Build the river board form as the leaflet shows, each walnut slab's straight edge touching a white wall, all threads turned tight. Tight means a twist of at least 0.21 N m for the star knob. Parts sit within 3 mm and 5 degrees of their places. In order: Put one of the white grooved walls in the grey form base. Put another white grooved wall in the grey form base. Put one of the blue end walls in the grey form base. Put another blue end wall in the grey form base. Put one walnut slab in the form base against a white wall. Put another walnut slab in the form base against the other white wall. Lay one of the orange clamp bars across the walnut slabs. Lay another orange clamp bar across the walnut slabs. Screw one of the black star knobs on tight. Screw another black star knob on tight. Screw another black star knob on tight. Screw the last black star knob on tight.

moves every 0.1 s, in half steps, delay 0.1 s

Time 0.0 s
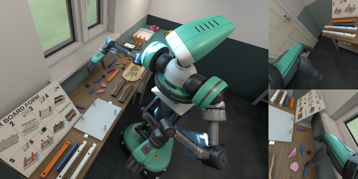C543 R457672472500600499424499435096t515488623i521606624m504606625r487607622l472604602e535670523 L529672316501600500576500565096t515512623i521394624m504394625r488393622l472396602e621666323

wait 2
Li501500500r500511501l500502501
Li502500500m501500500r500542494l502524507
Li502500500m502500500r502564467l506554496
Lr503552448l507561468
Lr502524456l504538454
Ll502512463
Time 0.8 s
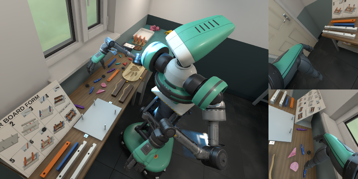C543 R457672472500600499424499435096t515488623i521606624m504606625r487607622l472604602e535670523 L529672316501600500576500565096t515512623i523394624m506394625r489457592l477450598e621666323

Lr500500495l500500483
Lr500499495l501500494
Lr500499496
Ri501500500r500489501l500498501
Ri502500500m501500500r500458494l502476507
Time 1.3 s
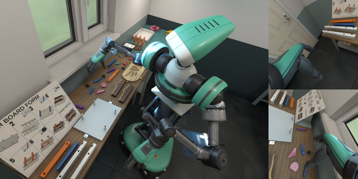C543 R457672472500600499424499435096t515488623i521606624m504606625r487607622l472604602e535670523 L529672316501600500576500565096t515512623i523394624m506394625r490460567l479461560e621666323

Rm502500500r502437467l506446496
Rm502500500r503449447l507439468
Ri501500500r502476456l504462454
Rr501496479l502488463
Rl500500483
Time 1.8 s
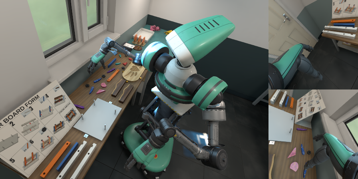C543 R457672472500600499424499435096t515488623i523605624m506606625r490540574l478538577e535670523 L529672316501600500576500565096t515512623i523394624m506394625r490460567l479461559e621666323

Rr500501495l501500494
B500501498
Rr500500498 B501504491
Rr500500499 B503508482
B505513472
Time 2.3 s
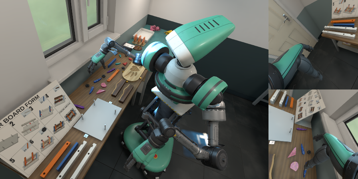C543 R457672472500600499423499436096t515488623i524605624m506606625r490540567l479539559e536670523 L529672317501600500577500564096t515512623i523394624m506394625r490460567l479461559e621666322

B506517463
B508521453
B509525445
B511528438
B512531432
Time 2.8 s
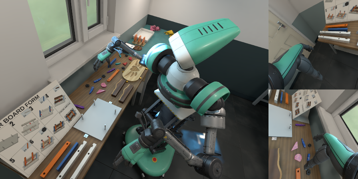C543 R467672482500600499415499447096t515488623i524605624m506606625r490540566l479539559e552670521 L516672318501600500585500553096t515512623i523394624m506394625r490460567l479461559e608666311

L501500498 B513533426
B514535421
B515536417
B516538414
B516539412
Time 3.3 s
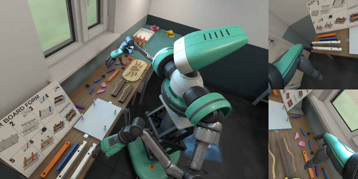C543 R489672496499600499404499471096t515488623i524605624m506606625r490540566l479539559e581670512 L493672325501600500596500529096t515512623i523394624m506394625r490460567l479461559e580666294

B516539412
B516539412
B516538414
B515537416
B514536420
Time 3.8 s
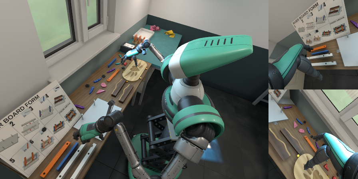C543 R518672505499600499400499502096t515488623i524605624m506606625r490540566l479539559e610670492 L470672340500600500600500498096t515512623i523394624m506394625r490460567l479461559e543666285

B513534425
B512531431
B511528437
B510525444
B508521452
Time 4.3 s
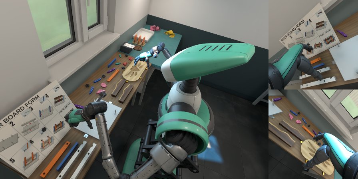C543 R543672505499600500404499527096t515488623i524605624m506606625r490540566l479539559e629670469 L455672358500600499596499473096t515512623i523394624m506394625r490460567l479461559e511666286

B506517461
B504514470
B503510480
B502505489
hold
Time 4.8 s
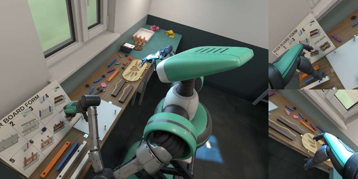C543 R555672503499600500408499539096t515488623i524605624m506606625r490540566l479539559e637670456 L449672369500600499592499461096t515512623i523394624m506394625r490460567l479461559e496666290

hold
hold
hold
hold
hold
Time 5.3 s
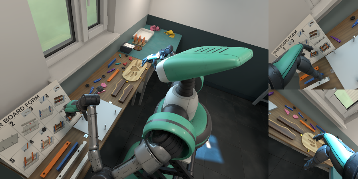C543 R556672503499600500408499540096t515488623i524605624m506606625r490540566l479539559e637670456 L449672370500600499592500460096t515512623i523394624m506394625r490460567l479461559e495666290

hold
L501502498i501502501
L505512483t500494501i501509501m500506500
L511528462t500489501i500514501m500512500
L516546438t500489501i500512500m500512500
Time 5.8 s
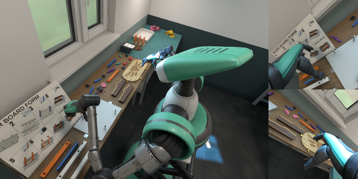C543 R556672503499600500408499540096t515488623i524605624m506606625r490540566l479539559e637670456 L449674368500600499592500460095t515509624i524401626m506397625r490460567l479461559e498666286

L520558424500498500500t500488500i500510500m500512500
L520564416t500487500i500511500m500512500
L522564415501498498500t500487500i500512500m500512500
L522562415t500487500i500511500m500512500
L521562419t500489500i500512500m500512500e578454425
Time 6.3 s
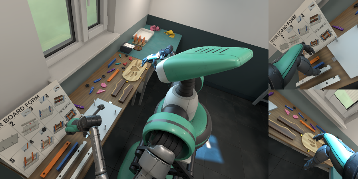C543 R556672503499600500408499540096t515488623i524605624m506606625r490540566l479539559e637670456 L453687350500600500592500461059t515491624i524418626m506415625r490460567l479461559e511662267

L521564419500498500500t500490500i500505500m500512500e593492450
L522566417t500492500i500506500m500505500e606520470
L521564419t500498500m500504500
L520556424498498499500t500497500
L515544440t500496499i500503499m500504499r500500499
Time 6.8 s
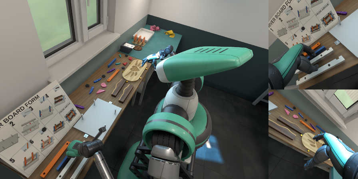C543 R556672503499600500408499540096t515488623i524605624m506606625r490540566l479539559e637670456 L458702330500600501592500461033t515477624i524430626m506429625r490460567l479461559e535660254

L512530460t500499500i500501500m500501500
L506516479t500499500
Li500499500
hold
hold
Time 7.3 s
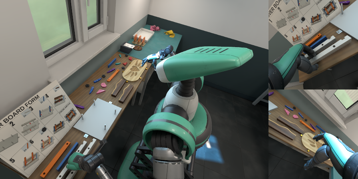C543 R556672503499600500408499540096t515488623i524605624m506606625r490540566l479539559e637670456 L461709321501600500592500462029t515476624i524431625m506431625r490460566l479461559e546661253

L499480502500508500500
L499466504500522500500
L499470504500540500500
L499486504500556500500
L499498504500564500500
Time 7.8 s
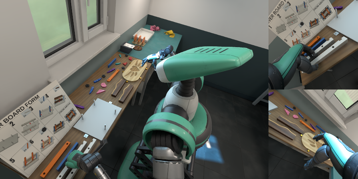C543 R556672503499600500408499540096t515488623i524605624m506606625r490540566l479539559e637670456 L461705322501600500583499445029t515475624i524431625m506431625r490460566l479461559e543655250

L496502505502566501500
L498504506502566501500
L498502506502566501500
L498502506500566500500
L498504506500566500500
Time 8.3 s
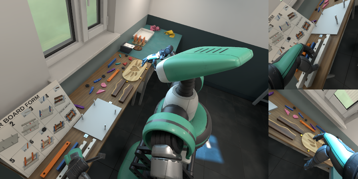C543 R556672503499600500408499540096t515488623i524605624m506606625r490540566l479539559e637670456 L460705323501600500540500408029t515475624i524431625m506431625r490460566l479461559e532647249

L500506508502568501500
L499504510502566499500
L498502506500556500500
L498502501500546500500e460496518
L501504502502544501500
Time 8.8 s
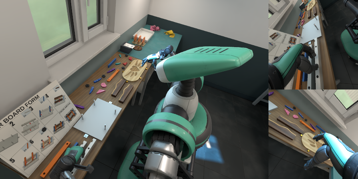C543 R556672503499600500408499540096t515488623i524605624m506606625r490540566l479539559e637670456 L460706325501600500491500400029t515475624i524431625m506431625r490460566l479461559e518638252

L502504507502550501500
L500502508500558500500
L497502510500564500500
L497502510500566500500e456546552
L498504508500566500500e457532550
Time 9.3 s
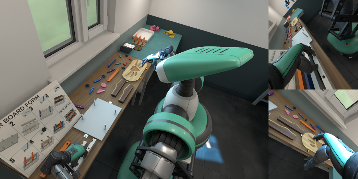C543 R556672503499600500408499540096t515488623i524605624m506606625r490540566l479539559e637670456 L460707325501600501448501415029t515475624i524431625m506431625r490460566l479461559e511652260

L498504506500566500500
L500504506500566500500
L500502506499566502500e461504543
L500502508499566502500e459484534
L498502506500566500500e458472530
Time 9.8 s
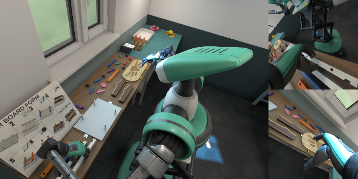C543 R556672503499600500408499540096t515488623i524605624m506606625r490540566l479539559e637670456 L460708327501600501409502458029t515475624i524431625m506431625r490460566l479461559e501658272

L498504506500566500500e461472528
L498504506500566500500e464470525
L500504506500562500500e469470522
L501504504500558500500e476472520
L499502504500546500500e481476515
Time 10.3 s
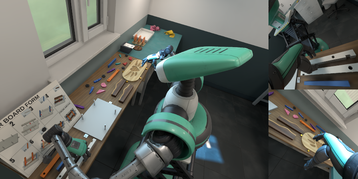C543 R556673503499600500408499540096t515488623i524605624m506606625r490540566l479539559e637670456 L459709329501600500401501514029t515475624i524431625m506431625r490460566l479461559e492650279

L499502502500532500500
L499502502500516500500e493488504
hold
L500498500
L502500499500500500500
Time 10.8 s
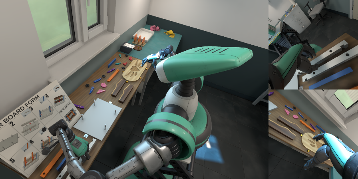C543 R556672503499600500408499540096t515488623i524605624m506606625r490540566l479539559e637670456 L459709329501600500407501538029t515475624i524431625m506431625r490460566l479461559e489646282

hold
hold
L508510494499500502500
L514522487497500503500e504490487
L514530487e503492490
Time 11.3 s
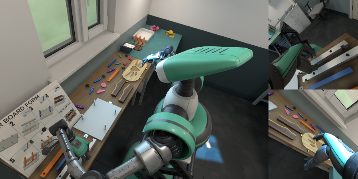C543 R556672503499600500408499540096t515488623i524605624m506606625r490540566l479539559e637670456 L460710329501600500407501538029t515475624i524431625m506431625r490460566l479461559e489646281

L504526493
L500518500
hold
hold
hold
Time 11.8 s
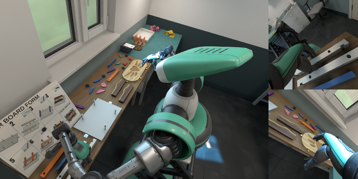C543 R556672503499600500408499540096t515488623i524605624m506606625r490540566l479539559e637670456 L461716327500600499407500538029t515476624i524431625m506431625r490460566l479461559e489646280

hold
Lt500497500i500502500m500503500
Lt500495500i500504500m500505500
Li500504500
Lt500501500i500504500m500505500
Li500504500m500505500
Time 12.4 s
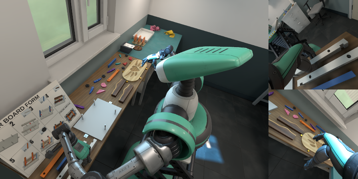C543 R556672503499600500408499540096t515488623i524605624m506606625r490540566l479539559e637670456 L461715327500600499407500538021t515472624i524435625m506435625r490460566l479461559e489646280

Li500504500m500505500
Li500504500m500505500
Li500504500m500499500
Li500504500
Li500505500
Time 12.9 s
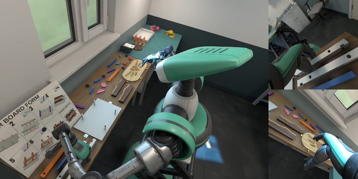C543 R556672503499600500408499540096t515488623i524605624m506606625r490540566l479539559e637670456 L461715327500600499407500538020t515475624i524441625m506439626r490460566l479461559e489646280

Lt500498500i499500500m500501500
Lt500492499i499501499m500504499
Lt501487497i499503498m500506497r500500497l500500498
Lt501486496i499506497m500506497l501500497
L501494498t501488497i499507498r500500497
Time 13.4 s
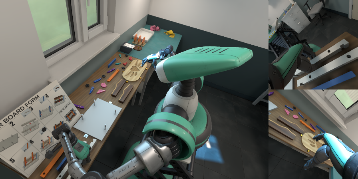C543 R556672503499600500408499540096t515488623i524605624m506606625r490540566l479539559e637670456 L461715327500600499407500538016t515472624i523441625m506441625r490460564l479461558e489646280

L501472498t501488497i499508498m500506498r500500497l501499497
L502444501r500500497
L504416509l500500498e496466491
L510400522r500500497l500500498e489450495
L523412550e480452513
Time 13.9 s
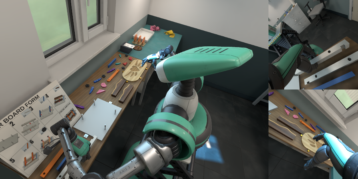C543 R556672503499600500408499540096t515488623i524605624m506606625r490540566l479539559e637670456 L462703328499600499408500538015t515472624i524442625m506441625r490460561l479461554e489643279

L538438578e475468530
L545468596r500499498l500499498e472486548
L549488604e470500560
L551500606e472510569
L551502606r500499499l500499499e475514572
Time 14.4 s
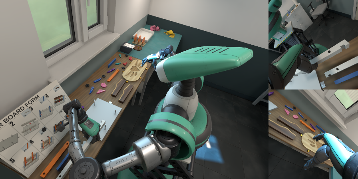C543 R556672503499600500408499540096t515488623i524605624m506606625r490540566l479539559e637670456 L472693349500600499408500538015t515472624i524442625m506441625r490459557l479460552e483636287

L551502606e478514577
L551502606e483514582
L551500606r499499499l500499500e488514586
L549500604e494512588
L547502597e497510584
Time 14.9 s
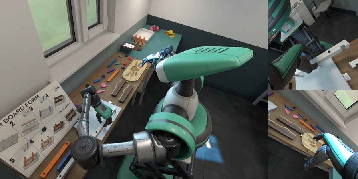C543 R556672503499600500408499540096t515488623i524605624m506606625r490540566l479539559e637670456 L486693379500600498408500538015t515472624i524442625m506441625r490458556l478458551e478640312

L542500587502498501500e501508577
L531500567e504506559
L520498545e505502541
L510498522
hold
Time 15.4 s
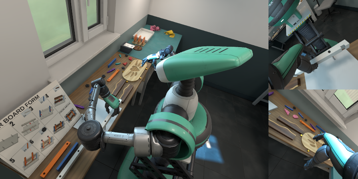C543 R556672503499600500408499540096t515488623i524605624m506606625r490540566l479539559e637670456 L492694394500600499407500537015t515472624i524442625m506441625r490458556l478458551e478641326

hold
hold
hold
L496512501499498498500
L493522502499496498500t502487497r500499500
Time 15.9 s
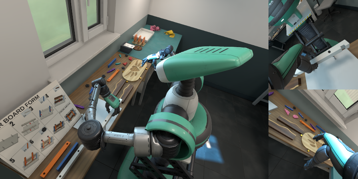C543 R556672503499600500408499540096t515488623i524605624m506606625r490540566l479539559e637670456 L493694394500600499407500537015t515472624i524442625m506441625r490458556l478458551e478641326

L496526501
L498520499
L500522500
L500526500
L500536500
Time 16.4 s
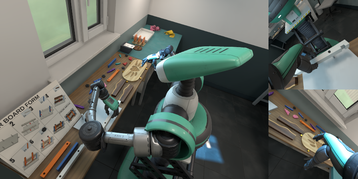C543 R556672503499600500408499540096t515488623i524605624m506606625r490540566l479539559e637670456 L492701394501600498407501536015t515472624i524442625m506441625r490457556l478458551e479644327

L500540500
L500540500
L500536500
L500528500
L500520500
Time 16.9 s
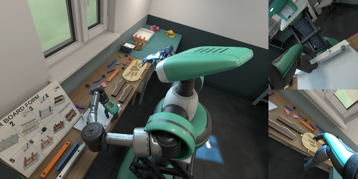C543 R556672503499600500408499540096t515488623i524605624m506606625r490540566l479539559e637670456 L492710394501600498407501536015t515472624i524442625m506441625r490457556l478458551e481648328

L502512499e499498502
L502508499
hold
L501500498
hold
hold
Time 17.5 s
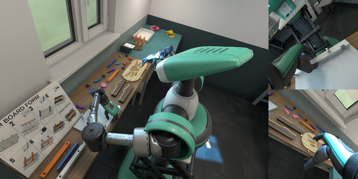C543 R556672503499600500408499540096t515488623i524605624m506606625r490540566l479539559e637670456 L492713394501600498407501536015t515472624i524442625m506441625r490457556l478458551e481649328

hold
L500498500t501494499i499504499m500503499
L500496500t500499500i500501500m500501500
Lt500501500i500499500m500499500
Lt500501500i500498500m500498500
Lt500502500i500497500m500497500
L500494500t500502500i500497500m500497500
L500476500t500506500i500490500m500491500r500501502l501502502
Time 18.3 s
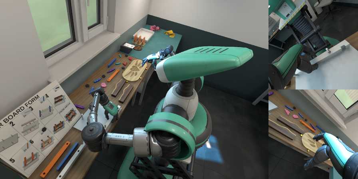C543 R556672503499600500408499540096t515488623i524605624m506606625r490540566l479539559e637670456 L492712394501600498407501536020t515474625i524440626m507439625r490457556l478458551e481648328

L499454496t500504500r500502506l500501503
L488434482t500501500r500501505l501502505
L476430462498500499500l500501503
L460454436r500500502
L450486419t500499500r500500502l500500502e493482431
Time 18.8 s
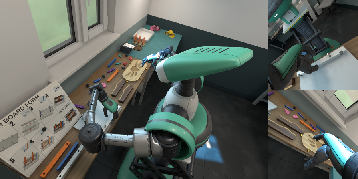C543 R556672503499600500408499540096t515488623i524605624m506606625r490540566l479539559e637670456 L490700391501600498407501536033t515478625i524430626m507430625r490459562l478460555e479644324

L444510411500502500500r500500502e498488429
L442514411r500500502e501490432
L442516411r500500502l501500502e506494435
L442516411e509494438
L444516411r500501501e510494443
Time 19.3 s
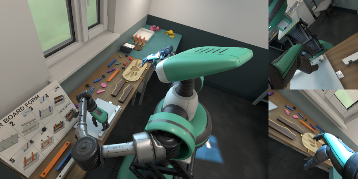C543 R556672503499600500408499540096t515488623i524605624m506606625r490540566l479539559e637670456 L476701369501600498407501536032t515477625i524430626m507430625r490459564l478460558e478641306

L444518411r500501501l500501501e511494447
L442518411499502502500e511494453
L442516411e512492458
L444516411e512492464
L446516412
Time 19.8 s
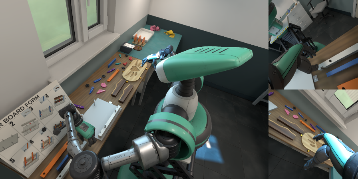C543 R556672503499600500408499540096t515488623i524605624m506606625r490540566l479539559e637670456 L462705347500600499407501537032t515477625i524430626m507430625r490460566l478461560e481639293

L448516419
L454516428498502501500
L465510446
L476506462
L487502480
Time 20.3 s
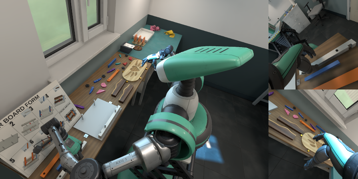C543 R556672503499600500408499540096t515488623i524605624m506606625r490540566l479539559e637670455 L450709328500600498407501538032t515477625i524430626m507430625r490460566l478461560e484639287

hold
hold
hold
hold
L506512500502500501500t500499500i500501500m500501500
L511524499504500501500
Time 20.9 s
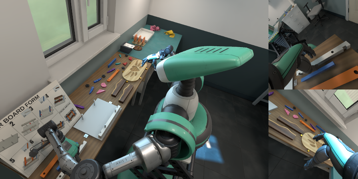C543 R556672503499600500408499540096t515488623i524605624m506606625r490540566l479539559e637670455 L448710325500600498407500538032t515477625i524430626m507430625r490460566l478461560e484639286

L509530496
L504526499
L502516501
hold
L500500500
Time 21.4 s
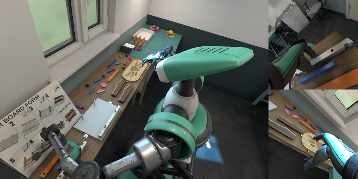C543 R556672503499600500408499540096t515488623i524605624m506606625r490540566l479539559e637670455 L449715325499600499407500538030t515476625i524431626m507431625r490460566l478461560e485641286

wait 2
Lt500494500i500506500m500505500
hold
Lt500497500i500506500m500505500
Lt500501500i500507500m500505500
Li500506500m500505500
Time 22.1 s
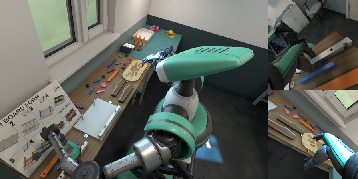C543 R556672503499600500408499540096t515488623i524605624m506606625r490540566l479539559e637670455 L449715325499600499407500538020t515472625i524437626m507436625r490460566l478461560e485641286

Li500507500m500505500
Li500501500m500506500
Li500499499m500506499
Lt500496499i500503499m500501499
Lt501488497i499507498m499503498r500500499l501500499
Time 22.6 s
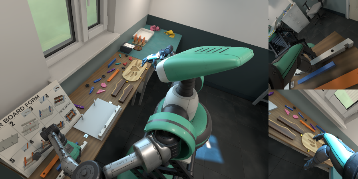C543 R556672503499600500408499540096t515488623i524605624m506606625r490540566l479539559e637670455 L449715325499600499407500538018t515476625i524441626m507443626r490460566l478461560e485641286

Lt502481495i498510497m499505497r500500497l501500497
Lt502478494i498511496m499509496
L500486500r500500497l501500497
L500464500t502480494r500500497l501499497
L503436505500492500500i497511496e500472485
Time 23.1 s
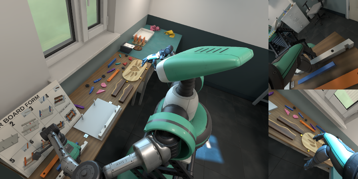C543 R556672503499600500408499540096t515488623i524605624m506606625r490540566l479539559e637670455 L449714325499600499407500538014t514473625i525443626m506442625r490460563l479461556e485641286

L510414515500478500500r500500497l500500498
L519416528500462500500r500499497l500500498
L526438539500448500500
L530466546500438500500
L532484549500434500500r500499498l500499499
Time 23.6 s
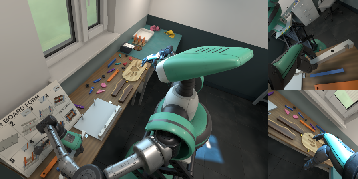C543 R556672503499600500408499540096t515488623i524605624m506606625r490540566l479539559e637670456 L453697331499600499400499510014t514472624i524443626m506442625r490459558l479460553e486635281

L532494549502432501500
L532496549502432501500e520494468
L530498548502434501500r500499499l500499499e519492470
L527498549502434501500
L522498552502434501500
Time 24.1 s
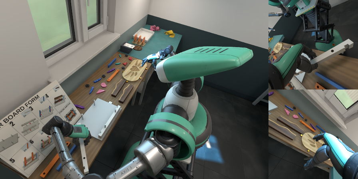C543 R556672503499600500408499540096t515488623i524605624m506606625r490540566l479539559e637670456 L461695343499600498411498454014t514472624i524443626m506442625r490458557l478459551e490634275

L518498553502434501500
L513498556502434501500
L508498559502434501500
L504498559502434501500
L501498561501434502500
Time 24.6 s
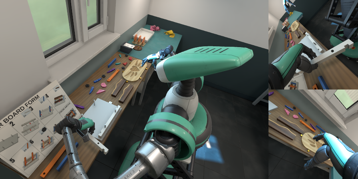C543 R556672503499600500408499540096t515488623i524605624m506606625r490540566l479539559e637670456 L465695357500600498450498413014t514472624i524443626m506442625r490458556l478459551e493634270

L496498563501432502500e494492505
L493498567501434502500
L489496568503434503500
L487496567501434502500
L485496568501434502500
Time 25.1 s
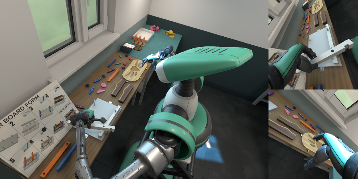C543 R556672503499600500408499540096t515488623i524605624m506606625r490540566l479539559e637670456 L463694375500600498512498401014t514472624i524443626m506442625r490458556l478459551e491634273

L481498572501434502500
L477498572501434502500
L473498573501434502500
L470498575501434502500
L472498575499434504500e465516598
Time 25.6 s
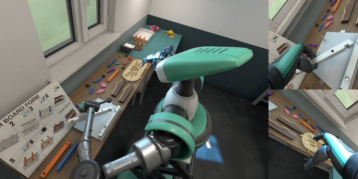C543 R556672503499600500408499540096t515488623i524605624m506606625r490540566l479539559e637670456 L458694391501600498559498419014t514472624i524443626m506442625r490458556l478459551e484637285

L473498571499436504500i497512495r499499499e472512604
L475496566499442504500e480510600
L479498552501452502500e488510584
L485498539499466502500
L490498522499480502500
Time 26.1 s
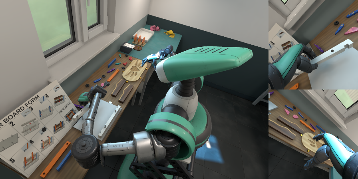C543 R556673503499600500408499540096t515488623i524605624m506606625r490540566l479539559e637670456 L452694406501600498590499457014t514472624i523443626m506442625r490457556l478459551e478640309

L495498509
hold
hold
L498506501504498499500
L495512503506496500500
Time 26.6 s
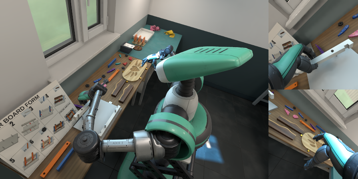C543 R556672503499600500408499540096t515488623i524605624m506606625r490540566l479539559e637670456 L451694408500600498593499462014t514472624i523443626m506442625r490457556l478459551e478641314

L493516502509494498500
L494514500508494500500
L496514499
L500514500
L500522500
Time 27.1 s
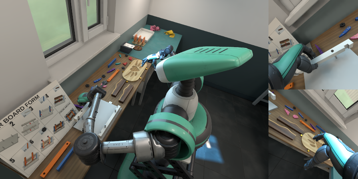C543 R556672503499600500408499540096t515488623i524605624m506606625r490540566l479539559e637670456 L450698409500600504594501466014t514472624i523443626m506442625r490457556l478459551e478643313

L500528500
L500536500501500498500
L500538500
L502540501
L500536500e503508503
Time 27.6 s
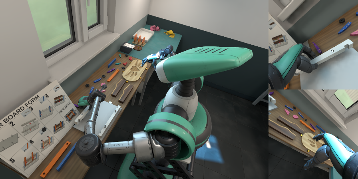C543 R556672503499600500408499540096t515488623i524605624m506606625r490540566l479539559e637670456 L449706409501600504594500466014t514473624i523443626m506442625r490457556l478459551e479647314

L500528500
L500518500
L500512500
L498508499
hold
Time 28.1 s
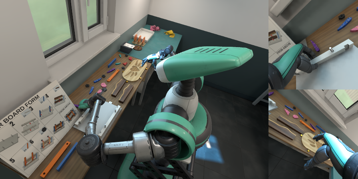C543 R556672503499600500408499540096t515488623i524605624m506606625r490540566l479539559e637670456 L449712409501600504594500466014t514473624i523443625m506443625r490457556l478459551e480649314

hold
Lt502485496i499509497m500506497
L500498500t501495499i500503499m500502499
Lt500501500i500499500m500499500
Lt500501500i499499500m500499500
L500498500t500501500i499498500m500498500
L500494500t500502500i500498500m500498500
L500472500t500505500i500493500m500493500r500501501l500501501
L500450494t501506500i500489500m500489500r500501502l501502503
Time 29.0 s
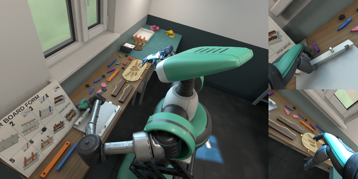C543 R556672503499600500408499540096t515488623i524605624m506606625r490540566l479539559e637670456 L449712409501600504594500466021t514476625i523441626m506440625r490457556l478459551e480649314

L499434466t501503500i500490500m500491500r500502506l501502505
L502438434498500499500t501499500r500501504
L502452405t500497500r500501507e505466410
L502472390t500497500l500500502
L504484385496500499500r500501503
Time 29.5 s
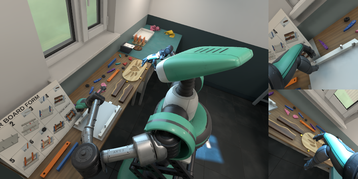C543 R556672503499600500408499540096t515488623i524605624m506606625r490540566l479539559e637670456 L450698395501600504594501466033t515478625i523430626m506430625r490459563l479461556e480643302

L504486385r500500502l500500502
L504486385
L502486384498500499500l501500502
L502486392
L503488403496500499500
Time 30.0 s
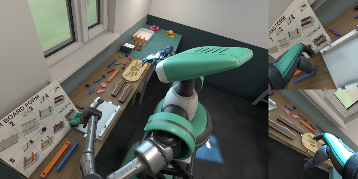C543 R556672503499600500408499540096t515488623i524605624m506606625r490540566l479539559e637670456 L450694366500600502594500466032t515477625i523430626m506430625r490460566l479461559e490637276

L503490426
L500492448
L499496473
hold
hold
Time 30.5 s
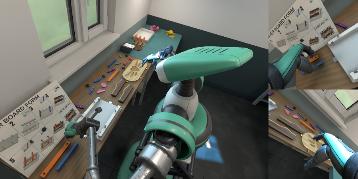C543 R556672503499600500408499540096t515488623i524605624m506606625r490540566l479539559e637670456 L451692352501600501594499466032t515477625i523430626m506430625r490460566l479461559e500632263

hold
B501496501
B504485502
B509469504
B513455506
B515446507
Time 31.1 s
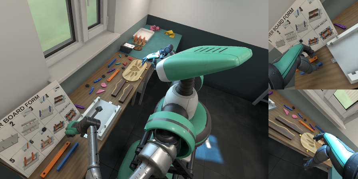C543 R556671507499600501408499540096t515488623i524605624m506606625r490540566l479539559e637670462 L451693355501600501594499467032t515477625i523430626m506430625r490460566l479461559e502632268

B516444508
B515449507
B512459506
B507474504
hold
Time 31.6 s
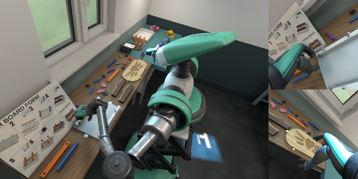C543 R556673535499600499407499537096t515488623i524605624m506606625r490540566l479539559e638670489 L455692381501600500595499469032t515477625i523430626m506430625r490460566l479461559e507632292

hold
hold
hold
hold
hold
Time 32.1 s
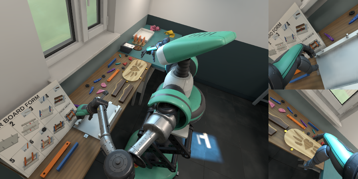C543 R556672536499600500407499537096t515488623i524605624m506606625r490540566l479539559e638670492 L455693381501600501595499470032t515477625i523430626m506430625r490460566l479461559e508632294

L502500501
hold
hold
hold
R481510509t500501500i500497501m500499500 L493506479
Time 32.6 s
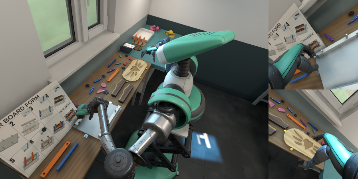C543 R556672537499600500407499537096t515488623i524605624m506606625r490540566l479539559e638670492 L456693382501600501595499469032t515477625i523430626m506430625r490460566l479461559e508632295

R458520517t500506501i500490501m500493500 L487516457500502500500t500503500i500497500m500497500
R431530524t500512501i500486501m500488500 L479526429
R416536530t500515501i500488500m500488500 L474530416500504500500
R407540534t500512500i500490500m500488500 L471534404500504500500
R405542535t500512500i500489500m500488500 L469534404500504500500
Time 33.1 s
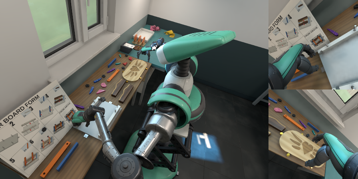C543 R544678541500600499407500537079t515499624i524592626m506595625r490540566l479539559e634667500 L452697370501600500595499468037t515480625i523427626m506427625r490460566l479461559e515629289

R405542535t500513500i500489500m500488500 L470536402500504500500
R405542535t500513500i500489500m500488500 L471534404
R405542535t500510500i500495500m500489500 L474532411500504500500
R405542535t500502500i500495500m500495500 L477528421
R406542537499502504500t500502500m500496500e416502524 L482522439499502502500
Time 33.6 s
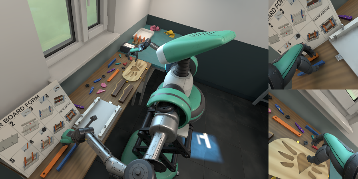C543 R520689550500600499407501537044t515518624i524576626m506577625r490540566l479539559e620658514 L445706346501600501594499465038t515480625i523427626m506427625r490460566l479461559e524625284

R406542537e402526507 L487514459
R405544535t501510499i500494499m500494499r500500498l500501499e393536494 L493506479
R405542535t500501500i500499500m500499500r500500499l500501500 L496502493500500500500
R403544533m500501500r500500501 L500500500
R404544531t499497500r500500501l500500501
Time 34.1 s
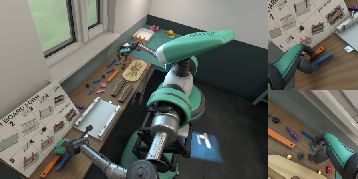C543 R494700560499600498407500537034t516523624i524571625m506571625r490540565l479539559e590662515 L442709336501600500593499464038t515480625i523427626m506427625r490460566l479461559e526625283

R409540528
R419536527i500501500
R438526520
R457518513
R476508505
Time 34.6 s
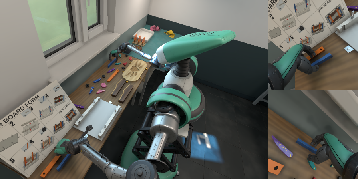C543 R475709567499600499407500537038t515521624i524573626m506573625r490540566l479539560e565658510 L442709336501600500593499464038t515480625i523427626m506427625r490460566l479461559e526625283

hold
hold
hold
R500508500t500502500i500496500m500497500
R498516499t500504500i500494500m500495500
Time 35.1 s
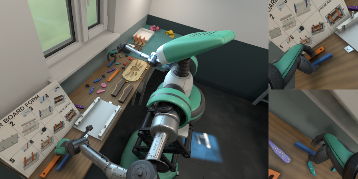C543 R473709567499600500407499537038t515521624i524573626m506573625r490540566l479539560e564657510 L442709337501600500593499464038t515480625i523427626m506427625r490460566l479461559e526625283

R498522499i500494500
R500524500t500504500i500494500m500495500
R500522500t500503500i500494500m500495500
R500516500t500503500i500494500m500495500
R500508500502500499500t500503500i500494500m500495500
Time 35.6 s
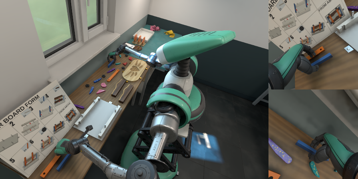C543 R473715568499600499407499537025t515526624i524565626m506566625r490540566l479539560e562657508 L442709337501600500593499464038t515480625i523427626m506427625r490460566l479461559e526625283

Rt500504500i500494500m500495500
R500500500500500500500t500504500i500494500m500495500
Rt500504500i500493499m500495500
Rt500504500i500493499m500495500
Rt500499500i500498500m500495500
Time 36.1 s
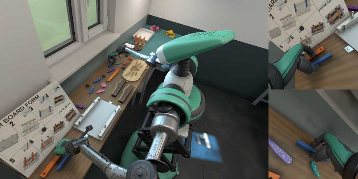C543 R473716568499600500407499537012t515531624i524556626m506559625r490540566l479539560e561657508 L442709337501600500593499464038t515480625i523427626m506427625r490460566l479461559e526625283

Rm500495500
Rm500497500
Rt501508499i499496499m500499499r500500499
Rt501514497i499494498m500498498r500500497l500500498
Rt501517496i498493497m500496497l501500497
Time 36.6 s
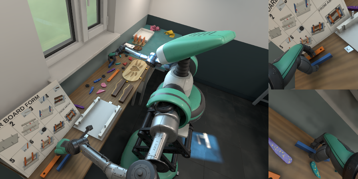C543 R473716568499600500407499537010t515529624i524554626m506554626r490540566l479539560e561657508 L442709337501600500593499464038t515480625i523427626m506427625r490460566l479461559e526625283

R500496500t501514496i498492497m500494497r500500497
R500474500t501514496i498491497m500493497r500500497l501501497
R503450497r500500497
R512432479500494500500m499493497r500500497l500500498
R526434453501486498500r500500497l500500498
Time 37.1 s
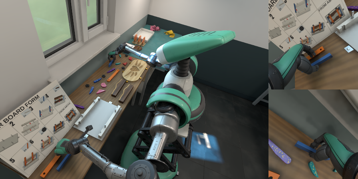C543 R473711567499600500407499537007t515532624i524553626m507555626r490540561l479540555e563657509 L442709337501600500593499464038t515480625i523427626m506427625r490460566l479461559e526625283

R539454428499480496500
R549480410497476495500t502514496r500501497l500501498
R553496401497474495500
R553500401497474495500
R553498401498474493500r500501499l500501498e574506509
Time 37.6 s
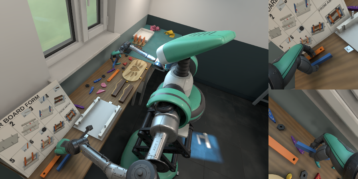C543 R482702550502600500402502522007t515532625i524553626m506555626r490541557l478541553e582664513 L442709337501600500593499464038t515480625i523427626m506427625r490460566l479461559e526625283

R552498400498474493500e568498509
R552498398498472493500
R552500400497472495500r499501499
R553500401499472496500
R552500400499474496500
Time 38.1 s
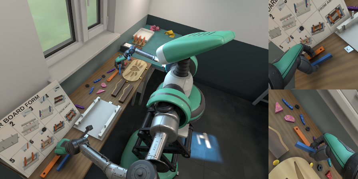C543 R496702525506600501400506499007t515532625i524553626m506555626r490542556l478542551e600665514 L442709337501600500593499464038t515480625i523427626m506427625r490460566l479461559e526625283

R548498397500472494500
R542498396500472494500
R535500393500468494500
R525502391500466492500
R513500389500464492500
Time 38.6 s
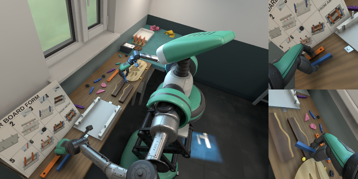C543 R508702496511599504405512472007t515532625i524553626m506555626r490542556l478542551e608663514 L442709337501600500593499464038t515480625i523427626m506427625r490460566l479461559e526625283

R503498388502464492500
R491498387502462494500
R480500388502462494500
R467500391502460494500
R458500394504460493500t503514496r500501500
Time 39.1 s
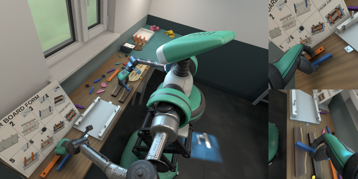C543 R508702471514598510417517446007t515532625i524553626m506555626r490542556l478542551e596670510 L442709337501600500593499464038t515480625i523427626m506427625r490460566l479461559e526625283

R450498398504460493500
R443500400504462495500
R440500404505462497500
R439500408505462497500
R443498415505464497500
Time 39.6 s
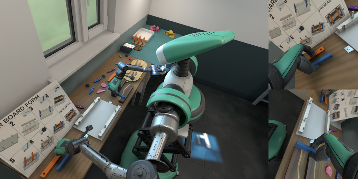C543 R493703443514597521445525421007t515532625i524553626m506555626r490543556l478542551e563675494 L442709337501600500593499464038t515480625i523427626m506427625r490460566l479461559e526625283

R451498425503468497500
R462498443502476499500
R476498462502484501500
R489500480
hold
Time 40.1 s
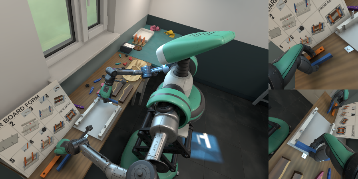C543 R483702429511596528464530412007t515532625i524553626m506555626r490543556l478542551e550672484 L442709336501600500593499464038t515480625i523427626m506427625r490460566l479461559e526625283

hold
hold
hold
R501504498499504502500
R503510497498508501500
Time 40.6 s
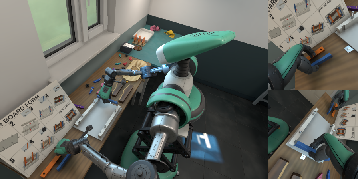C543 R483703428510596527464529411007t515532625i524553626m506555626r490543556l478542551e550672484 L442709337501600500593499464038t515480625i523427626m506427625r490460566l479461559e526625283

R504512495498508501500
R504510495499508502500
R503510497
R502512499
R502508499
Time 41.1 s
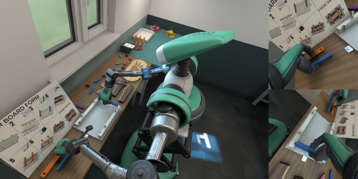C543 R484705427511596526458528414007t515532625i524553626m506555626r490543556l478542551e552674484 L442709337501600500593499464038t515480625i523427626m506427625r490460566l479461559e526625283

R506504495
R504502495
R499502496498500499500
R497500497496500501500
R498500499491500504500
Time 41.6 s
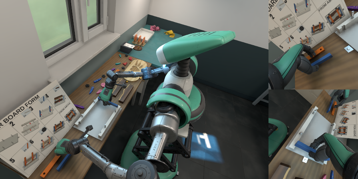C543 R484707426511596526458528413007t515532625i524553626m506554625r490543556l478542551e552674483 L442709336501600500593499464038t515480625i523427626m506427625r490460566l479461559e526625283

R501500504483500508500
R504502507476500510500
R505504510474500511500
R505506512474500511500
hold
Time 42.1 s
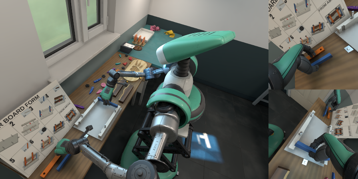C543 R484707427505599511457511410007t515532625i524553626m506555625r490543556l478542551e559678487 L442709337501600500593499464038t515480625i523427626m506427625r490460566l479461559e526625283

R501502504493502502500
hold
R500500500500500500500
hold
Ri497491496m500494497
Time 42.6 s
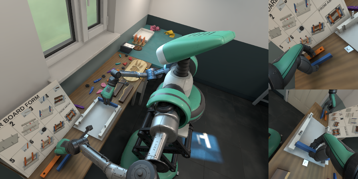C543 R484708427501600503457503410007t515532625i524553626m506555625r490543556l478542551e563679488 L442709336501600500593499464038t515480625i523427626m506427625r490460566l479461559e526625283

R500502500
R502510501498500501500
R502518501496500501500
R502520501495500503500
R502518501495500503500
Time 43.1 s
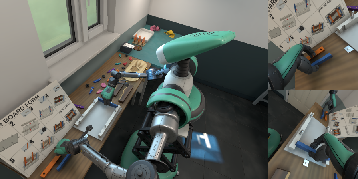C543 R484710427501600502457502410007t515531625i524553626m507554625r490543556l478542551e564680488 L442709337501600500593499464038t515480625i523427626m506427625r490460566l479461559e526625283

R502516501
R500510500
R500504500
hold
hold
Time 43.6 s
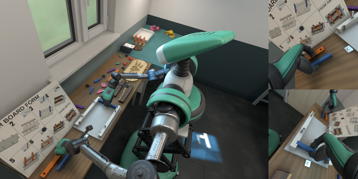C543 R484713427500600499457499410007t515531625i524553626m507554625r490543556l478542551e566681488 L442709337501600500593499464038t515480625i523427626m506427625r490460566l479461559e526625283

Rt501508498i499496499m499497499 L500508500t500493500i500506500m500505500
R500498500t499500500i500499500m500499500 L502520501
Rt500499500i500501500m500501500 L502528499500502500500i500506500m500505500
R500498500t500498500i500501500m500502500 L502530499t500494500i500506500m500505500
Rt500498500i500502500m500503500 L500526500t500495500i500506500m500505500
R500494500t500498500i500503500m500503500 L500520500t500495500i500506500m500505500
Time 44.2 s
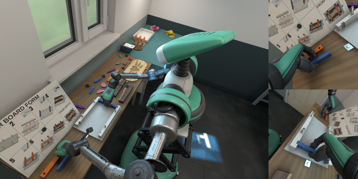C543 R484713427500600499457499410011t515529625i524554626m507556626r490543556l478542551e566681488 L442714336501600500593499463024t515472625i523434626m506433625r490460566l479461559e525626284

R499472502t500493499i500512499m500510499r500498503l500499503 L500510500t500495500i500507500m500505500
R502452507499504502500t500489499i499513499m500515499r500497504 Lt500495500i500506500m500505500
R507452533499524502500t500485500i499517500m500518500r500498506l501498506 Lt500495500i500507500m500505500
R516468561500546500500t500484500i500519500m500518500l500499504 Lt500499499i500502499m500506499
R520488583501562498500t500483500i500520500m500518500l500500503 Lm500506500
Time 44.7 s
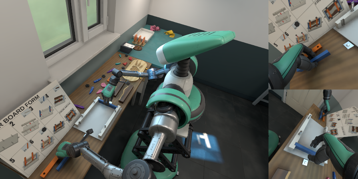C543 R485706429499600499452499412037t515518624i523569625m507572625r490540560l478540554e566680490 L442717336501600501593500463010t515466625i524442626m506441626r490460566l479461559e524627284

R523502588501568498500t500484500i501518500m500516500r500500502l500500502e579510529 Lt500495499i500505499m500501500
R522508590500568500500t500491500r500500502e581508521 Lt501488498i499507499m500501499r500500498l500500499
R523510588500568500500t500497500r500500502 Lt502483496i499508498m500503497r500500497l500500497
R522510590502568499500t500501500r500500502l501500501 Lt502483495i498509497m499505497l501500497
R524512590502568499500r500500502 L500496500m499507497r500500497
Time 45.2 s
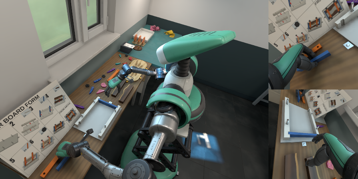C543 R490705451499600499412498453078t515499624i524592626m507593625r490540564l478540558e585681497 L442717336501600500593500463007t515466625i524444627m507442626r490460565l479461558e524627284

R522510590502568499500 L500474500r500500497l501499498
R523510588501568498500l500499501 L501448502500502500500l500500498
R522508583501566498500 L506426514499516498500r500500497l500500498
R520508576502560501500 L515422529498534493500l500500498
R514508558502546499500 L522444546496552491500m500506497r500499497l500499498
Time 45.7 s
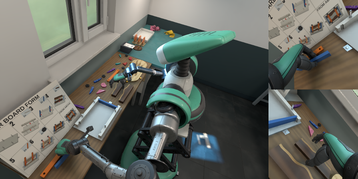C543 R496708473499600499400499510078t515500624i524592626m507593625r490540566l478539559e599682498 L442708337501600500591499459007t515465625i524444626m506442626r490460561l479461555e526624283

R509506540502532499500 L526474555495562490500
R505504520501516498500 L528496560492566491500
R502502507 L528502560491566493500r500499498l500499498
L531504559491566493500
L531504559490566493500
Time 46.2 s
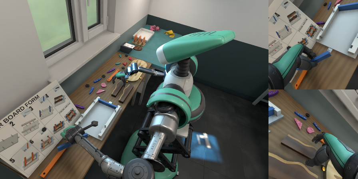C543 R498709482499600499406500534078t515500625i524592626m507593625r490540566l478539560e602683497 L449701350507599492559490420007t515465625i524444626m506442626r490459558l478459552e522626285

L533506559489566495500r500499499l500499500
L532506561488568497500e451518534
L531506559488566499500
L531504559489566501500
L532506555489560501500
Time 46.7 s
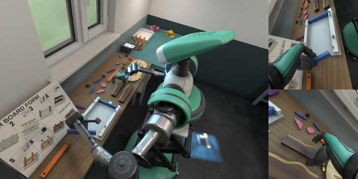C543 R498709482500600500406500534078t515500625i524592626m507593625r490540566l478539560e601683497 L457703365502598479505479402007t515465625i524444626m506442626r490458556l478458551e510631293

L528504548491554502500
L521502535493540502500
L516500525495528503500
L509500513498514501500
hold
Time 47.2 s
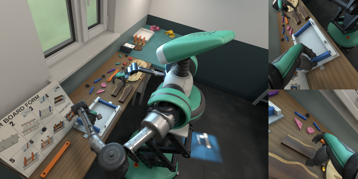C543 R498709482500600500406500534078t515500625i524592626m507593625r490540566l478539560e601683497 L463704375491596474466472410007t514465625i524444626m506442626r490458556l478458551e502635301

hold
hold
L500502500500496500500t504485495
L500506500502490501500
L502508501502488501500
L502508501502490501500
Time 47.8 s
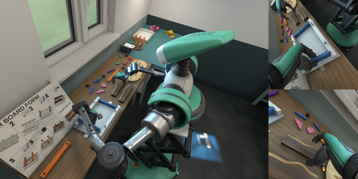C543 R498709482500600500406500534078t515500624i524592626m507593625r490540566l478539560e601683497 L463705376491596474468472410007t515465625i525444627m506442625r490458556l478458551e502635301

L502510501
L502512501
L504508499
L507504498
L506504500t503485495i497510496
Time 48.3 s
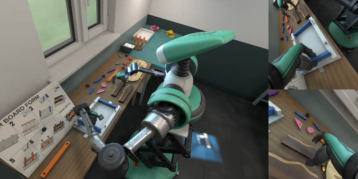C543 R498709482499600500406500534078t515500625i524592626m507593625r490540566l478539560e601683497 L464707376492596474470473408007t515465625i525444627m506442625r490458556l478458551e503636300

L503502503
L503500505502500499500
L499500504507500496500
L499500498517498492500
L498502493524498490500
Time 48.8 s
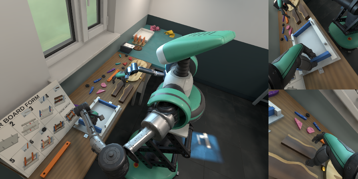C543 R498709482500600500406500534078t515500625i524592626m507593625r490540566l478539560e601683497 L465707377493597476470475408007t515466625i523444626m506443625r490458556l478458551e503636300

L496504491528500489500
L495506490526500489500
L495506494517500492500
L499502498507500498500
hold
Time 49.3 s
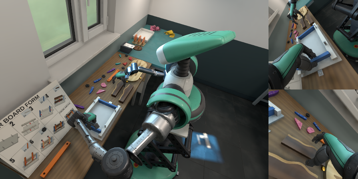C543 R498709482499600500406500534078t515500625i524592626m507593625r490540566l478539560e601683497 L464709376501600495469496405007t515466625i523444626m506443625r490458556l478458551e506637297

hold
hold
L501508498502500501500
L501514498504500499500
L501520496
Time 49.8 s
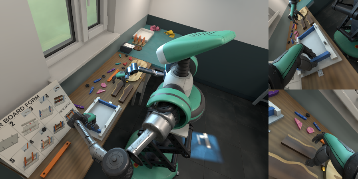C543 R498709482499600500406500534078t515500625i524592626m507593625r490540566l478539560e601683497 L464710376501600497469498405007t515466625i523444626m506443625r490458556l478458551e506637297

L501520498504500499500
L499518498504500499500
L499512498i499508497
L501506498502500501500
hold
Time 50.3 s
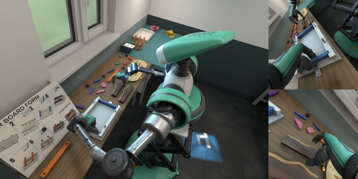C543 R498709482500600500406500534078t515500625i524592626m507593625r490540566l478539560e601683497 L464714375502600500469501405007t515466625i524444626m506443625r490458556l478458551e507638297

hold
hold
R498510501t500504500i500496500m499495500 L500500500t502492498i499504499m500503499
R497520503 L500498500t499500500i499500500m500501500
R497528503t500504500m500495500 Lt500501500i500499500m500499500
R498528501t500504500i500496500m500495500 Lt500502500i500498500m500498500
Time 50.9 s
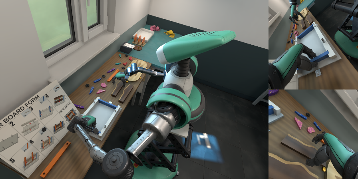C543 R497712483500600499406500534071t515503624i524589626m506589625r490540566l478539560e602683496 L464714375502600501469501405009t514467625i524443626m507442626r490458556l478458551e507638297

R500526500499500502500t500504500m500495500 Lt501502500i500498500m500497500
R500520500t500504500i500496500m500495500 L500496500t500502500i500497500m500497500
Rt500504500i500496500m500495500 L500476500t500507499i500491499m500492499r500501502l501502502
Rt500504500i500496500m500495500 L499454498t500505499m500494499r500502506l500501503
R502500501t500504500i500496500m500495500 L494430484500496500500t500503499i500494499m500496500l501502505
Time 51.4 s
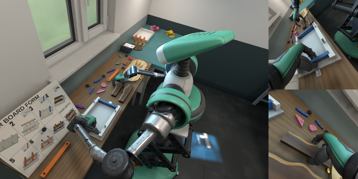C543 R497716483499600499406499534060t515508625i524584626m506582625r490540566l478539560e603684495 L464712375502600501469501405017t515470625i524439626m507438625r490458557l478458551e507638297

Rt500504500i500495500m500495500 L490418470498492499500l500500504
Rt500504500i500495500m500500499 L486422456498488499500r500500502l500501502
Rt500499500i500495500m500501500 L485434452498488499500r500500502l500500502
Rt500499500i500494500 L487452459498490499500r500500502
Ri500494500 L490466470498492499500i500501500r500500502
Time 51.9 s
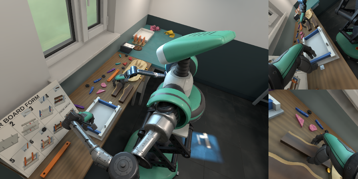C543 R497717483499600499406499534052t515511625i524577626m506580625r490540566l478539560e603684495 L461694367501600500476500403025t515473624i524433625m507433625r490460563l478460557e512631291

Ri500494500 L496482486r500500502l500500502
Rt500501500i500498500
Rt501508499i499496499m500496499r500500499l501500499
Rt501515498i499494498m500493498r500500497l501500497 Ll501501501
Rt501519498i499491498m500492498 L500500500
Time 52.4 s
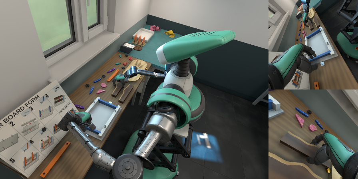C543 R497717483499600499406499534048t515512624i524572626m506578625r490540565l479539558e603684495 L460690363502600499480499402024t515473624i524434625m507433625r490460566l478460559e514629289

R500494500t501517498r500500497
R500474500t501518498i499489498m500491499r500500497l501501497
R499448498
R494426484r500500497
R490416462r500501497l500500498
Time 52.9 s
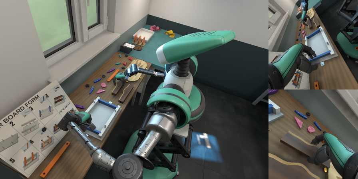C543 R497710483499600499406499534046t515513624i524571626m506577625r490540561l479540555e602683496 L460690363502600499479499402024t515473624i524434625m507433625r490460566l479461560e514629289

R484438431502502499500
R478468408r500501497l500500498
R475492393
R473500390
R473504390501502498500r500501499l500501499
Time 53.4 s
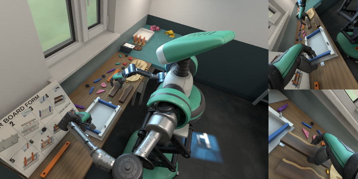C543 R492700463499600501406499535046t515513624i524571626m507577626r490541557l479540552e588687490 L460690363502600499479499402024t515473624i524434625m507433625r490460566l479461560e514629290

R473504392
R473504392
R475504391502500501500m499492498r499501499l500501499
R475504391
R475502391502502501500
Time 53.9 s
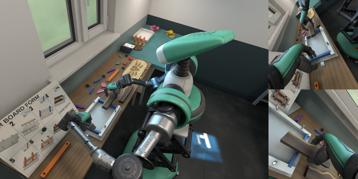C543 R485701432500600502407499536046t515513624i524571626m506577625r490542556l478542551e570690470 L460690363502600499479499402024t515473624i524434625m507433625r490460566l479461560e514629290

R475504393e447488431
R475502393501500498500e442478442
R476502402501500498500e437468459
R479502413e438464470
R485500435e451468484
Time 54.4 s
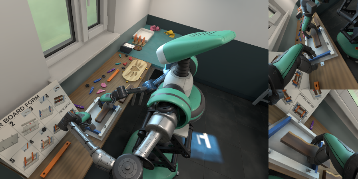C543 R479702407501600504407499537046t515513624i524571626m506577625r490543556l478542551e555685457 L460690363502600499479499402024t515473624i524434625m507433625r490460566l479461560e514629290

R490500455500500500500e463474491
R495498480e480484496
R498498493e494494500
hold
hold
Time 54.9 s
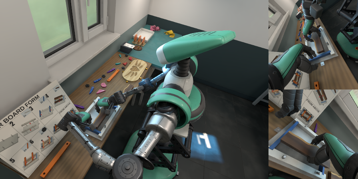C543 R477703401501600504407499537046t515513624i524571626m506577625r490543556l478542551e550681455 L460690363502600499479499402024t515473624i524434625m507433625r490460566l479461560e514629289

hold
R502504501502498501500e498498508
R503508503504496501500e494496513
R501512502e493494517
R500510500e492492512
R499510496e491492508
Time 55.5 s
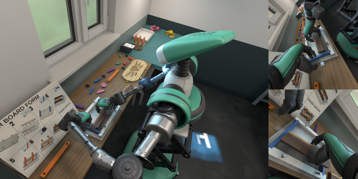C543 R478705401501600506406498535046t515513624i524571626m506577625r490543556l478542551e549680458 L460690363502600499479499402024t515473624i524434625m507433625r490460566l479461560e514629289

R499506496498500499500e491492508
R501512498496500501500e496496513
R501518502493500502500e503500520
R501524502493500504500e510504517
R501522502495500503500t500519498m501492498r500501500
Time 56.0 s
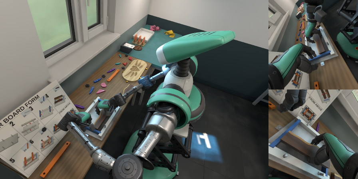C543 R477708401500600504406499535046t515513624i524571626m506577625r490543556l478542551e548679461 L460690363502600499479499402024t515473624i524434625m507433625r490460566l479461560e514629289

R501520502
R501518502
R501512502
R500508500
hold
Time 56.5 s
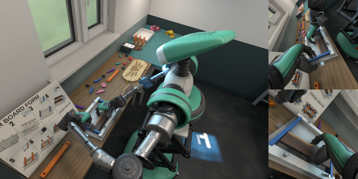C543 R478713401499600501406498535046t514513625i524571625m507577625r490543556l478542550e550680462 L460690363502600499479499402024t515473624i524434625m507433625r490460566l479461560e514629290

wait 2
Rt501514498i499493498m499493498
Rt500505500i500498500m500498500
Rt500499500i500501500m500501500
Rt500499500i500501500
Rt500498500i500502500m500502500
Rt500498500i500502500m500502500
Rt500495500i500507500m500505500r500499501l500499501
Rt501498500i499509500m500503500r500500503l501497503
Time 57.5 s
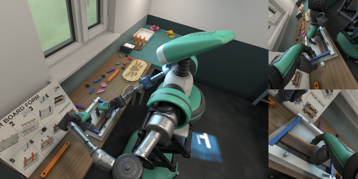C543 R478713401499600501406498535052t514510625i525574626m507580626r490543556l478542550e550680462 L460690363502600499479499402024t515473624i524434625m507433625r490460566l479461560e514629290

Rr500499505l500499504
Rt501501500r500497505l500499503
Rr500498505l501500506
R500496500496500493500t501501500r500499504l501499504
R499494502492500483500l501500504e485488502
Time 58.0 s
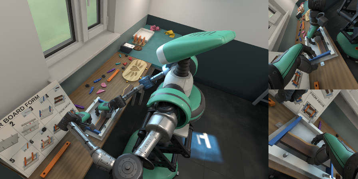C543 R478713401499600501406499535059t515509625i524582626m507583626r490540562l478539555e550680462 L460690363502600499479499402024t515473624i524434625m507433625r490460566l479461560e514629290

R498490501489500474500r500500502e471476506
R498488501488500469500t500502500e465468507
R501486498486500469500r500500501e468468503
R507488496487500471500e474470505
R521492492492500479500m499499500e483478510
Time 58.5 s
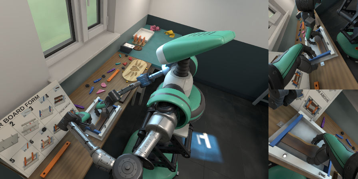C543 R478711401520598492409521534058t515510625i524582626m507583626r490540565l479539559e544675463 L460690363502600499479499402024t515473624i524434625m507433625r490460566l479461560e514629289

R531496488e490486514
R524498490e495494511
Rm500499499
hold
hold
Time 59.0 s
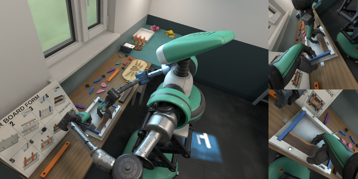C543 R483710399529595489411531533058t515511625i524582626m506584625r490540566l479539559e541672465 L460690363502600499479499402024t515473624i524434625m507433625r490460566l479461560e514629289

Rm500497500
R502500501
R502496501 Lt500503500i500496500m500496500
R498478501e488482507 Lt500509500i500490500m500491500
R492458506e479466515 Lt500514500i500485500m500486500
R493446531501500502500m500496499e481462536 Lt501517500i500483500m500483500
R497452562501500504500m500499500e492464562 L503500503t500517500i500484500m500483500
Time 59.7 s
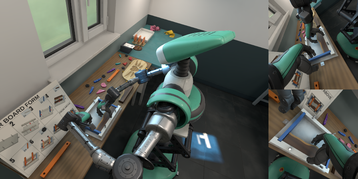C543 R482705400529595489411531533056t515511625i524582626m506582625r490540566l479539559e539666468 L460690363502600499479499402046t515484624i524422625m507422625r490460566l479461560e514629289

R499474589503500505500m500501500e512476582 L512502522500492500500t500512500
R500494602502502507500e530488585 L524504546500482500500
R502506609502502507500m500502500 L540508572500472500500
R501506611504500507500 L549508589500466500500
R502508609504500507500 L553508598500464500500
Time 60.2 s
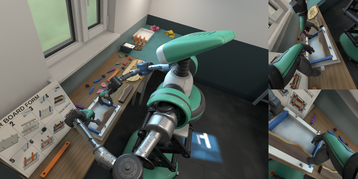C543 R482701423523597490410525535056t515511625i524582626m506582625r490540566l479539559e546663489 L466691374502600499493499400074t515498624i524409625m507408625r490460566l479461560e514630290

R502508609504502507500 L554510601500462500500e477510516
R502510609504502507500 L555510599500462500500e468512524
R501508611504500507500 L555510599501462502500e458516536
R501508611502500509500 L555510599502462501500e450528550
R502508609502502507500 L554510601500460500500e442540563
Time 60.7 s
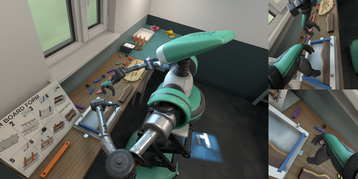C543 R482703448517598493408518536057t515511625i524582626m506583625r490540566l479539559e558662503 L478694396502600498522498403074t515498624i524409625m507408625r490460566l479461560e508633295

R502508609504502507500 L552510600500460500500
R502508609504502507500 L552510600499460502500
R502510609504502509500 L553510598501460502500
R502508609504500509500 L553508598502460501500
R502508609504500507500 L553510598500460500500e465554638
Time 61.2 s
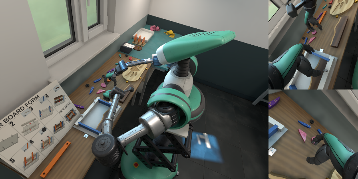C543 R482706479509599496408510537057t515511625i524582626m506583625r490540566l479539559e577656516 L493697424501600499556498417074t515498624i524409625m507408625r490460566l479461560e492648322

R502508609504502507500 L552510600500462500500e476548647
R502506609504502509500 L554510601499462502500e494544652
R503508607504502509500 L555510599500462500500e511540651
R502506601504500507500 L557510600500462500500e526532649
R501506590502500507500 L553512597500462500500
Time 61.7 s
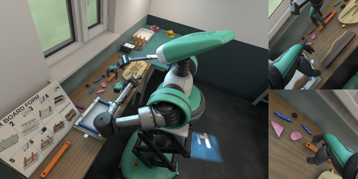C543 R482708506503600499408503538057t515511625i524582626m506583625r490540566l479539559e587651521 L506700449502600499581498441074t515498624i524409625m507408625r490460566l479461560e491659360

R501502569 L549520589499466502500
R501504546501502502500 L542530572499472502500
R500502523501502502500 L527536545500484500500
L511536520502494501500
L501524502
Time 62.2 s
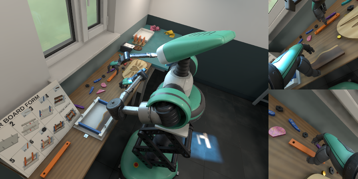C543 R482709519500600499408500539057t515511625i524582626m506583625r490540566l479539559e590649521 L515706466502600498592498461074t515498624i524409625m507408625r490460566l479461560e501664380

hold
L498500499500500500500
hold
hold
L496508499t500494500i500506500m500505500
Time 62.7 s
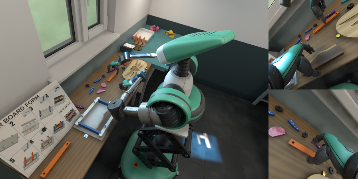C543 R482709519499600500408499539057t515511625i524582626m506583625r490540566l479539559e590649521 L515709467501600499592498461074t515498624i524409625m507408625r490460566l479461560e502665380

L494520500502498501500e499500496
L494530500t500494500i500506500m500505500e499504496
L496532501t500495500i500506500m500505500
L498530499t500495500i500506500m500505500
L498522499t500495500i500505500m500505500
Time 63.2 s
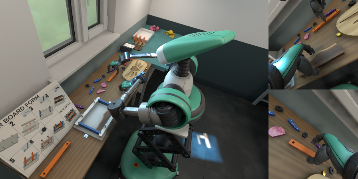C543 R482709519499600500408500539057t515511625i524582626m506583625r490540566l479539559e590650521 L514714467501600500593499462061t515492624i524416625m507414625r490460566l479461560e502666379

L501512498t500496500i500505500m500505500
Lt500496500i500505500m500505500
Lt500496500i499500500m500505500
L500500500t500501500m500505500
Lm500505500
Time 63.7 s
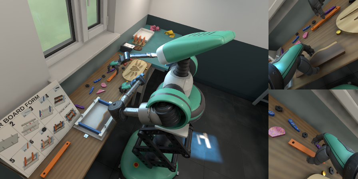C543 R482709519499600500408499539057t515511625i524582626m506583625r490540566l479539559e590650522 L514717467501600500593499462050t515487624i524422625m507422625r490460566l479461560e502667379

Lm500505500
Lm500505500
Lm500505500
Lt501495500i500502500m500502499
Lt501486499i500506500m500505498r500500498l500500498
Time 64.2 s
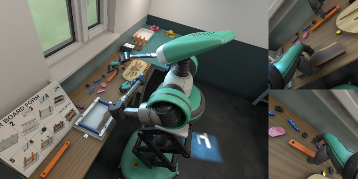C543 R482709519499600500408500539057t515511625i524582626m506583625r490540566l479539559e590650522 L514717467501600500593499462048t515488624i523421625m506429626r490460566l479461560e502667379

Lt501477497i500510499m499508497r500500497
Lt501477496i500510498m499511496l501500497
Lt501477496i499512498m499513496r500500497
L500494500r500500497l501499497
L500474500t502477495
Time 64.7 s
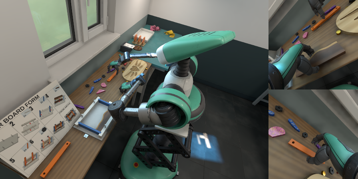C543 R482709519499600500408500539057t515511625i524582626m506583625r490540566l479539559e590650522 L514717467501600500593499462043t515484624i524423625m506429625r490460562l479461557e502667379

L499450498500504500500r500500497l500500498
L491432487502520501500m500512496l500500498
L479430473502538501500r499499497l500500498e452462449
L467448461500554500500e445458422
L463470456501562498500t501477495l500499498e450462405
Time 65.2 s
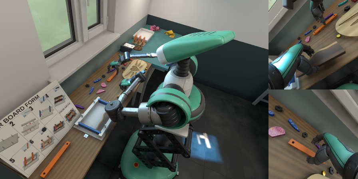C543 R482709519499600500408499539057t515511625i524582626m506583625r490540566l479539559e590650522 L512706464501600500587499451043t515485624i523423625m506429625r490460559l479460553e497662374

L463488454502566499500e461466395
L463490456502566499500r500499499
L463490456502566499500
L463492456501566498500r500499499l500499499
L463492454501566498500
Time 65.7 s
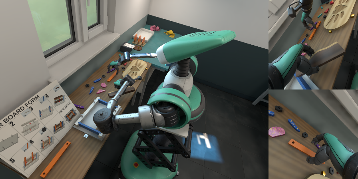C543 R482709519499600500408499539057t515511625i524582626m506583625r490540566l479539559e590649521 L503701454502600500547499412043t515485624i523424625m506429625r490458557l479459552e488653350

L461492455501566498500
L461490455501566498500
L461492455501566498500
L461492455501566498500
L462490458501566498500
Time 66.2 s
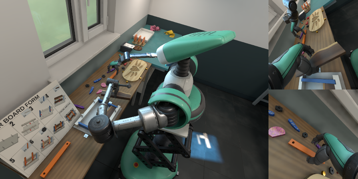C543 R482709519499600500408499539057t515511625i524582626m506583625r490540566l479539559e590649521 L493699441503600499486500401043t515485624i523424625m506429625r490458556l478459551e486643334

L463490456501568498500
L465492457501568498500
L465494457498568499500
L465492457498568499500
L463492456498568499500e490490535
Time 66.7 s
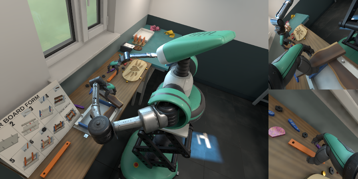C543 R482709519499600500408499539057t515511625i524582626m506583625r490540566l479539559e590649521 L484697431503600498438501422043t515485624i523424625m506429625r490458556l478459551e486644335

L463492456498568499500e489486537
L463492456498568501500e490486541
L465492457498568501500e492488541
L465492455496568501500e494486542
L465494455496566501500e495486540
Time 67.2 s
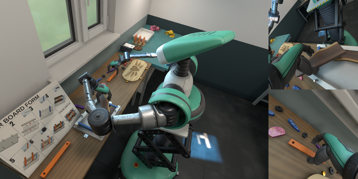C543 R482709519499600500408499539057t515511625i524582626m506583625r490540566l479539559e590649521 L474695419502600497403501474043t514485624i523424625m506429625r490458556l478459551e484641345

L463496454496566501500e496484536
L465504457498566501500e493478531
L468522460498560501500e494480527
L474540468496550501500e499494525
L485546479498530501500e501508519
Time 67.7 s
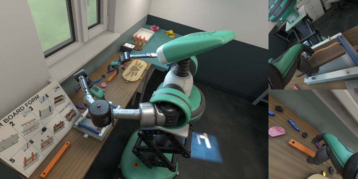C543 R482709519499600500408500539057t515511625i524582626m506583625r490540566l479539559e590650521 L466696410500600496403501524043t514485624i523424625m506429625r490458556l478459551e483637351

L495538490498514501500
L499522498
hold
hold
hold
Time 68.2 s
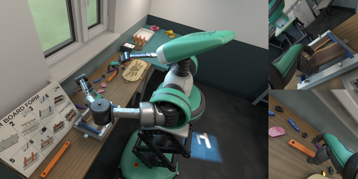C543 R482709519499600500408500539057t515511625i524582626m506583625r490540566l479539559e590649521 L464704407499600495407501538043t514485624i523424625m506429625r490458556l478459551e483639354

hold
L507500496499496504500
L512504493496492505500
L510508495
L505512497
L501510502
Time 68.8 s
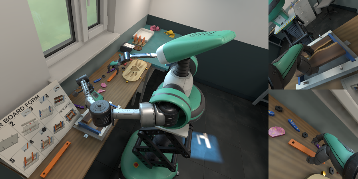C543 R482709519499600500408500539057t515511625i524582626m506583625r490540566l479539559e590649521 L465705406497600493406500534043t514485624i523424625m506429625r490458556l478459551e483639352

L501508504
L501510502504500499500
L501518498507500498500
L499522496507500498500
L499524498504500499500
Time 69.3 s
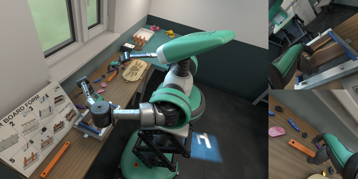C543 R482709519499600500408500539057t515511625i524582626m506583625r490540566l479539559e590649521 L466708406498600496406500534043t514485624i523424625m506429625r490458556l478459551e484641352

L499520498
L500518500502500501500
L500510500
L502506501
hold
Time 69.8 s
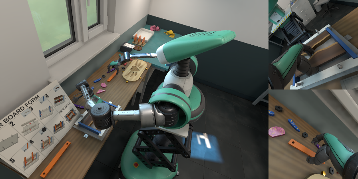C543 R482709519499600500408500539057t515511625i524582626m506583625r490540566l479539559e590649521 L465714406498600498406499534043t514485624i523424625m506429625r490458556l478459551e484644352

hold
hold
L500500500t501488498i499506499m500506498
Lt500501500i500501500m500501500
Li500499500m500499500
Lt500501500i500498500m500498500
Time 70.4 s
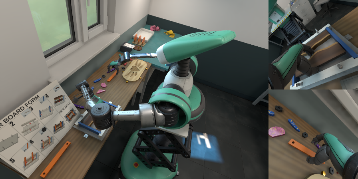C543 R482709519499600500408500539057t515511625i524582626m506583625r490540566l479539559e590649521 L465714406498600498406499534044t514486624i523424625m506429625r490458556l478459551e484644352

Lt500501500i500497500m500497500
Lt500502500i500497500m500497500
Lt500503500i500496500m500492500r500500503l500500502
Lt500501500i500498500r500501504l500501503
Lt501500500m500493500r500503505l501502506
Lt501500500m500492500r500501506
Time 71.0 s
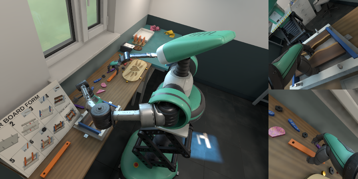C543 R482709519499600500408500539057t515511625i524582626m506583625r490540566l479539559e590649521 L465714406498600498406499534052t514488624i523419625m506425625r490458559l478459553e484644352

L502498499501500502500t501500500m500492500l500500503
L505496497505500510500m500491500r500499503l500500502
L505492497508500521500m500490501r500500502l500500502
R502498499 L505490497511500528500e498480449
L505490497512500531500m501490501e498478449
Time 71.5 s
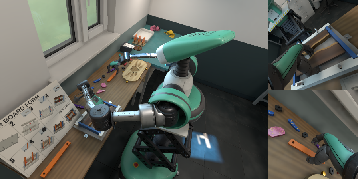C543 R482709519499600500408500539057t515511625i524582626m506583625r490540566l479539559e590649521 L465713406491600501406491534052t515488624i523419625m506423624r490459565l478460558e484643348

L500492500514500531500m501490501
L489496503511502526500
L474500509
L474502511502500507500i501501500
L483500508m500503500
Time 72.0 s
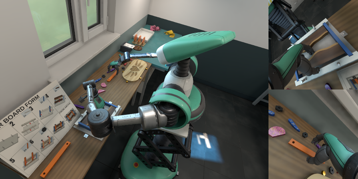C543 R482709519499600500408499539057t515511625i524582626m506583625r490540566l479539559e590650522 L461711408470595510411468532058t515488624i523418625m507412626r490460566l478460559e484639341

Li501502500m499506500
Lm499506499
hold
Rt500502500i500498500m500497500 L500496500i500503500m500502500
R500508500t500505500i500495500m500495500 L502476499
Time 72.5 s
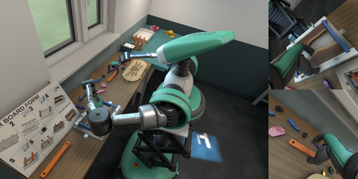C543 R482709519499600500408499539057t515511625i524582626m506583625r490540566l479539559e590650522 L460711408469594510411467532055t515488624i524417625m506418625r490460566l478460559e484639341

R500516500 L506454493500498500500i499504500
R501524498t500504500i500495500m500495500 L500434485501486498500
R501526498502500501500t500504500i500494500m500495500 L491432473499470498500i500501500
R498526499t500504500i500494500m500495500 L484454462499454496500i500499500e504480464
R498524499t500504500i500494500m500495500 L478482452500442494500i500498500e508490459
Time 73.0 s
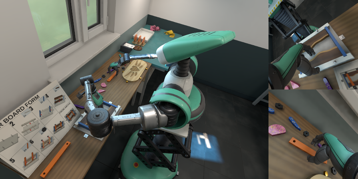C543 R482713519499600500408499539044t515516625i524576626m506576625r490540566l479539559e589651521 L460700405469595507408468523053t515488624i523421625m506419625r490460566l478460559e484635337

R500520500t500505500i500494500m500495500 L475502449500436492500e513500456
R502516501t500505500i500494500m500495500 L474508447500434494500e515504454
Rt500505500i500494500m500495500 L476510447502434494500e518506451
Rt500505500i500494500m500495500 L476510447504436495500e519502449
Rt500505500i500494500m500495500 L474508447504436495500
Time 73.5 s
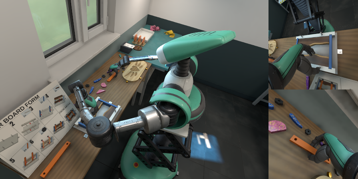C543 R482718519499600500408499539027t515524625i524565626m506567625r490540566l479539559e589653520 L454699391476596490410474466054t515488624i523419625m506419625r490460566l478460559e488635323

Rt500506499i500494499m500495500 L474508447504436495500
Rt500501499i500498499m500495500 L474510447506436495500
Rm500495500 L474510445506436495500
Rt500507499i499496499m500499499 L474510445505436497500
Rt501513498i499494499m500498499r500500498l500500498 L474508445507436498500
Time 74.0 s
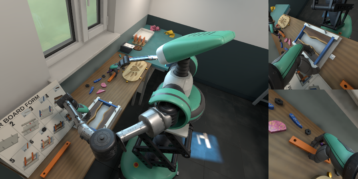C543 R482718519499600500408499539022t515525624i524562625m506562626r490540566l479539559e589653520 L448701379487598484437479426054t515488624i523419625m506419625r490460566l478460559e493635313

Rt501517496i499493498m500497497r500500497 L476508445507436498500
Rt501515496i499492498m500495497l501500497 L474508445507436498500e536488454
Ri499491497m500493497r500500497 L474508445506436500500e535488458
R500496500r500500497l501501498 L474508445508436502500e537488459
R501474498l500500498 L477510443508436502500
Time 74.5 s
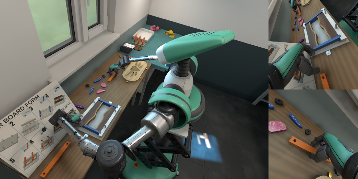C543 R482718519499600500408499539019t515528624i524561626m507563625r490540563l479539557e589653520 L442704365498599485487484402054t515488624i523419625m506419625r490460566l478460559e501634301

R500448494500498500500i498492498r500500497l500500498 L477510443508436502500
R498436464500484500500 L477508443508436502500
R499444431500468500500t502515497r500501497l500501498 L477508443507436504500
R497458403500456500500 L477510443507436504500
R496472391500450500500 L477510443505436506500
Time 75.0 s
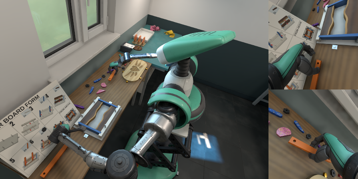C543 R482707512499600500404499529019t515527624i524561626m507562625r490540559l479540554e590650521 L436706351503600491542491410054t515488624i523419625m506419625r490460566l478460559e511631292

R496482382500448500500t503515496m499494498r500501498l500501498 L477510443505436506500
R496484382500446500500e472502496 L478508446505436506500
R498484385498446499500 L479508450505440506500
R498482385498446499500r499502499 L481506457505446506500
R498482385498448499500 L485504465503458505500
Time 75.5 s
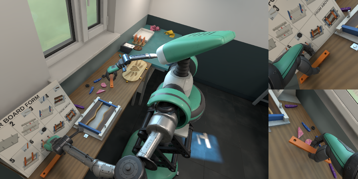C543 R481702484499600501401499484019t515528625i524561626m506562625r490542556l478541551e584650521 L430709337502600497584497445054t515488624i523419625m506419625r490460566l478460559e517629288

R496482382500448500500 L490504476501472504500
R498482383500448500500 L497502489499486502500
R496480384500448500500 L499500496500494500500
R498482385498448499500
R496482384498448499500
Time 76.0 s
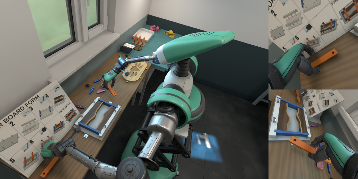C543 R481697455499600501418500442019t516528625i524561626m506562625r489543556l478541551e571654515 L428709332499600499594500465054t515488624i523419625m506419625r490460566l478460559e519629287

R498482385500448500500e426502454
R498482385500448500500e424498447
R497492393500452500500e433502445
R499506410498458499500e445508447
R500520444498474499500
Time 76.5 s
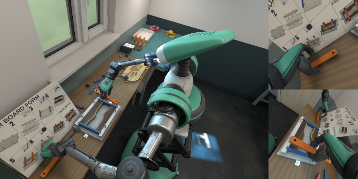C543 R480694423499600501455500411019t516528625i524561626m506562625r489543556l478541551e550656500 L427710332500600499594500465054t515488624i523419625m506419625r490460566l478460559e519629287

R501528475500488500500
R502522494
hold
hold
hold
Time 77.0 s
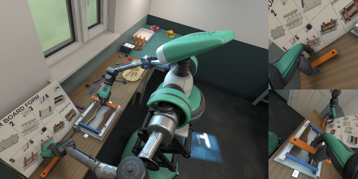C543 R480698418499600501463500407019t516528625i524561626m506562625r489543556l478541551e548657498 L427709332500600499594500465054t515488624i523419625m506419625r490460566l478460559e519629287

R498508499496504499500
R498516499495508496500
R500520500495506496500
R500518500
R500518500
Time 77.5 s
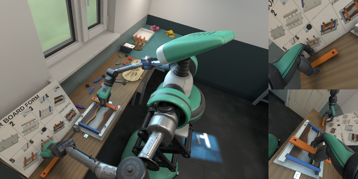C543 R479702418501600498460498408019t516528625i524561626m506562625r489543556l478541551e549659497 L427709332500600499594500465054t515488624i523419625m506419625r490460566l478460559e519629287

R500520500
R500522500
R502522501
R502518501
R500512500
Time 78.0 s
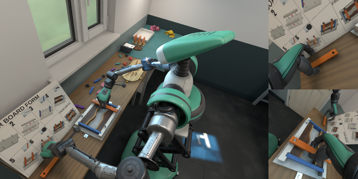C543 R479707418501600498460498408019t516528625i524561626m506562625r489543556l478541551e550661496 L427709332500600499594500465054t515488624i523419625m506419625r490460566l478460559e519629287

R500508500
R500506500
hold
R500500500
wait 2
Rt500507499i499495499m500497499 L499506502t500495500i500505500m500505500
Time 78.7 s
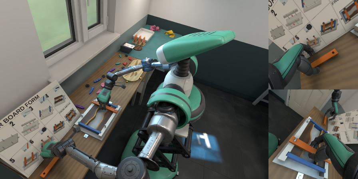C543 R479709418501600498460498408019t516527625i524561626m506562625r489543556l478541551e551662496 L427709332500600499594500465054t515488624i523419625m506419625r490460566l478460559e519629287

R500498500t500501500i500500501m500499500 L501514502
Rt500499500i500501500m500501500 L501524502t500495500i500505500m500505500
R500498500t500499500i500502500m500502500 L501528504502498501500t500496500i500505500m500505500
Rt500498499i500502499m500503499 L501526504t500496500i500505500m500505500
R500494500t500498500i500503500m500503500 L502524501t500496500i500505500m500505500
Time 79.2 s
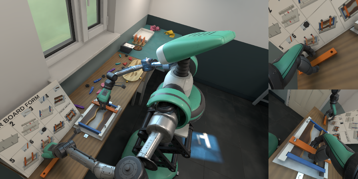C543 R479709418501600498460498408023t515525625i524563626m506564625r489543556l478541551e551662496 L428714333500600499594500466041t515482624i523426625m506426625r490460566l478460559e518630288

R501474502500502500500t500493499i500510499m500508500r500498504l500500502 L501518498t500496500i500505500m500505500
R502452509500506500500t500496499r500499503l500499503 L500514500t499496500i500505500m500505500
R506448543500526500500t500498500i500506499r500498507l501498506 L499506502t499496500i500505500m500505500
R515462579502548501500r500500504 Lt500496500i500505500m500505500
R522480606502562501500r500500504l500500503 Lt500496500i500505500m500505500
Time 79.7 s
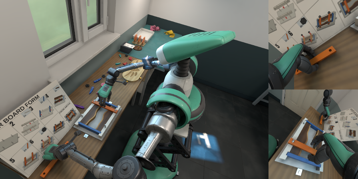C543 R480700423501600498450498414037t515520624i524573625m506572625r490541561l478540555e552659500 L427718332500600500594500466027t515476624i523434625m506434625r490460566l478460559e516631288

R522490610502566501500r500500502l500500502e583482566 Lt500496500i500505500m500505500
R522494612500568500500r500500502e581480557 Lt500495500i500505500m500505500
R520494610501568498500 Lt500498500i500501500m500501500
R520496610502568499500r500500501l501500501 Lt501493498i500502499m500502498
R520494610502568499500r500499501 Lt501488497i499504498m500504497r500500497l501500498
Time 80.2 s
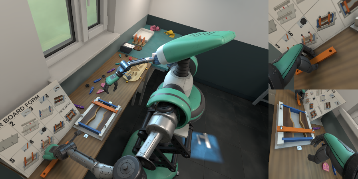C543 R485698451499600498410498455037t515521625i524572625m506572625r490542564l478539558e572655515 L428718333499600499594500466021t515474625i524438626m506438626r490460566l478460559e516631288

R522494612502568501500l501500501 Lt501486496i499506498m500506497
R520494612502568501500r500499501 L500496500r500500497l501500497
R520496610501568498500 L500474500i499507498m500507498r500500497
R520496610501568498500 L503448503500504500500l500500498
R522494612502568499500e534476512 L518436524500522500500r500500497l500500498
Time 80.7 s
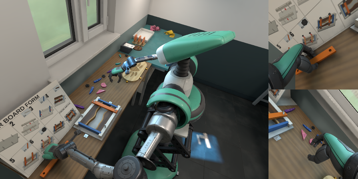C543 R491697479498600499401498513037t515521625i524572625m506572625r490540566l479539559e588651521 L427715332499600500594500466019t515472624i524438625m507438625r490460562l479460556e517631288

R522494610502568499500e526476510 L536438548500542500500
R520494612501568498500 L549454570498558499500m499507497r500499497l500499498
R520496612500568500500 L555468578498566499500
R520496612501568498500 L558478581501568498500r500499498l500499498
R520494610502568499500 L560478582501568498500
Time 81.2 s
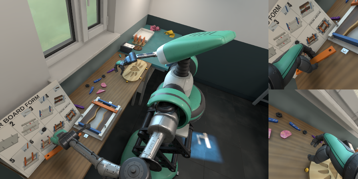C543 R496695508498600500425499567037t515521625i524572625m506572625r490540566l479539559e595646523 L438703347499600499572500430019t515472624i524438625m506438625r490459558l479459553e520627286

R520494610501568498500 L559476584501570498500r500499498l500499498
R520496610500568500500 L559476584501570498500
R520496610500568500500 L557476583501570498500
R519494607501566498500e473502499 L559478584501570498500r499498499e461506526
R518494603501564498500 L557478583500568500500
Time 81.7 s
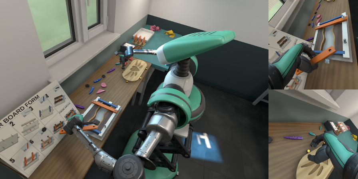C543 R501694536499600500476500597037t515521625i524572625m506572625r490540566l479539559e594646523 L453698367499600499519499402019t515472624i524438625m506438625r490458556l478458551e516629289

R517496592501558498500 L556478579500568500500
R513498570501544498500 L554488574501564498500
R509498548500530500500 L546498565501554498500
R505498524 L530516542501534498500
R502498509502504501500 L515528519500516500500
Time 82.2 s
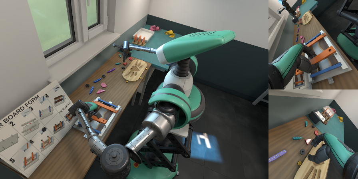C543 R505693554500600500516500599037t515521625i524572625m506572625r490540566l479539559e587647522 L466695386499600500466499406019t515472624i524438625m506438625r490457555l478458551e504632298

R500498500 L505524504
hold
hold
hold
L506508495504500501500
L509516490506500500500
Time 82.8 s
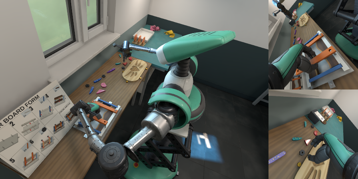C543 R505693555500600501516499599037t515521625i524572625m506572625r490540566l479539559e587647522 L467699387499600500463499407019t515472624i524438625m506438625r490457555l478458551e502634300

L507520491
L501518496502500501500
L500520500
L500520500
L500520500
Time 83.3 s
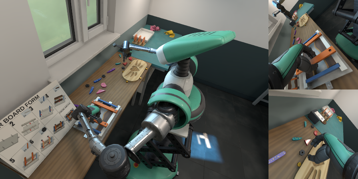C543 R505693555500600501516499599037t515521625i524572625m506572625r490540566l479539559e587647522 L468703386499600503463502407019t515472624i524438625m506438625r490457555l478458551e504635299

L500520500
L502518501
L502514501
L500510500
L500506500
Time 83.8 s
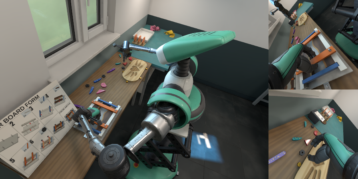C543 R505693555500600501516499599037t515521625i524572625m506572625r490540566l479539559e587647522 L468708386499600502463502407019t515472624i524438625m506438625r490457555l478458551e503636300

hold
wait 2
Ri500502501m500499500
Rt500493501i498510502m499492496
Rt500481501i496521501m499475477
Rt500472499i496527499m499474462
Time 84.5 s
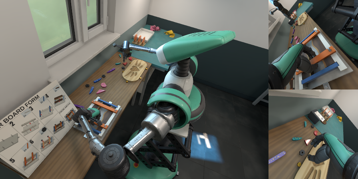C543 R505693555500600501516499599038t515520625i524576626m506570624r490540566l479539559e587647522 L468709386499600502463502407019t515472624i524438625m506438625r490457555l478458551e503637300

Rt500474497i494522497m502483461
Ri494512497m501495475
Ri496504498m500498489
Rm500499494
Rm500500496
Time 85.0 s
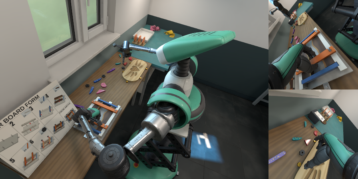C543 R505693555500600501516499599071t515489623i516605624m506544579r490540566l479539559e587647522 L468709386499600502463502407019t515472624i524438625m506438625r490457555l478458551e503637300

hold
hold
hold
R500518500t500508501i500497500 Lt501491498i499505499m500505498
R500540500t500514501i500492500 L500498500t500497500i500501500m500501500
R500560500t500516501i500490500 Lt500501500i500499500m500499500
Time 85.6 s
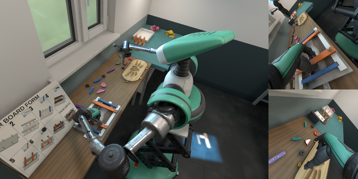C543 R505694555500600501516499599067t515489623i515600625m506544575r490540566l479539559e587647522 L468709386499600502463502407019t515473624i524438625m506438625r490457555l478458551e503637300

R498564499t500514500 Lt500501500i500499500m500499500
R498554499500500500500t500514500i500492499 L500498500t500502500i500498500m500498500
R500538500t500514500i500489500 L500494500t500502500i500497500m500497500
R502518501t500512500i500488500 L501472498t500506500i500492500m500492500r500501502l500501501
R500508500t500503500i500488500 L495448496500496500500t500505500i500492500m500492500r500502504l500502504
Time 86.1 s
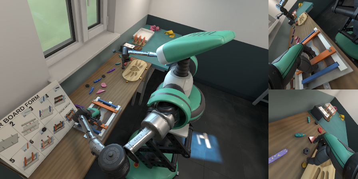C543 R504708555500600500516500599036t515513624i516585625m506544575r490540566l479539559e586652520 L468709386499600502463502407025t515475625i524436626m506435626r490457555l478458551e503637300

R500500500500500500500t500502500i500495500 L473430494498486499500t500502500r501504505l500501503
Rt500501500i500495500 L451432490495478496500r500502506l501501505
Rt500502500i499498500 L447446489495476496500e493480504
Rt500501500i500497500 L461466491497480497500
Rt500506499i500493499m500500498r500500499l500500499 L479482494r500500502l500500502
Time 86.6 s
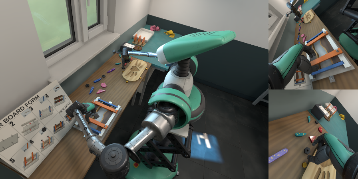C543 R504709555500600500516500599025t515519624i515574626m506544575r490540566l479539559e586652520 L460694384500600500475500403036t515479625i524428626m506427626r490460563l478460556e503633299

Rt500501500i500498500m500500499r500500501l500499500 Lr500500502
Rt500501500i500501500 Lr500500502l500500502
Rm500500501r500500501l500500501 L500500500r500500502
hold
R498510501 Ll501501501
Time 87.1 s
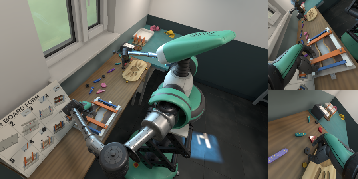C543 R504709555500600500516500599022t515521624i516572625m506543574r490540566l478539560e586652520 L457692383501600500479500402036t515479625i524428626m506427626r490460565l478460559e503632299

R495532503500498500500
R496546501e491510495
R498544501
R500528500
hold
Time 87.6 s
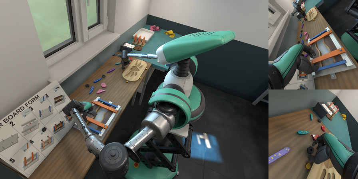C543 R503716555500600500515500599022t515521624i516573625m506543574r490540566l478539560e584654519 L457692383501600500479500402036t515479625i524428626m506427626r490460566l479461560e503632299

R502502501
hold
hold
Rt500502500i499497500
Rt500505500i499495500
hold
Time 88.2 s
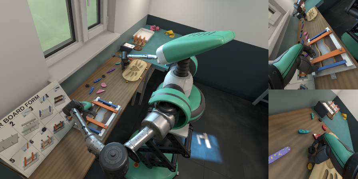C543 R503718555500600500515500599019t515523624i515571626m506543574r490540566l478539560e584655519 L457692383501600500479500402036t515479625i524428626m506427626r490460566l479461560e503632299

Rt500504500i500494500
Rt500503500i500494500
Rt500503500i500494500
Rt500501500i500497499
Rt500506499i501493498m500500499r500500498l501500498
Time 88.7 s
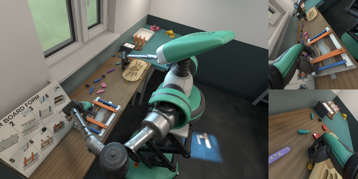C543 R503718555500600500515500599014t515526624i515566626m506543574r490540566l478539560e584655519 L457692383501600500479500402036t515479625i524428626m506427626r490460566l479461560e503632299

Rt501512497i502489496m500500497r500500497
Rt501513496i502488496l501500497
Rt501514497i502488497m500500497r500500497
Rm500500497r500500497l501500497
Rt501513497m500500497r500500497
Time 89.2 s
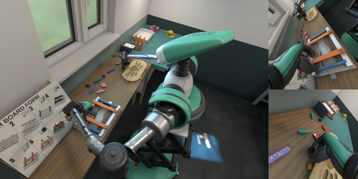C543 R503718555500600500515500599012t515527624i516565625m506544570r490540562l479539556e584655519 L457692383501600500479500402036t515479625i524428626m506427626r490460566l479461560e503632299

Ri501487496m500500497r500500497l500500498
Rm500500497r500500497l500500498
hold
R500486500m500500497r500501497l500501498
R500460500
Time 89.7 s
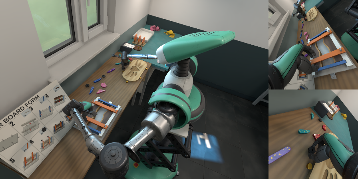C543 R503718555500600500515500599012t515527624i515565625m506544566r490540559l479539553e584655519 L457692383501600500479500402036t515479625i524428626m506427626r490460566l479461560e503632299

R499442483500488500500
R497440453500466500500m500501498r500501499l500501499
R498454427501448498500
R496470412500438500500
R497484403498432499500r500501499l500501499
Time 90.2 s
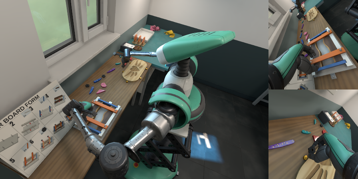C543 R503706545500600501490499600012t515527624i515565625m506545563r490541557l478541551e590650521 L457692383501600500479500402036t515479625i524428626m506427626r490460566l479461560e503632299

R497492401498430499500
R495492401498430499500e535472508
R495490401500432500500
R495488403500432500500
R497490403498430499500
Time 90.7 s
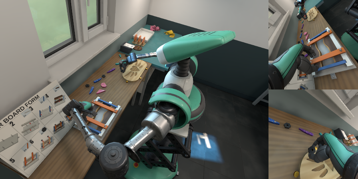C543 R502703520500600502436499577012t515527624i515565625m506545563r490542556l478542551e600644524 L457692383501600500479500402036t515479625i524428626m506427626r490460566l479461560e503632299

R497490403498430499500
R495490403498430499500
R495492401498432499500
R495490403499432498500
R495490403498432499500
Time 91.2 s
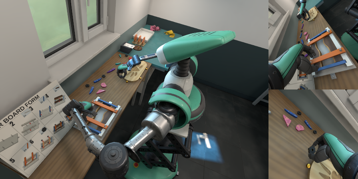C543 R501701495500600501404500526012t515527624i515565625m506545563r490542556l478542551e603642524 L457692383501600500479500402036t515479625i524428626m506427626r490460566l479461560e503632299

R495490403498430499500
R497490403498430499500
R497490403498432499500e460516495
R495490403498432499500e452516494
R495490403498432499500
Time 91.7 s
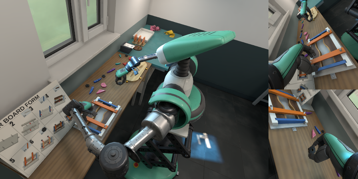C543 R500698471500600502406501467012t515527624i515565625m506545563r490542556l478542551e596645523 L457692383501600500479500402036t515479625i524428626m506427626r490460566l479461560e503632299

R495490403498430499500
R497490401498430499500
R497488401498432499500
R497488403500432500500
R497490403500432500500
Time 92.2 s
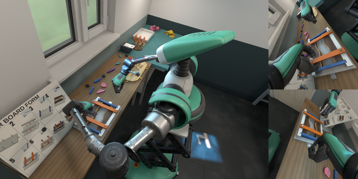C543 R499696444500600502446501416012t515527624i515565625m506545563r490542556l478542551e575653517 L457692383501600500479500402036t515479625i524428626m506427626r490460566l479461560e503632299

R495490403498430499500
R495490401498430499500
R495488401498432499500
R497496408500436500500
R499508416500442500500
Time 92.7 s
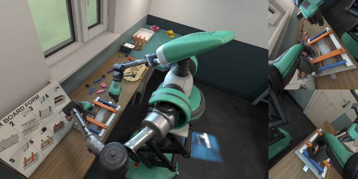C543 R498694421500600501497501400012t515527624i515565625m506545563r490542556l478542551e556657505 L457692383501600500479500402036t515479625i524428626m506427626r490460566l479461560e503632299

R499522439498456499500e450504444
R499530466498476499500
R500526492
R500514500
R499504502
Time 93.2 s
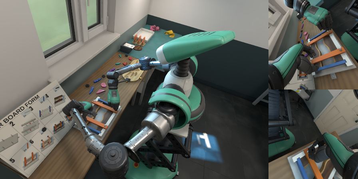C543 R497699411500600501524501403012t515527624i515565625m506545563r490542556l478542551e545658493 L457692383501600500479500402036t515479625i524428626m506427626r490460566l479461560e503632299

hold
hold
hold
R502500501499500502500
R504504499
R504508499
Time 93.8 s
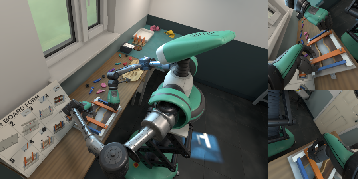C543 R498700411500600501523501403012t515527624i515565625m506545563r490542556l478542551e546658494 L457692383501600500479500402036t515479625i524428626m506427626r490460566l479461560e503632299

R502510501
R500512500
R500512500
R502512501
R502510501
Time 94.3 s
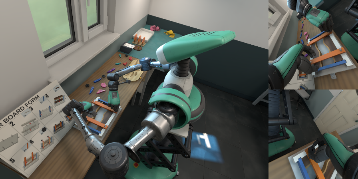C543 R498702411499600501523501403012t515527624i515565625m506545563r490542556l478542551e547660494 L457692383501600500479500402036t515479625i524428626m506427626r490460566l479461560e503632299

R500508500
R500506500
hold
hold
R514502487t501510498i502491498r500501500
R526504474t500503499i500497499
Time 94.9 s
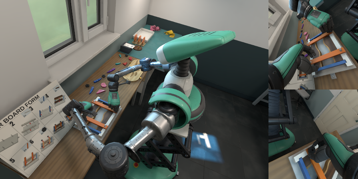C543 R498704411499600501523501403013t515527624i515564625m506545563r490542556l478542551e547660494 L457692383501600500479500402036t515479625i524428626m506427626r490460566l479461560e503632299

R531504463t501501500i500502500r500499500
R527504456t503504500i499506501r500499500
R511504453t501508499i499506501
R492502454t498509499i500504501
R476500468498500499500t494505499i500506500m500500502r500500501l500499501
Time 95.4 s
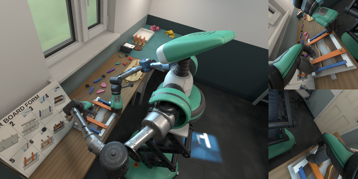C543 R503705404500600501523502403025t521515626i515566625m506545563r490542556l478542551e546662491 L458692384501600499479500402036t515479625i524428626m506427626r490460566l479461560e503632299

R467500486t491499499i500507500m500497504r500498503
R467500505t491495499m500500506r500499506l501498505
R472500517t491493500m500500506l501499504
R482500526t493490500m500500506r500500503l501499506
R494502529t497489501m500500505r500500502
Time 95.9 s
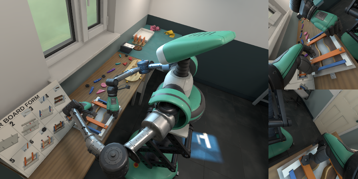C543 R497704401500600501523501403018t513526623i515574626m506544569r491541561l478540555e543661486 L457692383501600500479500402036t515479625i524428626m506427626r490460566l479461560e503632299

R503502526t501489501r500500502l500499504
R511500520t503491501l500500502
R515500513t506494501m500500501r499500502l500500501
R518500509t508497501r499500502
R522500504t509500501r500500502
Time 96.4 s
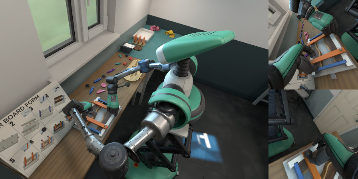C543 R497705406500600501523501403031t507513624i515574626m506543574r490541564l478539559e545661490 L457692383501600500479500402036t515479625i524428626m506427626r490460566l479461560e503632299

R526500497t510503501e509498513
R527500487t510507501
R523498478t509511500
R509498467t505514500
R493498465t501515499
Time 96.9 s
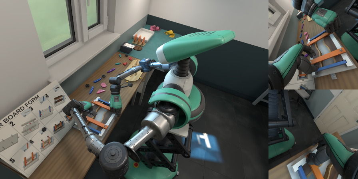C543 R503705405500600501523501403035t521509625i515574626m506543574r490541566l478539559e546662491 L457692384501600500479500402036t515479625i524428626m506427626r490460566l479461560e503632299

R479498473t497514499
R468500487t495511499
R466500503t493504500
R473500515t491499500
R483500524t489494501
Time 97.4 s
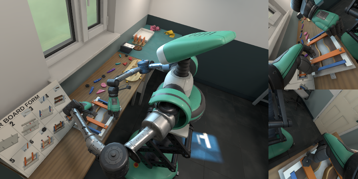C543 R498705400500600501523501403015t524529623i515574626m506543574r490541566l479539559e543661487 L458692383501600500479500402036t515479625i524428626m506427626r490460566l479461560e503632299

R492502529t490490501
R502502528t493487502
R510504524t497484502
R516502517t502484502
R519502512t506486502
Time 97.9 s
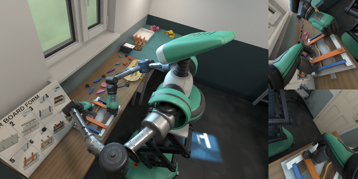C543 R497704405499600501523501403018t506526623i515574626m506543574r490541566l479539559e544661489 L457692383501600500479500402036t515479625i524428626m506427626r490460566l479461560e503632299

R524500505t510491501
R526500497t512497501
R527500487t513502501
R523500478t511508501
R511500470t508512500
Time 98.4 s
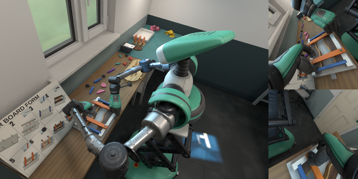C543 R501705406499600501523501403039t513505624i515574626m506543574r490541566l479539559e547662492 L457692384501600500479500402036t515479625i524428626m506427626r490460566l479461560e503632299

R493500467t504516500
R479498473t499517499
R469498485t496515499
R466500501t493509499
R473502515t491502500
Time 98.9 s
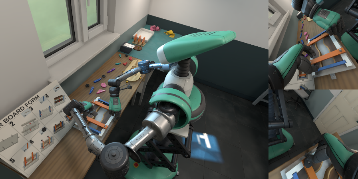C543 R500705400500600501523501403020t527523623i515574626m506543574r490541566l479539559e544662487 L458692383501600500479500402036t515479625i524428626m506427626r490460566l479461560e503632299

R483502524t490496501
R492502529t488492502
R500502529t489486502e509492519
R507504525t493482503
R513504520t498480503
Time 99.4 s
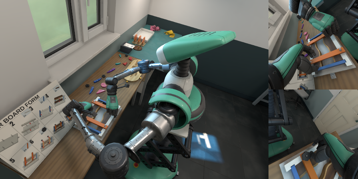C543 R496704404499600501523501403012t509532622i515574626m506543574r490541566l479539559e544661489 L457692383501600500479500402036t515479625i524428626m506427626r490460566l479461560e503631299

R519504514t503482502
R525502507t507486501
R528500498t511493501
R526500489t513499501
R524500480t513505501
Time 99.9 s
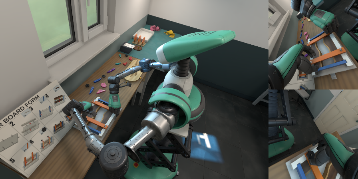C543 R500705406499600501523501403037t506507624i515574626m506543574r490541566l479539559e546661492 L457692384501600500479500402036t515479625i524428626m506427626r490460566l479461560e503631299

R529500479t511511501
R529498487t507515500
R514498517t502517500
R492498543t497508500
R466500544t495503500
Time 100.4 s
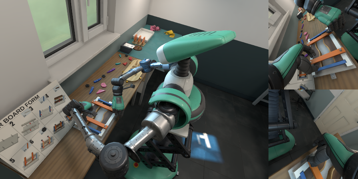C543 R505705406500600501523501403026t520518624i515574626m506543574r490541566l479539559e549662494 L457692383501600500479500402036t515479625i524428626m506427626r490460566l479461560e503631299

R451500525
R462500508
R484498499
hold
hold
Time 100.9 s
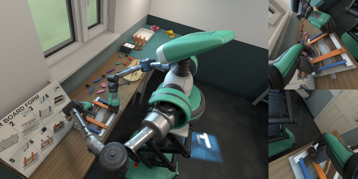C543 R498705411500600501523501403024t516520624i515574626m506543574r490541566l479539559e547661493 L457692383501600500479500402036t515479625i524428626m506427626r490460566l479461560e503631299

hold
hold
R500500500500454500500t499502500i500497500
R500500500500416500500t499504500i500494500
R499498498498428499500t499505500
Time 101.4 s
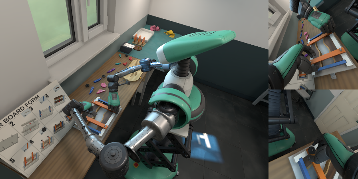C543 R498705411500600501532501405024t516520624i515574626m506543574r490541566l479539559e546661491 L457692384501600500479500402036t515479625i524428626m506427626r490460566l479461560e503631299

R499498498t500505500i500494500
Rt500504500i500494500
Rt500499500i500494500
R502498501t500499500i500494500
Rt501506499i501494499
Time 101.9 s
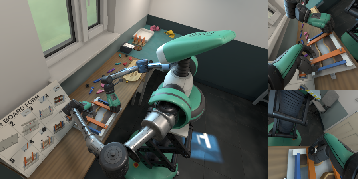C543 R498705411500600500560500420015t515525625i515566626m506543574r490541566l479539559e540659485 L457692384501600500479500402036t515479625i524428626m506427626r490460566l479461560e503631299

Rt502519495i503483494m500500498r500500498l500500498
Rt503529490i505474488m500500497r500500497l501500497
Rt503532488i505471486m500500497
Ri505470486m500500497r500500497l501501497
Rm500500497r500500497
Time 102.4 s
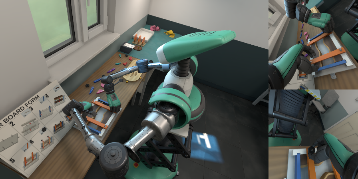C543 R498705411500600500560500420012t515527624i516563625m506543571r490540563l479539557e540659485 L457692383501600500479500402036t515479625i524428626m506427626r490460566l479461560e503631299

R502496501m500500497l500500498
Rm500500497r500500497l500500498
hold
Rt505530488i503470486m500500497r500501497l500501498
hold
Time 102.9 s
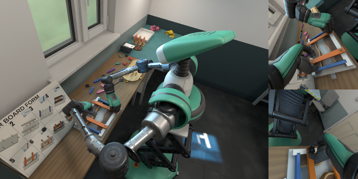C543 R498705411500600500560500420011t514527624i518563625m506544567r491540559l479540553e540659485 L457692383501600500479500402036t515479625i524428626m506427626r490460566l479461560e503631299

Rm500500497r499501498l500501498
R502498501502512501500
R502498501502532501500
R501498502499558502500t507531489m500501499r500501499l500501499
R501500502499578502500
R501500502500590500500
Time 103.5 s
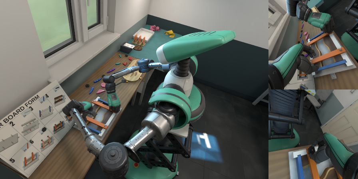C543 R498705411500600501542501409011t512527624i517563625m507544563r490542557l478541551e544660489 L457692383501600500479500402036t515479625i524428626m506427626r490460566l479461560e503631299

R501500502502596501500
R501502502502596501500t510531489i504471487r500501500
R501504502499596502500
R501504502499596502500
R501504502500596500500t513531488i506472488
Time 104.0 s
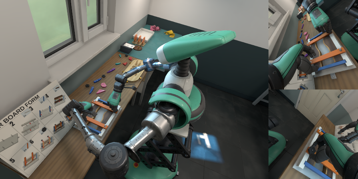C543 R498705411500600501457500410012t510527624i515563625m507545563r490543556l478542551e558665500 L457692383501600500479500402036t515479625i524428626m506427626r490460566l479461560e503631299

R501504504502598501500
R501502504502598501500
R501502504502586501500t517531488
R500502506502562501500
R501498502500490500500t521531488i505472488
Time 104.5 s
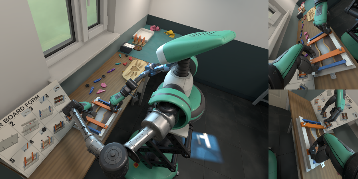C543 R498705410500600500407500464011t505528623i515563625m507544563r490543556l478542551e561675493 L457692383501600500479500402036t515479625i524428626m506427626r490460566l479461560e503631299

Rt523531488i505473488
hold
Ri503472487
R503500497
R503500497500504500500t519531487i503471487
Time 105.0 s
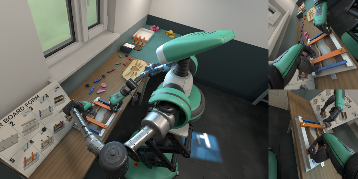C543 R498705411500600499411500454011t510528624i518563625m507544563r490543556l478542551e561673495 L457692384501600500479500402036t515479625i524428626m506427626r490460566l479461560e503631299

R503500497500518500500
R503502497501536498500
R502502499502546499500t521532487i504472488
R500498500500494500500
hold
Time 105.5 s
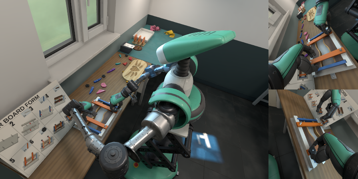C543 R498705410500600500404500473011t506528623i517563625m507544563r490543556l478542551e561675492 L457692383501600500479500402036t515479625i524428626m506427626r490460566l479461560e503631299

hold
hold
hold
R502498499t514525492i503479492
R502496499t506509499i500493498
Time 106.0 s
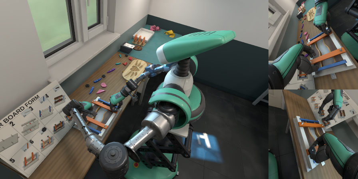C543 R497705411500600499408499460011t509527624i518563625m507544563r490543556l478542551e562674494 L457692384501600500479500402036t515479625i524428626m506427626r490460566l479461560e503631299

R502496499500502500500t500499500i499500500
Rt500498500i499501500
Rt502498500i500501500
R500494500t502498500i500502500
R499476502t502495500i499505500m500500502r500499501l500499501
R500456508t505491500i499511499m500499506r500500503
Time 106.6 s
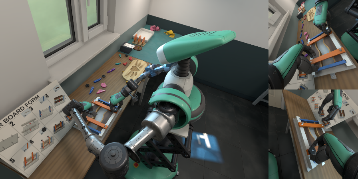C543 R498704410500600499408499461016t509524624i517566626m507544563r490543556l478542551e562674494 L457692383501600500479500402036t515479625i524428626m506427626r490460566l479461560e503631299

R504454538t505494500i499508499r500499504l501498505
R506464573i499505500m500500506r500497505l500499503
R507480600502500501500t502501500m500500506r500498506l501498506e552462571
R509488607e564458575
R508494609r500501503l501499504
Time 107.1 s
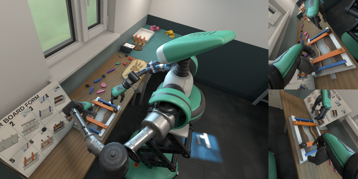C543 R499695423499600499408499461027t514517624i515576625m507544571r490540562l478540555e566669503 L457692383501600500479500402036t515479625i524428626m506427626r490460566l479461560e503631299

R509496607r500500502
R508494609m500500501
R510494609
R508494609502500501500
R508494609
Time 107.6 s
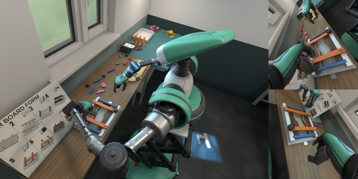C543 R501694450499600500408499461026t515518624i515576626m507543574r490540566l479539559e586657518 L457692383501600500479500402036t515479625i524428626m506427626r490460566l479461560e503631299

R509496607
R509496607501500498500
R508494609
R507494606
R507494598502500501500
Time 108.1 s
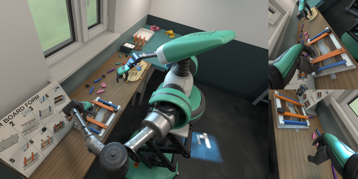C543 R503693477500600500408500461026t515518624i515576626m507543574r490540566l479539559e602643524 L457692383501600500479500402036t515479625i524428626m506427626r490460566l479461560e503631299

R506496587
R505496568
R505498547
R502498523
hold
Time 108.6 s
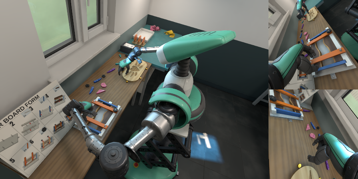C543 R504692497499600501408500461026t515518624i515576626m507543574r490540566l479539559e609636524 L457692383501600500479500402036t515479625i524428626m506427626r490460566l479461560e503631299

R500498500
hold
hold
B500497500
R500500500 B500489500
B500477500
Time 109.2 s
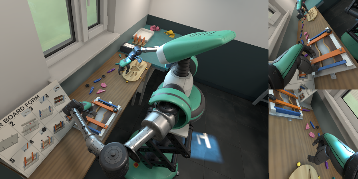C543 R505692498499600501408500461026t515518624i515576626m507543574r490540566l479539559e609635525 L457692384501600500479500402036t515479625i524428626m506427626r490460566l479461560e503631299

B500464500
B500453499
B500446499
B499442499
B499441500
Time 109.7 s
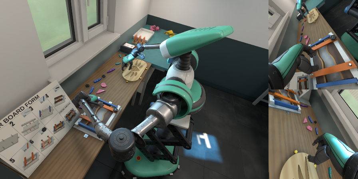C543 R512692516499600501408500461026t515518624i515576626m507543574r490540566l479539559e616636542 L464692401501600500479500402036t515479625i524428626m506427626r490460566l479461560e510631317

B500443500
B500449499
B500457499
B500467499
B500479500
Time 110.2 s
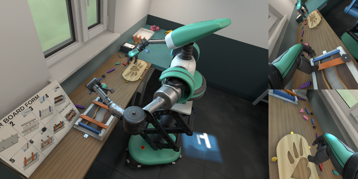C543 R523692543499600501408500461026t515518624i515576626m507543574r490540566l479539559e628635570 L476692429501600499479499402036t515479625i524428626m506427626r490460566l479461560e521631345

B500491500
hold
hold
hold
hold
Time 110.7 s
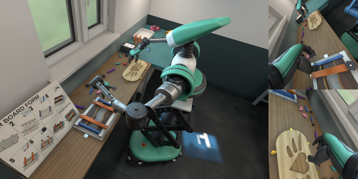C543 R524692546499600501408500461026t515518624i515576626m507543574r490540566l479539559e629635572 L477692431501600500479500402036t515479625i524428626m506427626r490460566l479461560e522631347

hold
Lt500501500i500498500m500501499
Lt500509502i498489502m499512492
Lt500521501i496478501m499522477
Lt500528499i495475499m499526460
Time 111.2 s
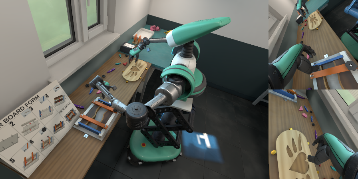C543 R524692546499600501408500461026t515518624i515576626m507543574r490540566l479539559e629635572 L477692432501600500479500402038t515481625i523424626m506431624r490460566l479461560e522631347

Lt500525497i494478496m500515462
Lt500515497i497487497m501506474
Li496494498m501502491
Lm500501495
Rt500499501i500501500 Lt500499500i498501500m500500497
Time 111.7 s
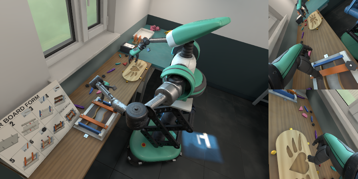C543 R524692546499600501408500461026t515518624i515576626m507543574r490540566l479539559e629635572 L477692432501600500479500402071t515512623i517394624m506456577r490460566l479461560e522631347

R498502514500502500500t500495501i500505500 L498502514500494500500t500494502i500506502
R494508536500506500500 L493506538500484500500t500488501i500511501
R486516563500512500500 L489514566500470500500t500485501i500514501
R482522584500516500500 L487518590500460500500i500512500
R481524596500518500500 L485520604500454500500t500490500i500511500
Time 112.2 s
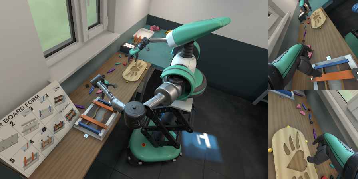C543 R523693553499600501406500465033t514514625i515580626m507543574r490540566l479539559e628636572 L475694438501600499489500401054t515501625i515406625m506456574r490460566l479461560e519633350

R480526600498518499500 L483518610499452502500t500499500i500502500
R479526602500518500500 L481520609499452502500t500494500i500506500m500500499r500500499l500499499e457506569
R479526602499518502500 L481520609501452502500t500498500i500503500m500501500r500499500l500499500e456504579
R481524603501518502500 L483520610502452501500t500497500i500505500
R481524603500520500500 L483520610500450500500t500497500m500500501
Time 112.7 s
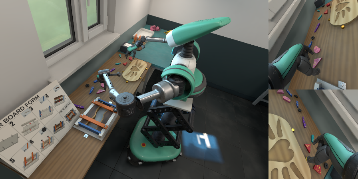C543 R518700578500600500402500480033t514514625i515580626m507543574r490540566l479539559e623641571 L471699464502600499530499404040t515491625i515417625m506456574r490460566l479461559e509635366

R479524602500520500500 L483520610499450502500l500501500
R479526602500518500500 L483520610499450502500t500497500
R481526596502518501500 L481520609501450502500i500504500m500500499r500500499
R483522589502516501500 L481520609499450502500t501493499i501509499m500500497r500500497l500500498e499518627
R486518571502514501500 L483520603499454502500t500499500i500502500m500500499r500501500l501500500e509514629
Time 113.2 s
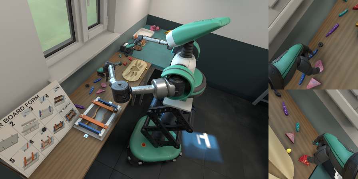C543 R513706603500600499400500496033t514514625i515580626m507543574r490540566l479539559e611648569 L467704492502600499566498425035t515488625i515419625m506456575r490459566l479461560e503640393

R489512553502510501500 L484518598499458502500i500497500m500500501e520512626
R494506529502506501500 L488516578499464502500l500500501
R497500512 L492510556499472502500i500497500
L495504532499484502500
R500498500
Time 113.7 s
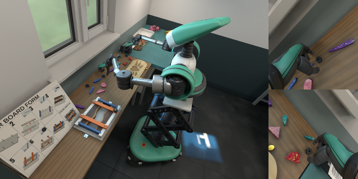C543 R510709615499600499400500504033t514514625i515580626m507543574r490540566l479539559e601650567 L463709514502600499588497453033t515487625i515420625m506456574r490460566l478461560e508643423

L499500502501498502500
hold
hold
hold
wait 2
L499498498
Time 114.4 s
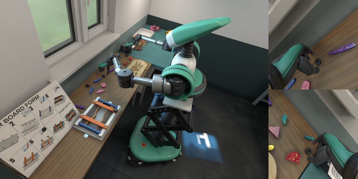C543 R510709615499600500400499504033t514514625i515580626m507543574r490540566l479539559e601650567 L463709515501600500589499454033t515487625i515420625m506456574r490460566l478461560e508643423

hold
hold
hold
L498512501t500496500i500503500
L496524501t500494500i500505500
L494534498500498500500
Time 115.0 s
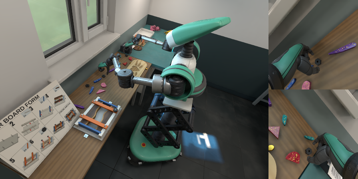C543 R510709615499600500400499504033t514514625i515580626m507543574r490540566l479539559e601650567 L462710515501600500589499454033t515486625i515420625m506456574r490460566l478461560e508644423

L494534498t500495500i500505500
L498532499t500496500i500505500
L502524501t500496500
L500512500t500495500i500505500
Lt500495500i500505500
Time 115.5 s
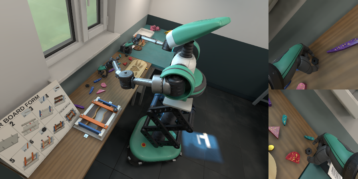C543 R510709615499600500400499504033t514514625i515580626m507543574r490540566l479539559e601650567 L462718515501600500589499455021t515479625i515428625m506456574r490460566l478461560e511648426

L500500500t500495500
Lt500495500i500505500
Lt500495500i500505500
Lt500499500i500501500
Lt500494498i500505498m500500499r500499499l501500499
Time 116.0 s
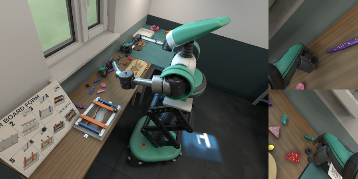C543 R510709615499600500400499504033t514514625i515580626m507543574r490540566l479539559e601650567 L461718515501600500589499455013t515473625i515433626m506456574r490460566l478461560e511648426

R499500498 Lt501489497i501510497m500500497r500500497l501500497
Lt501486496i501513497
L500486500m500500497r500500497
L500464500m500500497r500500497l501499497
L502444484500496500500i502513496m500500497r500500497e479470473
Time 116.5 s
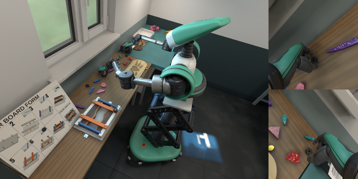C543 R510709615499600500400499504033t514514625i515580626m507543574r490540566l479539559e601650567 L462718515501600500589499455011t515471624i515434625m506456571r490460563l479461557e511648426

L508438457498492499500m500500497r500500497
L513450427498486499500m500500497r500500497l500500498
L517468405500482500500
R500498500 L518482393500478500500i502512497m500500497r500499497l500500498
L519486389499478498500e489488401
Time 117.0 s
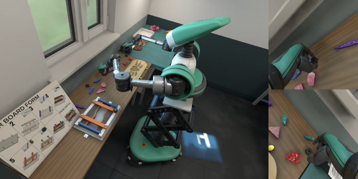C543 R510709615499600500400499504033t514514625i515580626m507543574r490540566l479539559e601650567 L464705500500600500593500464011t515471624i515434625m506456567r490460559l479460553e504642406

L519488389499478498500m500500497l500499499e494486405
L519488389498478499500e502486407
L521490390498478499500m500499498r499499499e508490409
L519488389498478499500e513488410
L519490389499478498500r500498499l500499499e520490410
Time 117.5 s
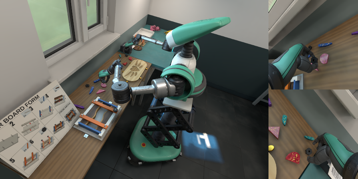C543 R510709615499600500400499504033t514514625i515580626m507543574r490540566l479539559e601650567 L468702475500600500598500481011t515471624i515434625m506456563r490459557l479459552e503639387

L519488391499478498500e525488412
L519488389499478498500e533488414
L519488389498478499500e537484415
L519488389498478499500e543482417
L521488390498478499500e548480418
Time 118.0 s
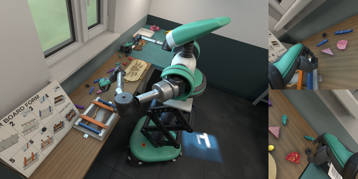C543 R510709615499600500400499504033t514514625i515580626m507543574r490540566l479539559e601650567 L473699448501600500600499499011t515471624i515434625m506455563r490457556l478458551e510636364

L519488389499478498500
L519488391498478499500
L519488391498478499500
L519486391500478500500
L519488391501478498500
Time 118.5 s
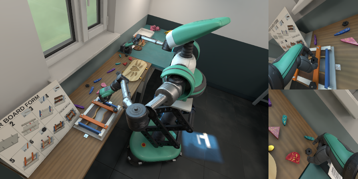C543 R510709615499600500400499504033t514514625i515580626m507543574r490540566l479539559e601650567 L478696420501600499598500518011t515471624i515434625m506455563r490457556l478458551e525631344

L521488392498478499500
L521488392498480499500
L519486391498480499500
L516494401500480500500
L514510415500482500500
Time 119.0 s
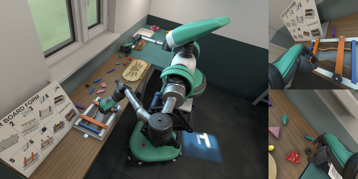C543 R510709615499600500400499504033t514514625i515580626m507543574r490540566l479539559e601650567 L483693393501600499593499536011t515471624i515434625m506455563r490457556l478458551e547624330

L511524439500488500500
L506532466498494499500
L503526490
L500514500
hold
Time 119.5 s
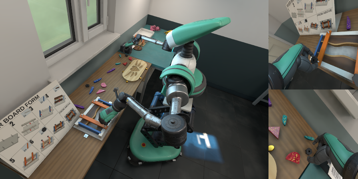C543 R510709615499600500400499504033t514514625i515580626m507543574r490540566l479539559e601650567 L485698380501600499590499544011t515471624i515434625m506455563r490457556l478458551e556621327

hold
hold
L501502498
L499506496502500501500e507506498
L498508493504498501500
L497508495
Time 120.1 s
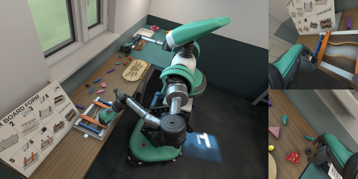C543 R510709615499600500400499504033t514514625i515580626m507543574r490540566l479539559e601650567 L485700379501600500590499545011t515471624i515434625m506455563r490457556l478458551e557622327

L501510498502500501500
L500512500
L500510500
L500510500
L500510500
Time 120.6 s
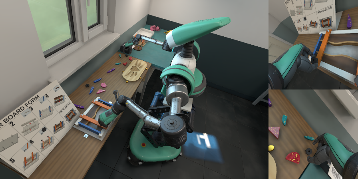C543 R510709615499600500400499504033t514514625i515580626m507543574r490540566l479539559e601650567 L485702379500600501589499545011t515471624i515434625m506455563r490457556l478458551e556622327

L500510500
L500508500
L501506498
hold
hold
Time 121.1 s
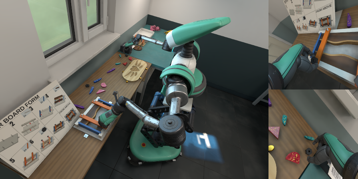C543 R510709615499600500400499504033t514514625i515580626m507543574r490540566l479539559e601650567 L485704379500600501589499545012t515472624i515434625m506455563r490457556l478458551e556622327

L491502481t500492498i501508498
L481502465t500499500i500501500
L470502458t500499500i500498501
L464504460t498495499i500494501
L456504479t499490498i500495500
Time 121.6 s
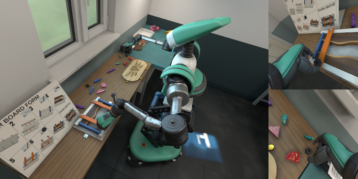C543 R510709615499600500400499504033t514514625i515580626m507543574r490540566l479539559e601650567 L482704374501600501589498545026t515486626i516435625m506455562r490457556l478458551e557621327

L454502499t503490499i500496500
L465498521t506497499i500493500m500501503r500501502l500501502
L480498532t508502500i499495500m500501506r500501504l500501503
L497498532t508506500m500500507r500503505l501502506
L510498530t507508501m500500506r500501506l500500504
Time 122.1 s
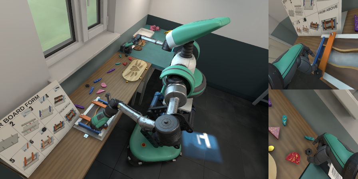C543 R510709615500600500400500504033t514514625i515580626m507543574r490540566l479539559e601650567 L474704375501600501589499545017t513474623i515427625m506456567r490458559l478459553e552623328

L521500523t504510501i500499500m500500506l500500502
L525502514t501511501r500500504l500500502
L526502503
L523500494t496509501
L518500488t495507501r500500501l500500502
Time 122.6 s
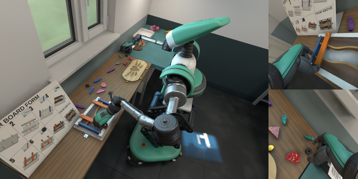C543 R510709615499600500400499504033t514514625i515580626m507543574r490540566l479539559e601650567 L479704379500600501589499545026t522482624i515425625m506456574r491460565l478460558e552623328

L513500483t493504501
L510500478t492501500l501501501
L503500474t491497500
L494502471t490494499
L483500472t491490499
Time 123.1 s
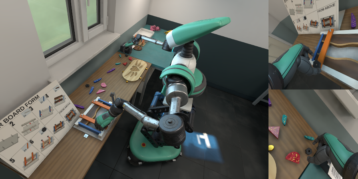C543 R510709615499600500400499504033t514514625i515580626m507543574r490540566l479539559e601650567 L481704375500600501589499545036t517493625i515425625m506456574r491460566l479461559e555622327

L471500483t494486499
L465498498t500484499
L470498516t504485499
L480498527t508488500
L494500534t510494500
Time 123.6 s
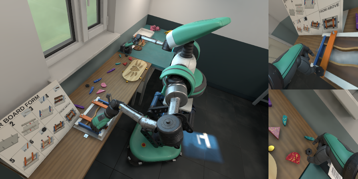C543 R510709615499600500400499504033t514514625i515580626m507543574r490540566l479539559e601650567 L475705373501600501589499545020t506476623i515425625m506456574r491460566l479461559e553622328

L508500531t510501501
L519500522t509505502
L525500514t506509502
L526502503t503511502
L524502496t500513502
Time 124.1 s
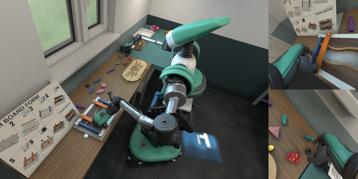C543 R510709615499600500400500504033t514514625i515580626m507543574r490540566l479539559e601650567 L478704379500600501589499545015t522471623i515425625m506456574r491460566l479461559e551623328

L520502489t496513502
L515502484t493512501
L511502476t492510501
L506502473t490506500e523500494
L494502469t489500500
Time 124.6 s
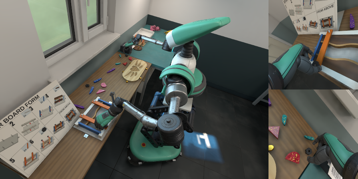C543 R510709615499600500400499504033t514514625i515580626m507543574r490540566l479539559e601650567 L481705376500600501589499545033t523489625i515425625m506456574r491460566l479461559e554622328

L483500472t488494499
L474500482t490488499
L466500496t495484499
L468498516t501483499
L478498527t507484500
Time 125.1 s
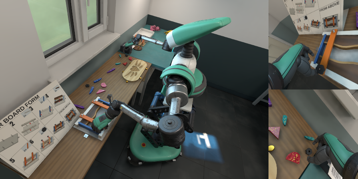C543 R510709615499600500400499504033t514514625i515580626m507543574r490540566l479539559e601650567 L476705372501600501589499545032t503488623i515425625m506456574r491460566l479461559e555622327

L493498533t510489500
L507500533t511496501
L519500526t511503501
L525500515t509508502
L526502503t506511502
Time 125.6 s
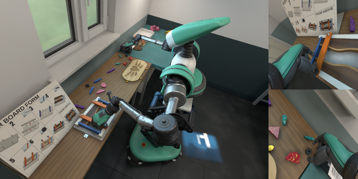C543 R510709615500600500400500504033t514514625i515580626m507543574r490540566l479539559e601650567 L477704379500600501589499545012t518468622i515425625m506456574r491460566l479461559e550624329

L524502495t502513502
L520502489t498514502
L515502484t494514502
L510502478t492512502
L508502471t488509501
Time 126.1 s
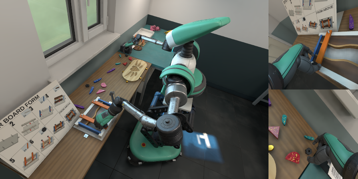C543 R510710615499600500400499504033t514514625i515580626m507543574r490540566l479539559e601650567 L480705378500600501589499545026t526482624i515425625m506456574r491460566l479461559e553623328

L497502468t490503500
L486502469t489496500
L486500469t490490499
L494500469t493485499
L519498491t497484499
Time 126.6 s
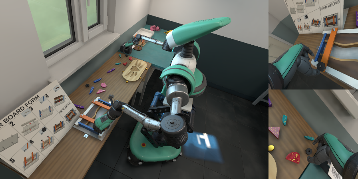C543 R510709615499600500400499504033t514514625i515580626m507543574r490540566l479539559e601650567 L479705370501600501589499545035t511491625i515425625m506456574r491460566l479461559e557621327

L541498518t502492500
L535498543t505498500
L514498554
L499500539t503501500
L498500516
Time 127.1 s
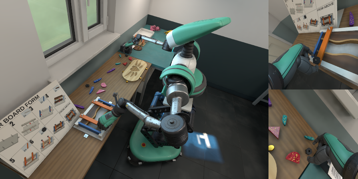C543 R510709615499600500400499504033t514514625i515580626m507543574r490540566l479539559e601650567 L485705378500600501589499545024t514480624i515425625m506456574r491460566l479461559e555622327

L499500502
hold
hold
L500500500500464500500t500496500i500505500
L500500500501434498500
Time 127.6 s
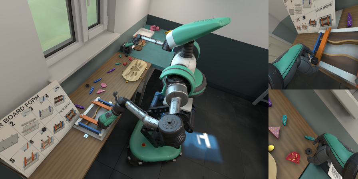C543 R510709615499600500400499504033t514514625i515580626m507543574r490540566l479539559e601650567 L485705378500600501589499546024t515481624i515425625m506456574r491460566l479461559e555622327

R500500500 L498498501500444500500t500496500i500505500
Lt500496500i500505500
Li500505500
Lt500497500i500505500
Lt500496500i500505500
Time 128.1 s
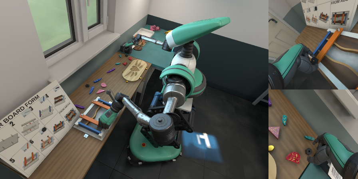C543 R510709615499600500400499504033t514514625i515580626m507543574r490540566l479539559e601650567 L485705378500600501571499571015t515475624i515434626m506456574r491460566l479461559e547625330

Lt500501500i500501500
Lt501489498i502512497m500500499r499500499
Lt502478493i503522492m500500497r499500497l500500498
Lt503469489i505530487
L500500500500512500500m500500497r500500497l501500497
L500500500500532500500t504469489i506530487m500500497r500500497
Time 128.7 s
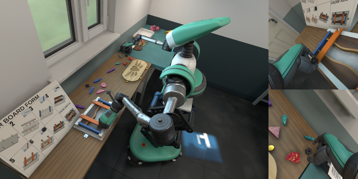C543 R510709615499600500400499504033t514514625i515580626m507543574r490540566l479539559e601650567 L484705379500600501571499571011t515473624i515436625m506456571r490460564l479461558e547625330

L500502500500558500500m500500497l501499497
L500502500499578502500t503469488m500500497r500500497
L502500499499590502500
L502500499502594501500m500500497r500499497l500500498
L502502499502596501500
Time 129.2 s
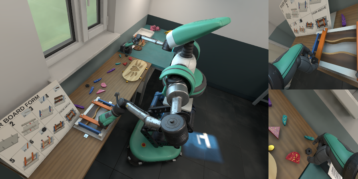C543 R510709615499600500400499504033t514514625i515580626m507543574r490540566l479539559e601650567 L485705379500600501596500527011t517472624i515436625m507456567r490460560l479460554e559619326

L502502499502596501500t500470489m500500497r500499498l500499498
L502502501504592501500t498471489r500499498
L491502489504572499500
L492506485510550488500t494473489i506532486m500499499r500499499l500499499
L505500504521552479500
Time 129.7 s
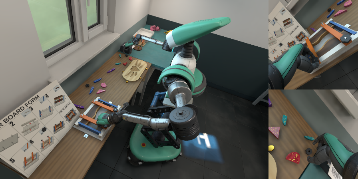C543 R510709615499600500400499504033t514514625i515580626m507543574r490540566l479539559e601650567 L484705378502600502588499453010t523471624i515436626m507456564r490459557l479459552e561607328

L507498510509592496500t488472489r499498499
L506500508499614518500t487473489
L505504506496594522500
L505504504497558510500t485473489
L501498502500500500500t481474489i506532485
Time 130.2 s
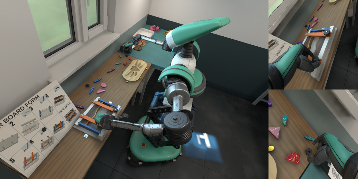C543 R510709615500600500400500504033t514514625i515580626m507543574r490540566l479539559e601650567 L484705378500600501542501409009t528469623i515435626m507455563r490457556l478458551e558616327

hold
Lt480474489i506533485
hold
hold
Lt484474489i506532485
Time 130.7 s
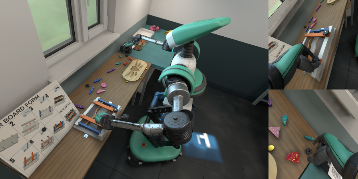C543 R510709615499600500400499504033t514514625i515580626m507543574r490540566l479539559e601650567 L484705378499600501543502410009t526470624i515436626m507455563r490457556l478458551e559616327

L500498500t494488497i503516495
L500496500t500499500i500499500
Lt500501500i500499500
Lt498501500i500498500
Lt498502500i500498500
L500494500t498503500i500497500
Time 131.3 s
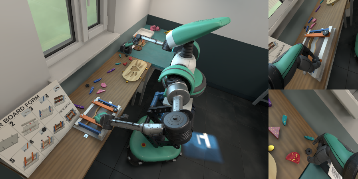C543 R510709615499600500400499504033t514514625i515580626m507543574r490540566l479539559e601650567 L484704378500600501543501410013t528472624i515433626m507455563r490457556l478458551e559616327

L500474500t493509500i500491499m500501505r500501502l500501501
L499448504t489516500i500487499m500500506r500502506l501502505
L490424520500496500500t491512501m500500506r500501504l500501504
L480418540500490500500t494507500i500494500m500500506r500501503l500501503
L467444570500484500500r501502504l501502503
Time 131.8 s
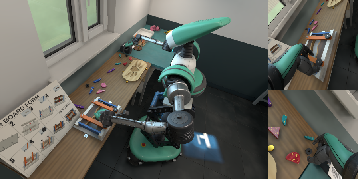C543 R510709615499600500400499504033t514514625i515580626m507543574r490540566l479539559e601650567 L483695380499600501543502410033t518486624i515421625m507456569r490459560l478460555e561613327

L457482592501480498500t498500500m499501504
L450510602501478498500r500501503
L450520602500476500500r500500502l500500501
L450524602499476502500
L452524603501476502500r500499501l500499501
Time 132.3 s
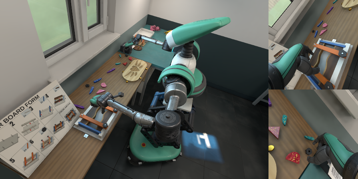C543 R510709615500600500400500504033t514514625i515580626m507543574r490540566l479539559e601650567 L473690401501600501558500418035t515488624i515419625m506457574r490461564l479462558e548619330

L452524603502476501500r500499501
L450524602500476500500l500499501
L450526602500476500500
L450526602499476502500e428560577
L450526602499476502500
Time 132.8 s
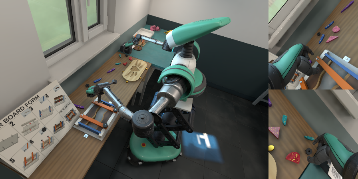C543 R510709615500600500400500504033t514514625i515580626m507543574r490540566l479539559e601650567 L460697427501600501573500432035t515488624i515419625m506457574r490460566l479461559e528638343

L450524602499476502500
L452526601500476500500
L452526601498478499500
L452526603498478501500
L450526602498478501500
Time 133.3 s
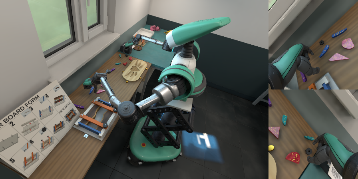C543 R510709615500600500400500504033t514514625i515580626m507543574r490540566l479539559e601650567 L448703452501600501585500448035t515488624i515419625m506457574r490460566l479461559e513650367

L454526595499478502500
L459522584499480502500
L469516564499484502500
L477510545499490502500e494492565
L488508521499494502500e496492534
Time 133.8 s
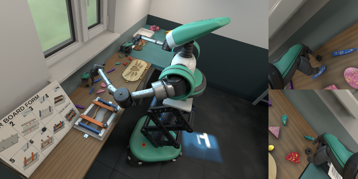C543 R510709615500600500400500504033t514514625i515580626m507543574r490540566l479539559e601650567 L437708475501600501593500464035t515488624i515419625m506457574r490460566l479461559e508654395

Le497496512
L501502498
hold
hold
L496510499t500495500i500505500
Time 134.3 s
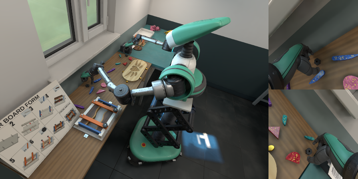C543 R510709615499600500400499504033t514514625i515580626m507543574r490540566l479539559e601650567 L435709478500600501594500466035t515488624i515419625m506457574r490460566l479461559e507654399

L492522498
L492532498i500505500
L494534498t500496500i500505500
L498532499t500496500
L498522499t500496500i500504500
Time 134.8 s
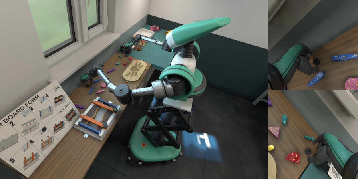C543 R510709615499600500400499504033t514514625i515580626m507543574r490540566l479539559e601650567 L434715477500600501594500466027t515483624i515424625m506457574r490460566l479461559e508655401

L501512498t500496500i500504500
Lt500496500i500504500
Lt500496500i500504500
Lt500496500i500504500
Lt500496500i500504500
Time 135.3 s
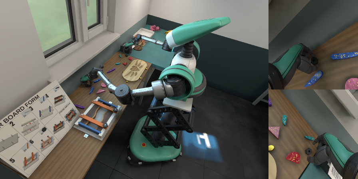C543 R510709615499600500400499504033t514514625i515580626m507543574r490540566l479539559e601650567 L434718477500600501594500466018t515477625i515429625m506457574r490460566l479461559e508656402

Lt500495500i500504500
Lt500495500i500505500
Lt500499500i500501500
Lt500496499i500505499r500500499
L500486500t500490497i501510497m501500497r500500497l500500498
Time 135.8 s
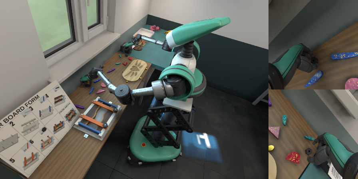C543 R510709615499600500400499504033t514514625i515580626m507543574r490540566l479539559e601650567 L434718477500600501594500466013t515473625i515432626m506457574r490460566l479461559e508656402

L500462500t501487496i502513496l501500497
L501442484500490500500m500500497r500500497
L505436454500474500500t501487497i502513497m500500497r500500497l501499497
L511446424500456500500m500500497
L513462404501444498500m500500497r499500497l500500498e502490436
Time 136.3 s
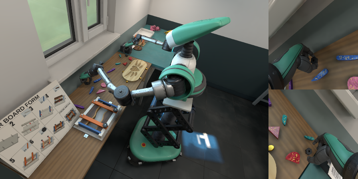C543 R510709615499600500400499504033t514514625i515580626m507543574r490540566l479539559e601650567 L434707472500600501597501477011t515472624i516434625m506457570r491460561l479460556e507654397

L514476394501438498500m500500497r499500497l500500498e505492439
L515480390499434498500e508494444
L517482388499434498500m500500497r500499497l500499498e509498448
L516480388499434498500e509496453
L516480388499434498500e510494457
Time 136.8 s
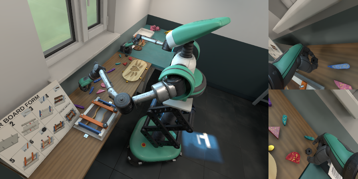C543 R510709615499600500400500504033t514514625i515580626m507543574r490540566l479539559e601650567 L438701445499600501595500531011t515472624i516434625m507457565r490459558l478460553e509653381

L515480390499434498500m500499498r500499499l500499499e511494462
L515482390499434498500e512494464
L516482388501434498500e512492464
L516482388499434498500t502487496m500499499r500498499
L516482388499434498500
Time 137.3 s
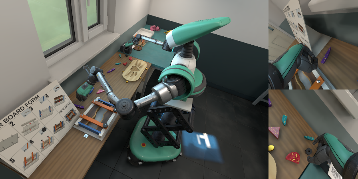C543 R510709615499600500400499504033t514514625i515580626m507543574r490540566l479539559e601650567 L442696417499600502563499577011t515472624i516434625m507456563r490458556l478458551e512651371

L513488396498438499500
L513502406500446500500
L509518432501460498500
L506528464499478498500
L503526488
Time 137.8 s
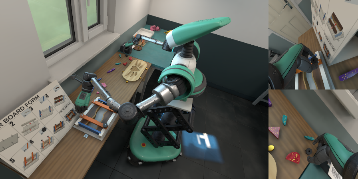C543 R510709615499600500400499504033t514514625i515580626m507543574r490540566l479539559e601650567 L445696395499600501524499597012t516471624i516434626m507455562r490457556l478458551e515650364

L501516498
L500504500500500500500
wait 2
L500500500
L502504499
L503508497
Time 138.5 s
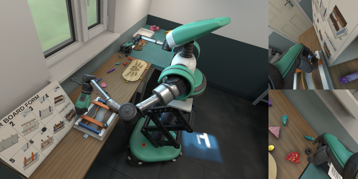C543 R510709615499600500400499504033t514514625i515580626m507543574r490540566l479539559e601650567 L445699395500600501522500597012t516471624i516434626m507455562r490457556l478458551e515652364

L503510497
L501510498
L501512498
L500512500
L500512500
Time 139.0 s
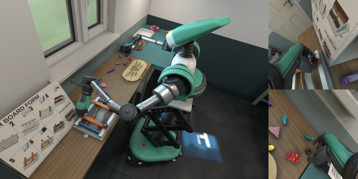C543 R510709615499600500400499504033t514514625i515580626m507543574r490540566l479539559e601650567 L445701394500600501522499597012t516471624i516434626m507455562r490457556l478458551e516652364

L500510500
L501508498
L501508498
hold
hold
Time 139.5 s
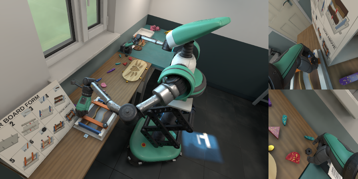C543 R510709615499600500400499504033t514514625i515580626m507543574r490540566l479539559e601650567 L445704394500600501522500597012t516472624i516435625m507455562r490457556l478458551e516653364

L501500498
hold
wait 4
L508504479t500493498i501507498
L515506461499500502500t500499500i500501500
L515506448t499499500i500498501
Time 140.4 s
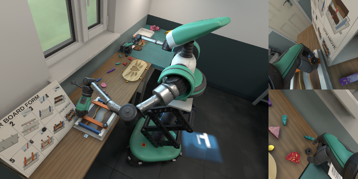C543 R510709615499600500400499504033t514514625i515580626m507543574r490540566l479539559e601650567 L445704394499600501523499597013t517474624i516436625m507455562r490457556l478458551e517653363

L507506446498498499500t497495499i499494501
L487504452t499491499i500495500
L471502465t504491499i500496500
L463500485t506498499i500493500m500501504r500501502l500501502
L467500507t507502500m500501506r500502506l500501503
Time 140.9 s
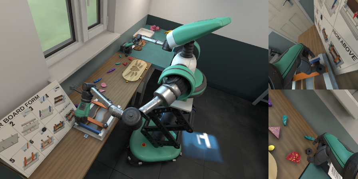C543 R510709615499600500400499504033t514514625i515580626m507543574r490540566l479539559e601650567 L446705383499600500522500597019t511478624i516432625m507455562r490457556l478458551e520651357

L476500520r500502504l501503504
L483498529t505506501m500500506r500503504l501501505
L496500530t503508501i499499500m500500506r500502504
L506500531t501509501l500500503
L516500523t498510501m500500503
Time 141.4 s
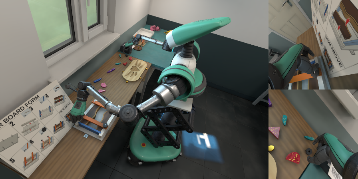C543 R510709615499600500400499504033t514514625i515580626m507543574r490540566l479539559e601650567 L440704386499600500522500598019t519475624i516426625m507456571r490460562l479461557e516652363

L520502518t495511501r500500502l500500502
L521500508t492509500
L522500502r500499501
L525500493t489503500r500499501
L523500486t488498500
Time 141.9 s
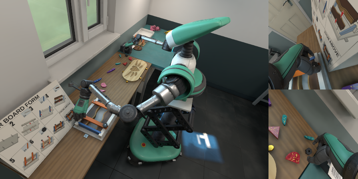C543 R510709615500600500400500504033t514514625i515580626m507543574r490540566l479539559e601650567 L443705390499600500522500598032t522488624i515426625m507456574r490461565l478461560e517653362

L517500476t489493500
L508500471t492489499
L492500469t496486499
L478498475t501486499
L470498489t505488500
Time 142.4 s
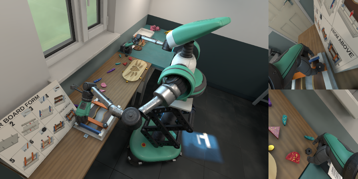C543 R510709615499600500400499504033t514514625i515580626m507543574r490540566l479539559e601650567 L446705384499600500522500598029t506486624i515426625m507456574r490460566l478461560e520652358

L468498503t508491500
L474498518t509496501
L482500526t509501501
L495500532t507504501e489500518
L506500529t506508501
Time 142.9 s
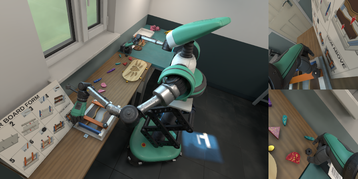C543 R510709615499600500400499504033t514514625i515580626m507543574r490540566l479539559e601650567 L440705385499600500522500598015t513471623i515426625m507456574r490460566l478461560e517653362

L514500523t503511502
L520502518t499513502
L522502510t495515502
L524502505t492515501
L526502497t490514501
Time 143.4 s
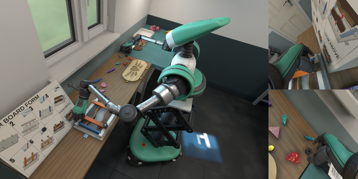C543 R510709615500600500400500504033t514514625i515580626m507543574r490540566l479539559e601650567 L442704389498600500522500598019t526475624i515426625m507456574r490460566l478461560e517653363

L528502489t488511501
L521500477t487503500
L511500470t486495500
L494500469t487488499
L479500473t492483499
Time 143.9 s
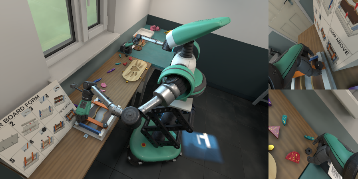C543 R510709615499600500400499504033t514514625i515580626m507543574r490540566l479539559e601650567 L447705387499600500522500598041t515498624i515426625m507456574r490460566l478461560e520652358

L468500487t499482499
L468498501t506485500
L474500518t508489500
L482500526t509496500
L496502530t509501501
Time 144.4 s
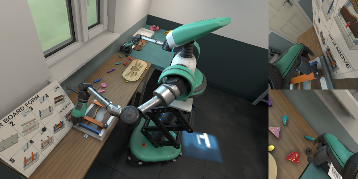C543 R510709615499600500400499504033t514514625i515580626m507543574r490540566l479539559e601650567 L441705384499600500522500598017t505474622i515426625m507456574r490460566l478461560e518652361

L504500528t509507502
L513502527t508512503
L517502521t505516503
L521504514t501520504
L523504509t495522504
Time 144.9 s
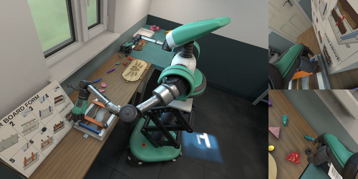C543 R510709615500600500400500504033t514514625i515580626m507543574r490540566l479539559e601650567 L441704388499600500522500598010t523466621i515426625m507456574r490460566l478461560e517653363

L527504501t492523503
L529504494t487521502
L526504482t483516500
L518500472t483504499
L515500471t487494499e514484473
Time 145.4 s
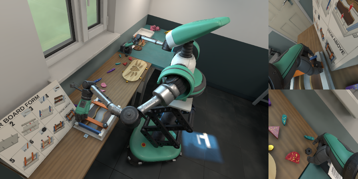C543 R510710615500600500400500504033t514514625i515580626m507543574r490540566l479539559e601650567 L446705388499600500522500598040t522497625i515426625m507456574r490460566l478461560e519653360

L518500480t490488500
L520498510t495485500
L514500544t504489500
L488498555t507493500
L466500546
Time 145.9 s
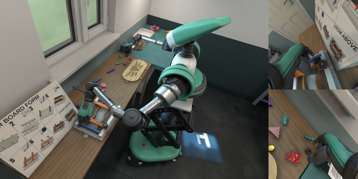C543 R510709615499600500400499504033t514514625i515580626m507543574r490540566l479539559e601650567 L450705387499600500522500598029t508485624i515426625m507456574r490460566l478461560e521652357

L469500527t503498500
hold
L499498498
hold
hold
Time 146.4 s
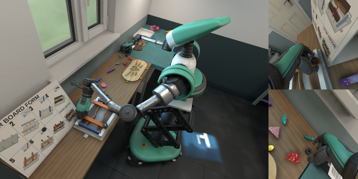C543 R510709615499600500400499504033t514514625i515580626m507543574r490540566l479539559e601650567 L445705394499600500522500598025t515481624i515426625m507456574r490460566l478461560e517654364

L500500500500546500500t500496500i500505500
L500500500500584500500
L502498499499570502500t500496500i500505500
L502496499500530500500t500496500i500506500
Li500506500
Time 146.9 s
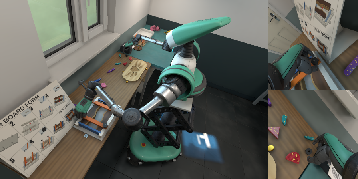C543 R510709615499600500400499504033t514514625i515580626m507543574r490540566l479539559e601650567 L445705393499600500557501582019t515477624i515430626m507456574r490460566l478461560e522651355

Lt500496500i500506500
Lt500501500i500506500
Lt501499500i500502500
Lt502488497i502512496m500500499r500500499l501500499
Lt503475493i504522491m500500497r500500497l501500497
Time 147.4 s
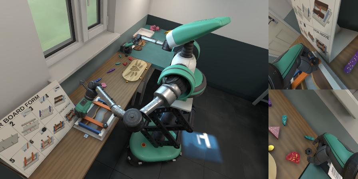C543 R510709615499600500400499504033t514514625i515580626m507543574r490540566l479539559e601650567 L445705394499600500559500581015t514477624i515436626m507456574r490460566l478461560e522650354

Lt503468488i505529486
Lt503469489i505528487m500500497r500500497
Lt503468489i505529487m500500497r500500497l500500498
L499498502t504469489m500500497l500500498
Lm500500497r500500497l500500498
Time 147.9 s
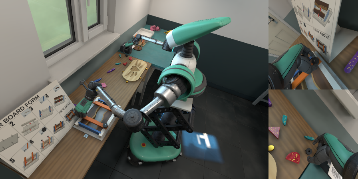C543 R510709615499600500400499504033t514514625i515580626m507543574r490540566l479539559e601650567 L445705394499600500559500581012t514474624i516438625m507456570r491460562l479460556e522651354

L501498502m500500497r500500497l501499498
hold
Lm500500497r499499497l500499498
hold
L502498501500512500500t506469489m500500497l500500498
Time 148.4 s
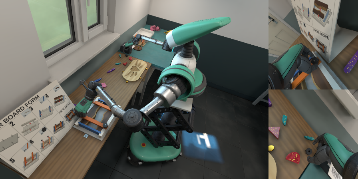C543 R510709615499600500400499504033t514514625i515580626m507543574r490540566l479539559e601650567 L445705394499600500559500581012t513474624i515437625m507456565r490459558l479459553e522651354

L502500501500534500500
L502500501499558502500m500499498r500498499l500499499
L500502500499578502500
L499502502500590500500
L501502502500594500500t502470488
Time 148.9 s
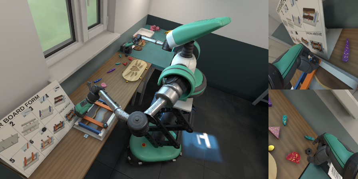C543 R510709615499600500400499504033t514514625i515580626m507543574r490540566l479539559e601650567 L445705394499600500588501548012t517473624i515437625m507455562r490458556l478458551e527646347

L501502502500596500500
L503502503500596500500t500471489
L504502501500596500500
L504502501502594501500t497472490i506531486
L502502501502594501500
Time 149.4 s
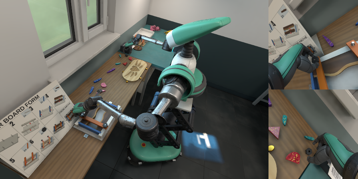C543 R510709615499600500400499504033t514514625i515580626m507543574r490540566l479539559e601650567 L445705393499600499595500468011t520471624i515435626m507455562r490458556l478458551e534636337

L501504502500594500500t494474490
L503504503500584500500
L505502504500562500500
L505504504501544498500t489474490i506533485
L507504504501536498500
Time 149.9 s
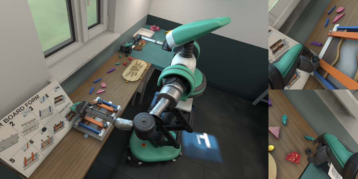C543 R510709615500600500400500504033t514514625i515580626m507543574r490540566l479539559e601650567 L444705393497600500556501417010t525470624i515435626m507455562r490458556l478458551e532638340

L508504502499536498500t485474490
L502498501500498500500
hold
Lt484474489
hold
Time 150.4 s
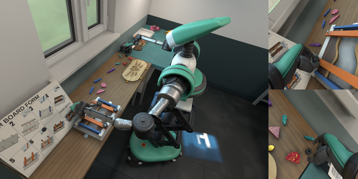C543 R510709615499600500400499504033t514514625i515580626m507543574r490540566l479539559e601650567 L444705394497600501551502414010t524471624i515435626m507455562r490458556l478458551e531640341

Lt484474489i506534484
Rt501503500i500499500
R499506502t501506500i500495500
R498518501t500507500
R497528503i500495500
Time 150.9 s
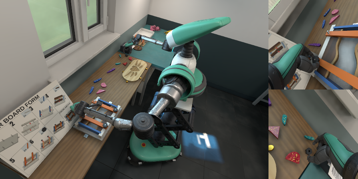C543 R510711615499600500400499504027t515518625i515577626m507543574r490540566l479539559e600651567 L444705394497600501551502414011t523471624i515436626m507455562r490458556l478458551e531640341

R497534503t500505500i500494500
R499530502t500505500i500494500
R500524500t500505500i500494500
R500514500t500505500i500494500
Rt500506500i500494500
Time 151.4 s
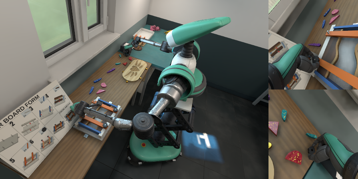C543 R509718616499600500400499504016t515525625i515569626m507543574r490540566l479539559e596653565 L444705394497600500551502414011t523471624i515436626m507455562r490458556l478458551e531640341

Rt500506500i500494500
R502500501t500503499i500497499
Rt501507498i501492498m500500499r500500499l500500499
Rt501512496i502488496m500500497r500500497l500500498
Rt501514496i502486496l501500497
Rt501514496i502486496m500500497r500500497
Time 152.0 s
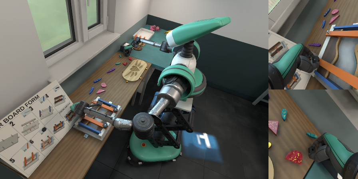C543 R509718616499600500400499504012t515528625i515566625m507544573r490540564l479539558e596653565 L444705394497600500551502414011t523471624i515436626m507455562r490458556l478458551e531640341

Rm500500497r500500497l501501497
R501490498m500500497r500500497 Lt491482494i505524491
R500468500m500500497r500500497l500500498 L501498498t497496499i501506499
R498446491500496500500m500500497r500500497l500500498 L501496498t499501500i499500500
R492434462500488500500 Lt498502500i499499500
R486440432500478500500m500500497r500501498l500501498 Lt498502500i500498499
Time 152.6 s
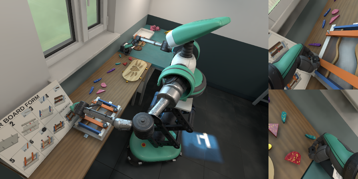C543 R509711615499600500400499502012t515528624i515565625m507544567r491540559l479539553e600651567 L444704393497600500551502414013t525472624i515434626m507455562r490458556l478458551e531640341

R481460407500468500500 Lt499502500i500498499
R478478394500464500500m500500497r499501499l500501499 L502492501t497507500i500494499m500501503r500501502l500501501
R476486387500462500500e510500501 L501470502t495509500i500491499m500501506r500503503l500500503
R476486387498462499500m500501498r499501499l500501499 L509450511t493507500i500493500r500502506l500501504
R476484389498462501500 L533450539i500497500m499500506r500501504
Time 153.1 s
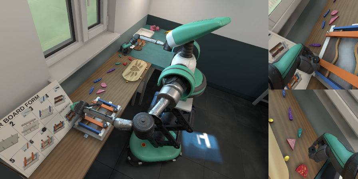C543 R504703593500600501403500477012t515528624i515565625m507544564r490541557l479541552e605650568 L445702394497600501550502413022t521479624i515427625m507456565r490459558l478459552e531639340

R476486387498464501500 L556466564m499500506r500500503l501503504
R478486388500464500500r500502499l500501500 L572480581501502498500t498500500i500501500r500500502l501502503
R476486387500462500500 L575486586m500500503r500500502l501501503
R476484389500462500500e465506490 L575490586501500498500r500500502
R476486389498464499500e460506486 L574492584m500500501r500500502l500500502
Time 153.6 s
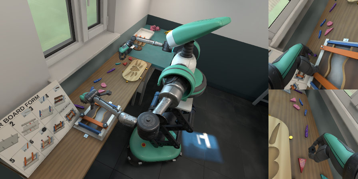C543 R498700564499600501415500447012t515528624i515565625m507545563r490543556l478542551e601652566 L458694409498600500549501413027t515482624i515424625m506456573r490460563l479461558e535633337

R476486389498464499500e455506483 L569490578501500498500r500500502l500500501
R476486387498462499500 L559490569
R476486387500462500500 L545494553501500498500
R478486388500464500500 L530496534
R476484387500464500500 L514498517501500498500
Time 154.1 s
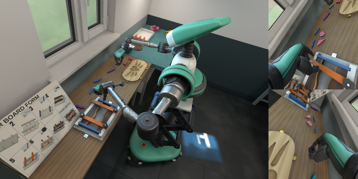C543 R492697536499600500437500423012t515528624i515565625m507545563r490543556l478542551e589654561 L474692427499600500550501413026t515482624i515424625m506456574r490460566l479461560e534635338

R476484387500464500500
R476486387498464499500
R477486391498464501500
R481488399499466502500
R483488414499472502500e448488458
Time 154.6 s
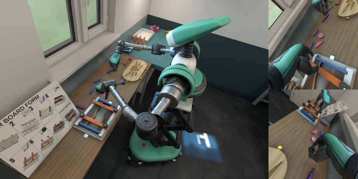C543 R486693505499600500467500406012t515528624i515565625m507545563r490543556l478542551e570655548 L476692429499600500550500413026t515482624i515424625m506456574r490460566l479461560e533636338

R488492434500478500500
R491492458500486500500 L502498501
R495496480
hold
hold
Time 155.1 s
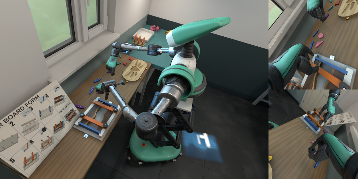C543 R483691493499600501481500402012t515528624i515565625m507545563r490543556l478542551e564653543 L476692429499600500550500413026t515482624i515424625m506456574r490460566l479461560e533635338

hold
hold
B500501500
B500506500
B500515500
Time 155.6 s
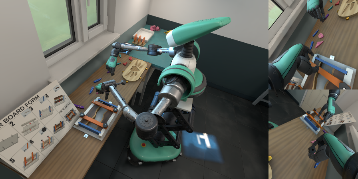C543 R483691493499600500480500402012t515528624i515565625m507545563r490543556l478542551e564654543 L476692429499600500550500413026t515482624i515424625m506456574r490460566l479461560e533635338

B500526500
B499536500
B499544501
B499550501
B500555500
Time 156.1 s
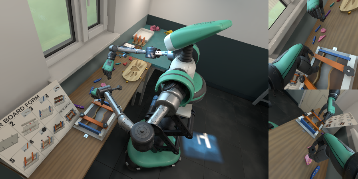C543 R477691478499600500481500402012t515528624i515565625m507545563r490543556l478542551e559654530 L470692414499600500550500413026t515482624i515424625m506456574r490460566l479461560e529635325

B499558500
B499560500
B499560501
R502498499 B499559501
B499555501
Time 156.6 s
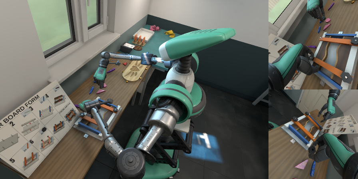C543 R467691450499600500481500402012t515528624i515565625m507545563r490543556l478542551e548654503 L459692386499600500550500413026t515482624i515424625m506456574r490460566l479461560e518635298

B499550500
B500543500
B500535500
B500525500
B499516500
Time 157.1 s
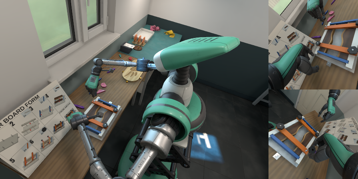C543 R458691428499600501481501402012t515528624i515565625m507545563r490543556l478542551e539654480 L451692364500600500550501413026t515482624i515424625m506456574r490460566l479461560e510635275

hold
hold
hold
hold
hold
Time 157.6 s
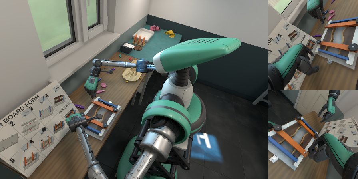C543 R458691427499600500481500402012t515528624i515565625m507545563r490543556l478542551e538654476 L450692363499600500550500413026t515482624i515424625m506456574r490460566l479461560e508635272

hold
hold
hold
R501518502
R503536503
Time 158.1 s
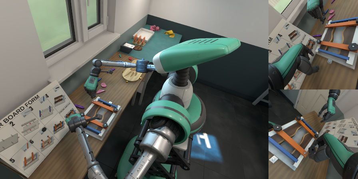C543 R458691426499600500481500402012t515528624i515565625m507545563r490543556l478542551e538654476 L450692362499600500550500413026t515482624i515424625m506456574r490460566l479461560e508635272

R503542503501500498500
R503532503
R502518501
hold
hold
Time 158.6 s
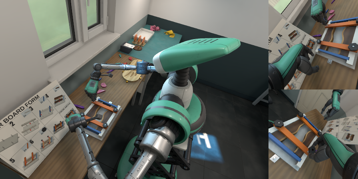C543 R458699427500600501481500402012t515528624i515565625m507545563r490543556l478542551e539657476 L450692362499600500550500413026t515482624i515424625m506456574r490460566l479461560e508635272

hold
R500500500502502501500
R500504500
R500508500
R500510500
R500510500
R500512500
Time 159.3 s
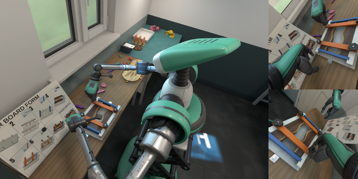C543 R458701427499600501480501402012t515528624i515565625m507545563r490543556l478542551e539657475 L450692362499600500550500413026t515482624i515424625m506456574r490460566l479461560e508635272

R500512500
R500510500
R500508500
R500508500
R500506500
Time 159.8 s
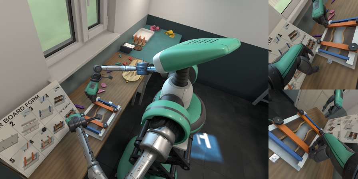C543 R458703427500600501480501402012t515528624i515565625m507545563r490543556l478542551e540658475 L450692362499600500550500413026t515482624i515424625m506456574r490460566l479461560e508635272

hold
hold
R507502481t500507498i501493498
R512500464t499500500i500500501
R511500453t501501500i500502500
R504500449t503504500i500506501
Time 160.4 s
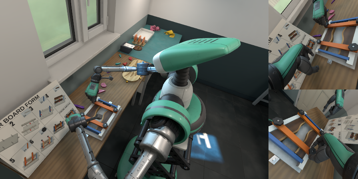C543 R459704425499600502480502402017t513521625i516562625m507545562r490543556l478542551e540659475 L450692363499600500550500413026t515482624i515424625m506456574r490460566l479461560e508635272

R489502453t502508499i500504500
R476502462t498510499i500504500
R466500482t493506498i499507500m500499504r500498503l501498502
R464500502t490501499m500499506r500499503l500499503
R472500519t491497499i500504500m500500506r500498506l501498505
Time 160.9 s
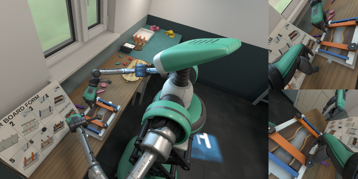C543 R457704415500600501480501402018t521524625i515570625m507544563r490543557l478542551e536659469 L451692362499600500550501413026t515482624i515424625m506456574r490460566l479461560e508635271

R484500527t492494500m499500506l500499503
R497500530t494492500m499500506
R506502529t497491500r500500502l500500502
R514502523t501491501r500500502
R518500516t503492501r500500502
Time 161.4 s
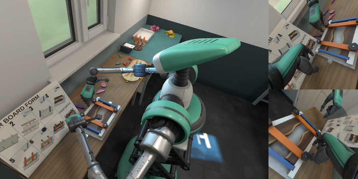C543 R453704420499600501480501402021t509523623i515574625m506544573r490541563l478540556e535657469 L450692362499600500550500413026t515482624i515424625m506456574r490460566l479461560e508635272

R521500508t506493501r500500502l500500502
R520500502t508495501m500500501
R523500492t510498501l501500501e512502516
R523500486t511502501r500499501
R519500478t511507501l501499501
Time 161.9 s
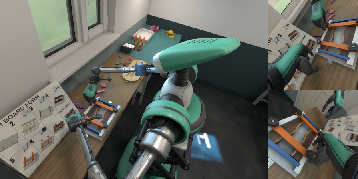C543 R457704422499600502480501402035t510509624i515574625m506543574r490541565l478540559e539658473 L450692363499600500550500413026t515482624i515424625m506456574r490460566l479461560e508635272

R511500470t509511501
R495498467t506514500
R479498471t501516499
R469498485t498515499
R466500501t495511499
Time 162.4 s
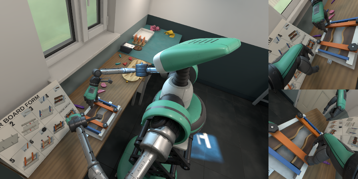C543 R458704417500600501480501402028t526516625i515574625m506543574r490540566l479539560e537659471 L451692362499600500550500413026t515482624i515424625m506456574r490460566l479461560e508635272

R472502517t493504500
R483500524t491499500
R496500530t489495501
R506502529t490492501
R514502525t493489501
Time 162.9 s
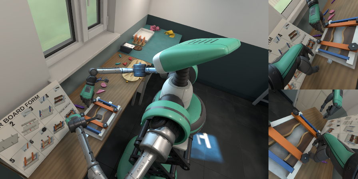C543 R453704419499600501480501402013t517531623i515574625m506543574r490540566l479539560e534657468 L450692362499600500550500413026t515482624i515424625m506456574r490460566l479461560e508635272

R520502516t498486502
R521502508t502485502
R522502504t506487502
R524502495t510490501
R526500489t513495501
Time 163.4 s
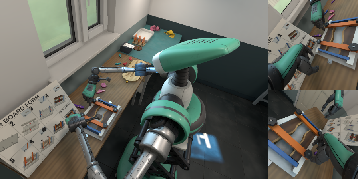C543 R456704422499600501480501402027t504517624i515574625m506543574r490540566l479539560e537658472 L450692362500600500550500413026t515482624i515424625m506456574r490460566l479461560e508635272

R521500477t513501501
R511498470t512507501
R495500467t508512500
R481500472t504516499
R471500483t499517499
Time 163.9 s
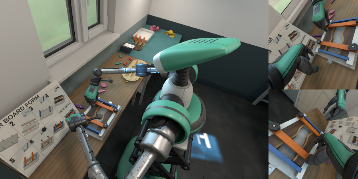C543 R459704418500600502480501402038t522506625i515574625m506543574r490540566l479539560e538659472 L450692363499600500550500413026t515482624i515424625m506456574r490460566l479461560e508635272

R467500499t493517499
R471500515t490510499
R481502524500500500500t489503500
R496502530t490498501
R506502529t491494502
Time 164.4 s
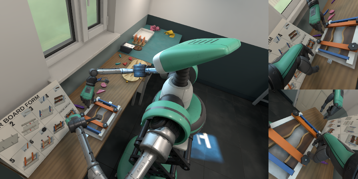C543 R453704418500600501480501402014t521530622i515574625m506543574r490540566l479539560e534657467 L450692362499600500550500413026t515482624i515424625m506456574r490460566l479461560e508635271

R514502525t493490502
R518502518t497486502
R522502510t501484502
R524502505t505483502e515502521
R526502497t509485502
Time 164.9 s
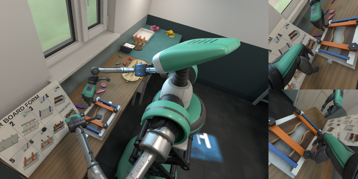C543 R455704422499600501480501402017t504527622i515574625m506543574r490540566l479539560e537658471 L450692362500600500550500413026t515482624i515424625m506456574r490460566l479461560e508635272

R526500489t513491502
R521500477t515498501
R515500471t514505501
R517500470t510510500
R521498479t505514500
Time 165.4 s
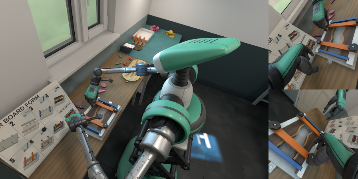C543 R460704419500600502480501402038t519506625i515574625m506544574r490540566l479539560e539660473 L450692363499600500550500413026t515482624i515424625m506456574r490460566l479461560e508635272

R519498512t501514500
R512500545t495506500
R489500553t494502500
R467500543
R469498522t497499500
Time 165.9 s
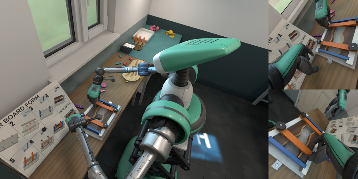C543 R462704424499600501479501402024t518520625i515574625m506544574r490540566l479539560e542660476 L450692362499600500550500413026t515482624i515424625m506456574r490460566l479461560e508635272

hold
hold
hold
hold
R500500500500474500500t500506500i500495500
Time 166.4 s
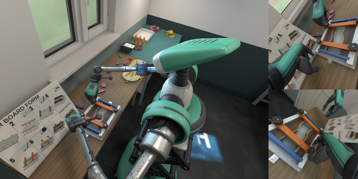C543 R458704427500600501480501402025t515519625i515574625m506544574r490540566l479539560e540658474 L450692362499600500550500413026t515482624i515424625m506456574r490460566l479461560e508635272

R500500500500452500500
R499498498498458499500i500495500
Rt500505500i500495500
R502498501t500501500i500495500
Ri500495500
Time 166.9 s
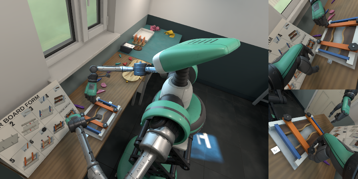C543 R458704427500600501503501400017t515524625i516569626m506544574r490540566l479539560e534656469 L450692362499600500550500413026t515482624i515424625m506456574r490460566l479461560e508635272

Ri500495500
Ri500494500
Rt501513497i501489497m500500499r500501499l500500499
Rt502525492i503479492m500500497r500500497l500500497
Rt503534487i505472486l501500497
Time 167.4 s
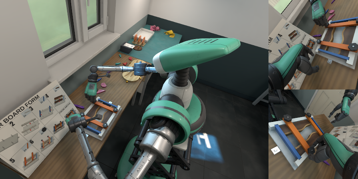C543 R458704426500600501503501400014t515524625i516563626m506544574r490540566l479539560e535656470 L450692362499600500550500413026t515482624i515424625m506456574r490460566l479461560e508635272

Ri505472487m500500497r500500497
R500498500500504500500t503533488i505471487m500500497r500500497l501501497
R500500500500522500500m500500497
R500500500502544501500m500500497r500500497l500500498
R499502502501570502500m500500497r500500497l500500498
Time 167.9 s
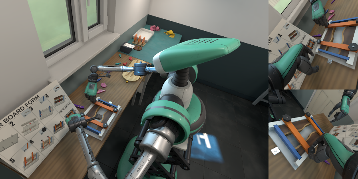C543 R458704427500600501498501400012t515527624i517563625m506544570r490540561l479540555e536657471 L450692362499600500550500413026t515482624i515424625m506456574r490460566l479461560e508635272

R499502502499586502500
R499502502500594500500t507532488m500500497r500501497l500501498
R499500502500594500500
R499502502500594500500t509532488m500500497l500501499
R499502502500596500500
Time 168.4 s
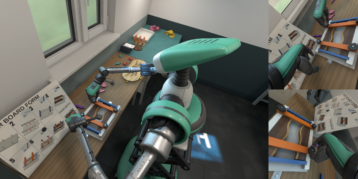C543 R458704426500600501433501425011t511527624i517563625m506544565r490541557l479540552e548662481 L450692362499600500550500413026t515482624i515424625m506456574r490460566l479461560e508635272

R499502502500596500500t511532488m500501498r500501499l500501499
R499502502502598501500
R499502502502598501500t516532488r499501499l500501499
R501502504502598501500
R501502504500598500500t520532488r499502499
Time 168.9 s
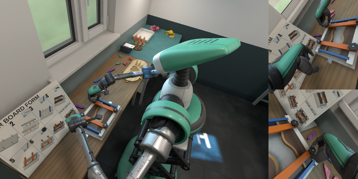C543 R458704426499600500400499498010t505529623i519562625m506545563r490542556l478542551e551668477 L450692362499600500550500413026t515482624i515424625m506456574r490460566l479461560e508635272

R503504505501594498500t522532488
R502498501500470500500t525531487i502471486r500501500
Rt527531487
R503498503
Rt522533486i504472487
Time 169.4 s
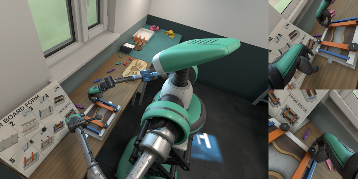C543 R458704426498600500401498516011t508528624i517563625m506545563r490543556l478542551e550671474 L450692363499600500550500413026t515482624i515424625m506456574r490460566l479461560e508635272

hold
R501498498500500500500
hold
Ri505473488
hold
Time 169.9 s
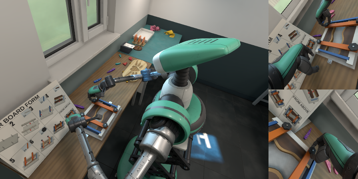C543 R458704426499600500401499515011t508528624i516563625m506545563r490543556l478542551e551671474 L450692362499600500550500413026t515482624i515424625m506456574r490460566l479461560e508635272

Rt514523493i503481493
Rt504505499i501495499
Rt500499500i500501500
Rt501499500i500501500
Rt502498500i500502500
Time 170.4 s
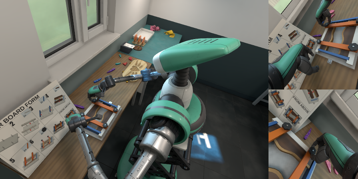C543 R458704426499600499401499515014t506526623i516565625m506545563r490543556l478542551e550671474 L450692362499600500550500413026t515482624i515424625m506456574r490460566l479461560e508635272

Rt502498500i500502500
Rt504494500i500507500m500499503r500499502l500499501
Rt506492501i499511500m500499507r500497503l501497503
Rt506495501i499507500m500498507r500498506l500499504
Rt504499501m500499507r500499504l500499503
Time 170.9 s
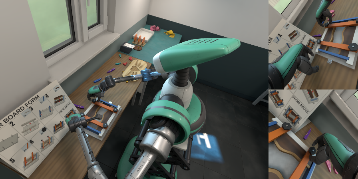C543 R458704426499600500401499516025t511519624i515574626m506544567r490541558l478540553e550671474 L450692362499600500550500413026t515482624i515424625m506456574r490460566l479461560e508635272

Ri500499500m500500505l501499505
R501496502502502499500t501501500r500500502
R503494505503496497500t501501500r500500502l501500504
R501494502503478497500r500500502l500500502
R499498502501460498500m500500501r500500502
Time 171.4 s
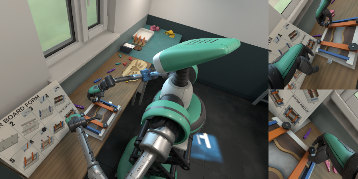C543 R458703426500600501401500514025t514519625i515574626m506543573r490540563l479539559e550671474 L450692362499600500550500413026t515482624i515424625m506456574r490460566l479461560e508635272

R500500500500452500500r500500502
R502500501498450499500r500500502
R500498500498450499500
R499498502498450499500
R500498500500450500500
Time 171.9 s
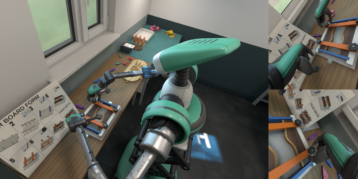C543 R458703426500600501404501473024t514519625i515574626m506543574r490540566l478539559e552667479 L450692362499600500550500413026t515482624i515424625m506456574r490460566l479461560e508635272

R500500500500450500500
R500498500498450499500
R500498500498456499500
R500498500498474499500
R500500500500490500500
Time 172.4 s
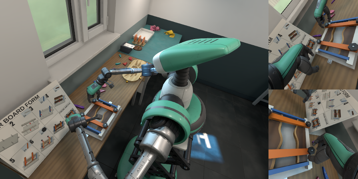C543 R458703426500600501423501436024t514519625i515574626m506543574r490540566l478539559e550664481 L450692362499600500550500413026t515482624i515424625m506456574r490460566l479461560e508635272

hold
hold
R502500501500544500500t501502500i500498500
R502500501502582501500t501506500i500495500
R500502500499572504500i500495500
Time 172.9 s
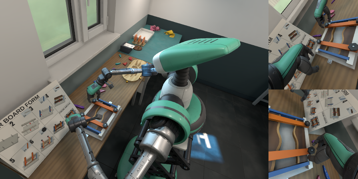C543 R458704427501600501413501450023t515520625i515574626m506543574r490540566l478539559e550664481 L450692362499600500550500413026t515482624i515424625m506456574r490460566l479461560e508635272

R500504500499534504500t500505500i500494500
R500504500t500505500i500494500
R500502500500500500500t500502500i500494500
Rt500499500i500494500
Rt500505499i500496499
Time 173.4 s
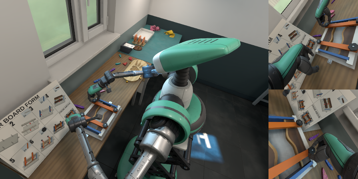C543 R458704426499600500404500471014t515525625i515566626m506543574r490540566l478539559e552667480 L450692362499600500550500413026t515482624i515424625m506456574r490460566l479461560e508635272

Rt501518495i502485495m500500498r500500498l501501498
Rt502529490i504475490m500500497r500500497
Rt503533487i505471487m500500497l501500497
R500500500500508500500m500500497r500500497l500500497
R500500500500526500500m500500497r500500497
R500500500500540500500i504471487m500500497l500500498
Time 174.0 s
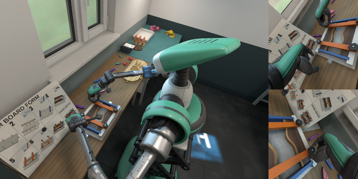C543 R458704427500600500403500475011t515528624i517564625m506543570r490540562l479539556e552667480 L450692362499600500550500413026t515482624i515424625m506456574r490460566l479461560e508635272

R500502500500544500500t504531488m500500497r500500497l501501498
R500502500500546500500
R499500502500546500500t509531488m500500497r500501497l500501498
R499500502501546498500
R501502504502546499500t514531488m500500497r500501498l500501498
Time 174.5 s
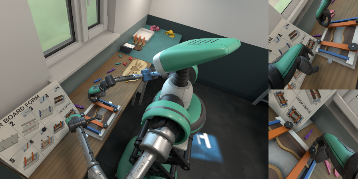C543 R458704426499600499401499513010t507529623i517563625m506543566r490541558l479541553e551671475 L450692362499600500550500413026t515482624i515424625m506456574r490460566l479461560e508635272

R501502504502548499500t517531488m500501498r500501498
R503502505502548499500
R503502505501544498500t521531488m500501499r500501499l500501499
R503502505501532498500t524531488m500501499r499502499
R501498502500490500500t527532488
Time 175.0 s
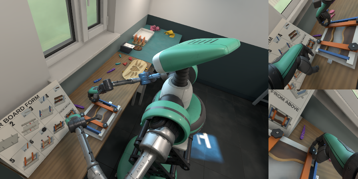C543 R457704426499600499412499548008t501530622i519561625m506545563r490542556l478542551e547674467 L450692362499600500550500413026t515482624i515424625m506456574r490460566l479461560e508635272

hold
hold
Rt527533487
hold
Rt515521495i500482493
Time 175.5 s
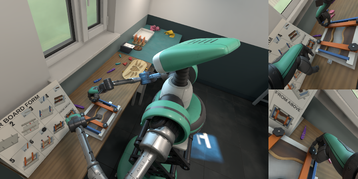C543 R457704426499600499409499541009t503529623i519561625m506545563r490543556l478542551e548674468 L450692362499600500550500413026t515482624i515424625m506456574r490460566l479461560e508635272

Rt503504500i500497499
R504496501t500499500i500501500
Rt501498500i500502500
Rt502497500i500502500
Ri500501500
R501490502t505492500i499507500m500499503r500498502l500498502
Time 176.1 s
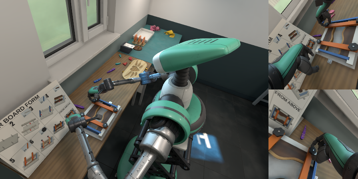C543 R458704426499600500409499542013t502527623i520565625m506545563r490543556l478542551e548674468 L450692362499600500550500413026t515482624i515424625m506456574r490460566l479461560e508635272

R501470502t508488501i497516500m500498507r500499504l500499503
R509454513t509485501i496524499m500498507r500498507l500499503
R526454539t507484501i497521499m500499507l501498505
R547468568t505489501i498510500m500500505r500500504l501499503e544490558
R559480584i499501500r500500502l500500503
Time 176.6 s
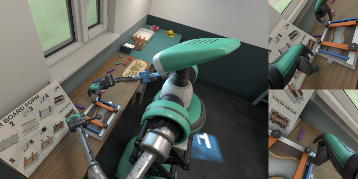C543 R460697429499600500409499542040t512511624i516588625m506543570r490541562l478540554e549672471 L450692362499600500550500413026t515482624i515424625m506456574r490460566l479461560e508635272

R562488587m500501502r500500502l500500502
R562494587
R561492586502500499500r500500502
R562492587r500499501l501500501e583470559
R562492587
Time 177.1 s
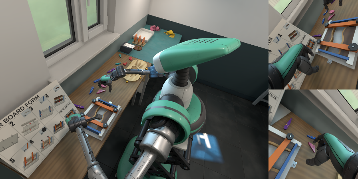C543 R475694451499600500409499542047t515504625i515589625m506544574r490541565l478539558e567670487 L450692362499600500550500413026t515482624i515424625m506456574r490460566l479461560e508635272

R562492589501498498500l501500501
R561492586
R555492578
R548494566
R536496550
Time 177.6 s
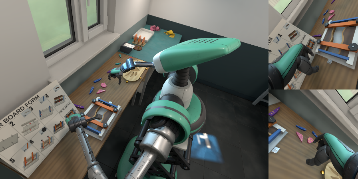C543 R490692472499600500409499541047t515504625i515589625m506544574r490540566l479539559e590658499 L450692362499600500550500413026t515482624i515424625m506456574r490460566l479461560e508635272

R522496531
R510498515
hold
hold
hold
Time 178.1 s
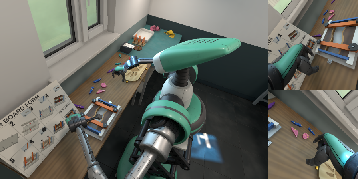C543 R496691479500600500409500541047t515504625i515589625m506544574r490540566l479539559e598651502 L450692362499600500550500413026t515482624i515424625m506456574r490460566l479461560e508635272

hold
hold
hold
hold
hold
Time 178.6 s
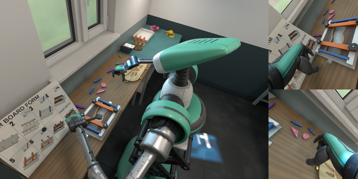C543 R496691479500600500409500541047t515504625i515589625m506544574r490540566l479539559e598651502 L450692362499600500550500413026t515482624i515424625m506456574r490460566l479461560e508635272

hold
hold
hold
hold
hold
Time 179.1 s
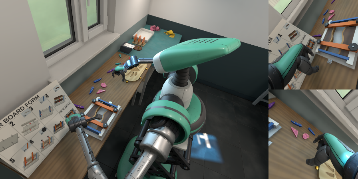C543 R496691479500600500409500541047t515504625i515589625m506544574r490540566l479539559e598651502 L450692362499600500550500413026t515482624i515424625m506456574r490460566l479461560e508635272

done
